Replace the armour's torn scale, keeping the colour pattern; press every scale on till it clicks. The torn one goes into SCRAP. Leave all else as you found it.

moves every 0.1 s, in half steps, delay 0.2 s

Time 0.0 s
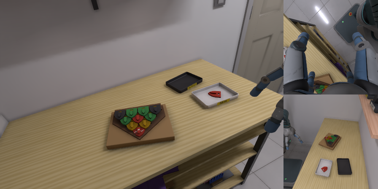C535 R578570320500600500411500454160t500407658i593500658m500593658r407500658e604514255

hold
B504500499
B516500496
B531500493
B544500490
B552499488
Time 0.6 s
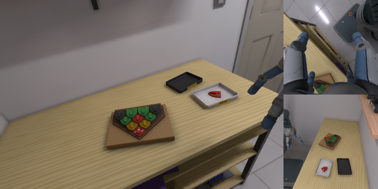C535 R575570329500600500411500455160t500407658i593500658m500593658r407500658e601514261

B555499486
B554499488
B548500491
B538500493
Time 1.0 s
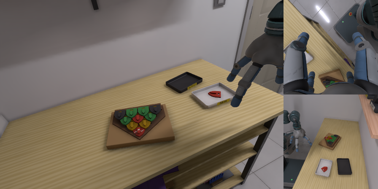C535 R569570348500600500409500459160t500407658i593500658m500593658r407500658e592514282

B525500494
B511500496
hold
hold
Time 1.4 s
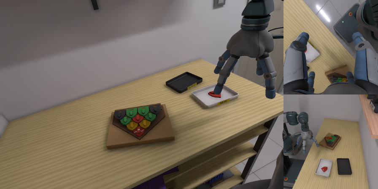C535 R566571359500600500408500460160t500407658i593500658m500593658r407500658e588514292

hold
hold
Ri502500499r498500499
Ri510500495r490500495
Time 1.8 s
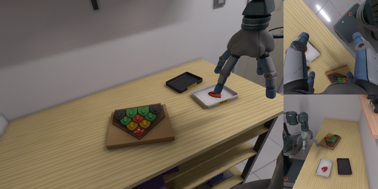C535 R566570359500600500408500460160t500407658i594500657m500593658r406500657e588514292

Ri519500490r481500490
Ri520500488r480500488
Ri519500487r481500487
Ri515500489r485500489
Ri508500493
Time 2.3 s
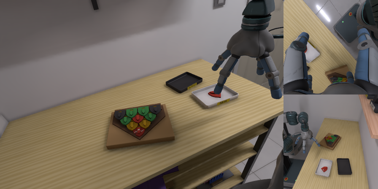C535 R566570359500600500408500460160t500407658i615500646m500593658r385500646e588514292

Ri505500496
hold
R494502502500498500500t500512500m500488500
R482508504500492500500e472508497
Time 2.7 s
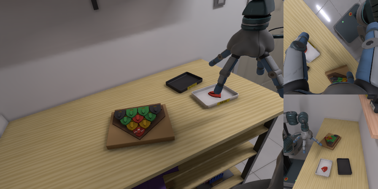C535 R566570359500600500408500460160t500407658i624500638m500593658r376500638e588514292

R462514511500480500500t500511499m500489499e441514495
R438518515500470500500t500510499m500490499e423516499
R420520515500462500500t500512500m500489500e439510513
R408522517500456500500t500512500m500488500e462500530
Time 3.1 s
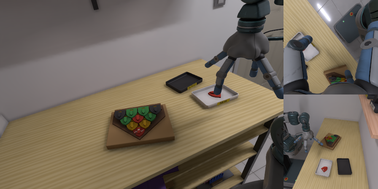C535 R561573361500600500413500451141t500420657i624500638m500580658r376500638e578516292

R404526522502454499500t500513500m500488500e475492544
R400530524502452499500t500512500m500488500
R400532524500452500500t500512500m500488500
R400532524500452500500t500512500m500488500
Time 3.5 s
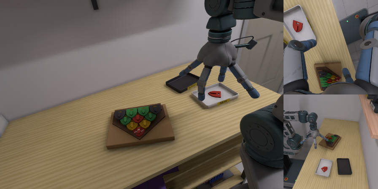C535 R541579365500600500433500426111t500437657i624500638m500566658r376500638e571515301

R402534523502452499500t500512500m500488500
R402536523503454501500t500512500m500488500
R404540522501454502500t500512500m500488500
R405542524501454502500t500512500m500488500
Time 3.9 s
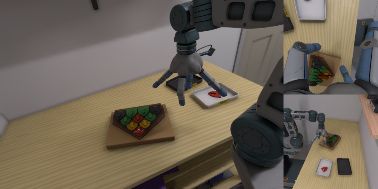C535 R517587371501600500468500405077t500454658i624500638m500550658r376500638e560513314

R412544522501458502500t500512500m500487500
R427544516501466502500t500505500m500487500
R445542512501474502500t500505500m500494500
R469534508501484502500m500494500
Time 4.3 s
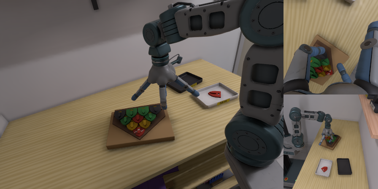C535 R499596375501600499498500400048t500468658i624500638m500535658r376500638e547514324

R487522505t500506498i499500501m500493497r501500501
R498510501501498502500t500501500i499500500m500497500r501500500
Rr500500499
R500500500i500500499r499500499
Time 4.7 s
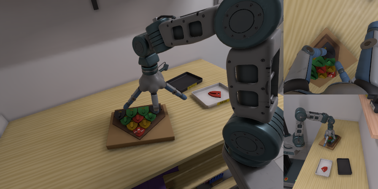C535 R495601376500600500505500400037t500472657i624500638m500528657r376500638e543515327

Rm500501500
R500504500t500505500i501500500m500495500
R501512502
R501516502t500505500m500495500
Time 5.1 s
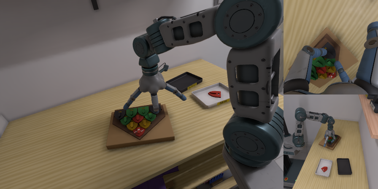C535 R494601376500600500506500400039t500471658i623500638m500529658r375500638e543515327

R501514502t500505500m500495500
R500508500t500505500m500495500
Rt500503499m500496498
Rt500513493i497500502m500479489r505500504
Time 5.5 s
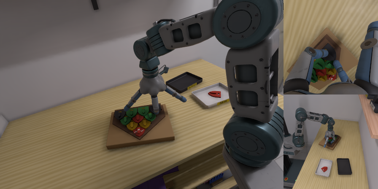C535 R495604377500600500506500400027t500477658i624500638m500523658r376500638e542516328

Rt500523486i494500505m500465477r507500506
R499500498t500527483i493500506m500460471r507500506
R499496498t500523486i493500505m500463475r507500505
R500496500t500518489i493500505m500470479r507500505
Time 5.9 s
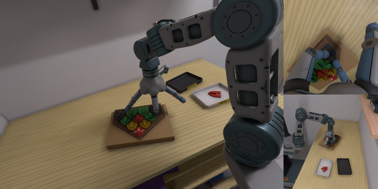C535 R494604377500600500506500400013t500484654i618500643m500516654r382500643e542515328

R500494500t500519488i493500505r507500505
R500492500i493500505m500469477r507500505
Rt500520487i493500505m500468476r507500505
R500494500i493500504m500467475r507500504
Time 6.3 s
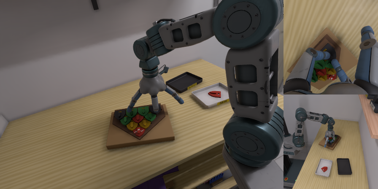C535 R495603377500600500506500400013t500484654i611500648m500516654r390500649e543515328

R500486500i493500504r507500504
R500480500i493500504r507500504
Ri493500504r506500503
hold
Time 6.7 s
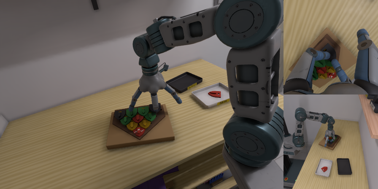C535 R495600376500600500506500400013t500484654i603500653m500516654r398500654e543515327

hold
hold
R505490513
R510484530
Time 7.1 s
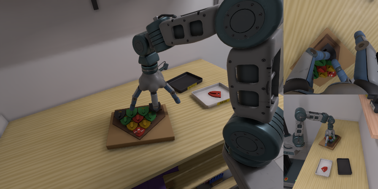C535 R494600376500600500506500400013t500484654i598500656m500516654r402500656e543515327

R523494560
R529510585
R534528600
R536540598
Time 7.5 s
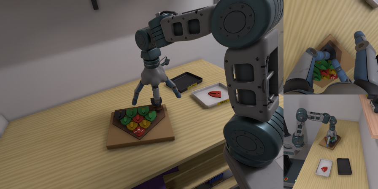C535 R499599388500600499506499400013t500484654i598500656m500516654r402500656e542517333

R532552586
R525560572
R516558547
R508546525
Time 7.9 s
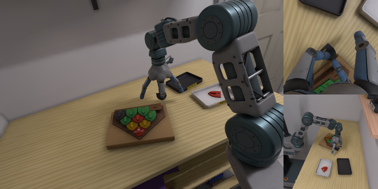C535 R506611408500600499506499400013t500484654i598500656m500516654r402500656e539524347

R501530508
R498518501
hold
hold
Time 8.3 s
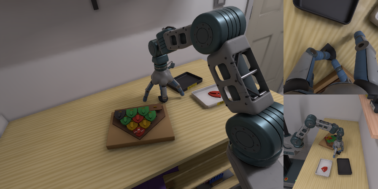C535 R506617410500600499506499400013t500484654i598500656m500516654r402500656e538527351

hold
Rt500518489i502500499m500470479r498500499
R500500500t500506496i512500493m500486491r488500493
Rt500492502i519500488m500506501r481500489
R499496498t500487503i515500490m500514503r483500489
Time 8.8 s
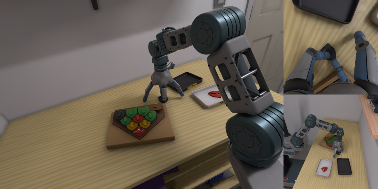C535 R506617410500600500506500400013t500484654i601500654m500516654r399500654e539527351

R496484495t500485504i514500490m500517504r486500490
R492470488t500491503i510500492m500511503r491500492
R476454468t500498501i508500493m500504501
R460446444
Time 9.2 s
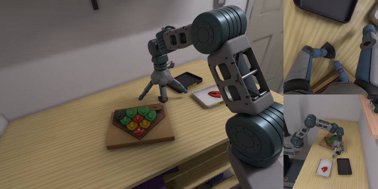C535 R505612408500600500506500400042t500469658i621500640m500530657r378500640e539525349

R448448427i502500498
R443456420r499500499
R440464417
R440472417
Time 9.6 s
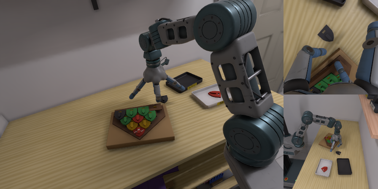C535 R494602393500600500506500400041t500470658i624500638m500530657r376500639e537520339

R445484426
R453496438
R469508458
R483514476500500500500
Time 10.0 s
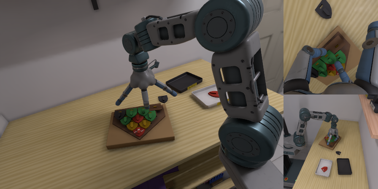C535 R482599378500600500506500400041t500470658i624500638m500530657r376500638e534517331

R495512491
hold
hold
hold
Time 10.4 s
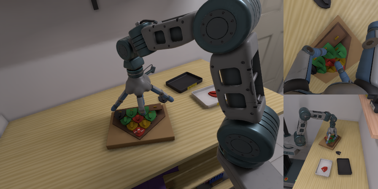C535 R481601376500600500505500400041t500470658i624500638m500530657r376500638e533517330

R501510502t500506500m500495500
R500520500
R500518500t500506500m500495500
R500510500t500506500m500495500
R500504500t500506500m500495500
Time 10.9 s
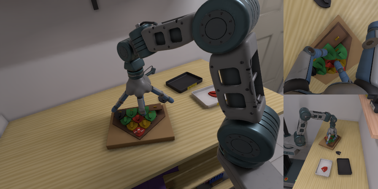C535 R481604376500600500505500400032t500475658i624500638m500526657r376500638e533517330

Rt500502499m500499500
Rt500506496i498500502m500492496r501500501
Rt500506497i496500504r502500502
R499496498t500508497i495500505m500491496r503500502
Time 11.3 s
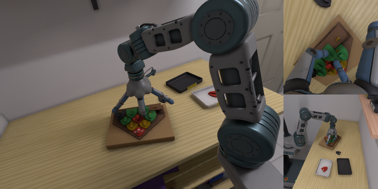C535 R481604376500600501505501400027t500478658i624500638m500524658r376500638e533517330

R499492498m500491497r503500502
R499492498t500508497i499500501m500490496r503500503
R499494498t500506498m500494498r504500504
R500496500m500497499
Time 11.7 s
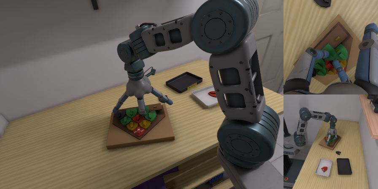C535 R481603376500600500505500400013t500484655i620500642m500516654r380500642e533517330

R500494500t500503499m500497499r501500501
R500488500m500496498r499500499
R503482501t500503499i499500501
R503486501t500503499m500496499
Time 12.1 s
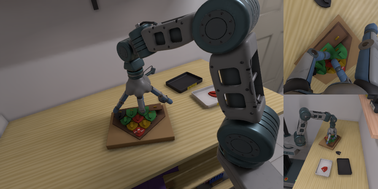C535 R481601376500600500506500400007t500486655i620500642m500513653r382500643e533517330

Rt500499503i504500496m500504505r494500495
Rt500499503m500504505
Rt500500502m500502503
Rt500504501i502500498m500497501
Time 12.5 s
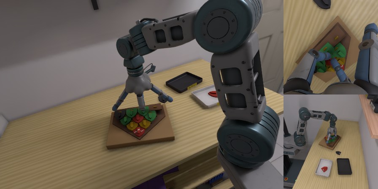C535 R481600376500600500505500400009t500487657i622500640m500515657r378500640e534517330

Rt500502500m500498500
Rt500484500m500514500
Rt500481500m500516500
hold
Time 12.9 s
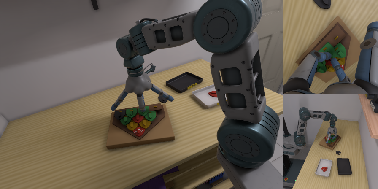C535 R481600376500600500505500400012t500485658i624500638m500516657r376500638e534517330

hold
hold
hold
R500502500m500501500
R500508500
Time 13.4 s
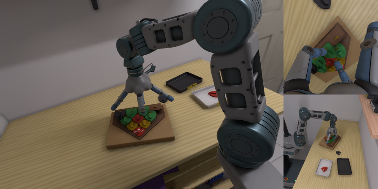C535 R481600376500600500505500400040t500470658i624500638m500529657r376500638e534517330

R500508500
R500504500
hold
hold
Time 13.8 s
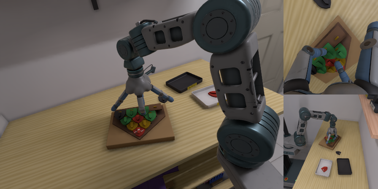C535 R481601376500600500505500400040t500470658i624500638m500530657r376500638e533517330

R500510500t500506500m500495500
R500520500
R500518500t500506500m500495500
R500510500t500506500m500495500
Rt500503500m500495500
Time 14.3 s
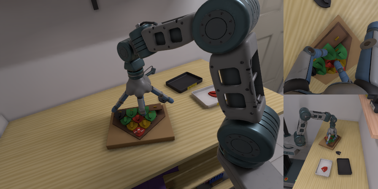C535 R481604376500600500505500400030t500476658i624500638m500525658r376500638e533517330

R499502498t500502499m500498499
Rt500512493i498500501m500483491r502500501
Rt500523487i495500504m500468480r505500504
R499496498t500530481i493500506m500460471r507500506
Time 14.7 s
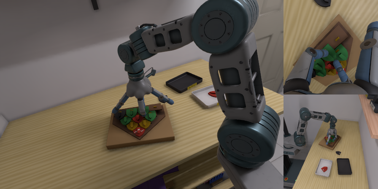C535 R481604376500600500505500400027t500477658i623500639m500523657r377500639e533517330

R499490498i493500505r507500505
Ri493500505r507500505
R499492498i493500505r507500505
Ri493500505r507500505
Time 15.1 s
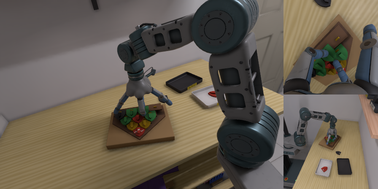C535 R481603376500600500506500400026t500477657i614500646m500523657r386500646e533517330

Ri493500505r507500505
R501498502i493500504r507500504
R501496502i493500504r507500504
Ri492500504r508500504
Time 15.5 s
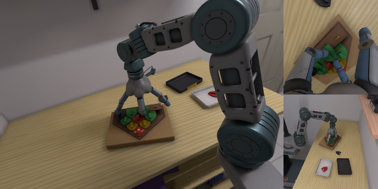C535 R481603376500600500506500400026t500477657i606500651m500523657r394500651e533517330

Ri493500504r507500504
R500498500
hold
R500498500
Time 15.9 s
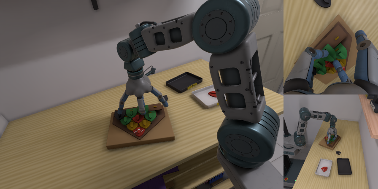C535 R481602376500600500505500400026t500477657i599500655m500523657r401500655e533517330

R500496500
R500490500
R500486500
R502490499
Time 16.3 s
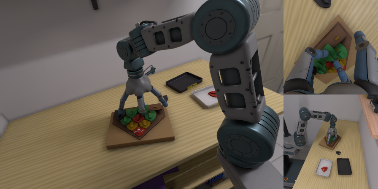C535 R481601376500600500505500400026t500477657i598500656m500523657r402500656e533517330

hold
R500500500
hold
R501498502t500528484i499500500m500462475r501500500
R505492513t500522488i498500501m500469482r502500501
R508488529t500517492i498500501m500477488r502500501
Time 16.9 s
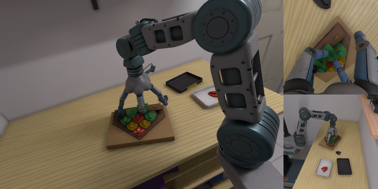C535 R481600376500600500506500400026t500477657i598500656m500523657r402500656e534517330

R514498559t500513494m500483491
R520514584t500511496m500487494
R523532598t500509496i501500499m500489495r499500499
R523546598t500508497m500491496
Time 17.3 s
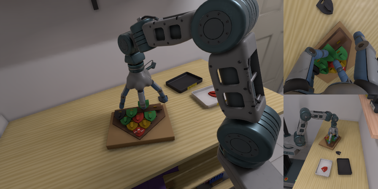C535 R483599385500600500506500400027t500477658i596500657m500523657r404500657e532519336

R522556588t500507497i502500499m500493497r498500499
R519560574t500506497i503500498r497500499
R512554547t500505498i505500498m500494498r495500498
R506544523i506500497m500494498r494500497
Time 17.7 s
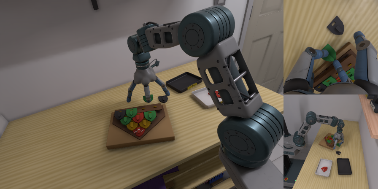C535 R489611406500600499506499400027t500477658i598500656m500523657r402500656e528527349

R501528508i507500497m500495498r494500497
R498516501i506500497r494500497
R497506499t500504499i505500497r495500497
R499502498i504500498r496500497
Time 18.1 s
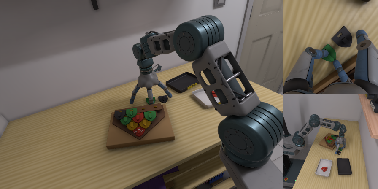C535 R490618409500600500505500400028t500477658i605500652m500524657r395500652e528530352

Ri503500498r497500498
hold
Rt500503499i502500498m500496499
R500500500t500501500i501500500m500499500r501500500
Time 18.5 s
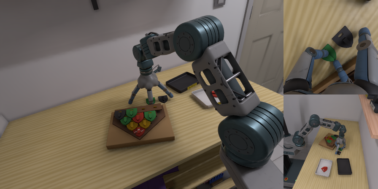C535 R489618409500600501505501400027t500477658i609500650m500524657r391500650e528530352

Rt500499500i499500501m500501500r501500501
R500500500t500497500m500503500
R499496498t500494500m500505500
R499484496t500494500i507500495m500506500r493500495
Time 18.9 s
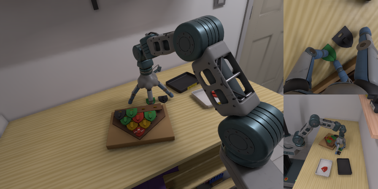C535 R489618409500600500505500400032t500475658i609500650m500526658r391500650e528530352

R494468489i510500492m500503500r490500493
R481450470i510500492r490500492
R467440448i509500493r491500493
R455442431i506500495r494500494
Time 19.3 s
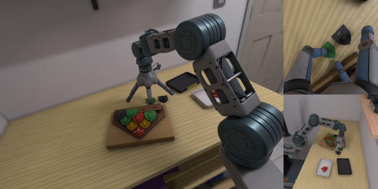C535 R488611406500600500505500400041t500470658i617500644m500530658r383500644e528527349

R450452422
R446464415i502500498
R445472413
R452486421r499500499
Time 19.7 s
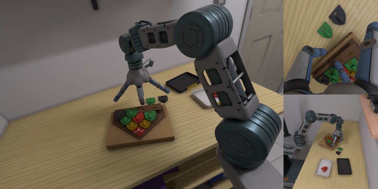C535 R476600388500600501505501400041t500470658i624500639m500530658r377500639e526522338

R461498435
R473510458
R486516477
R495512491
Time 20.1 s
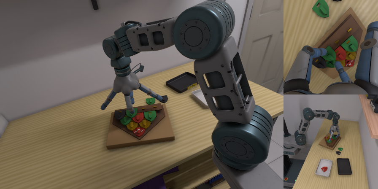C535 R468600376500600501505501400041t500470658i624500638m500530658r376500639e524520332

hold
hold
hold
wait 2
R498510501t500506500m500495500
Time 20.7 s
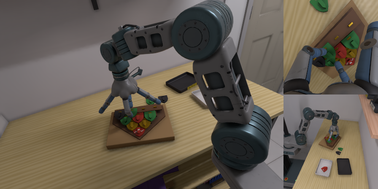C535 R468601375500600500505500400041t500470658i624500638m500530658r376500638e523520332

R498520501
R500518500t500507500m500495500
R502510499t500507500m500495500
Rt500502499m500495500
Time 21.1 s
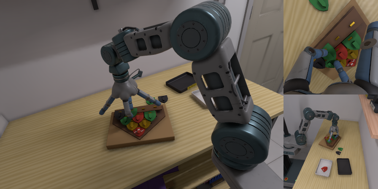C535 R467604375500600500505500400030t500476658i624500638m500525658r376500638e523520332

Rt500503499m500499500
Rt500514494i499500501m500483492r501500501
Rt500525487i496500504m500469481r504500504
R499498498t500532480i493500506m500459470r507500506
R499492498i493500506r507500506
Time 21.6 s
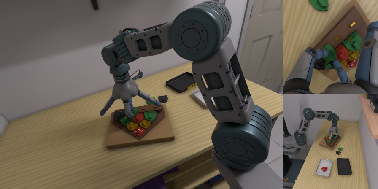C535 R468604375500600501505501400026t500477658i623500639m500522657r378500640e523520332

R499490498i493500505r507500505
Ri493500505m500461472r507500505
R500498500i493500505r507500505
R501498502i493500505r507500505
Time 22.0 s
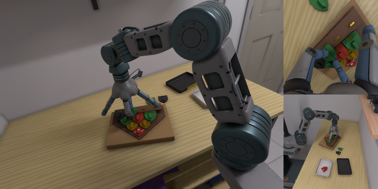C535 R467603375500600500506500400025t500477658i613500647m500521656r387500647e523520332

R503496501i493500505r507500505
hold
R500498500r501500501
R500498500i501500499r497500498
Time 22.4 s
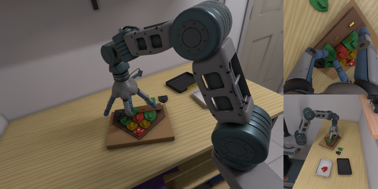C535 R468603375500600500505500400025t500477658i606500652m500521656r394500652e523520332

hold
R500498500
R500496500i497500501
R500496500
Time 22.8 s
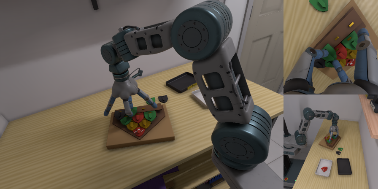C535 R468602375500600500505500400025t500477658i607500651m500521656r392500651e523520332

R500490500i495500503
R500486500i494500503
R500490500
R500496500
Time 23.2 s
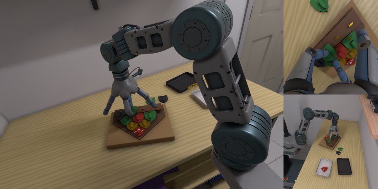C535 R468600375500600500505500400025t500477658i600500655m500521656r391500651e523520332

hold
hold
R502492512t500527484i498500501m500468479
R504486530t500522488i497500501m500475486
R507496559t500517492m500483492
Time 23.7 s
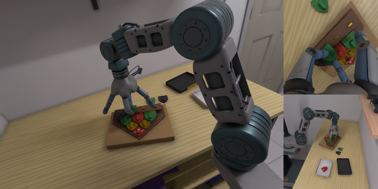C535 R468599376500600500506500400025t500477658i598500656m500521656r391500651e523520332

R512514585t500514494i499500500m500486494
R513532599t500512495m500489495
R513544599t500510496i501500500m500491496
R513556587502502499500t500508496i501500500m500492496
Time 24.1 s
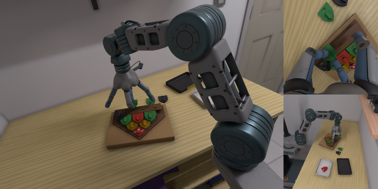C535 R470600389500600500506500400026t500477658i596500656m500523657r391500651e520525341

R509562571t500507497i503500499m500492497r499500499
R505556545t500506497i504500498m500493497r497500498
R503544522t500505498i506500497
R500528506503500501500i506500497m500493498r496500497
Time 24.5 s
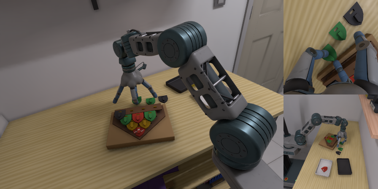C535 R472612406501600500505500400027t500478658i598500656m500524658r391500650e516534352

R498516501i506500497m500494498
R499508498i505500497r497500497
R500504500t500504498i505500497r497500498
R500502500
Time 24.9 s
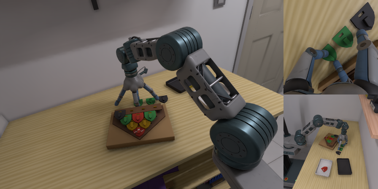C535 R472617408500600501505501400027t500478658i605500652m500524658r387500648e515535353

Ri503500498r498500498
Rt500503499m500496499r499500499
R501500502t500501500i499500500m500499500r501500500
Rt500499500i498500501m500501500r501500501
R500500500t500497500m500503500
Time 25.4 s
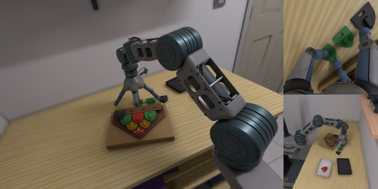C535 R472618408500600501505501400028t500478658i609500649m500524658r385500645e515535353

R500498500t500495500m500505500r501500501
R499484496t500493500i507500495m500506500r496500497
R496468489t500495500i510500493m500503500r493500494
R485452469i510500493r493500494
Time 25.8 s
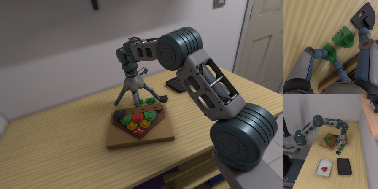C535 R472617408500600501505501400035t500474658i607500650m500528658r385500646e516535353

R472442450i507500495m500499500r494500495
R464442432t500501500i506500496
R458450419i505500496
R454462414498498501500i504500496
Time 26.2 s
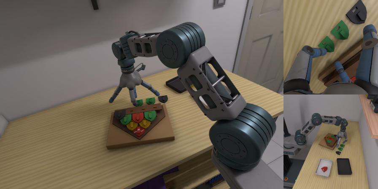C535 R467605398500600501505501400041t500470658i620500642m500530658r377500640e515529345

R453472412r499500499
R461486423
R468498437
R478510459
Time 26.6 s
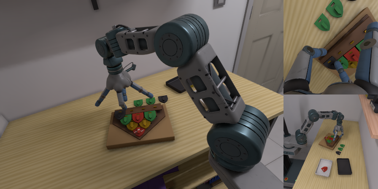C535 R458599382500600501506501400040t500471658i623500639m500529658r377500639e514524336

R488514479
R497510491
hold
hold
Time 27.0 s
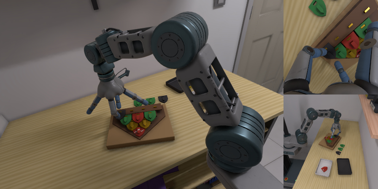C535 R454601374500600500506500400040t500471658i624500639m500529658r376500638e512523333

hold
R501510502t500506500m500494500
R501520502
R500520500t500506500m500494500
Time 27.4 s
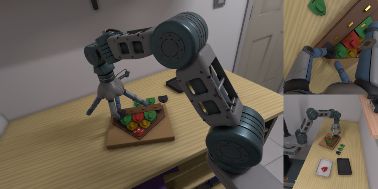C535 R454602374500600500506500400034t500474658i624500639m500527658r376500638e512524334

R499510498t500506500m500494500
R499504498t500501500m500497500
Rt500512494i499500501m500484492r501500501
Rt500523486i496500504m500469480r504500504
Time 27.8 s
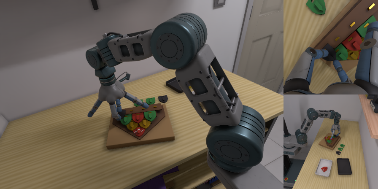C535 R454604374500600500505500400028t500477659i624500639m500523659r376500638e512524334

R500502500t500531480i493500506m500459470r507500506
R500496500t500530481i493500506r507500506
R500492500i493500506r507500505
R499490498i493500505r507500505
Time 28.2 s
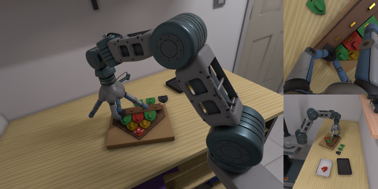C535 R454604374500600500506500400026t500477658i618500644m500522657r382500644e512524334

R499490498i494500504r507500505
Ri495500503r507500505
R501498502i494500504r507500505
R503496501i493500504
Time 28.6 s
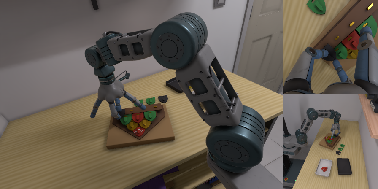C535 R454603374500600500506500400026t500477658i610500649m500522657r390500650e512524334

Ri494500504r501500501
Rr497500498
R500498500
hold
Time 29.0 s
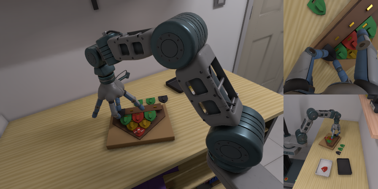C535 R454602374500600500506500400026t500477658i603500654m500522657r393500651e512524334

R500498500i501500499
R500498500
R500496500
R500490500i498500501
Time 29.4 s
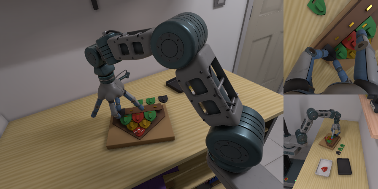C535 R454602374500600500506500400026t500477658i604500653m500522657r391500651e512524334

R500486500
R500490500
hold
hold
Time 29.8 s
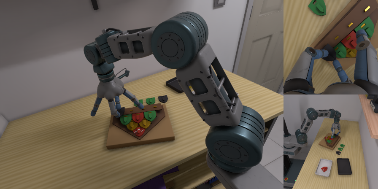C535 R454600374500600500506500400026t500477658i602500654m500522657r391500651e513523333

R502492512t500528483i498500501m500462473
R501486529t500523488m500469481
R501496559t500517491i498500501m500477487
R504512585t500514494i498500501m500482491
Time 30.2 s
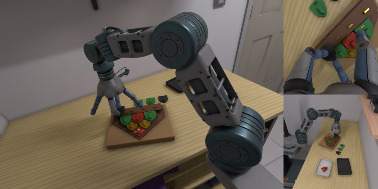C535 R454598377500600500506500400026t500477658i601500655m500522657r391500651e512524335

R505532600t500511495m500486493
R504546598t500509496m500489495
R502556586t500508497m500491496
R501560570t500507497m500492496
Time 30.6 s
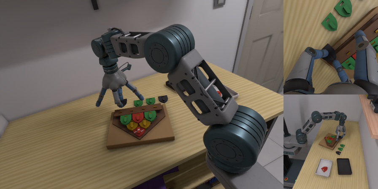C535 R455605399500600500506500400027t500477658i599500655m500522657r391500650e506534347

R500556542i501500499m500493497r498500499
R500546519t500506498i503500498r497500498
R498528507t500505498i505500497m500494498r496500497
R499516503i506500497r496500497
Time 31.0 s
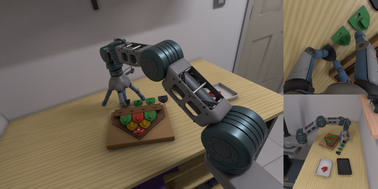C535 R456616407500600500506500400027t500477658i601500654m500523657r390500649e503543354

Ri505500497
R499502498i505500497r497500498
Rm500494498
R502500499500502500500i503500498r498500498
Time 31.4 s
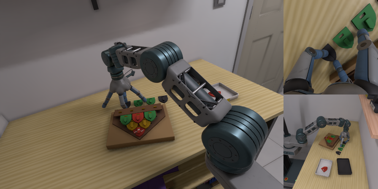C535 R455618407500600500506500400027t500477658i606500651m500523658r386500647e503543354

hold
R500502500t500504499i502500499
Rt500503499m500496498
R500500500t500501500i499500500m500499500
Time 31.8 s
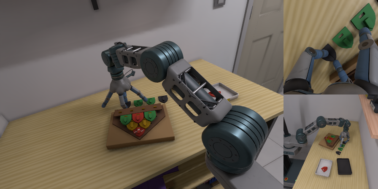C535 R456618407500600500505500400027t500477658i609500649m500523658r385500646e503543354

R500498500t500499500m500501500r501500500
Rt500497500m500503500
R500496500t500494500m500505500
R501484497t500494500i506500496m500505500r496500497
R502466489t500497500i508500495r495500496
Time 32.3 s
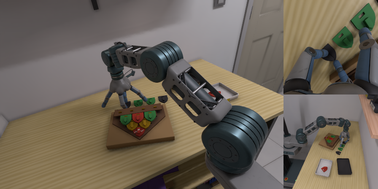C535 R456617407500600500505500400032t500475658i608500649m500526658r386500646e503543354

R504448467i509500494r493500495
R508438442i508500494r494500495
R513440420i507500494
R516452406i506500495r498500498
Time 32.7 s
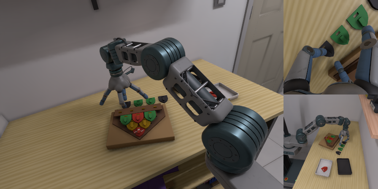C535 R456607400500600501505501400040t500470658i617500643m500530658r378500640e507535348

R516466399r499500499
R516480397e546458444
R514494406497498499500i501500499
R514506423
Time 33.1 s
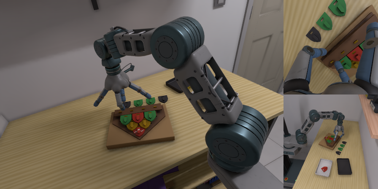C535 R459600379499600501505501400040t500471658i623500638m500530658r376500639e516523335

R508514449
R504518473
R503512490
hold
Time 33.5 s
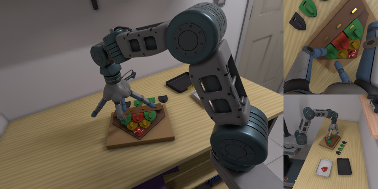C535 R461602368500600500506500400040t500471658i624500638m500530658r376500639e520520330

R500500500500500500500
hold
hold
R497510499t500506500m500494500
R497520499
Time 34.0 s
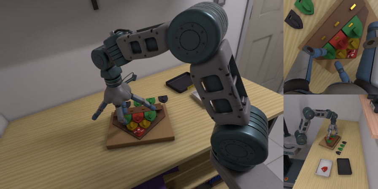C535 R461603367500600500505500400040t500471658i624500638m500530658r376500639e520520330

R499520498t500506499m500494499
R500512500t500506499m500494499
Rt500501500m500494500
Rt500505498m500493497
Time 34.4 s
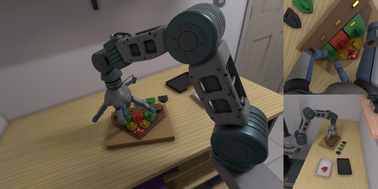C535 R461606367500600500505500400029t500476658i624500638m500524658r376500639e520520330

Rt500505497i498500502m500492496r501500501
Rt500507497i497500503m500492495r502500502
R502498499t500508497i496500503m500489495r503500503
R502492499t500509497i495500504m500488495r503500503
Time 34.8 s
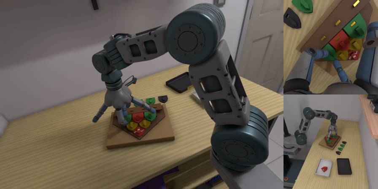C535 R461606367500600500505500400026t500478657i622500639m500523657r377500639e520520330

R500492500i495500504m500487495r503500502
R499494498t500507498m500491497r502500502
R499498498t500501499m500498499
R500498500t500501499i498500501m500497498r503500502
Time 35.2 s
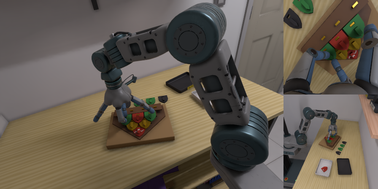C535 R461604367500600500506500400013t500483655i616500644m500515654r382500643e520520330

Rt500502499i499500501m500496498r501500501
R501498502t500504499i499500501m500495498r501500501
R501496502t500504498i499500501m500494497r502500502
Rt500505498i498500502m500492496r501500500
R500496500t500505497m500491495r499500499
Rt500504498i498500501m500494497r499500499
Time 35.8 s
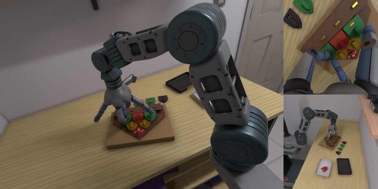C535 R461604367500600500506500400010t500485655i615500645m500514654r383500645e520520330

R500498500t500503499m500495498
R502496499t500496505i511500491m500508507r493500494
R502490499m500508507
R500486500t500498503m500505505
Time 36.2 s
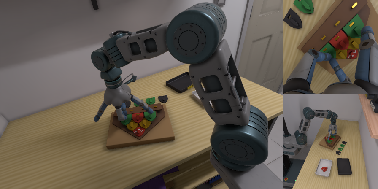C535 R461604367500600500506500400000t500489653i613500647m500507651r382500644e520520330

Rt500503501i503500497m500499502
Rt500505500m500497501
Rt500505500m500496500
Rt500505500m500495500
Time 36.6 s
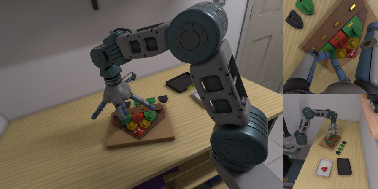C535 R461602367500600500506500400004t500488658i624500638m500512657r376500638e520520329

Rt500489500m500510500
Rt500482500m500520500
Rt500481500
hold
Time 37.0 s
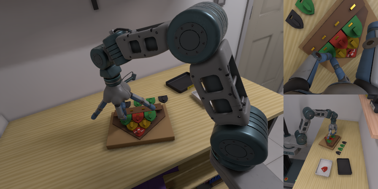C535 R461602367500600500506500400010t500485658i624500638m500514658r376500638e520520329

hold
hold
hold
R500504500
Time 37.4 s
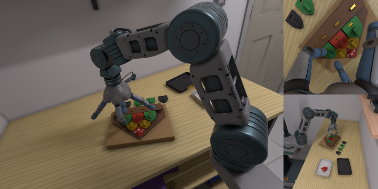C535 R461602367500600500506500400040t500470658i624500638m500529658r376500638e520520329

R502508499
hold
hold
hold
R500510500t500506500m500495500
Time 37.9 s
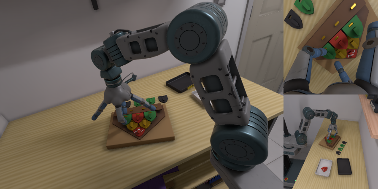C535 R461603367500600500506500400040t500470658i624500638m500529658r376500638e520520329

R499520498
R499518498t500506500m500495500
R498510501t500506500m500495500
R500506500t500501500m500495500
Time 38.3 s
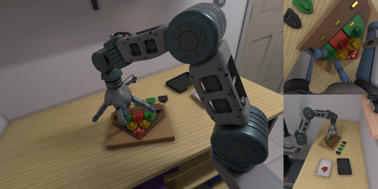C535 R461606367500600500506500400030t500476658i624500638m500525658r376500638e520520330

Rt500502499m500499499
Rt500512494i497500503m500483491r502500501
R500504500t500523488i495500505m500469481r505500504
R500498500t500529482i493500506m500460471r507500506
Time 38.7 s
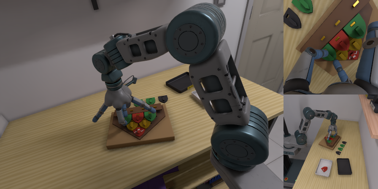C535 R461606367500600500505501400026t500478657i623500638m500522657r376500639e520520330

R501494497i493500505r507500505
R502496499t500520488i493500505m500469478r507500505
Rt500521487i493500505m500468477r507500505
R501494497i493500505m500467476r507500505
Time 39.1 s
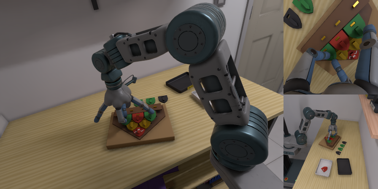C535 R461605367500600500505500400013t500484654i615500645m500516654r385500645e520520330

Rt500522486i493500505r507500505
Ri493500504r507500504
R500496500i493500504m500467475r507500504
Ri494500504r508500504
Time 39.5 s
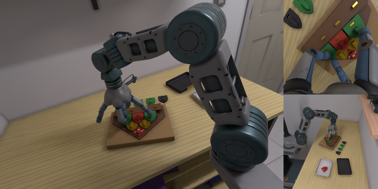C535 R461604367500600500505500400013t500484654i607500651m500516654r393500651e520520330

Ri494500503
R500498500i496500502r505500503
Ri499500500
R500498500i498500501r502500501
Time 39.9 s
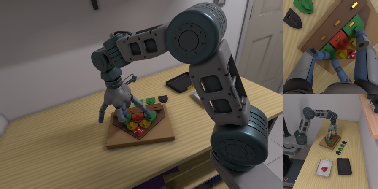C535 R461604367500600500506500400013t500484654i600500655m500516654r400500655e520520330

R500496500
R500490500
R502486499
R502490499
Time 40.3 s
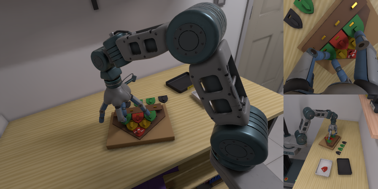C535 R461603367500600500506500400013t500484654i598500656m500516654r403500656e520520330

R500496500
hold
hold
R497490491
R492480477
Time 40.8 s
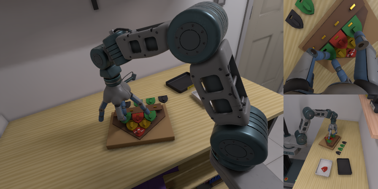C535 R461601367500600500505500400013t500484654i598500656m500516654r403500656e520520329

R481484450
R472496425
R466508408
R466520402
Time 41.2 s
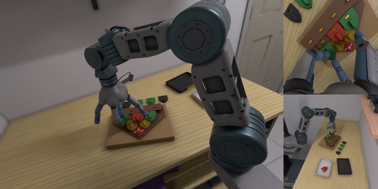C535 R457599357500600500506500400013t500484654i598500656m500516654r403500656e520518325

R467530403
R466538408
R470544419
R478548436
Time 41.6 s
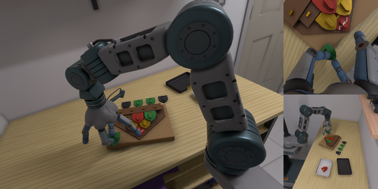C535 R449606334500600500505500400013t500484654i598500656m500516654r403500656e516518318

R486546458
R493538479
R497526492
R499516498
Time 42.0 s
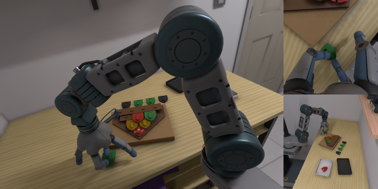C535 R446615326500600500506500400013t500484654i598500656m500516654r403500656e511519315

hold
R501502502
hold
hold
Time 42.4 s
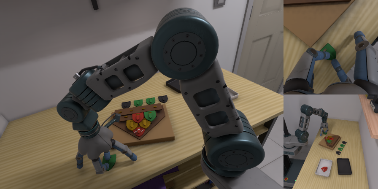C535 R446616326500600500506500400013t500484654i598500656m500516654r403500656e510519315

Rt500519488i502500499m500470479r498500499
R501500502t500507495i513500493m500486491r488500494
Rt500492502i515500491m500506501r482500489
R501498502t500486503i520500486m500514503r477500484
R504486505t500485504i516500488m500517504r485500489
R509474514i512500491m500510503r491500492
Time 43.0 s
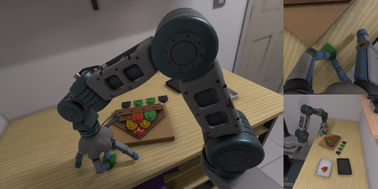C535 R446616326500600500506500400023t500478656i613500647m500520655r386500646e510519316

R522464535t500498501r496500496
R536458555t500501500
R547456569
R554462577
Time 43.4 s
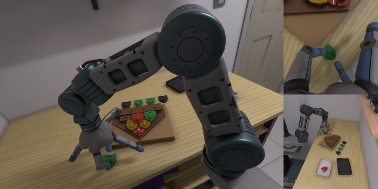C535 R451609333500600500506500400041t500470658i624500638m500530658r377500638e516517317

R555468581
R556472582
R556478582
R555484581
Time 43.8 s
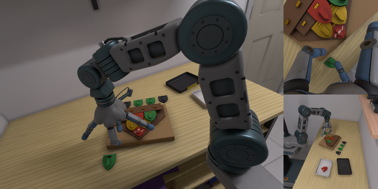C535 R463602350500600500506500400041t500470658i624500638m500530658r376500638e526516322

R547494570
R538504557
R523512536
R513516519
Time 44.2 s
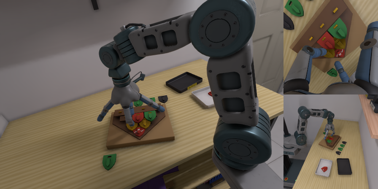C535 R472600364500600500506500400041t500470658i624500638m500530658r376500638e531517326

R504512507
hold
hold
hold
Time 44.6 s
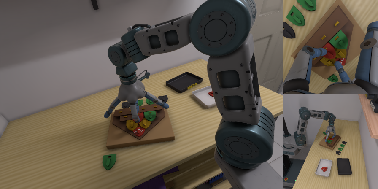C535 R475603368500600500506500400041t500470658i624500638m500530658r376500638e531517328

R500510500t500506500m500494500
R499522498
R500520500t500506500m500494500
R500510500t500506500m500494500
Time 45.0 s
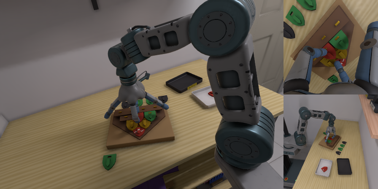C535 R475605368500600500506500400033t500474658i624500638m500526658r376500638e530517328

Rt500501500m500494500
Rt500506497m500491496r500500501
Rt500517491i497500503m500475486r502500502
Rt500528484i494500505m500463474r506500505
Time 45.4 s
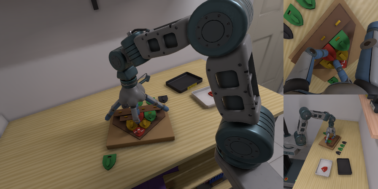C535 R475606368500600500506500400027t500476658i624500638m500522658r376500638e530517328

R500496500t500530481i493500506m500460470r507500506
R500492500i493500505m500459470r507500505
R502490499i493500505r507500505
R502492499t500530482i493500505r507500505
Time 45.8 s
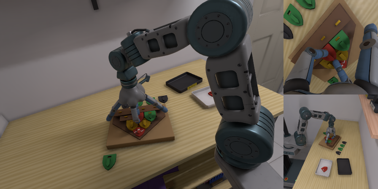C535 R475606368500600500505500400026t500477658i617500644m500522658r383500643e530517328

R500496500i493500505r507500505
Ri493500505r507500505
R500498500i493500504r507500504
Ri493500504r507500504
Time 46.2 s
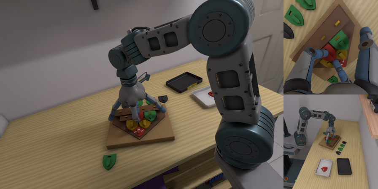C535 R475604368500600500506500400026t500477658i609500650m500522658r391500649e531517328

R500498500r508500504
Ri495500503
R500498500i496500502r505500503
R500498500
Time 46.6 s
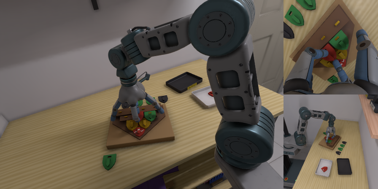C535 R475604368500600500506500400026t500477658i602500654m500522658r399500654e531517328

R500498500
R500496500
R500490500i498500500r501500500
R500486500
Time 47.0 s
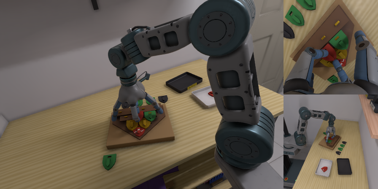C535 R475603368500600500506500400026t500477658i599500655m500522658r402500656e531517328

R500490500
R500496500
hold
hold
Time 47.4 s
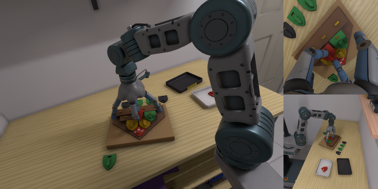C535 R475601368500600500506500400026t500477658i597500656m500522658r403500656e531517327

R501490491t500525486i499500501m500465477r501500501
R503482478t500520490m500473484
R508482449t500515493m500480489
R512492424t500512495m500485492
R514506406t500510496m500488494
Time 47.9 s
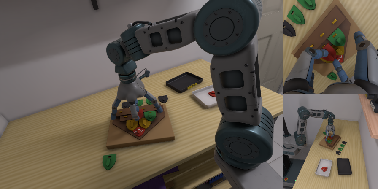C535 R475599362500600500505500400026t500477658i596500656m500522658r404500657e534515324

R515518402t500508496i501500500m500490495r499500499
R515530402t500507497m500491496
R513542409t500506498i502500499m500492497r497500499
R512552424i504500498m500493497r496500498
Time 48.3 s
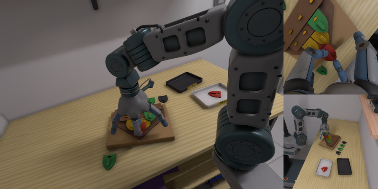C535 R478602342500600501505501400027t500477658i597500656m500523657r403500656e542514316

R510556442t500505498i506500497m500494498r495500497
R505550466i507500496r494500497
R501540485i506500497m500495498r494500497
R501528496t500504499i505500497r494500497
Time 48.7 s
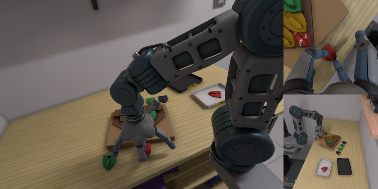C535 R480614329500600500506500400027t500477658i602500654m500523658r398500653e542513314

R502516499t500503499i504500497
Ri504500498r496500498
R500502500i503500498r497500498
Ri502500499
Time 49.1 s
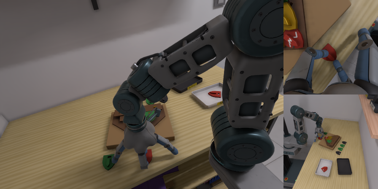C535 R480618328500600500506500400027t500478657i609500650m500524658r391500650e540514315

Rr498500498
Rt500502499m500496498r499500499
R500500500t500501500m500499500r500500501
Rt500499500i499500500m500501500r501500501
R501498502t500497500m500503500
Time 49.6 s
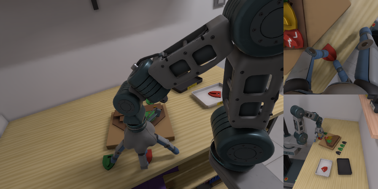C535 R480618328500600500505500400028t500477657i610500649m500524658r389500649e540514315

R501496502t500494500m500505500
R500486506t500494500i507500495m500505500r493500495
R503472516t500496500i509500494r489500492
R508460542i509500494m500501499r489500491
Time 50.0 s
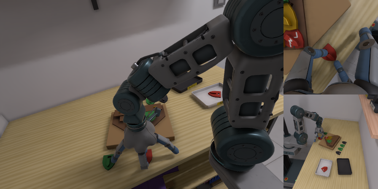C535 R480615329500600500506500400039t500471657i612500647m500529658r387500647e540514315

R512450566i507500495r492500493
R516452583i507500495
R518458591r497500497
R518466597
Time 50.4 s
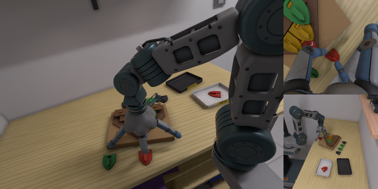C535 R483605344500600500506500400040t500470657i622500640m500529657r378500640e544513316

R517472598i501500499
R515484588
R514496571
R510508547
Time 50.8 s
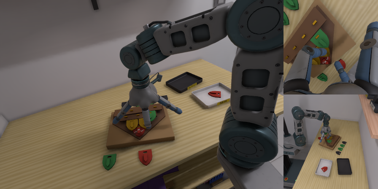C535 R487600362500600499506499400040t500470657i623500639m500529657r376500639e543514322

R507514525
R501510510
hold
hold
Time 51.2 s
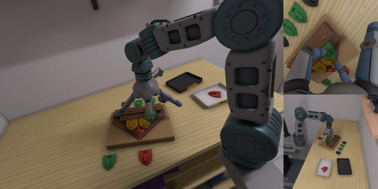C535 R488603369500600500506500400040t500470657i623500639m500529657r376500639e541515325

R499500498
hold
hold
R500512500t500505500m500496500
R500522500
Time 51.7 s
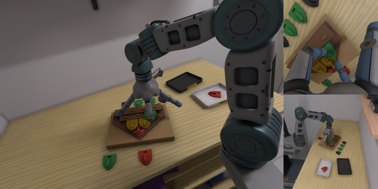C535 R488603369500600500506500400040t500470657i623500639m500529657r376500639e541515325

R500520500t500505500m500496500
R500510500t500505500m500496500
Rt500505500m500496500
Rt500499500m500496500
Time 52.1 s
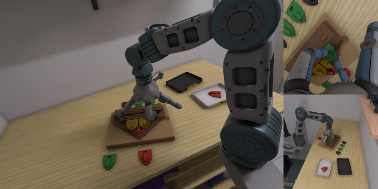C535 R488606369500600500506500400031t500476657i623500639m500525657r376500639e540515326

R501502497t500506497m500493497
Rt500517491i498500502m500477487r503500502
R500496500t500527484i494500505m500464476r506500505
R500492500t500530482i493500506m500461473r507500506
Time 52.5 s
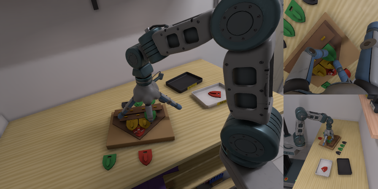C535 R488606369500600500505500400027t500477657i623500639m500522657r377500639e540515325

R500490500i493500505m500461472r507500505
R500494500i493500505r507500505
Ri493500505r507500505
R500498500i493500505r507500505
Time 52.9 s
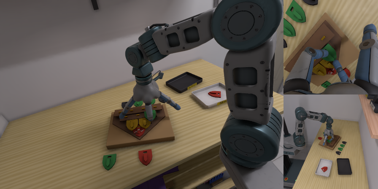C535 R488605369500600500506500400026t500477657i616500645m500522657r385500645e540515325

R500498500i493500505r507500505
R500496500i493500504r507500504
Ri494500504r507500504
R500498500
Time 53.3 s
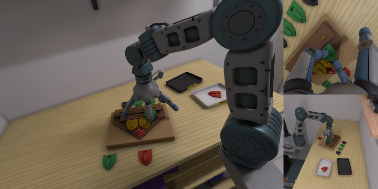C535 R488604369500600500506500400026t500477657i607500651m500522657r393500651e541515325

R500498500i496500502r505500503
Ri499500500r504500502
R500498500
R500496500i498500501
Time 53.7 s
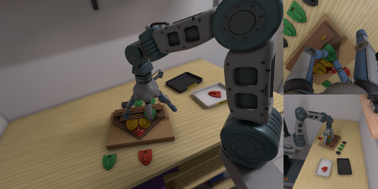C535 R488604369500600500506500400026t500477657i602500654m500522657r400500655e541515325

R500490500
R500486500
R500490500
hold
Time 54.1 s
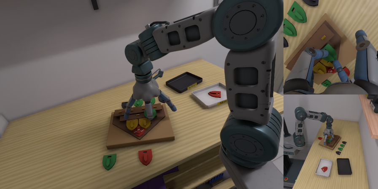C535 R488602369500600500506500400026t500477657i600500655m500522657r402500656e541515325

hold
R511490501t500527484i499500500m500464475r502500500
R524482502t500522488i498500501m500471482r502500501
R555484507t500517492i498500501m500479488r502500501
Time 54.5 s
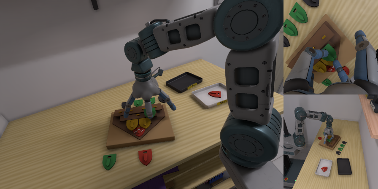C535 R488601369500600500506500400026t500477657i600500655m500522657r402500656e542515324

R582494510t500513494i497500501m500484492
R598506513t500510496i499500500m500488495
R602516514t500509497m500490496
R604522513t500507497m500492497r499500499
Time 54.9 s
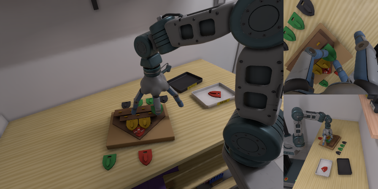C535 R502599370500600500506500400027t500477657i597500656m500522657r404500657e552514320

R604526513i501500499m500494497r498500499
R601532512t500506498i503500499m500494498r496500498
R597538511499500498500t500505499i505500498m500495498r495500498
R587540513t500504499i506500497r494500497
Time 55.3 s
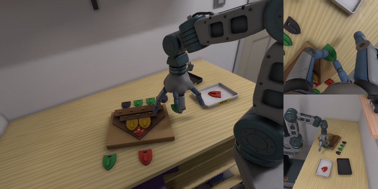C535 R524604373499600500506500400027t500477657i597500656m500524657r403500656e563513317

R573542511i506500497m500495498r494500497
R551540506t500503498i506500497r494500497
R528534503i505500497r495500497
R511524502i504500498r496500497
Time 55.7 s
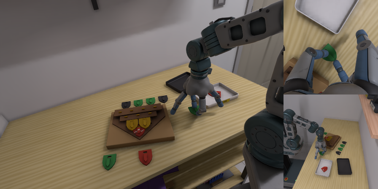C535 R541613375500600499506499400027t500478658i604500653m500524657r396500653e568514318

R503514501t500503499i503500498m500496498r497500498
R500506500
Ri502500498r498500499
hold
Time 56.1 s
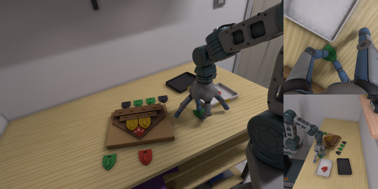C535 R544618375500600500506500400028t500477657i609500650m500524657r391500649e567514320

Rr499500499
Rt500502499m500497499
R500498500t500501500m500499500
Rt500499500i499500501m500501500r500500501
Rt500497500m500503500
R498496501t500495500m500505500
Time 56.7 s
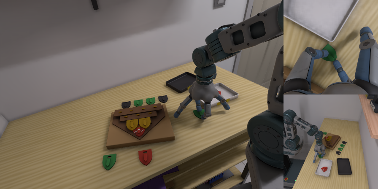C535 R544618375500600500506500400029t500477658i611500648m500525657r390500649e567514319

R493486498t500495500i501500499m500504500r499500499
R482474496i508500494m500502500r496500497
R458464489i511500492r495500496
R433458485t500499500i510500493r495500496
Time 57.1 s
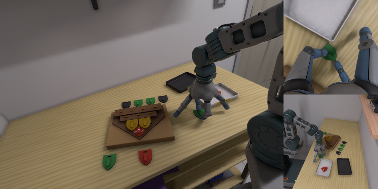C535 R543616375500600500506500400038t500472658i611500648m500529657r389500649e568514318

R415460480i507500494r495500496
R406464477r495500495
R401470477r495500495
R400474475r495500495
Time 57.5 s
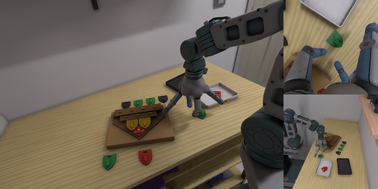C535 R528607372500600500506500400040t500470658i622500640m500529657r383500644e563513316

R399478476i501500499r495500496
R399482476
R399488476
R403494476
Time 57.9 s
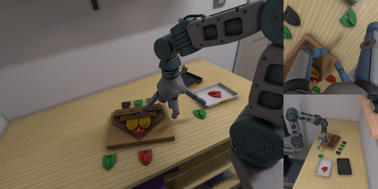C535 R503601366501600500506500400040t500470658i624500639m500529657r377500639e553514319

R415504480501500502500
R431512483
R456516490
R477518495
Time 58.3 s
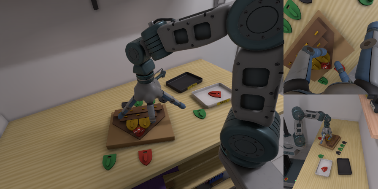C535 R485602361501600500505500400040t500470658i624500638m500529657r376500638e541514322

R493512498
hold
R500500500
hold
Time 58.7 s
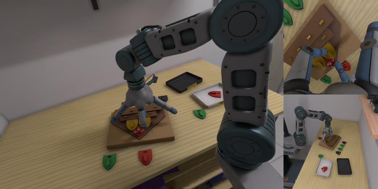C535 R482604361500600500505500400040t500470658i624500638m500529657r376500638e538515322

R500502500t500505500m500496500
R500510500
R503520501t500505500m500496500
R503518501t500505500m500496500
R500510500t500505500m500496500
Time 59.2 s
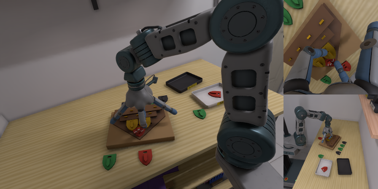C535 R482606361500600500505500400032t500475658i624500638m500526657r376500638e538515323

Rt500500499m500496500
R499504498t500506497m500492496
Ri498500501r502500502
Rt500508497i497500502m500492496r503500502
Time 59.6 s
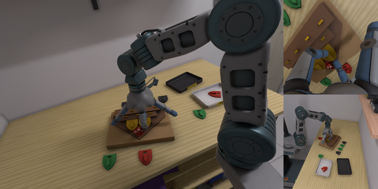C535 R482607361500600500505500400027t500477657i624500638m500523657r376500638e537515323

R499498498i496500504r503500503
R499492498t500506498i497500503m500493498r503500503
R499492498t500506498i496500503m500492497r504500503
R500494500i498500502m500494498r502500501
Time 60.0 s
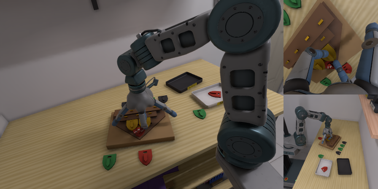C535 R482607361500600500505500400025t500478657i620500642m500522657r379500641e537515323

R500498500i498500501m500496498r501500501
R500498500t500503499i499500501m500497499r502500501
Rt500503499i498500501m500496498r503500502
R500498500t500503499i498500502m500496498r503500502
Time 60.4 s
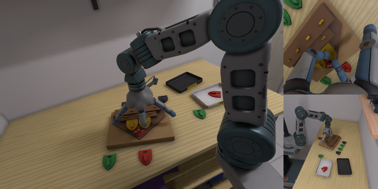C535 R482606361500600500505500400012t500484655i617500644m500515654r383500644e538515323

R500498500t500504498i498500502m500496498r502500502
Rt500504498i498500502m500496498r502500502
R499496498i501500499m500497499
Rt500503499i503500498m500496499r502500501
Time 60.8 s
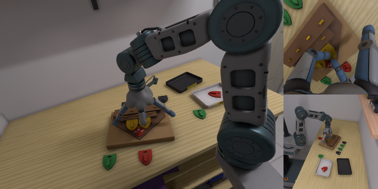C535 R482606361500600500505500400005t500487654i615500646m500511652r385500646e538515323

R500498500t500497504i509500492m500507506r490500492
R503498501m500506506
R503494501t500498503m500504505
Rt500503501m500499502
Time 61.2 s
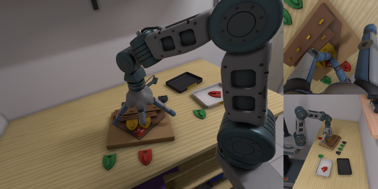C535 R482605361500600500506500400009t500486657i622500640m500514656r379500641e538515323

Rt500504500m500496500
Rt500505500m500495500
Rt500505500m500495500
Rt500489500m500510500
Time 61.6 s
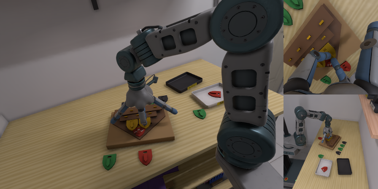C535 R482604361500600500505500400003t500489657i624500638m500511657r376500638e538515323

Rt500480500m500520500
Rm500518500
hold
hold
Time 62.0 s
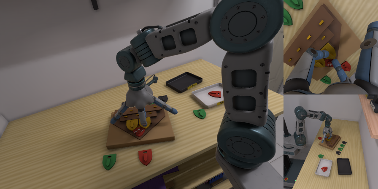C535 R482604361500600500505500400033t500474658i624500638m500525658r376500638e538515323

Rt500499500
hold
R500498500
hold
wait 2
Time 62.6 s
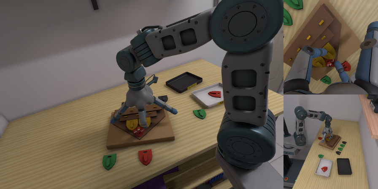C535 R482604361500600500505500400039t500471658i624500638m500529658r376500638e538515323

R500510500t500505500m500494500
R499520498
R499520498t500505500m500494500
R498510501t500505500m500494500
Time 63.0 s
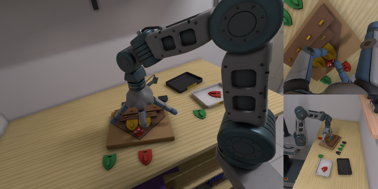C535 R482607361500600500505500400031t500475658i624500638m500525658r376500638e538515323

Rt500501500m500494500
R500502500t500506497m500491496
Rt500516491i497500503m500475485r503500503
Rt500527484i494500505m500462473r506500505
R500496500t500529482i493500506m500459470r507500506
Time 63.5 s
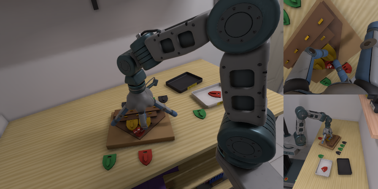C535 R482608361500600500505500400027t500476657i623500639m500522658r377500639e537515323

R500490500i493500505r507500505
R500490500i493500505r507500505
R500496500i493500505r507500505
R500498500i493500505r507500505
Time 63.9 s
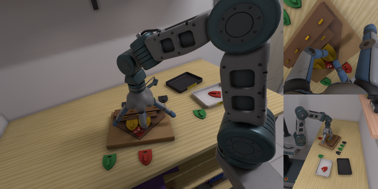C535 R482606361500600500505500400026t500476657i616500645m500522657r384500645e537515323

R500496500i493500505r507500505
Ri493500504r507500504
R500498500i493500504r507500504
hold
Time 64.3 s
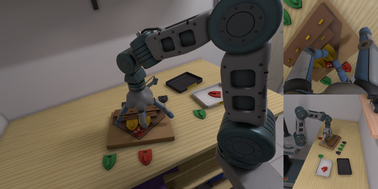C535 R482606361500600500505500400026t500476657i608500651m500522657r393500651e538515323

R500498500i494500503r505500503
R500498500
R500498500
R500498500
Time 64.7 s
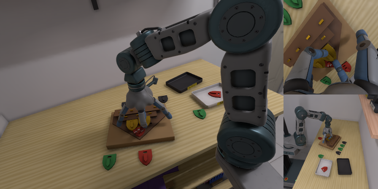C535 R482605361500600500505500400026t500476657i601500654m500522657r399500655e538515323

R500496500
R500490500
R500486500
R500490500
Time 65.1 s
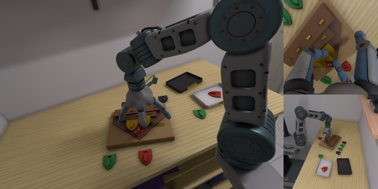C535 R482604361500600500505500400026t500476657i599500655m500522657r401500656e538515323

hold
hold
R508490499t500527484i498500501m500462473r500500499
R523480499t500522489i497500501m500469481
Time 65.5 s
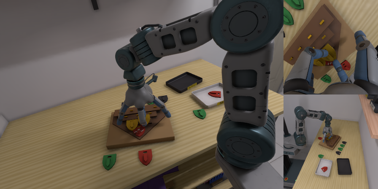C535 R482603361500600500505500400026t500476657i599500655m500522657r401500656e538515322

R549480496t500516492i497500501m500477487r502500500
R574486494t500512495m500482491r503500501
R593496494t500510496m500486493
R601506493t500508497i501500500m500489495r501500501
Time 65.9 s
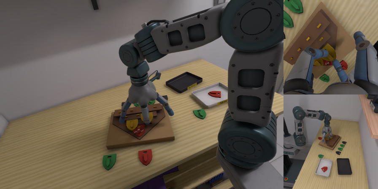C535 R489600360500600500506500400027t500476657i596500656m500521657r402500655e547514319

R600514491t500507497m500491496
R599518492i502500499m500493497r499500500
R599520492t500506498i503500498m500494497r497500499
R599524494t500505498i505500497r495500498
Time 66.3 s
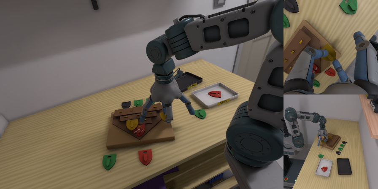C535 R513602358499600500506501400027t500476658i597500656m500522657r403500656e563514311

R597530492i506500497m500494497r494500497
R595534493i507500497r494500497e556500479
R584536492t500504499i506500497m500495498r494500497e552496491
R572538494i505500497r495500497e537496496
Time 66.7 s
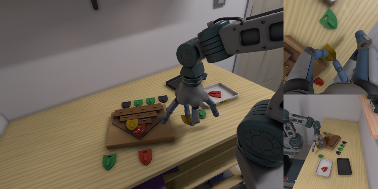C535 R534608356500600500506500400027t500476657i603500653m500522657r397500653e575515304

R546536497t500503499i504500498r496500497e520496504
R525532498i503500498r496500497e510496509
R510522499e501498510
R502514499i502500499m500495498e499498509
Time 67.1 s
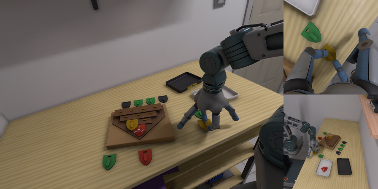C535 R544615355500600500506500400027t500476658i609500650m500522657r392500650e581514305

hold
R500502500i501500499m500495498
Ri501500499
hold
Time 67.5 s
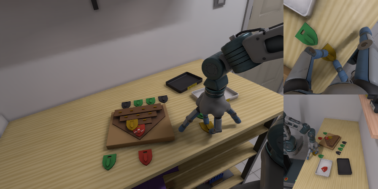C535 R545618355500600500505500400028t500476657i611500649m500523657r390500649e581513306

Rt500502499m500496499
Rt500501500i499500500m500499500
R500498500t500499500m500501500
Rt500497500m500503500
R498498501t500495500m500505500
R492486501t500495500i505500497m500505500r493500495
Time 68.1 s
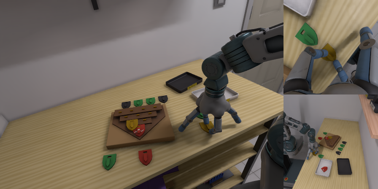C535 R545618355500600500505500400032t500474658i610500648m500525658r390500649e581513306

R481472500t500497500i507500495r490500493
R456462502t500499500i508500494r490500492
R430458505i508500494r493500494
R409460506r496500496
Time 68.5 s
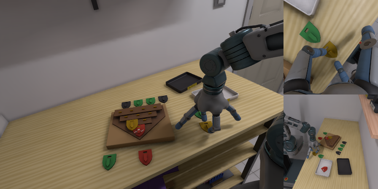C535 R538611356500600500505500400040t500470658i617500643m500529658r380500642e580514306

R400464505i505500496r497500497
R396470506
R394474507i502500498
R394478507
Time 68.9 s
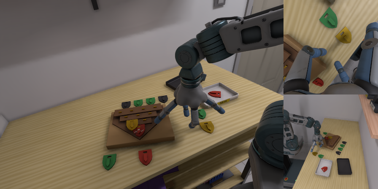C535 R520604357500600500505500400040t500470658i623500639m500529658r377500638e571513313

R394482507e431506539
R394486507
R396490506
R392494505
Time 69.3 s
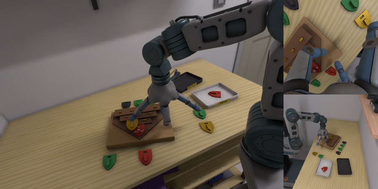C535 R497600358501600500505500400040t500470658i624500638m500529658r376500638e555514321

R396500506
R411508505
R427516504
R453520504
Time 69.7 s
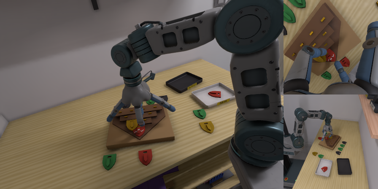C535 R475600360501600500505500400040t500470658i624500638m500529658r376500638e537518327

R475520502
R492512501
hold
hold
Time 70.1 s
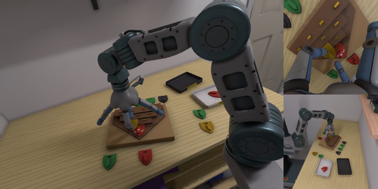C535 R468604360500600500505500400040t500470658i624500638m500529658r376500638e530520328

hold
R503512501t500505500m500494500
R503524501500498500500
R500520500t500505500m500494500
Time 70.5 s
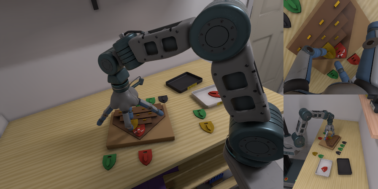C535 R469606360500600500506500400035t500473658i624500638m500527658r376500638e530520328

R500510500t500505500m500494500
R500504500t500505500m500497500
Rt500506498i499500501m500491496r501500501
Rt500516491i496500504m500474485r505500504
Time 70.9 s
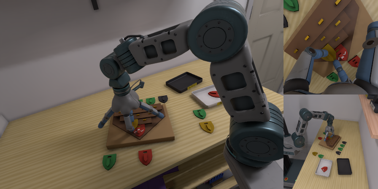C535 R469608360500600500506500400028t500476658i624500638m500523659r376500638e530520329

Rt500525484i493500506m500461473r507500506
R500496500t500528482m500458469r507500505
R500492500i493500505m500459470r507500505
R500490500i493500505r507500505
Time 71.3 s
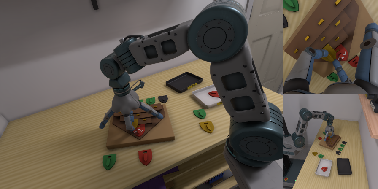C535 R468608360500600500506500400026t500476657i618500643m500522657r382500643e530520329

R500494500i493500505r507500505
Ri493500505r507500505
R500498500i493500505r507500504
R500498500i493500504r507500504
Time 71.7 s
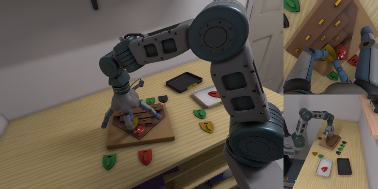C535 R469606360500600500506500400026t500476657i609500650m500522657r391500650e530520329

R500496500i493500504r507500504
hold
Ri495500503r505500503
R500498500r505500502
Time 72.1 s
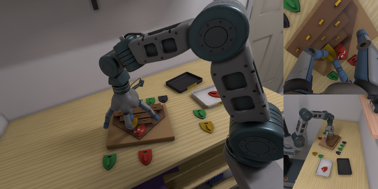C535 R469606360500600500506500400026t500476657i602500654m500522657r398500653e530520328

hold
R500498500
R500496500
R500490500
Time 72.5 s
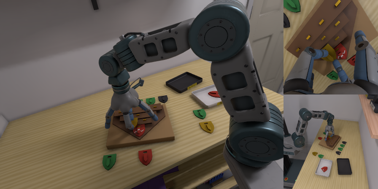C535 R468605360500600500506500400026t500476657i599500656m500522657r403500655e530520328

R502486499
R500490500
hold
R500500500
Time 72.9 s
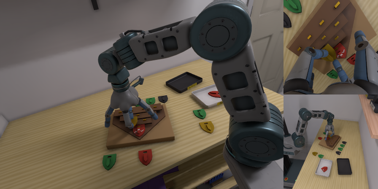C535 R469603360500600500506500400026t500476657i599500656m500522657r403500655e531519328

hold
R501498497t500526484i501500499m500462473r500500501
R499492490t500521489i500500499m500469481r501500501
R497486473t500516492i499500500m500477487
R493490443t500512495i497500501m500482491
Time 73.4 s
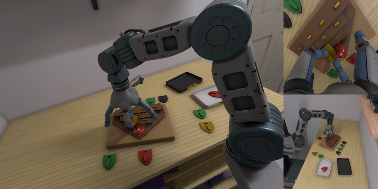C535 R468602359500600500506500400026t500476657i599500655m500522657r403500656e531519328

R489502417t500510496m500486493
R486520403t500508497m500489495
R486536403t500507497m500491496r499500500
R487548413499500503500t500506498i501500500m500492497r498500499
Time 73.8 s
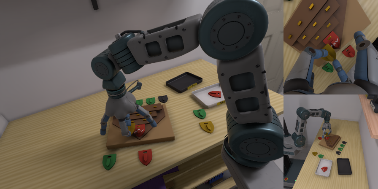C535 R466603344500600501506501400027t500476658i597500656m500521657r404500656e532517322

R491554429t500505498i503500499m500493497r497500498
R495550455i505500498m500494497r495500498
R497542480t500504498i506500497r494500497
R500528494i506500496m500495498r494500497
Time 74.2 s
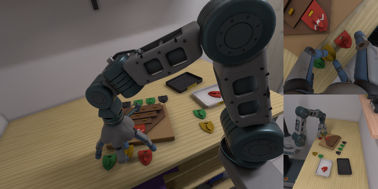C535 R464614328499600500506500400027t500476657i599500655m500522657r401500655e529517319

R501516497i506500496r494500497
Ri505500497r495500497
Rt500503500i504500498r496500497
Ri503500498r497500498
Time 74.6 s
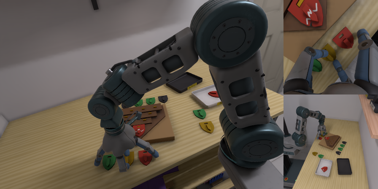C535 R464618328499600500506500400027t500477657i607500651m500523658r393500651e527518319

hold
Rt500502499m500496498
Rt500500499i500500501m500499499r501500500
R500502500t500499500i499500501m500501500r502500501
Rt500496500m500503500
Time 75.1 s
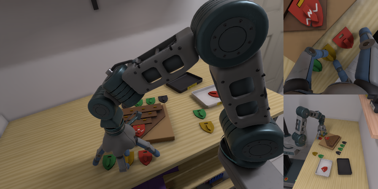C535 R464618328499600501506501400028t500477657i609500649m500523658r391500649e527518319

R501498502t500494500m500505500
R503486508t500494500i508500495m500506500r492500495
R507472514t500498501i512500491m500504500r489500493
R516460535i512500491r488500491
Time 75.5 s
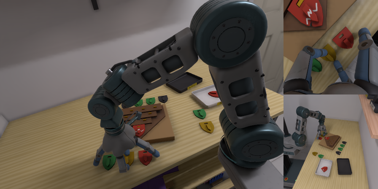C535 R464616328499600500506500400040t500470657i612500648m500529658r388500648e528518319

R525452555i508500493r491500493
R533454573499500498500i505500495
R538462580i503500497r497500497
R534476575r498500498
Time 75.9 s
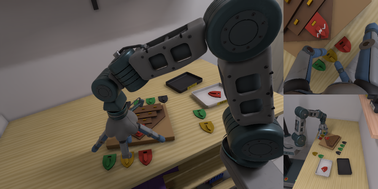C535 R469607339499600500506500400040t500471658i622500640m500530658r378500640e535516321

R530488562
R518502540
R510512522
R503510509
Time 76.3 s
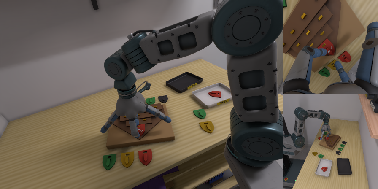C535 R475604352499600499506499400040t500471658i623500639m500530658r376500639e538517324

hold
hold
R499500498502500499500
hold
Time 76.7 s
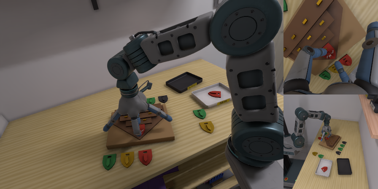C535 R476606353500600500506500400040t500471658i623500639m500530658r376500638e538517324

hold
R500512500t500506500m500494500
R500522500500502500500
R500520500t500506500m500494500
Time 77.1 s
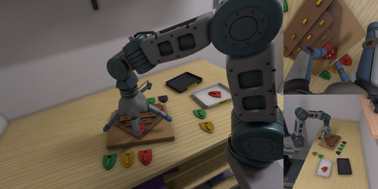C535 R476607353500600500506500400037t500472658i623500639m500529658r376500638e537517324

R500510500t500506500m500494500
Rt500501500m500494500
R501504497t500511494i498500502m500484492r501500501
Rt500522487i495500505m500469480r504500504
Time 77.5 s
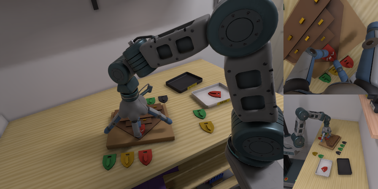C535 R476609353500600501505501400028t500477659i623500639m500524659r376500638e537517325

R500502500t500531480i493500506m500459469r507500506
R499496498t500530481i493500505r507500506
R499492498i493500505r507500505
R499490498i493500505r507500505
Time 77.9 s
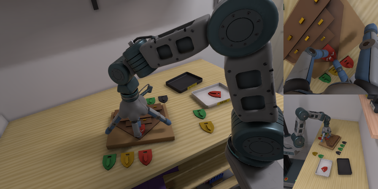C535 R476609353500600501505501400026t500477658i616500645m500522657r383500644e537517325

Rt500530482i493500505r507500505
R501498502i493500505r507500505
R501496502i493500504r507500505
Ri493500504
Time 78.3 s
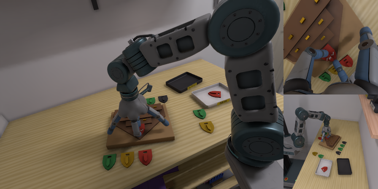C535 R476608353500600500506500400026t500477658i609500650m500522657r390500650e537517324

R500498500i494500503r501500501
Ri494500503r497500498
R500498500
R500498500
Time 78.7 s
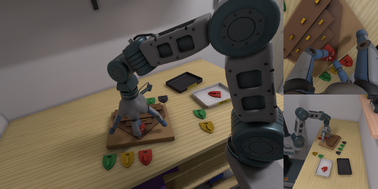C535 R476607353500600500505500400026t500477658i601500654m500522657r394500652e537517324

R500498500
R500498500
R500496500
R500490500
R502486499
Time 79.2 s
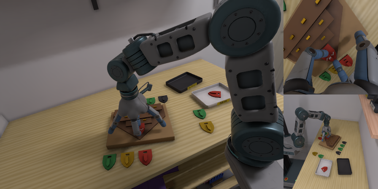C535 R476607353500600500505500400026t500477658i599500655m500522657r391500651e537517324

R502490499
R500496500
hold
hold
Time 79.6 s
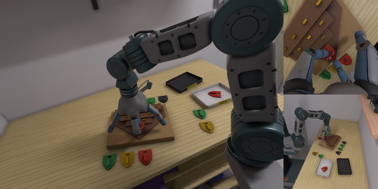C535 R476605353500600500505500400026t500477658i599500655m500522657r391500651e538517324

R504488507t500528484i498500501m500462474
R513476519t500523488i497500501m500469481
R529470541500502500500t500517492m500477488
R543470564500506500500t500513494m500483491
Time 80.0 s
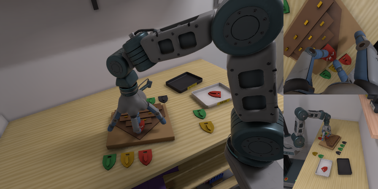C535 R478601356500600500505501400026t500477658i597500656m500522657r391500651e539516324

R555476581500506500500t500511495m500486493e527506523
R559486586500506500500t500509496i501500500m500489495
R560492589500506500500t500508497m500491496
R558494590500506500500t500507497i502500499m500492496r499500499
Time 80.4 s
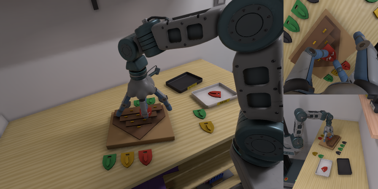C535 R490597373500600500501500400027t500477658i596500656m500523657r391500651e544517328

R560498587500508500500t500506498i503500498m500493497r498500499
R561502587502508499500i505500498m500493497r497500498
R560504587502506499500t500505498i506500497m500494498r497500497
R558506590502506499500i506500497r496500497
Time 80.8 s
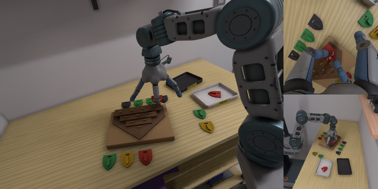C535 R501597389500600500496500400027t500477658i599500655m500523657r390500650e547519335

R560508589500506500500i505500497m500495498r498500498
R560510587502506499500t500504499i505500497r502500501
R560514587502508499500i504500497
R558516588502508499500t500503499i504500498r503500502
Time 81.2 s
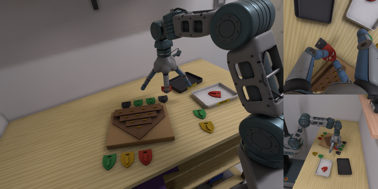C535 R516599411500600500491500400027t500478658i607500651m500524658r388500648e548524346

R558520588502506499500
R556526582502506499500i502500499r501500500
R547530570503506501500r499500499
R537532557i501500499
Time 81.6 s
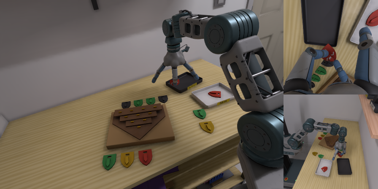C535 R528603429500600500486500401027t500477658i610500649m500523657r391500649e550533359

R523530536502502499500
R508526518
R500514506
hold
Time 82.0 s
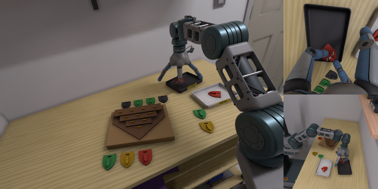C535 R533609436500600500485500401027t500477658i611500648m500523657r390500648e550539366

hold
hold
hold
R500510500
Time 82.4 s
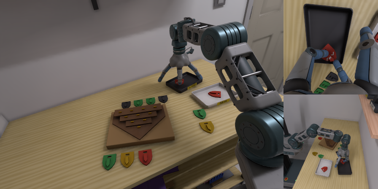C535 R533610436500600501485501401027t500477658i611500648m500523657r390500648e550539366

R500520500
R500526500503498501500
R500528500
R502522499
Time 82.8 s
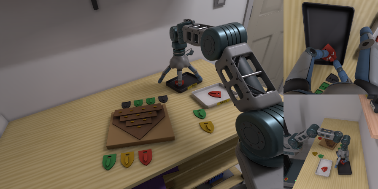C535 R533614436500600501486501401027t500477658i611500648m500523657r390500648e551540366

R500516500
hold
hold
Rt500503499m500496499
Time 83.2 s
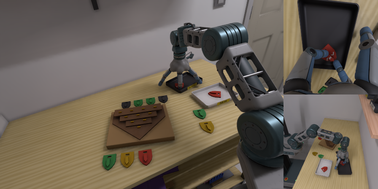C535 R533616436500600502486502401027t500477658i611500648m500524658r390500648e551540366

R500500500t500501500m500499500
Rt500499500m500501500
R500498500t500497500m500503500
R505488496500506500500t500495500m500505500
R510476492500514500500t500494500i506500496m500505500r493500496
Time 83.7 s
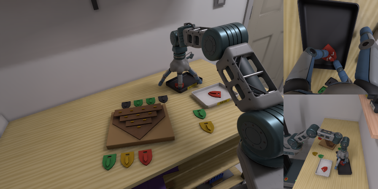C535 R533616436500600502486502401030t500476658i611500648m500526658r390500648e551540366

R524470483498532501500i510500493m500503500r491500493
R538470474498552501500i510500492r490500492
R550472468498570501500i507500494r493500494e536468471
R557476462496580501500i504500496
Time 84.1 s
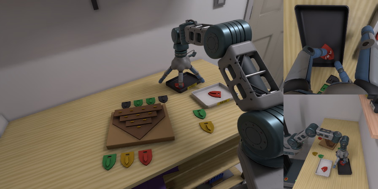C535 R537611433500600501463501407040t500470658i619500642m500530658r381500643e554535362

R560482460496584501500
R560486460496584499500i502500498r498500498
R560490460496584499500r499500499
R560496460494584500500
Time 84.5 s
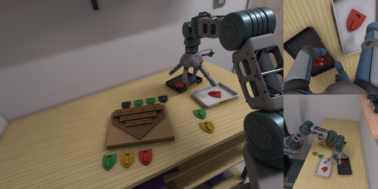C535 R548607425499600500421499439041t500470658i623500639m500530658r377500639e562528354

R560500458494584500500
R559502461495582498500
R552508465495574498500
R541514471496560499500
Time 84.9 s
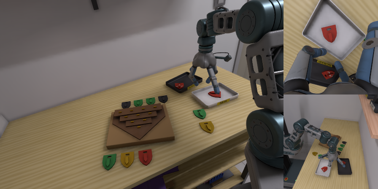C535 R563606415499600497400499505041t500470658i624500638m500530658r376500638e568523347

R528518482496540499500
R516518490497520499500
R505512496499508498500
R502504499500502500500
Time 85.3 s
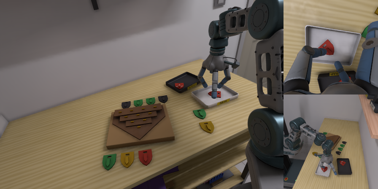C535 R569609411498600495407500536041t500470658i624500638m500530658r376500638e571522345

R500498500
hold
R500502500
R499514498
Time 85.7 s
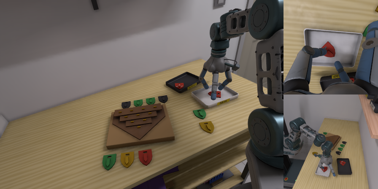C535 R570610411498600495407500537041t500470658i624500638m500530658r376500638e571522345

R499524498
R500518500
hold
hold
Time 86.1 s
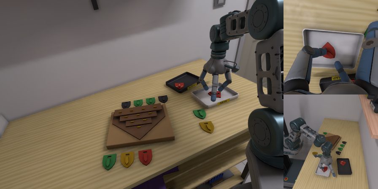C535 R569614410498600495407500537041t500470658i624500638m500530658r376500638e571522346

hold
R500510500t500506499m500494499
R499518498
R500514500t500506500m500494500
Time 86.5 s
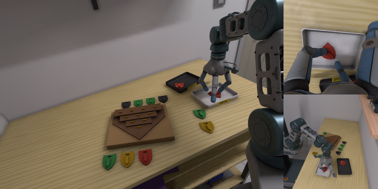C535 R570615410498600495407500537038t500472658i624500638m500529658r376500638e571523347

R500506500t500504500m500495500
Rt500504500m500495500
R500504500t500502499i499500501m500496498r501500501
Rt500502498i494500505m500495497r504500504
Ri493500506r505500505
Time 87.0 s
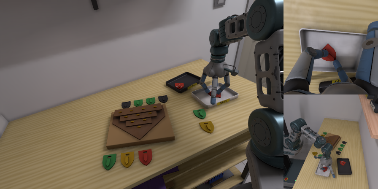C535 R570617410498600495407500537027t500477658i624500638m500523658r376500638e571523347

R500498500i493500506m500496498
R500492500i494500505m500497499r503500502
R500486500i494500504
R500482500r502500502
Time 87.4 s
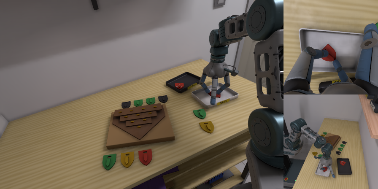C535 R570616410498600495407500537027t500477657i617500644m500522657r381500643e571523347

R500486500i497500502r506500504
hold
Rr503500502
Rr502500501
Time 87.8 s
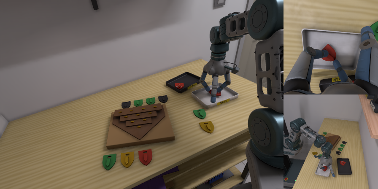C535 R570614410498600495407500537026t500477657i612500647m500522657r386500646e571522346

R499498498500498500500
R492488496500496500500
R483476489500490500500
R460466476500476500500
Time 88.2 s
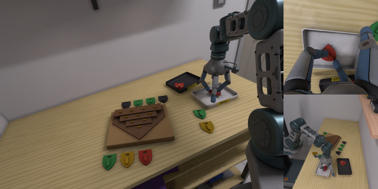C535 R569613410498600495407500536026t500477657i612500648m500522657r389500648e571522346

R436464463500462500500
R422468451500452500500
R416474446500448500500
R414478445498446501500
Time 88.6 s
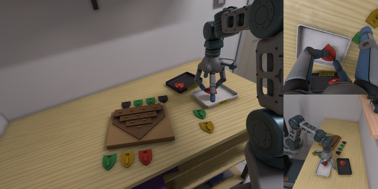C535 R555605401499600496400500506026t500477656i612500648m500522657r389500648e566518338

R410482446498446501500
R411486444498446501500
R411488444500446500500t500502500
R411488444500446500500
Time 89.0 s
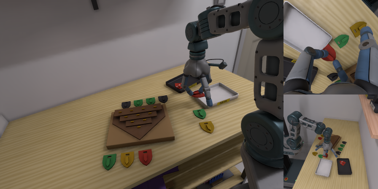C535 R538602391501600495404500471026t500477656i612500648m500522657r389500648e561515329

R411490444498446501500
R411494444498444501500m500497499
R410496446500444500500t500502499
R409498444500446500500
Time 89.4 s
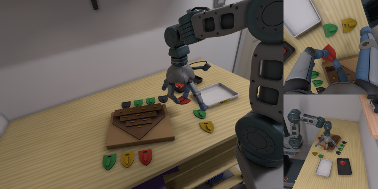C535 R519600379503600496424500435026t500477657i612500648m500522657r389500648e556514324

R411498444498446501500
R411500444498446501500
R411504444500446500500
R412510446501446502500
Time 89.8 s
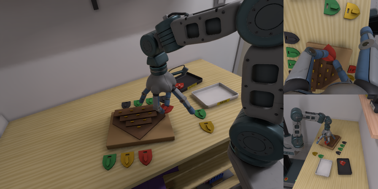C535 R499599367505600498457500410025t500478657i612500648m500522657r389500648e548514323

R414514447499448503500
R425518454499454503500
R441524463500464500500
R462524477500476500500
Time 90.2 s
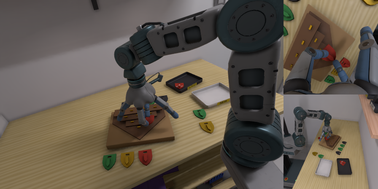C535 R481602356505600499494500400025t500478657i612500648m500522657r389500648e538515323

R482522489501488502500
R494512496
R499504498
R500500500
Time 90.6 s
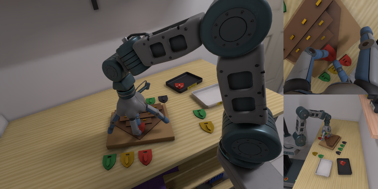C535 R476607353505600500505500400026t500477657i612500648m500523657r389500648e533516323

hold
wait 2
R500502500
R501506502498498501500
R501510502496498499500
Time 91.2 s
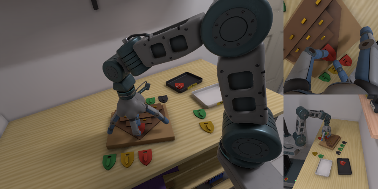C535 R476607353504600500505500400027t500477657i612500648m500523657r389500648e533516323

R501514502494500500500
R499518503494500500500
R501520502496500499500
R500524500m500496499
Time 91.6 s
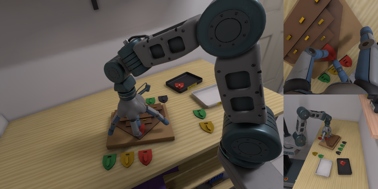C535 R475609353504600497506496400025t500478656i612500648m500523657r389500648e532517325

R499528498
R499528498
R501526497
R501516496499498498500
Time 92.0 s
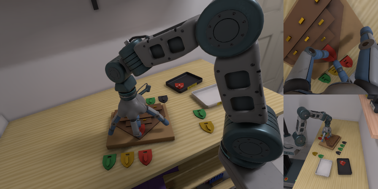C535 R475610354503600497505497400026t500480655i612500648m500525658r389500648e532517325

R500504494501498497500
R501498496501498497500
R501494497502498499500m500495498
Rt500502500
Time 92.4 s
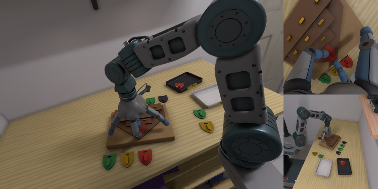C535 R475609353504600499506499400027t500477657i612500648m500523658r389500648e532517324

Rt500503499m500497499
hold
Rt500503499
Rm500498499
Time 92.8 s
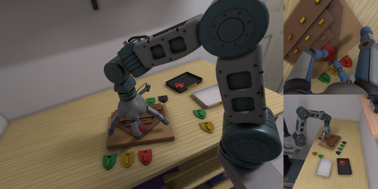C535 R476608353504600499506499400025t500478657i612500648m500522657r389500648e533516324

R499498498t500501500m500499500
R499496498t500499500m500501500
R497488492t500496500m500504500
R492480482t500494500m500506500
R481482458501500502500i506500496m500506500r494500496
R471492434501502504500i509500493r491500494
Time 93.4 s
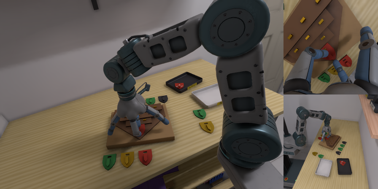C535 R475606351504600499506499400032t500474657i612500648m500525657r389500648e533516323

R464508419501502504500t500499500i509500493r491500493
R463522417501500504500t500499500i507500494r493500494
R467532429499500504500r496500496
R475534445i502500498r497500497
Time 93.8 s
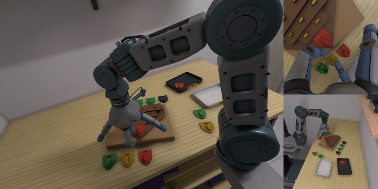C535 R469606338502600501505501400039t500471657i621500641m500529657r380500642e531515318

R486530467
R495524485i501500499e491508503
R499514496
hold
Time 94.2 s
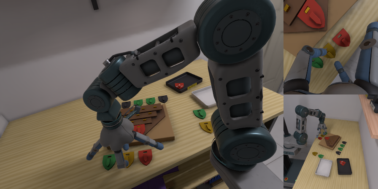C535 R464613327501600500505500400040t500471657i623500639m500529657r377500638e527516317

hold
hold
R500510500t500504500m500495500
R498522501
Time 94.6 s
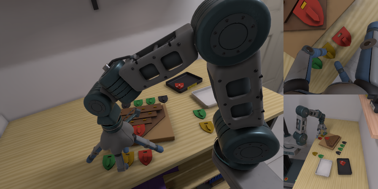C535 R464614327500600500505500400040t500471657i624500638m500529657r376500638e527516317

R500520500t500504500
R500510500t500504500m500495500
Rt500504500
Rt500499500m500498500
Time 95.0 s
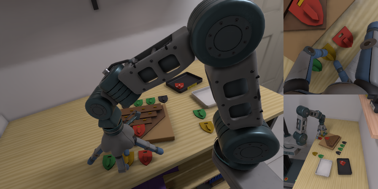C535 R464618327500600500505500400031t500475657i624500638m500525657r376500638e525517318

R500502500t500502499i499500501m500496498r502500502
Ri497500503r504500504
R500498500t500504499i495500504m500496498r506500505
R500492500i496500504r507500505
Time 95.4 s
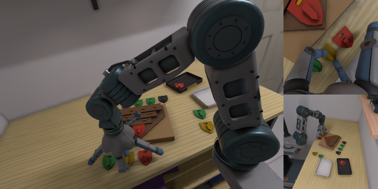C535 R464618327500600500505500400028t500476657i622500640m500523657r379500641e525517318

R500484500i496500503r505500504
R501480502i495500504r505500504
Rr504500503
R500496500i496500503
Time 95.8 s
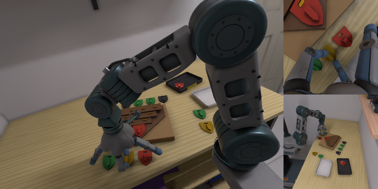C535 R464615327500600500505500400027t500477657i616500645m500523657r386500646e527517317

hold
hold
R503486508i498500501m500496499
R503472520
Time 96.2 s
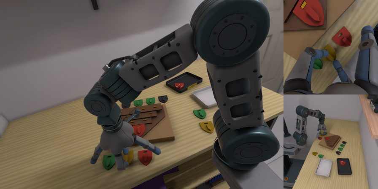C535 R464614327500600500506500400026t500477657i613500647m500522657r388500648e527517317

R505460547
R510456573
R513460593
R515470600
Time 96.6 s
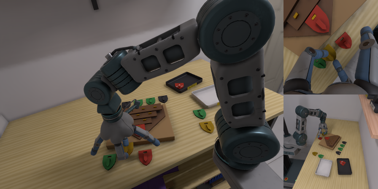C535 R465606339500600500506500400026t500477657i612500648m500522657r388500648e530516319

R513486595
R512498578503500501500
R507508552
R503514528
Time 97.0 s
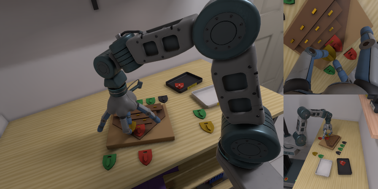C535 R468603358500600500506500400026t500477657i612500648m500522657r388500648e530518325

R501512510
R501506502500500500500
hold
hold
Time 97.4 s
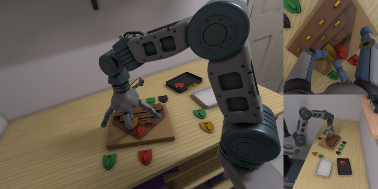C535 R469605360500600500506500400027t500477657i612500648m500523658r388500648e529518327

R498502501
R500506500498498501500
R500510500494498500500
R501514502494500500500
R499518503494502500500
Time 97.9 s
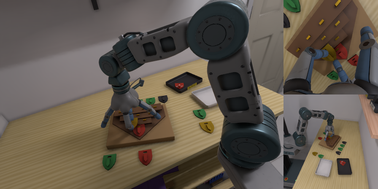C535 R468606360500600498507498400027t500477657i612500648m500523658r388500648e529519328

R500520500
R499524498496500499500
R501526497
R501526497
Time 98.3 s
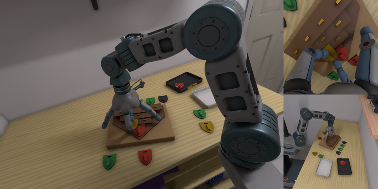C535 R468608361499600497506497400028t500478656i612500648m500525658r388500648e528519329

hold
R501516496499498498500
R501506496501498497500
R501500496502498499500
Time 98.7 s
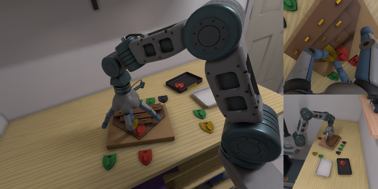C535 R468608361499600497506497400028t500478656i612500648m500525658r388500648e528519329

R501494497503500501500
hold
hold
hold
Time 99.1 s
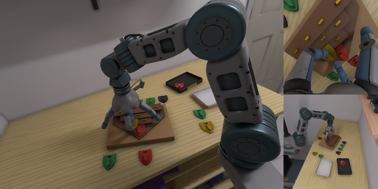C535 R468607360499600499506499400028t500476657i612500648m500523658r388500648e529519328

R499498498
R502494499t500501500m500499500
R508484499t500499500m500501500
R521476499t500496500m500504500
R549474496t500494500i503500498m500507500r497500498
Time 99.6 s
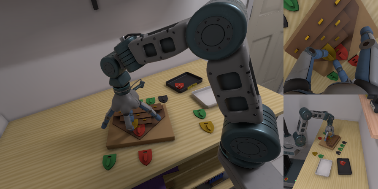C535 R469606360499600499506499400027t500477657i612500648m500522658r388500648e530518327

R578476494i508500494r493500494
R598484496i509500493r491500493
R604492496i508500494r492500494
R606500493501500497500i505500496r495500496
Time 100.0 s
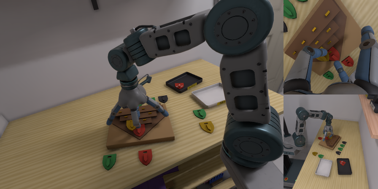C535 R481601359499600499506500400038t500471657i617500644m500528658r384500644e543515323

R607504493i503500497r497500497
R607506493
R606510495i501500499
R606514493
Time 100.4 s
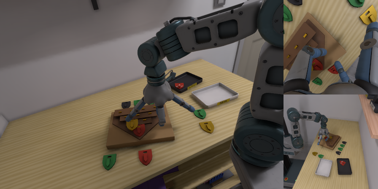C535 R504601358499600500506500400039t500471657i623500639m500529658r377500639e562514316

R604518494
R604524494
R599528494
R585532494e542498479
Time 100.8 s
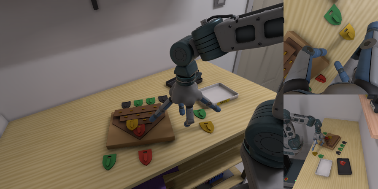C535 R530606356499600500506500400039t500471657i624500638m500529658r376500639e576514307

R566534496e532494493
R542532498e516496503
R519524500
R506514500
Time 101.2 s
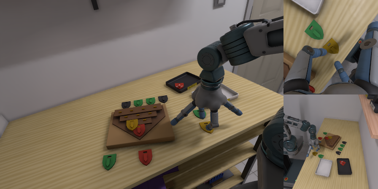C535 R544612355499600500506500400039t500471657i624500638m500529658r376500639e582514304

hold
hold
hold
R500510500500498500500t500505500m500495500
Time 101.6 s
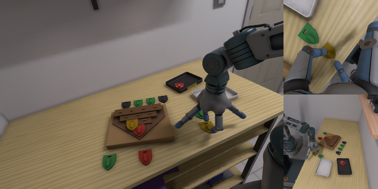C535 R545614355500600500506500400039t500471657i624500638m500529658r376500639e582514304

R501520502
R499518503t500505500m500495500
R498510501t500505500m500495500
R500504500t500505500m500495500
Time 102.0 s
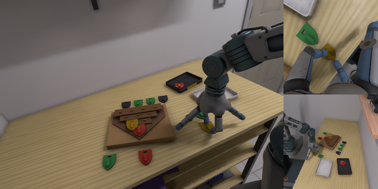C535 R545618355500600500507500400029t500476658i624500638m500524658r376500639e581513306

Rt500502499m500497499e506500506
R500502500t500503498i498500502m500495497r502500502
Rt500502498i496500504r504500504
R498498501i495500504m500496498r505500504
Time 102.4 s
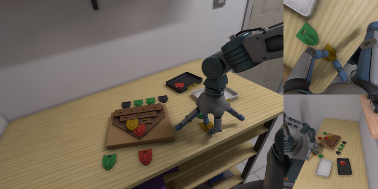C535 R545618355500600500507500400027t500477657i623500639m500523657r377500639e582513307

R500492500i496500504r504500503
R502484499i496500503r503500503
R500482500i496500503r506500504
R500488500
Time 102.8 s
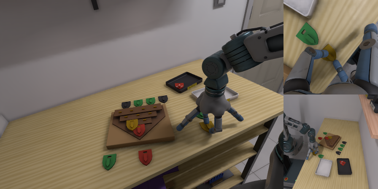C535 R545616355500600500507500400027t500477657i618500643m500523657r382500643e582513306

R500496500i496500503r503500502
Ri496500503r502500502
hold
R498498501
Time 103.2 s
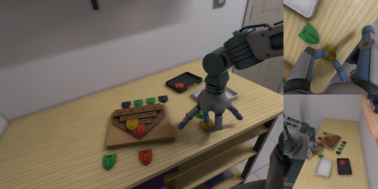C535 R545615355500600500507500400026t500478657i613500647m500523657r387500647e583513305

R492488501r499500499
R482476502
R456466502
R430462505r501500501
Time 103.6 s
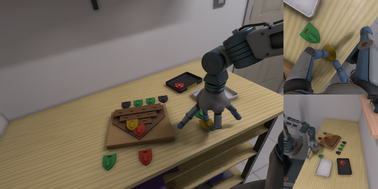C535 R543612355500600500507500400026t500478657i612500648m500523657r387500647e583513305

R412464507
R404470510
R400476509r497500498
R397480508r496500497
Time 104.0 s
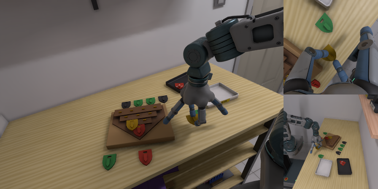C535 R526604357500600500507500400026t500478657i612500648m500523657r387500648e575513311

R397484508
R396488510
R398494510
R401500506
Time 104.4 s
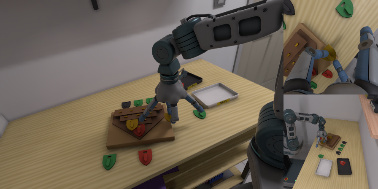C535 R504601359500600500507500400026t500478657i612500648m500522657r384500645e560514320

R413510506501502502500
R430516505
R457520504
R478520503
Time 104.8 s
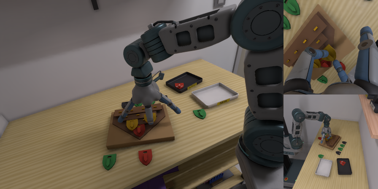C535 R484603361500600500506500400026t500478657i612500648m500522657r384500645e545517326

R492512501
hold
hold
hold
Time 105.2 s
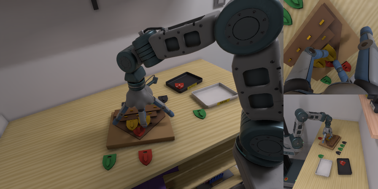C535 R482605361499600500506500400027t500477657i612500648m500523657r384500645e542518327

R500504500498498501500
R500506500e501508508
R501510502496500499500t500502501i512500490m500499501r492500493
R503514501494500500500
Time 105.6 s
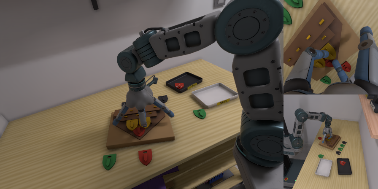C535 R482606361499600499507499400022t500479656i612500648m500520656r384500645e542518328

R501520502494500500500t500497501m500498501
R502526499496500499500m500497501
R500530500
R501532502497500499500m500498501
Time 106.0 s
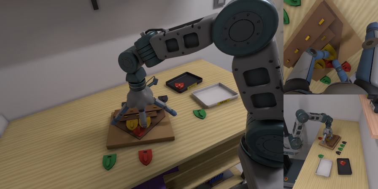C535 R482607361499600496507496400022t500478657i623500639m500518656r376500639e541519329

R501534504t500499501
R501530504t500501500m500500501
R501522502501500497500t500502500i497500503m500498500r503500502
R501512502506500498500i495500504r504500504
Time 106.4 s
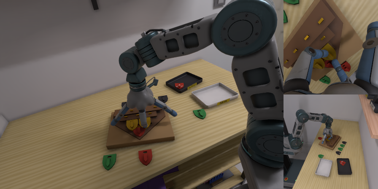C535 R482607361499600495507495400022t500477657i624500638m500518656r376500638e541519330

R500506500i494500505m500498500r506500505
R502502499506500500500t500502499i493500505r507500505
R503502501
R501502502i496500503r506500504
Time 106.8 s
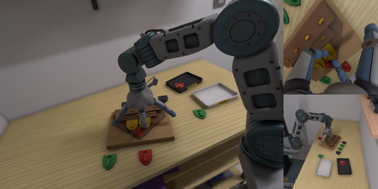C535 R482607361499600498507498400022t500477657i616500644m500518656r384500644e542519328

hold
Ri498500502
Ri497500502
R501508502497500499500r501500501
R501514502496500499500
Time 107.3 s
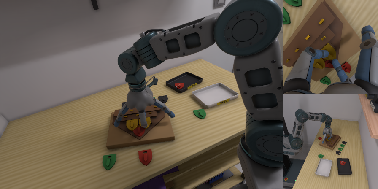C535 R482607361499600499507499400021t500478656i613500647m500518656r388500647e542519328

R501520502496500499500
R501528504496502499500
R501534504
R501538504
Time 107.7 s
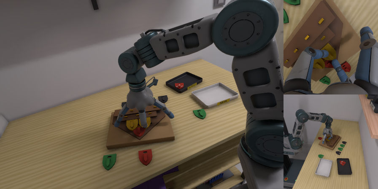C535 R482607361499600495507496400021t500478656i611500648m500518655r389500648e541519330

R501538502
R501536502
R503524501501500497500
R502510499503500497500
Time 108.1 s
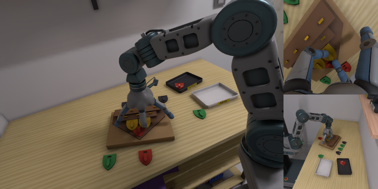C535 R482608361498600495506495400022t500478656i611500648m500519654r389500648e541519330

R502504499506500498500
R502500499506500500500
hold
R501502502
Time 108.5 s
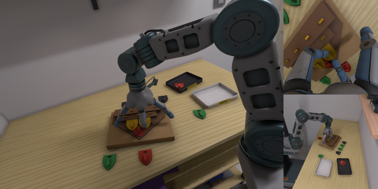C535 R482607361499600498507498400022t500477657i611500648m500518656r389500648e542519328

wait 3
Rt500500501i504500498m500501500r497500498
Rt500498501i507500495m500504501r491500494
Rt500497501i510500492m500507502r489500491
Ri510500492m500507501r491500492
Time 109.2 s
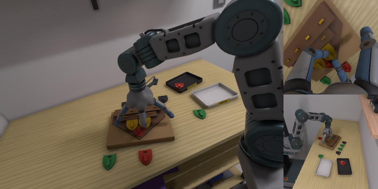C535 R482607361499600499507499400023t500477657i615500646m500519656r385500646e542519328

Rm500507502
R500500500m500505501
R500488500500506500500m500501500
R500474500500514500500
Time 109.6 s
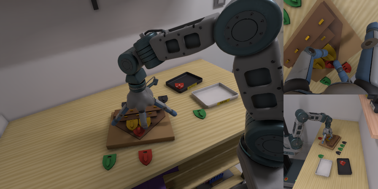C535 R482607361499600499506499400032t500475658i624500638m500526658r377500639e542519328

R501466502500534500500m500499500
R501468502500554500500
R499474504499572498500
R499482504499582498500
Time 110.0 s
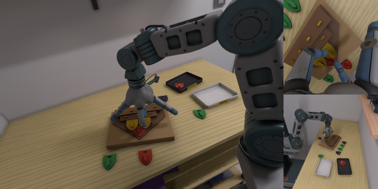C535 R482601361499600499488499401032t500475658i625500638m500526658r376500638e543517327

R498490505500588500500
R499496504500588500500
R499502504499588498500
R499508504499586498500
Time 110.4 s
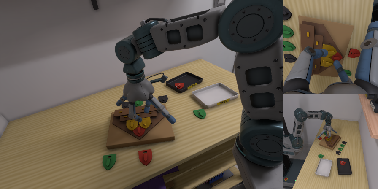C535 R482598362499600500427499432032t500475658i625500638m500526658r376500638e543517326

R501514504501578497500
R501518502502566499500
R499522503500544500500
R501520502500524500500
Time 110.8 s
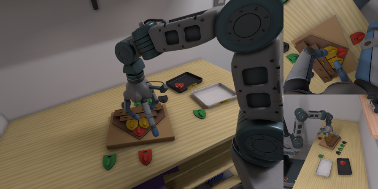C535 R482601363500600500402500483032t500475658i625500638m500526658r376500638e541517326

R500512500500510500500
hold
hold
hold
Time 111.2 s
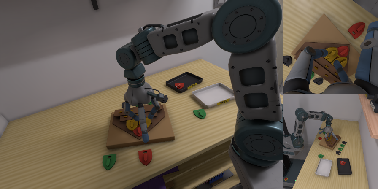C535 R482603363500600500400500494032t500475658i625500638m500526658r376500638e540517327

R501510502t500506500m500494500
R501520502
R500518500t500506500m500494500
R500510500t500506500m500494500
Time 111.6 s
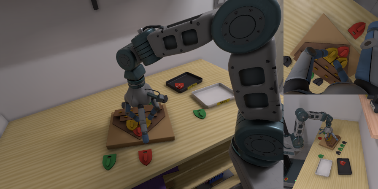C535 R482606363500600500400500494022t500480658i625500638m500521658r376500638e540517327

R500504500t500506500m500494500
Rt500506500m500494500
Rt500506500m500494500
R500500500t500501500m500494500
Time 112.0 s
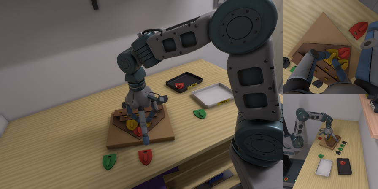C535 R482607363500600500400500494010t500486658i625500638m500515658r376500638e540517328

Rt500503499m500497499
R500504500t500505497i498500502m500494496r502500501
R500514500i496500504m500495496r504500503
R500526500i495500505r506500505
R500530500i495500504r505500504e496510508
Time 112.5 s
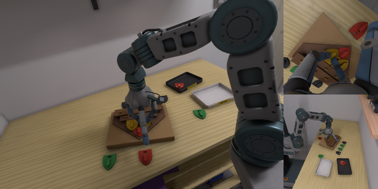C535 R482607363500600500400500494006t500488658i624500639m500513658r378500639e539517328

R498536501r505500504
R498536501i497500502r505500504
R498534501i495500504r505500504
R498522501i494500504r504500503
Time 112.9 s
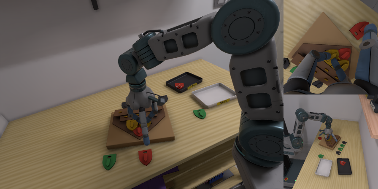C535 R482608363499600501400499494007t500488657i617500644m500514657r384500645e540518328

R498508501
R498502501
R498498501
R498496501
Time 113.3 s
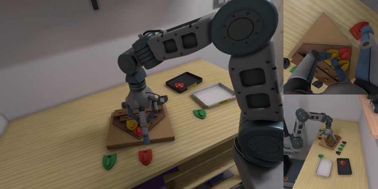C535 R482607363500600500400500494007t500488657i612500648m500514657r388500648e540518328

hold
Rm500495498
hold
Rt500503499m500497499
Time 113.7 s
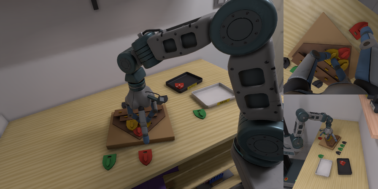C535 R482607363500600500400500494006t500488658i611500648m500513657r388500648e540518328

R500500500t500501500m500499500
R499498498t500499500m500501500
R500492494500492500500t500497500m500503500
R499484485500482500500t500495499m500506499
R500484470500462500500t500484499i506500496m500516500r494500496
R500490456500442500500i509500494m500514500r491500493
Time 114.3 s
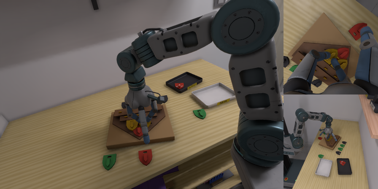C535 R482605362500600500401500488012t500484658i611500648m500516657r388500648e541517327

R500498443500426500500i509500493r491500493
R499504435500418500500i507500494r494500495
R498510431499414498500r496500496
R496514432499414498500
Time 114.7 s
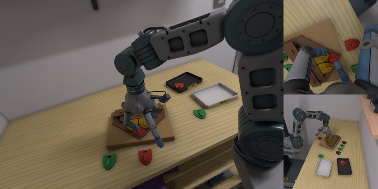C535 R481604348500600501425500434040t500470657i622500640m500529657r378500640e544516323

R496518434500414500500
R499522435500414500500i501500499
R498528439498422501500
R498530450498436501500
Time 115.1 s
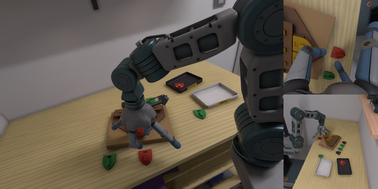C535 R481609334500600501479501402040t500470657i623500639m500529657r376500639e545515319

R502528468500458500500
R502522482500480500500
R500512494500492500500
hold
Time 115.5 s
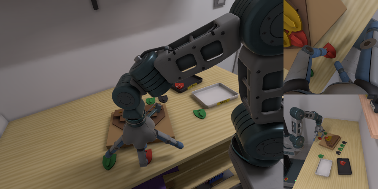C535 R481614328500600500507500400040t500470657i624500639m500529657r376500639e544515318

hold
R500512500t500504500m500496500
R501522502500502500500
R501518502t500504500m500496500
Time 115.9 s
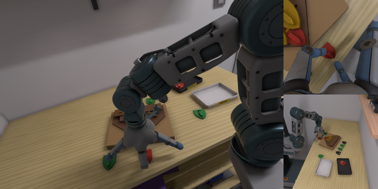C535 R481615328500600501507501400039t500471657i624500639m500529657r376500639e543515318

R498508501t500504500m500496500
R500504500t500504500m500496500
Rt500504500m500496500
Rt500501499m500499499
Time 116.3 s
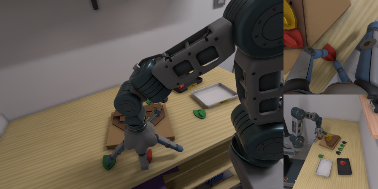C535 R480618328500600501506501400028t500477658i624500639m500524658r376500639e542516318

Rt500502499i498500502m500496498r502500502
R500498500i496500503r504500503
R500492500t500503499i495500504m500495498r505500504
R500486500i495500504r505500504
R500482500i493500505m500496499r507500505
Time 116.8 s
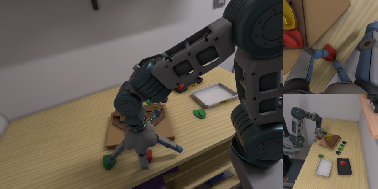C535 R481617328500600501506501400027t500477657i619500642m500523657r381500642e542516318

R500486500i494500505r506500505
hold
hold
hold
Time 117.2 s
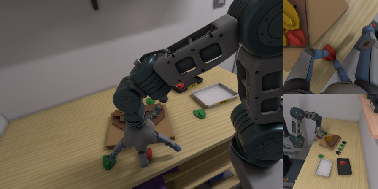C535 R481615328500600501506501400027t500477657i613500647m500523657r387500647e543515318

R499486504
R498468511i501500499r499500499
R495452534
R491444560
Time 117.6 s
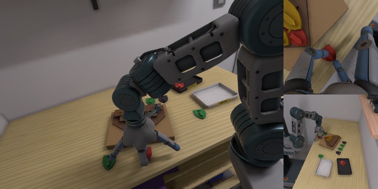C535 R480611329500600501506501400026t500477657i613500647m500523657r387500647e545515318

R486452583i498500501r502500501
R484464596
R484478603
R484488603
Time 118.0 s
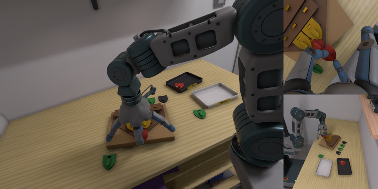C535 R477600348500600500507500400026t500478657i612500648m500522657r388500648e543516321

R486502589
R489512572e472522535
R493518547
R498520524
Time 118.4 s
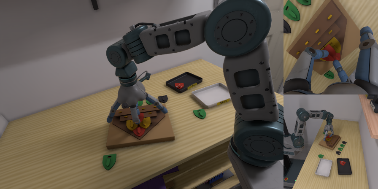C535 R475601366500600500507500400026t500478657i611500648m500522657r389500648e536519329

R496512508
hold
R500500500
hold
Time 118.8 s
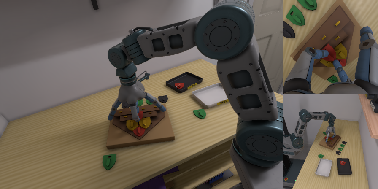C535 R475603368500600500506500400027t500477657i611500648m500523657r389500648e534521331

hold
R502502499
R502506499497502499500
R500510500496502499500
R499516503494500500500
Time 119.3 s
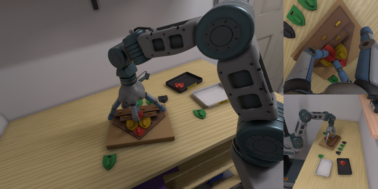C535 R475604368500600501506501400027t500477657i611500648m500523657r389500648e534521331

R501520502494500500500
R501524502494500500500
R502528499
R501532497
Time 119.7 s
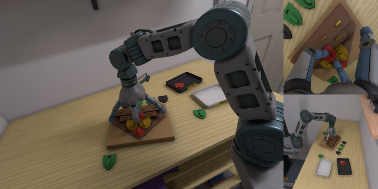C535 R475606368500600497506497400028t500478656i611500648m500525658r389500648e533522334

R501532497
R501530497
R501518497499500496500
R501504496501500497500
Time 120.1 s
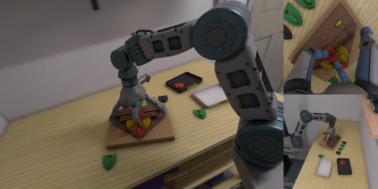C535 R475607369499600497506497400028t500479655i611500648m500526657r389500648e533522334

R501498496502500499500
R501494497503500501500
R502494499
hold
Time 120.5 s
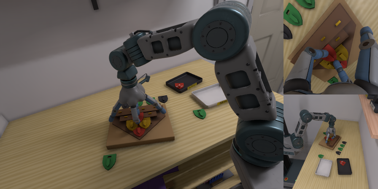C535 R475606368500600499505499400028t500477657i611500648m500524657r389500648e534521332

R500496500
hold
hold
hold
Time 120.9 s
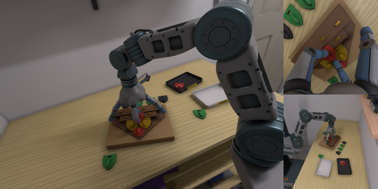C535 R475605368500600499506499400027t500477657i611500648m500523657r389500648e534521332

Rt500501499m500498499
R499498498t500499500m500501500
R496488493t500497500m500503500
R488480483t500495500m500505500
R474480460t500495500i504500498m500506500r496500498
R458486438i508500494r492500494
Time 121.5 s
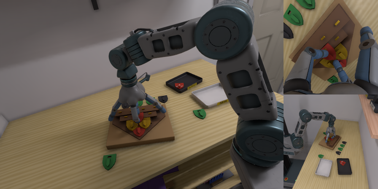C535 R474603366500600499505499400031t500475657i611500648m500525657r389500648e534520331

R448496423t500498501i509500493r491500493
R446504415502498499500i507500494r493500494
R446512415i505500495r495500495
R444518416
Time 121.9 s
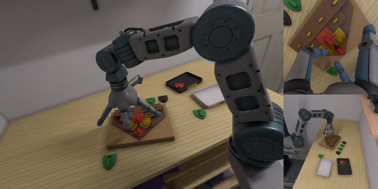C535 R465601353500600500506500400039t500471657i619500642m500529657r381500642e529520326

R444526418i502500498r498500498
R448532423
R457536436
R469536452
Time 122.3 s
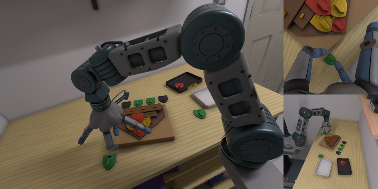C535 R451607333500600501506501400039t500471658i623500639m500529657r376500638e519521321

R481532469
R490524484
R497512497
R500504500
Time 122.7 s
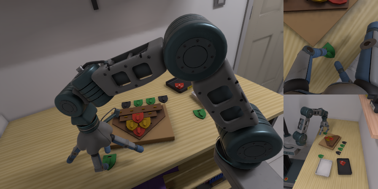C535 R446613326500600500506500400039t500471658i624500639m500529657r376500638e513523318

hold
hold
R501512504t500505500m500496500
R500522506
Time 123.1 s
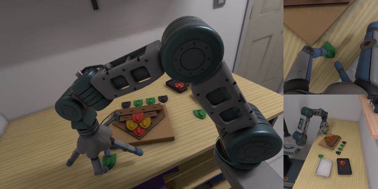C535 R446614326500600500506500400039t500471658i624500639m500529657r376500638e513523318

R499518504t500506500m500496501
R501508502t500506500m500496500
Rt500506500m500495500
R502502499t500502499m500498499
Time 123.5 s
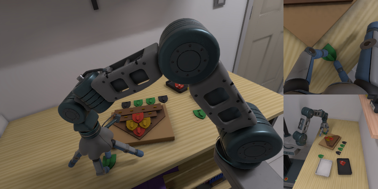C535 R446618327500600500506500400029t500478658i624500639m500525658r376500638e512524319

R500504500t500503498i498500502m500494497r504500503
Ri496500503r506500505
R500498500i495500504m500495498r506500505
R500492500i495500504r504500504
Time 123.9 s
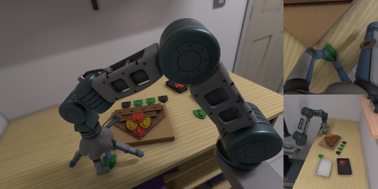C535 R446618327500600500506500400027t500479657i621500641m500524657r380500642e512524319

R500484500t500502499i493500505r505500504
R500482500i494500505r506500504
R500488500i495500504r503500502
Rr503500502
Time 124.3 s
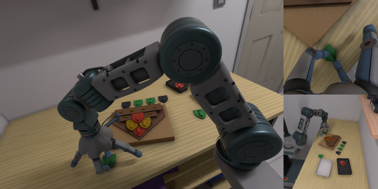C535 R446615327500600500506500400026t500479657i615500646m500524657r386500646e513523319

hold
hold
R502486506
R506470517
R515458544
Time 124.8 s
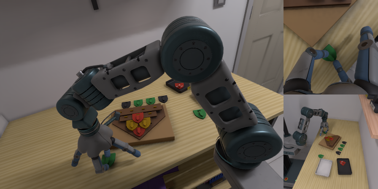C535 R447614327500600500506500400026t500479657i612500648m500523657r388500648e514523319

R525456567
R532460586
R532464595
R534474598
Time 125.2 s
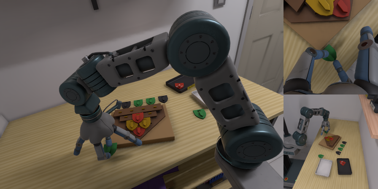C535 R451605340500600500506500400026t500479657i612500648m500523657r388500648e519521323

R536482598
R532492588502500499500
R525502574e508514529
R516514547
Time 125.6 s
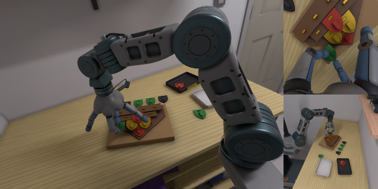C535 R458601358500600500506500400025t500479657i612500648m500523657r388500648e523522330

R510518524
R503512508
hold
hold
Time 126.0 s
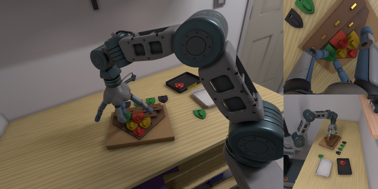C535 R461603367500600501507501400026t500478657i612500648m500523657r388500648e523524333

hold
R500502500502502499500
R500506500
R498512501497500499500
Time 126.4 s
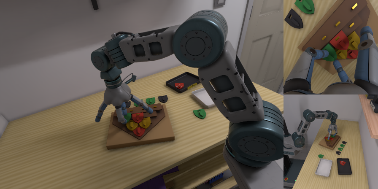C535 R461604367500600501506501400027t500478657i612500648m500524657r388500648e523524333

R498516501494500500500
R501520502
R502522499496500499500
R502528499
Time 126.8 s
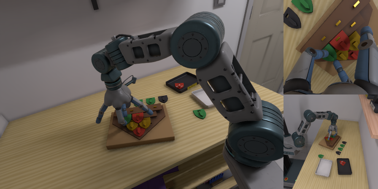C535 R461606368500600499505499400028t500478657i612500648m500525657r388500648e522525334

R502534499
hold
R501530497
R501518497497500499500
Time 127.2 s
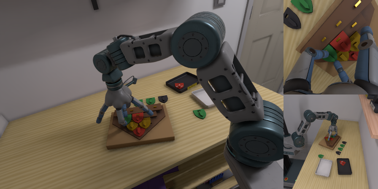C535 R461607368500600499505499400028t500479656i612500648m500526657r388500648e522525335

R501504496499500498500
R501498496502498499500
R501494497504498499500
R501492497
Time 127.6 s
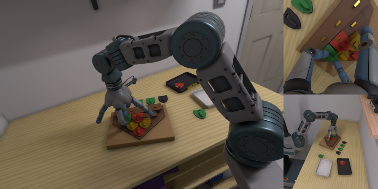C535 R461606367500600501506501400028t500477658i612500648m500524657r388500648e522525333

hold
R500498500
Rt500504499
Rt500503499m500498499
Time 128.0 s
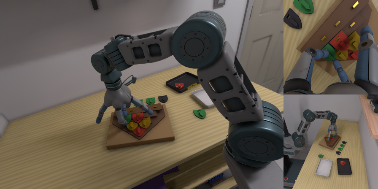C535 R461605367501600501506501400025t500479657i612500648m500523657r388500648e522524333

Rt500501500m500499500
R502496499t500498500m500501500
R511486501t500496500m500503500
R524474502t500494500m500505500
R555472507t500494500i506500496r494500496
R587476508i509500493m500503500r491500493
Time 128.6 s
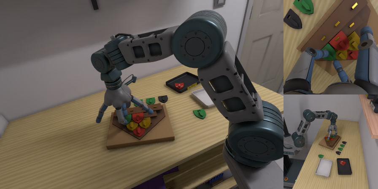C535 R463603367501600501506501400030t500476657i612500648m500525657r388500648e525523332

R607484510i509500493m500502500r491500493
R611494510i506500494r493500494
R612502512498500501500
R614506512i502500498r498500498
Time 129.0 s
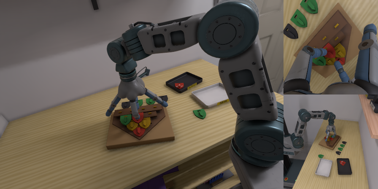C535 R484599369500600502506502400039t500471658i621500641m500529657r378500640e542518329

R614508512i502500498
R611512510r499500499
R611518510i501500499
R611522510
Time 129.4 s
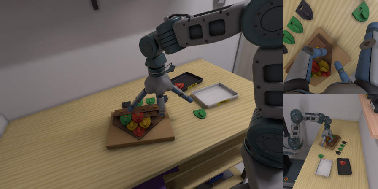C535 R506600371499600501506501400039t500471658i623500639m500529657r377500639e559515323

R610526511
R605530511499500498500
R592534509
R575536508
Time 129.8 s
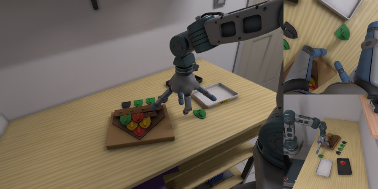C535 R532607374500600501506501400039t500471658i624500638m500529657r376500638e571514319

R548534505500500500500
R524528502
R509516501
hold
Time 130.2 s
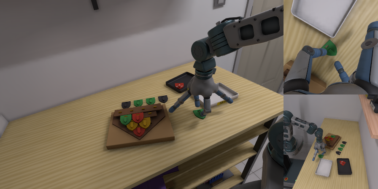C535 R544614375499600500506500400039t500471658i624500638m500529657r376500638e574514319

hold
hold
R498512501t500505500m500496500
R500522500
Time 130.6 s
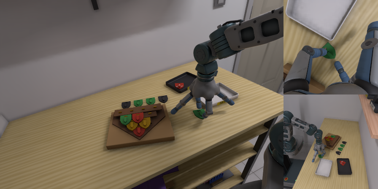C535 R544614375500600500506500400039t500471658i624500638m500529657r376500638e574515319

R500518500t500505500m500496500
R500508500t500505500m500496500
R500504500t500505500m500496500
Rt500501500m500499500
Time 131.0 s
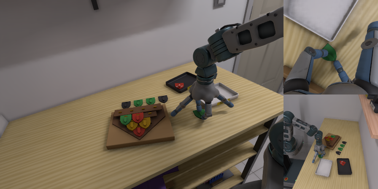C535 R544618375500600501506501400028t500478658i624500638m500525657r376500638e573515320

R500502500t500503498i497500503m500496498r503500503
Ri495500504r506500505
R500498500t500504498i495500505m500494498r506500505
R500492500t500504499i495500504r505500504
R500484500i494500504r506500505
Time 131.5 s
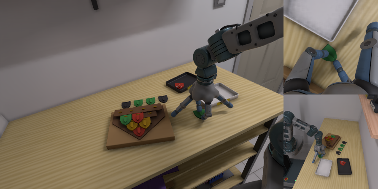C535 R544618375500600500506500400027t500478657i621500641m500524657r380500641e573515320

R500482500
R500488500i495500503r504500503
Rr501500500
hold
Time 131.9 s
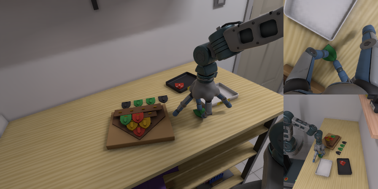C535 R544615375500600501506501400026t500479658i614500646m500523657r386500646e574515319

Ri499500501r501500501
R498498501
R491486499
R480474496r499500499
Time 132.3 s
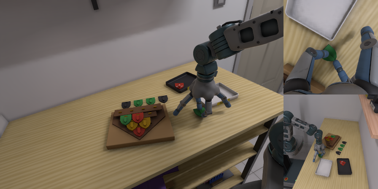C535 R544615375500600501506501400025t500479657i612500647m500523657r387500647e574515319

R454462495r497500498
R425458492
R406462490r500500499
R397466489498502501500r499500499
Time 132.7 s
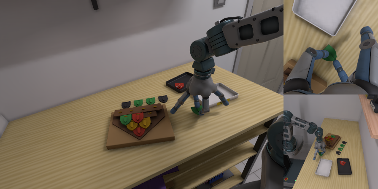C535 R534607374500600501506501400025t500479657i612500648m500523657r385500646e571514318

R394472488r501500500
R392478488r503500502e448508526
R392486486500502500500e442510528
R394492488
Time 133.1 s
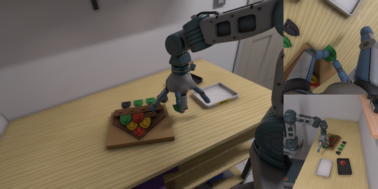C535 R515601372500600500505500400025t500479657i612500648m500523657r386500646e561515323

R406500490
R423510491
R451516493
R474518498
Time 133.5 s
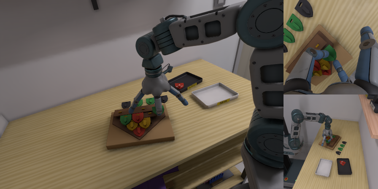C535 R493600369500600500504500400024t500479657i612500648m500523657r388500648e547517328

R491512499
R498506501
hold
hold
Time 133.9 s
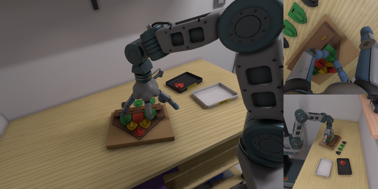C535 R488604369500600500504500400026t500479658i612500648m500524657r388500648e544518329

R500502500498502501500
R500506500
R501510502496500499500
R501514502493500498500
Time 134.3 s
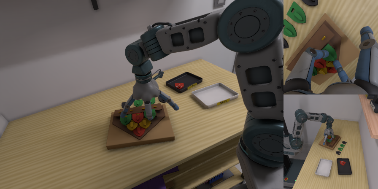C535 R488604369499600499503499400026t500479658i612500648m500524657r388500648e544518329

R501520502493500498500
R500524500494500500500
R499528498
R499534498
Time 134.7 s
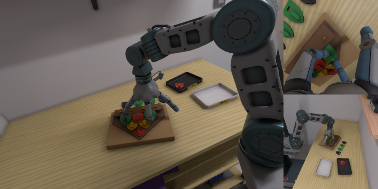C535 R488606370499600496503496400027t500480656i612500648m500526658r388500648e543519332

hold
R501530496
R501518496499498496500
R500504494501498497500
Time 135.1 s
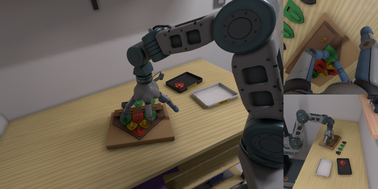C535 R488607370499600496503496400027t500481656i612500648m500527658r388500648e543519332

R501498496502500499500
R501494497503500501500
R499494498
hold
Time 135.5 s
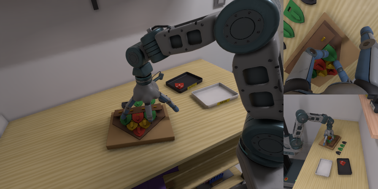C535 R488606369499600499503499400028t500478658i612500648m500524658r388500648e544519330

Rm500495498
hold
Rm500497499
R500498500t500501500m500499500
R501496502t500499500m500501500
R501486508t500496500m500503500
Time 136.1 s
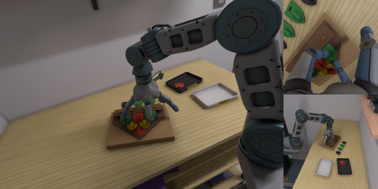C535 R488605369499600499503499400026t500478658i612500648m500524657r388500648e544518330

R501478521t500494500m500505500
R502480548t500493500i506500496m500505500r494500496
R501486576502498499500i509500493r491500493
R503500594i509500493r491500493
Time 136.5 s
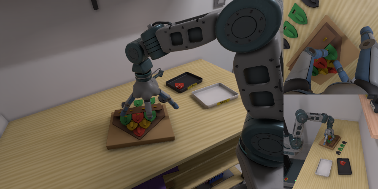C535 R488602372499600499503499400035t500474658i612500647m500527658r388500648e543519332

R503512601502498499500i507500494r493500494
R503524601502498499500
R501534595r498500498
R501542578
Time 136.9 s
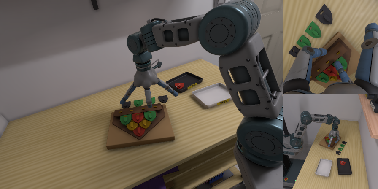C535 R489603393500600499505499400040t500470658i622500640m500530657r378500640e536525343

R501546559503498501500i501500499r499500499
R501540534
R501530515
R499516504
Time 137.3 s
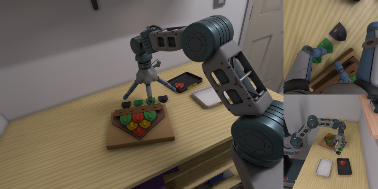C535 R489612408500600499506499400040t500470658i624500638m500530657r376500639e532532352

hold
hold
hold
R502510499t500506500m500495500
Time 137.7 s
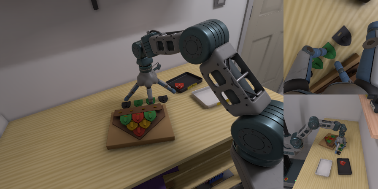C535 R489614409500600500506500400040t500470658i624500638m500530657r376500638e532533353

R502520499
R500518500t500506500m500495500
R500510500t500506500m500495500
Rt500506500m500495500
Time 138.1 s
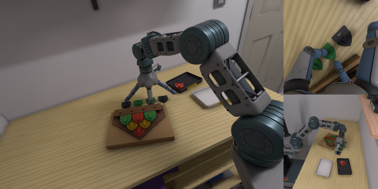C535 R489617409500600500506500400030t500476658i624500638m500525658r376500638e532533353

Rt500502499m500498499
R500504500t500503497i497500503m500495497r502500502
Ri495500504r504500504
R500498500i494500505r505500504
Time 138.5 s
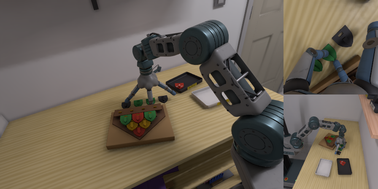C535 R489617409500600500506500400027t500478658i624500638m500524658r376500638e532534353

R500492500t500503499i493500505r504500504
R500484500
R500482500i496500503m500496499r504500503
R500488500r502500502
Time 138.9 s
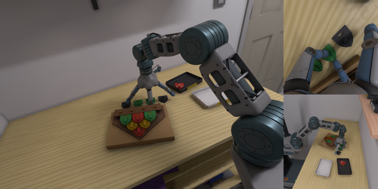C535 R489617409500600500506500400026t500478657i617500644m500523657r381500643e532533353

hold
R500498500i498500502r502500501
Ri497500502r500500499
R499496498r501500500
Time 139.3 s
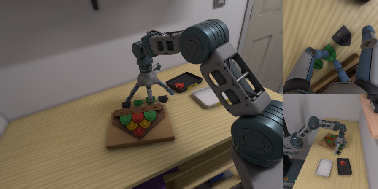C535 R489615409500600500506500400026t500478657i614500646m500523657r384500645e532533353

R498484494r504500503
R495466485
R490452457
R482444428
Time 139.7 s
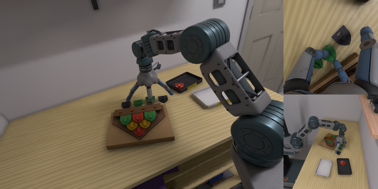C535 R489611407500600500506500400025t500479657i611500648m500523657r387500647e532531351

R478448406499500498500e517466444
R476462398
R478480404
R480492416497498499500
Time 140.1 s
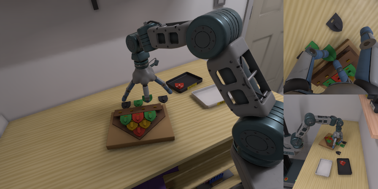C535 R485601392500600501506501400025t500479657i611500648m500523657r389500648e536524340

R485506444
R492516469
R498514488
hold
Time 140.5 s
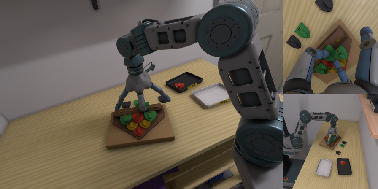C535 R481601377501600500507500400025t500479657i611500648m500523657r389500648e537521334

hold
hold
R500502500498500501500
R500504500496498501500
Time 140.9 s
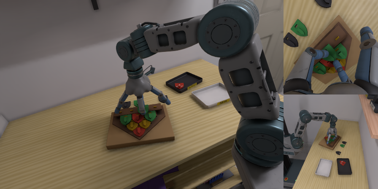C535 R481602376501600500507500400026t500478657i611500648m500524658r389500648e537521334

R501510502494498502500m500494498
R501516502494500500500
R501520502494500500500
R500524500496500499500m500497498
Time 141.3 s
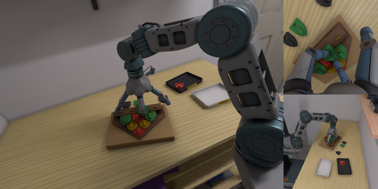C535 R481603376500600497508497400026t500478657i611500648m500524658r389500648e536522336

R500530500
R500536500
hold
R501532496
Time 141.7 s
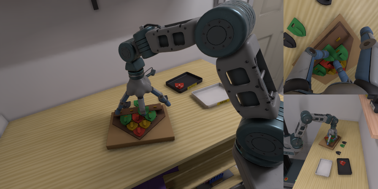C535 R481605377499600496507496400025t500480655i611500648m500525657r389500648e536522337

R500518494497500499500
R500506494499500498500
R501498496501500497500
R501494496502500499500
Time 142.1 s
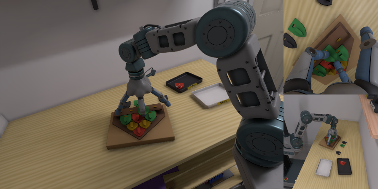C535 R481605376499600497507497400026t500480655i611500648m500525657r389500648e536522336

hold
Rt500504499m500497500
Rm500498500
hold
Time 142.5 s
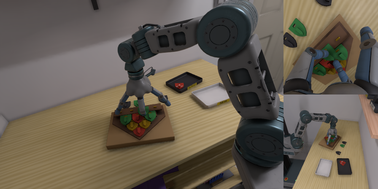C535 R481604376500600498507498400025t500478657i611500648m500522656r389500648e537521335

R499500498502498499500t500503499m500499500
Rt500501500
R500496500500500500500t500499500m500501500
R497486510t500497500m500504500
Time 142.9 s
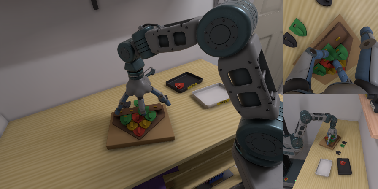C535 R481604376500600499508499400025t500478658i611500648m500522657r389500648e537521334

R493476523t500495500m500506500
R485484554t500493500i506500496r494500495
R476500584502502499500i508500494r491500493
R471522601i510500493m500502500r490500492
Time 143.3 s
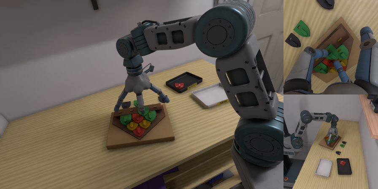C535 R479600384500600498507498400037t500472658i614500646m500528657r386500646e534523337

R470538599503502501500r493500494
R476548584i505500496r495500496
R482552565504502501500
R488544540i502500498
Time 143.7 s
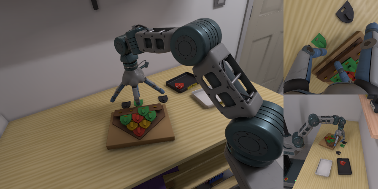C535 R474607402500600499506499400039t500471657i622500640m500529657r378500639e523533350

R494534519
R498518507
hold
hold
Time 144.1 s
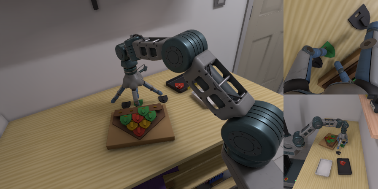C535 R472614407500600500506500400040t500471657i624500638m500529657r376500638e519538354

hold
R501512502t500505500m500496500
R501522504
R501518502t500505500m500496500
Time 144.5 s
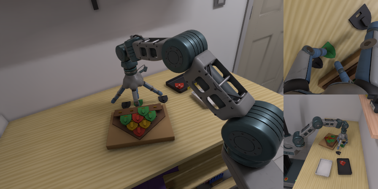C535 R472616408500600500506500400035t500473658i624500638m500527657r376500638e519538354

R500508500t500505500m500496500
R500504500t500505500m500496500
Rt500501500m500499501
Rt500502498i499500501m500496498r501500501
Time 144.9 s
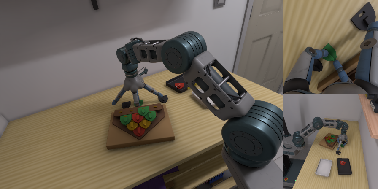C535 R472617408500600501506501400028t500478658i624500638m500525658r376500638e519539355

Rt500502498i497500503r503500503
R502498499t500504499i495500504m500494498r505500504
R502492499i495500504r505500504
R500486500i496500504r504500503
R498482501i493500505r506500505
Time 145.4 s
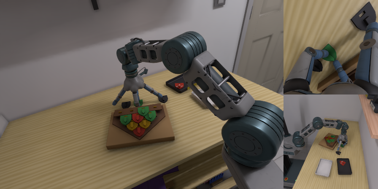C535 R473617408500600500506500400026t500478657i619500642m500523657r381500642e519539354

R500488500r506500505
Ri497500502
Ri498500502r500500499
Rr497500498
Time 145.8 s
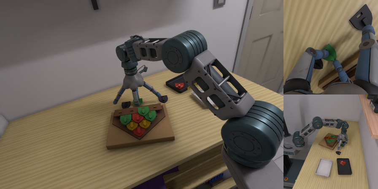C535 R472615408500600501506501400026t500479658i613500647m500523657r386500647e520538354

R499496498i498500501r499500499
R498482494i503500498r502500502
R497466484i503500498r501500501
R494452458i500500499
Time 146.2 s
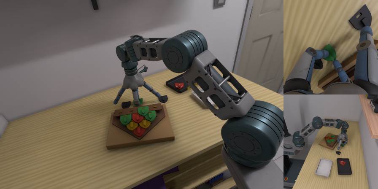C535 R472613407500600500506500400025t500479658i612500648m500523657r386500646e520537354

R491444429i501500499r497500498
R487448407i500500499e524458445
R487460399i498500501e525462445
R487478405e523468450
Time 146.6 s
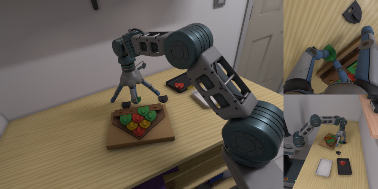C535 R470602394500600501506501400025t500479658i614500646m500523657r385500646e523529345

R489492417e515476459
R493508443e511488475
R496514470500498500500
R498512488
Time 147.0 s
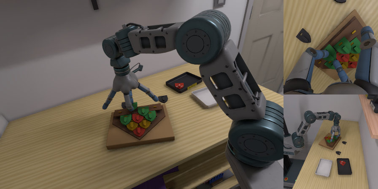C535 R468600378500600501506501400025t500479657i612500647m500523657r384500645e527524336

hold
hold
hold
R501502502500502500500
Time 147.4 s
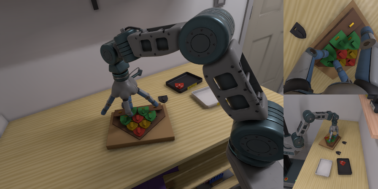C535 R468602375500600501507501400026t500478658i612500647m500523658r384500645e527524335

R499506503
R499510503496502499500
R500514500493500498500
R501520502494500500500
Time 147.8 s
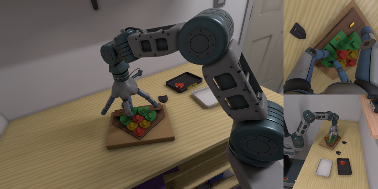C535 R467603375500600499505499400026t500478658i612500647m500524658r384500645e526525336

R500524500496500499500
R500530500
R499534498
R501534496
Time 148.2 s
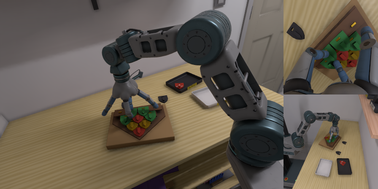C535 R467604376500600498505498400027t500480656i612500647m500526658r384500645e526525337

R501532496
R501520496497498499500
R501506496499498498500
R501498496501498497500
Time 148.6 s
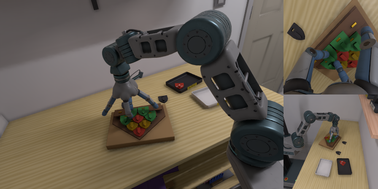C535 R467605376499600499505499400027t500480656i612500647m500526658r384500645e526525337

R501494496502500499500
Rt500503499m500495498r499500499
hold
Rt500505498m500497499
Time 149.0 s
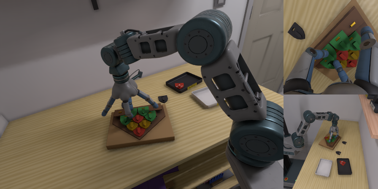C535 R467604375500600501505501400026t500478658i612500647m500523657r383500645e526524336

hold
Rt500503498m500498499
R500498500t500501500m500499500
R500496500t500498501m500501500
R496486508t500496501m500503500
R491476524t500494500m500505500
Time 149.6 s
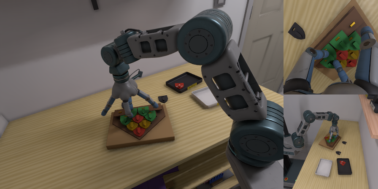C535 R467603375500600501505501400026t500478658i612500647m500523658r383500645e526524336

R479484556t500493500i506500496m500505500r497500497
R468500585i508500494r495500495
R460522598t500498500i509500493m500502500r494500495
R462538598i507500494
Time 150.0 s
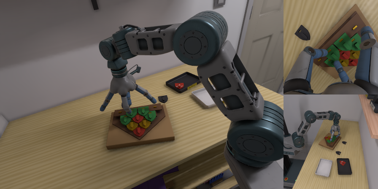C535 R464600383500600500505500400037t500472658i615500646m500528658r382500643e520529342

R468548585
R475552568i503500498r499500499
R483546542r499500499
R492534520
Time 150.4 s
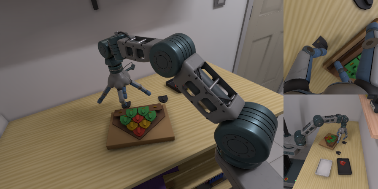C535 R457608403501600500506500400040t500471658i623500639m500529658r377500639e507543353

R498518507
hold
hold
hold
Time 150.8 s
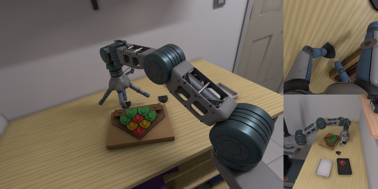C535 R456614407500600500505500400040t500471658i624500638m500529658r376500638e506546355

R498512501t500506500m500495500
R498522501
R500518500t500506500m500495500
R500508500t500506500m500495500
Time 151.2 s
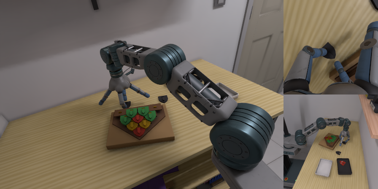C535 R455616407500600501505501400034t500474658i624500638m500527658r376500638e505546355

R500504500500502500500t500504500m500495500
Rt500503498m500496498
Rt500503497i497500503m500495497r503500503
Ri495500504r505500504
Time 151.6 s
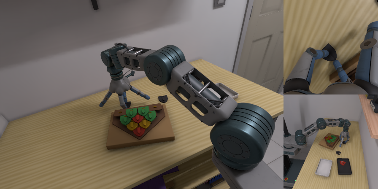C535 R455617407500600501505501400027t500478659i624500638m500524658r376500638e505547355

R500498500i495500504r505500504
R500492500i496500504r505500504
R500484500i493500505r507500505
R500482500
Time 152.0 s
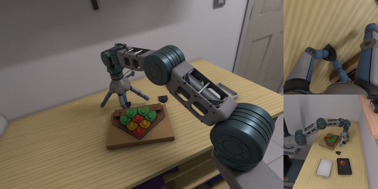C535 R455617407500600501505501400026t500478657i619500643m500523657r382500643e505547355

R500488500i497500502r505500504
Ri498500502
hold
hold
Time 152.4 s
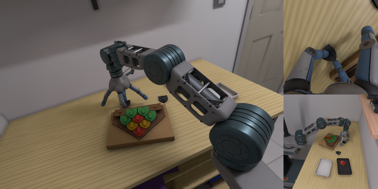C535 R455615407500600501505501400026t500478657i613500647m500523657r388500648e505546355

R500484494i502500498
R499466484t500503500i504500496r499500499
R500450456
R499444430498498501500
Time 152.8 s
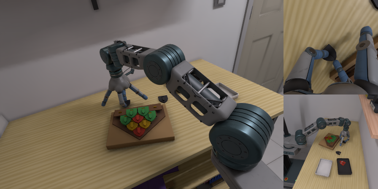C535 R455612406500600501505501400025t500479657i613500647m500523657r388500648e506544354

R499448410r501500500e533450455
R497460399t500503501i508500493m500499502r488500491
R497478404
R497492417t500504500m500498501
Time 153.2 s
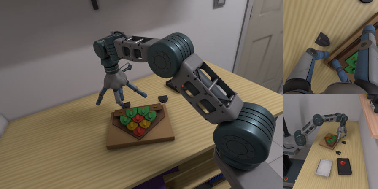C535 R455601388499600501505501400019t500482657i618500643m500519656r386500646e512533344

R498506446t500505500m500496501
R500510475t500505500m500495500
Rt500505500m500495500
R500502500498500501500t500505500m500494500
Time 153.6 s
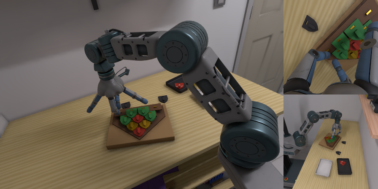C535 R454600375500600500505500400011t500487658i624500638m500517658r376500638e515529337

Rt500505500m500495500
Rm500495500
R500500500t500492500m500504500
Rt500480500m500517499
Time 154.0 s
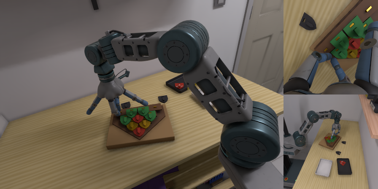C535 R454601375499600500505500400000t500493658i624500638m500511658r376500638e515529338

Rt500481499m500519499
Rt500486500m500514500
Rt500494500
hold
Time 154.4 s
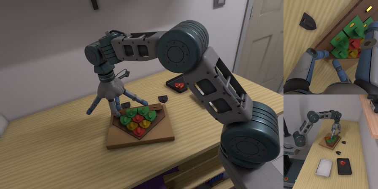C535 R454601375499600500505500400035t500473657i624500638m500527657r376500638e515529338

R501498502
R502492512500498500500
R503486527500496500500
R502496554500490500500
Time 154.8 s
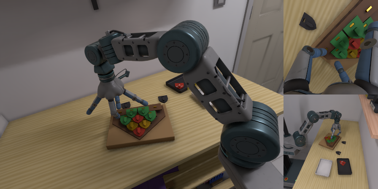C535 R454601375499600500506500400040t500471658i624500638m500529658r376500638e515529338

R503512582500486500500
R505530595502484499500
R507542595502484499500
R504548579502486499500
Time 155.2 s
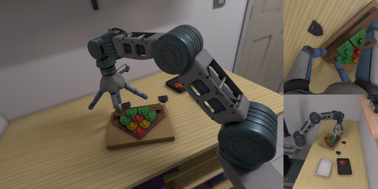C535 R455601389500600499513499401040t500471658i624500638m500529658r376500638e511535346

R502550563500490500500
R502542535501494502500
R501530516
R499514504
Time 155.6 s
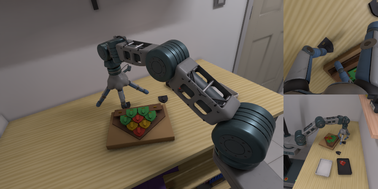C535 R456612405500600499523499403040t500471658i624500638m500529658r376500638e507545355

R498506501502500499500
hold
hold
R502510499500498500500t500505500m500495500
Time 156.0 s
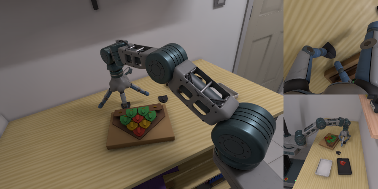C535 R456614406500600500523500403040t500471658i624500638m500529658r376500638e507545355

R502520499
R502518499500498500500t500505500m500495500
R502508499t500505500m500495500
R500502500t500505500m500495500
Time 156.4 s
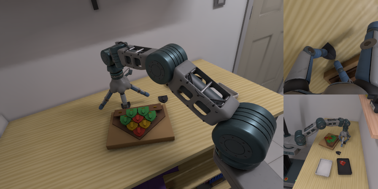C535 R456617406500600500525500403030t500475658i624500638m500525658r376500638e507546355

R500502500t500502499m500498499
R500504500t500503498i498500502m500495497r502500502
Ri496500504r504500504
R500498500i495500504r505500504
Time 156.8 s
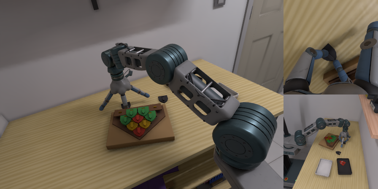C535 R456618406500600500525500403027t500477658i624500638m500524658r376500638e507546355

R500492500i496500504r504500504
R500484500i496500503r504500503
R500482500i495500504r505500504
R500488500
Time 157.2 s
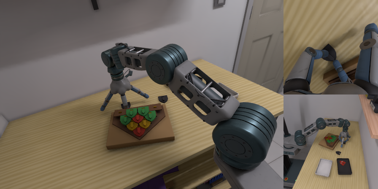C535 R456616405500600500525500403026t500478657i618500643m500523657r382500643e507545355

hold
hold
hold
R501482496
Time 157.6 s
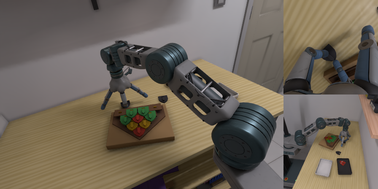C535 R456615405500600500525500403026t500478657i614500646m500523657r386500646e507545355

R500464487500502500500
R497448461500508500500
R496444434500512500500
R496448413500514500500
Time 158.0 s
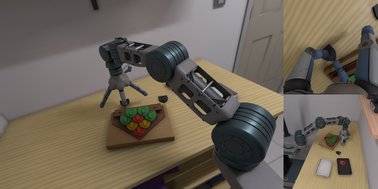C535 R456608402500600500522500402026t500478657i614500646m500522657r386500646e508541352

R496460402500516500500
R495478405500516500500
R496494419500514500500
R499508448499508498500
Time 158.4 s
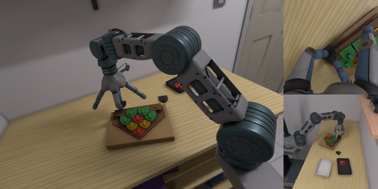C535 R455600382499600501511501401026t500478657i614500646m500522657r386500646e514530340

R499516473497504499500e506500494
R500512487e505506502
hold
R500500500500500500500
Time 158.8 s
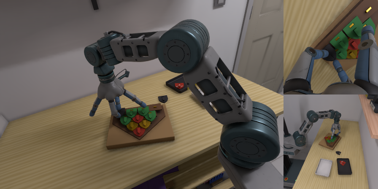C535 R454602374500600501506501400026t500478657i614500646m500523657r386500646e516528337

hold
hold
R498502501
R498506501
R498512501
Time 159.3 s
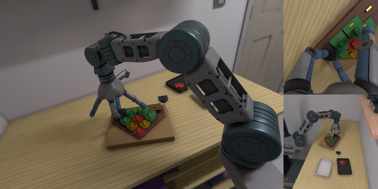C535 R454602374500600501506501400027t500477657i614500646m500523657r386500646e516529337

R501516502496500499500
R501520502494500500500
R501524502496502499500
R502530499
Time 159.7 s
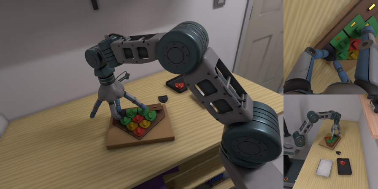C535 R454604375500600499506499400027t500479656i614500646m500525657r386500646e515530338

R501534497
R501534497
R501532497
R501520496497498497500
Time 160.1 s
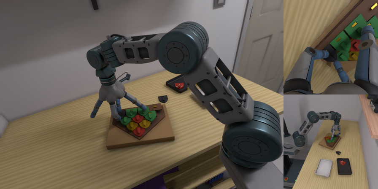C535 R454605375499600500505500400027t500480655i614500646m500526657r386500646e515530338

R501506496499498498500
R501498496501500497500
R501494497502500499500
hold
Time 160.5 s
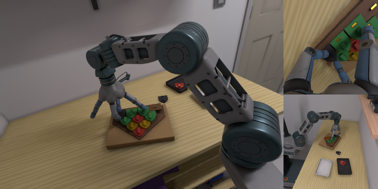C535 R454604375500600501506501400027t500478657i614500646m500524657r386500646e515529337

Rt500504499i499500501m500496499r501500500
hold
Ri500500499m500497499r502500501
Rt500502499i501500499m500498499
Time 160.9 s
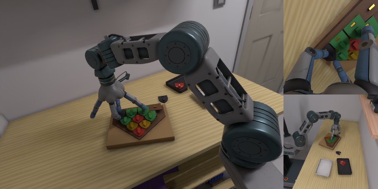C535 R454604374500600501506501400026t500478657i614500647m500523657r387500647e515529337

R500498500t500501500i501500499m500499500r500500501
R500496500t500499500i500500501m500501500r499500500
R508488504t500496500m500503500
R519480512t500494500m500505500r500500499
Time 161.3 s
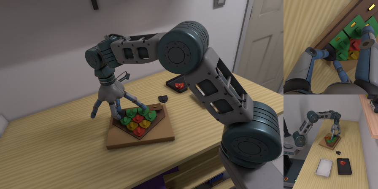C535 R454603374500600501506501400027t500478657i615500646m500524657r387500647e515529337

R542478530t500494500i505500496r496500497
R562484544i507500495m500503500r495500496
R578494554t500498500r495500496
R585502558i506500495m500501500r495500495
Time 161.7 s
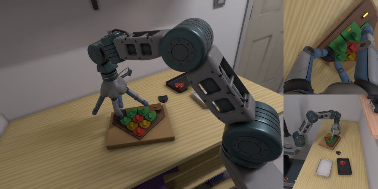C535 R460600379500600501506501400037t500472657i616500645m500528657r385500646e521527338

R586508559r495500495
R586514559i503500497r495500495
R586520559i502500498
R583524558
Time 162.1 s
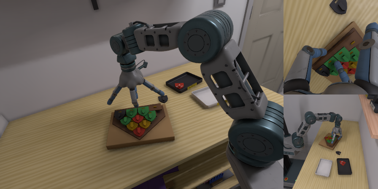C535 R481601393500600501506501400039t500471657i623500639m500529657r378500640e532526342

R583528556498500501500
R578532554e538516531
R566534545
R552536535
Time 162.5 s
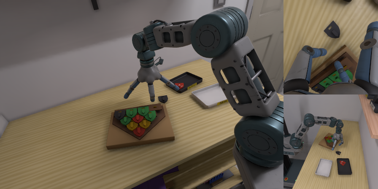C535 R498607405499600500506500400040t500471657i624500638m500529657r376500638e540527348

R531532521
R517524511
R506514504
hold
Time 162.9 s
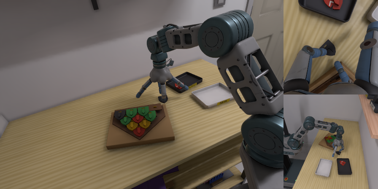C535 R506613410499600500507500400040t500471657i624500638m500529657r376500638e544530351

hold
R499498498
R499500498t500505500m500495500
R500512500
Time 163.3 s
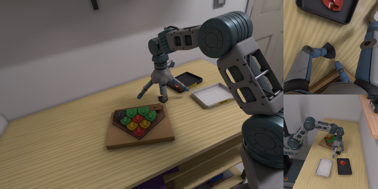C535 R506614410499600500506500400040t500471657i624500638m500529657r376500638e544530351

R501522502t500505500m500495500
R501518502499500498500t500505500m500495500
R501508502t500505500m500495500
Rt500501499m500498499
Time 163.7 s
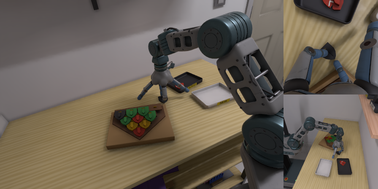C535 R506617410500600500506500400029t500476657i624500638m500524657r376500638e543531352

R500504500t500502498i498500502m500495497r502500502
Ri496500504r503500503
Ri495500504r504500504
R500498500i496500504m500496499r505500504
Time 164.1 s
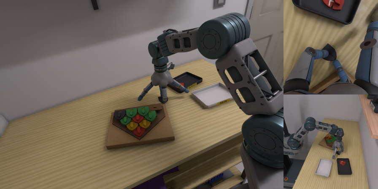C535 R506618410500600500506500400027t500477657i623500639m500523657r377500639e543531352

R500494500i496500503r507500505
R500486500i495500504r507500505
R500482500
R500486500
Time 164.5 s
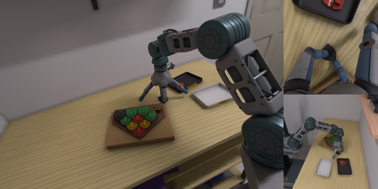C535 R506616410500600500506500400026t500477657i617500644m500522657r385500645e543531352

Ri498500501r502500502
hold
hold
R499488496i498500501r501500501
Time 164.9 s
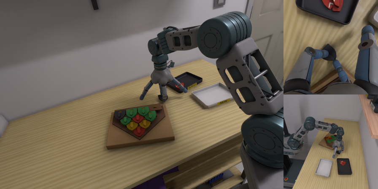C535 R506615410500600500506500400026t500478657i613500647m500522657r387500647e543530351

R496474489
R489460468500502500500
R482454447498502501500
R475454428498502501500
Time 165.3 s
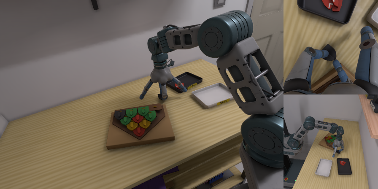C535 R505610407500600500506500400026t500478657i611500648m500522657r388500648e544528348

R472460419498504501500
R468468414498504501500
R469476415
R474490424496502501500
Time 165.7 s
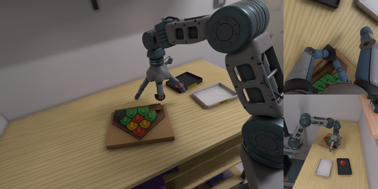C535 R499601391499600500503500400025t500478657i611500648m500522657r388500648e546521338

R479500439
R487510462498502501500
R493514479
R497510492
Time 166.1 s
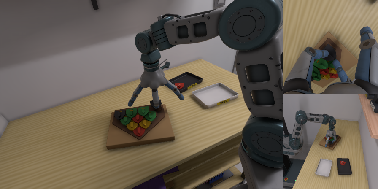C535 R495600378499600499502499400025t500478657i611500648m500522657r388500648e547518331

hold
hold
hold
R501502502
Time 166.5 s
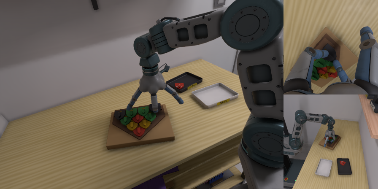C535 R494602376499600498502498400026t500477657i611500648m500523657r388500648e547518331

R498506501497500499500
R498512501496500499500
R501516502494500500500
R503520501494500500500
R501524502496500499500t500501500r499500499
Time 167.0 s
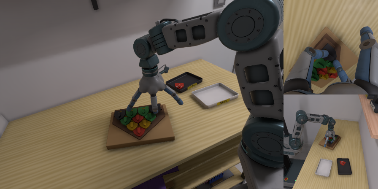C535 R494604377499600495502495400025t500478656i611500648m500522657r388500648e546519333

R500530500m500496498
R499536498t500501501m500496499
R501536497r501500500
R501532497
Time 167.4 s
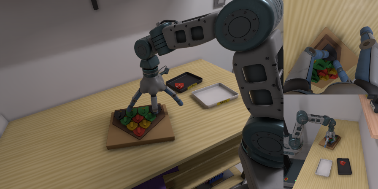C535 R494605377498600495501495400025t500480655i611500648m500524657r388500647e546519334

R501520496497498497500
R502506493499498498500
R502498493502498499500
R501496496
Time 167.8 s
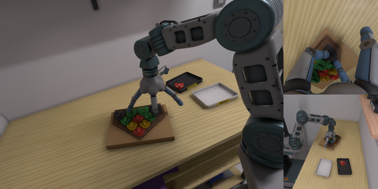C535 R494604377499600497501497400026t500480656i611500648m500525658r389500648e546519333

R501496497500500500500t500502499m500496498
Rm500497499
Rm500498499
R500500500t500504498
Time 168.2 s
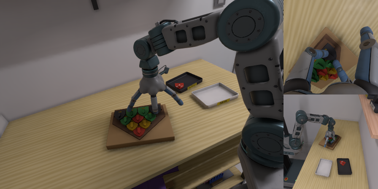C535 R494604376499600498502498400025t500478657i611500648m500522657r389500648e546519332

Rt500503499m500499500
Rt500501500
R500496500t500498500m500501500
R500490500t500496500m500503500
R500480500t500494500m500505500
R501464497t500484500i506500496m500516500r494500496
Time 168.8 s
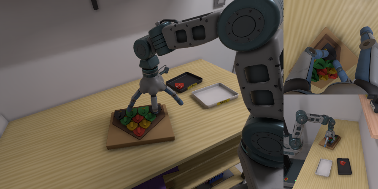C535 R494603376499600497502497400027t500477657i611500648m500522657r389500648e546519332

R502448495t500475500i509500494m500527500r492500494
R507434489i509500493r492500494
R511426482i507500494r493500495
R517424471t500496500
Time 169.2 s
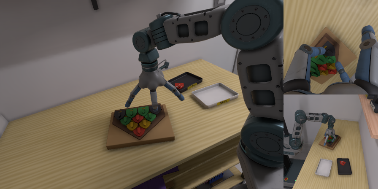C535 R495594376499600498502498400068t500455657i618500643m500542658r383500644e549517329

R524430460i503500497r496500497
R529442454
R531456454
R524474460
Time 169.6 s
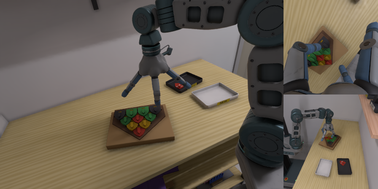C535 R500577367499600498502498400084t500449657i624500639m500551657r377500639e555514323

R517488471
R508498487
R503502497
hold
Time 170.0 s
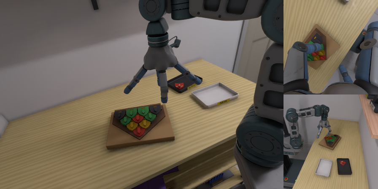C535 R503572361499600498502499400084t500449657i624500638m500552657r376500639e558514319

hold
hold
hold
hold
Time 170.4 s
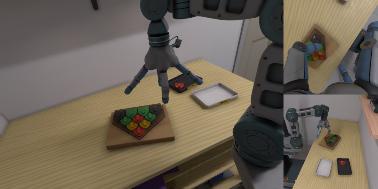C535 R504573361499600498502498400084t500449657i624500638m500552657r376500639e558514319

hold
hold
hold
hold
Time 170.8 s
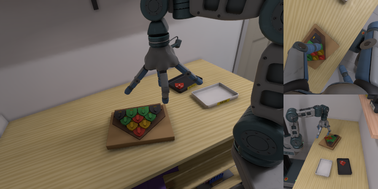C535 R504573361499600498502498400084t500449657i624500638m500552657r376500639e558514319

hold
hold
hold
hold
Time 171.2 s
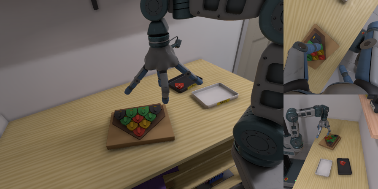C535 R503573361499600498502498400084t500449657i624500638m500552657r376500639e558514319

done
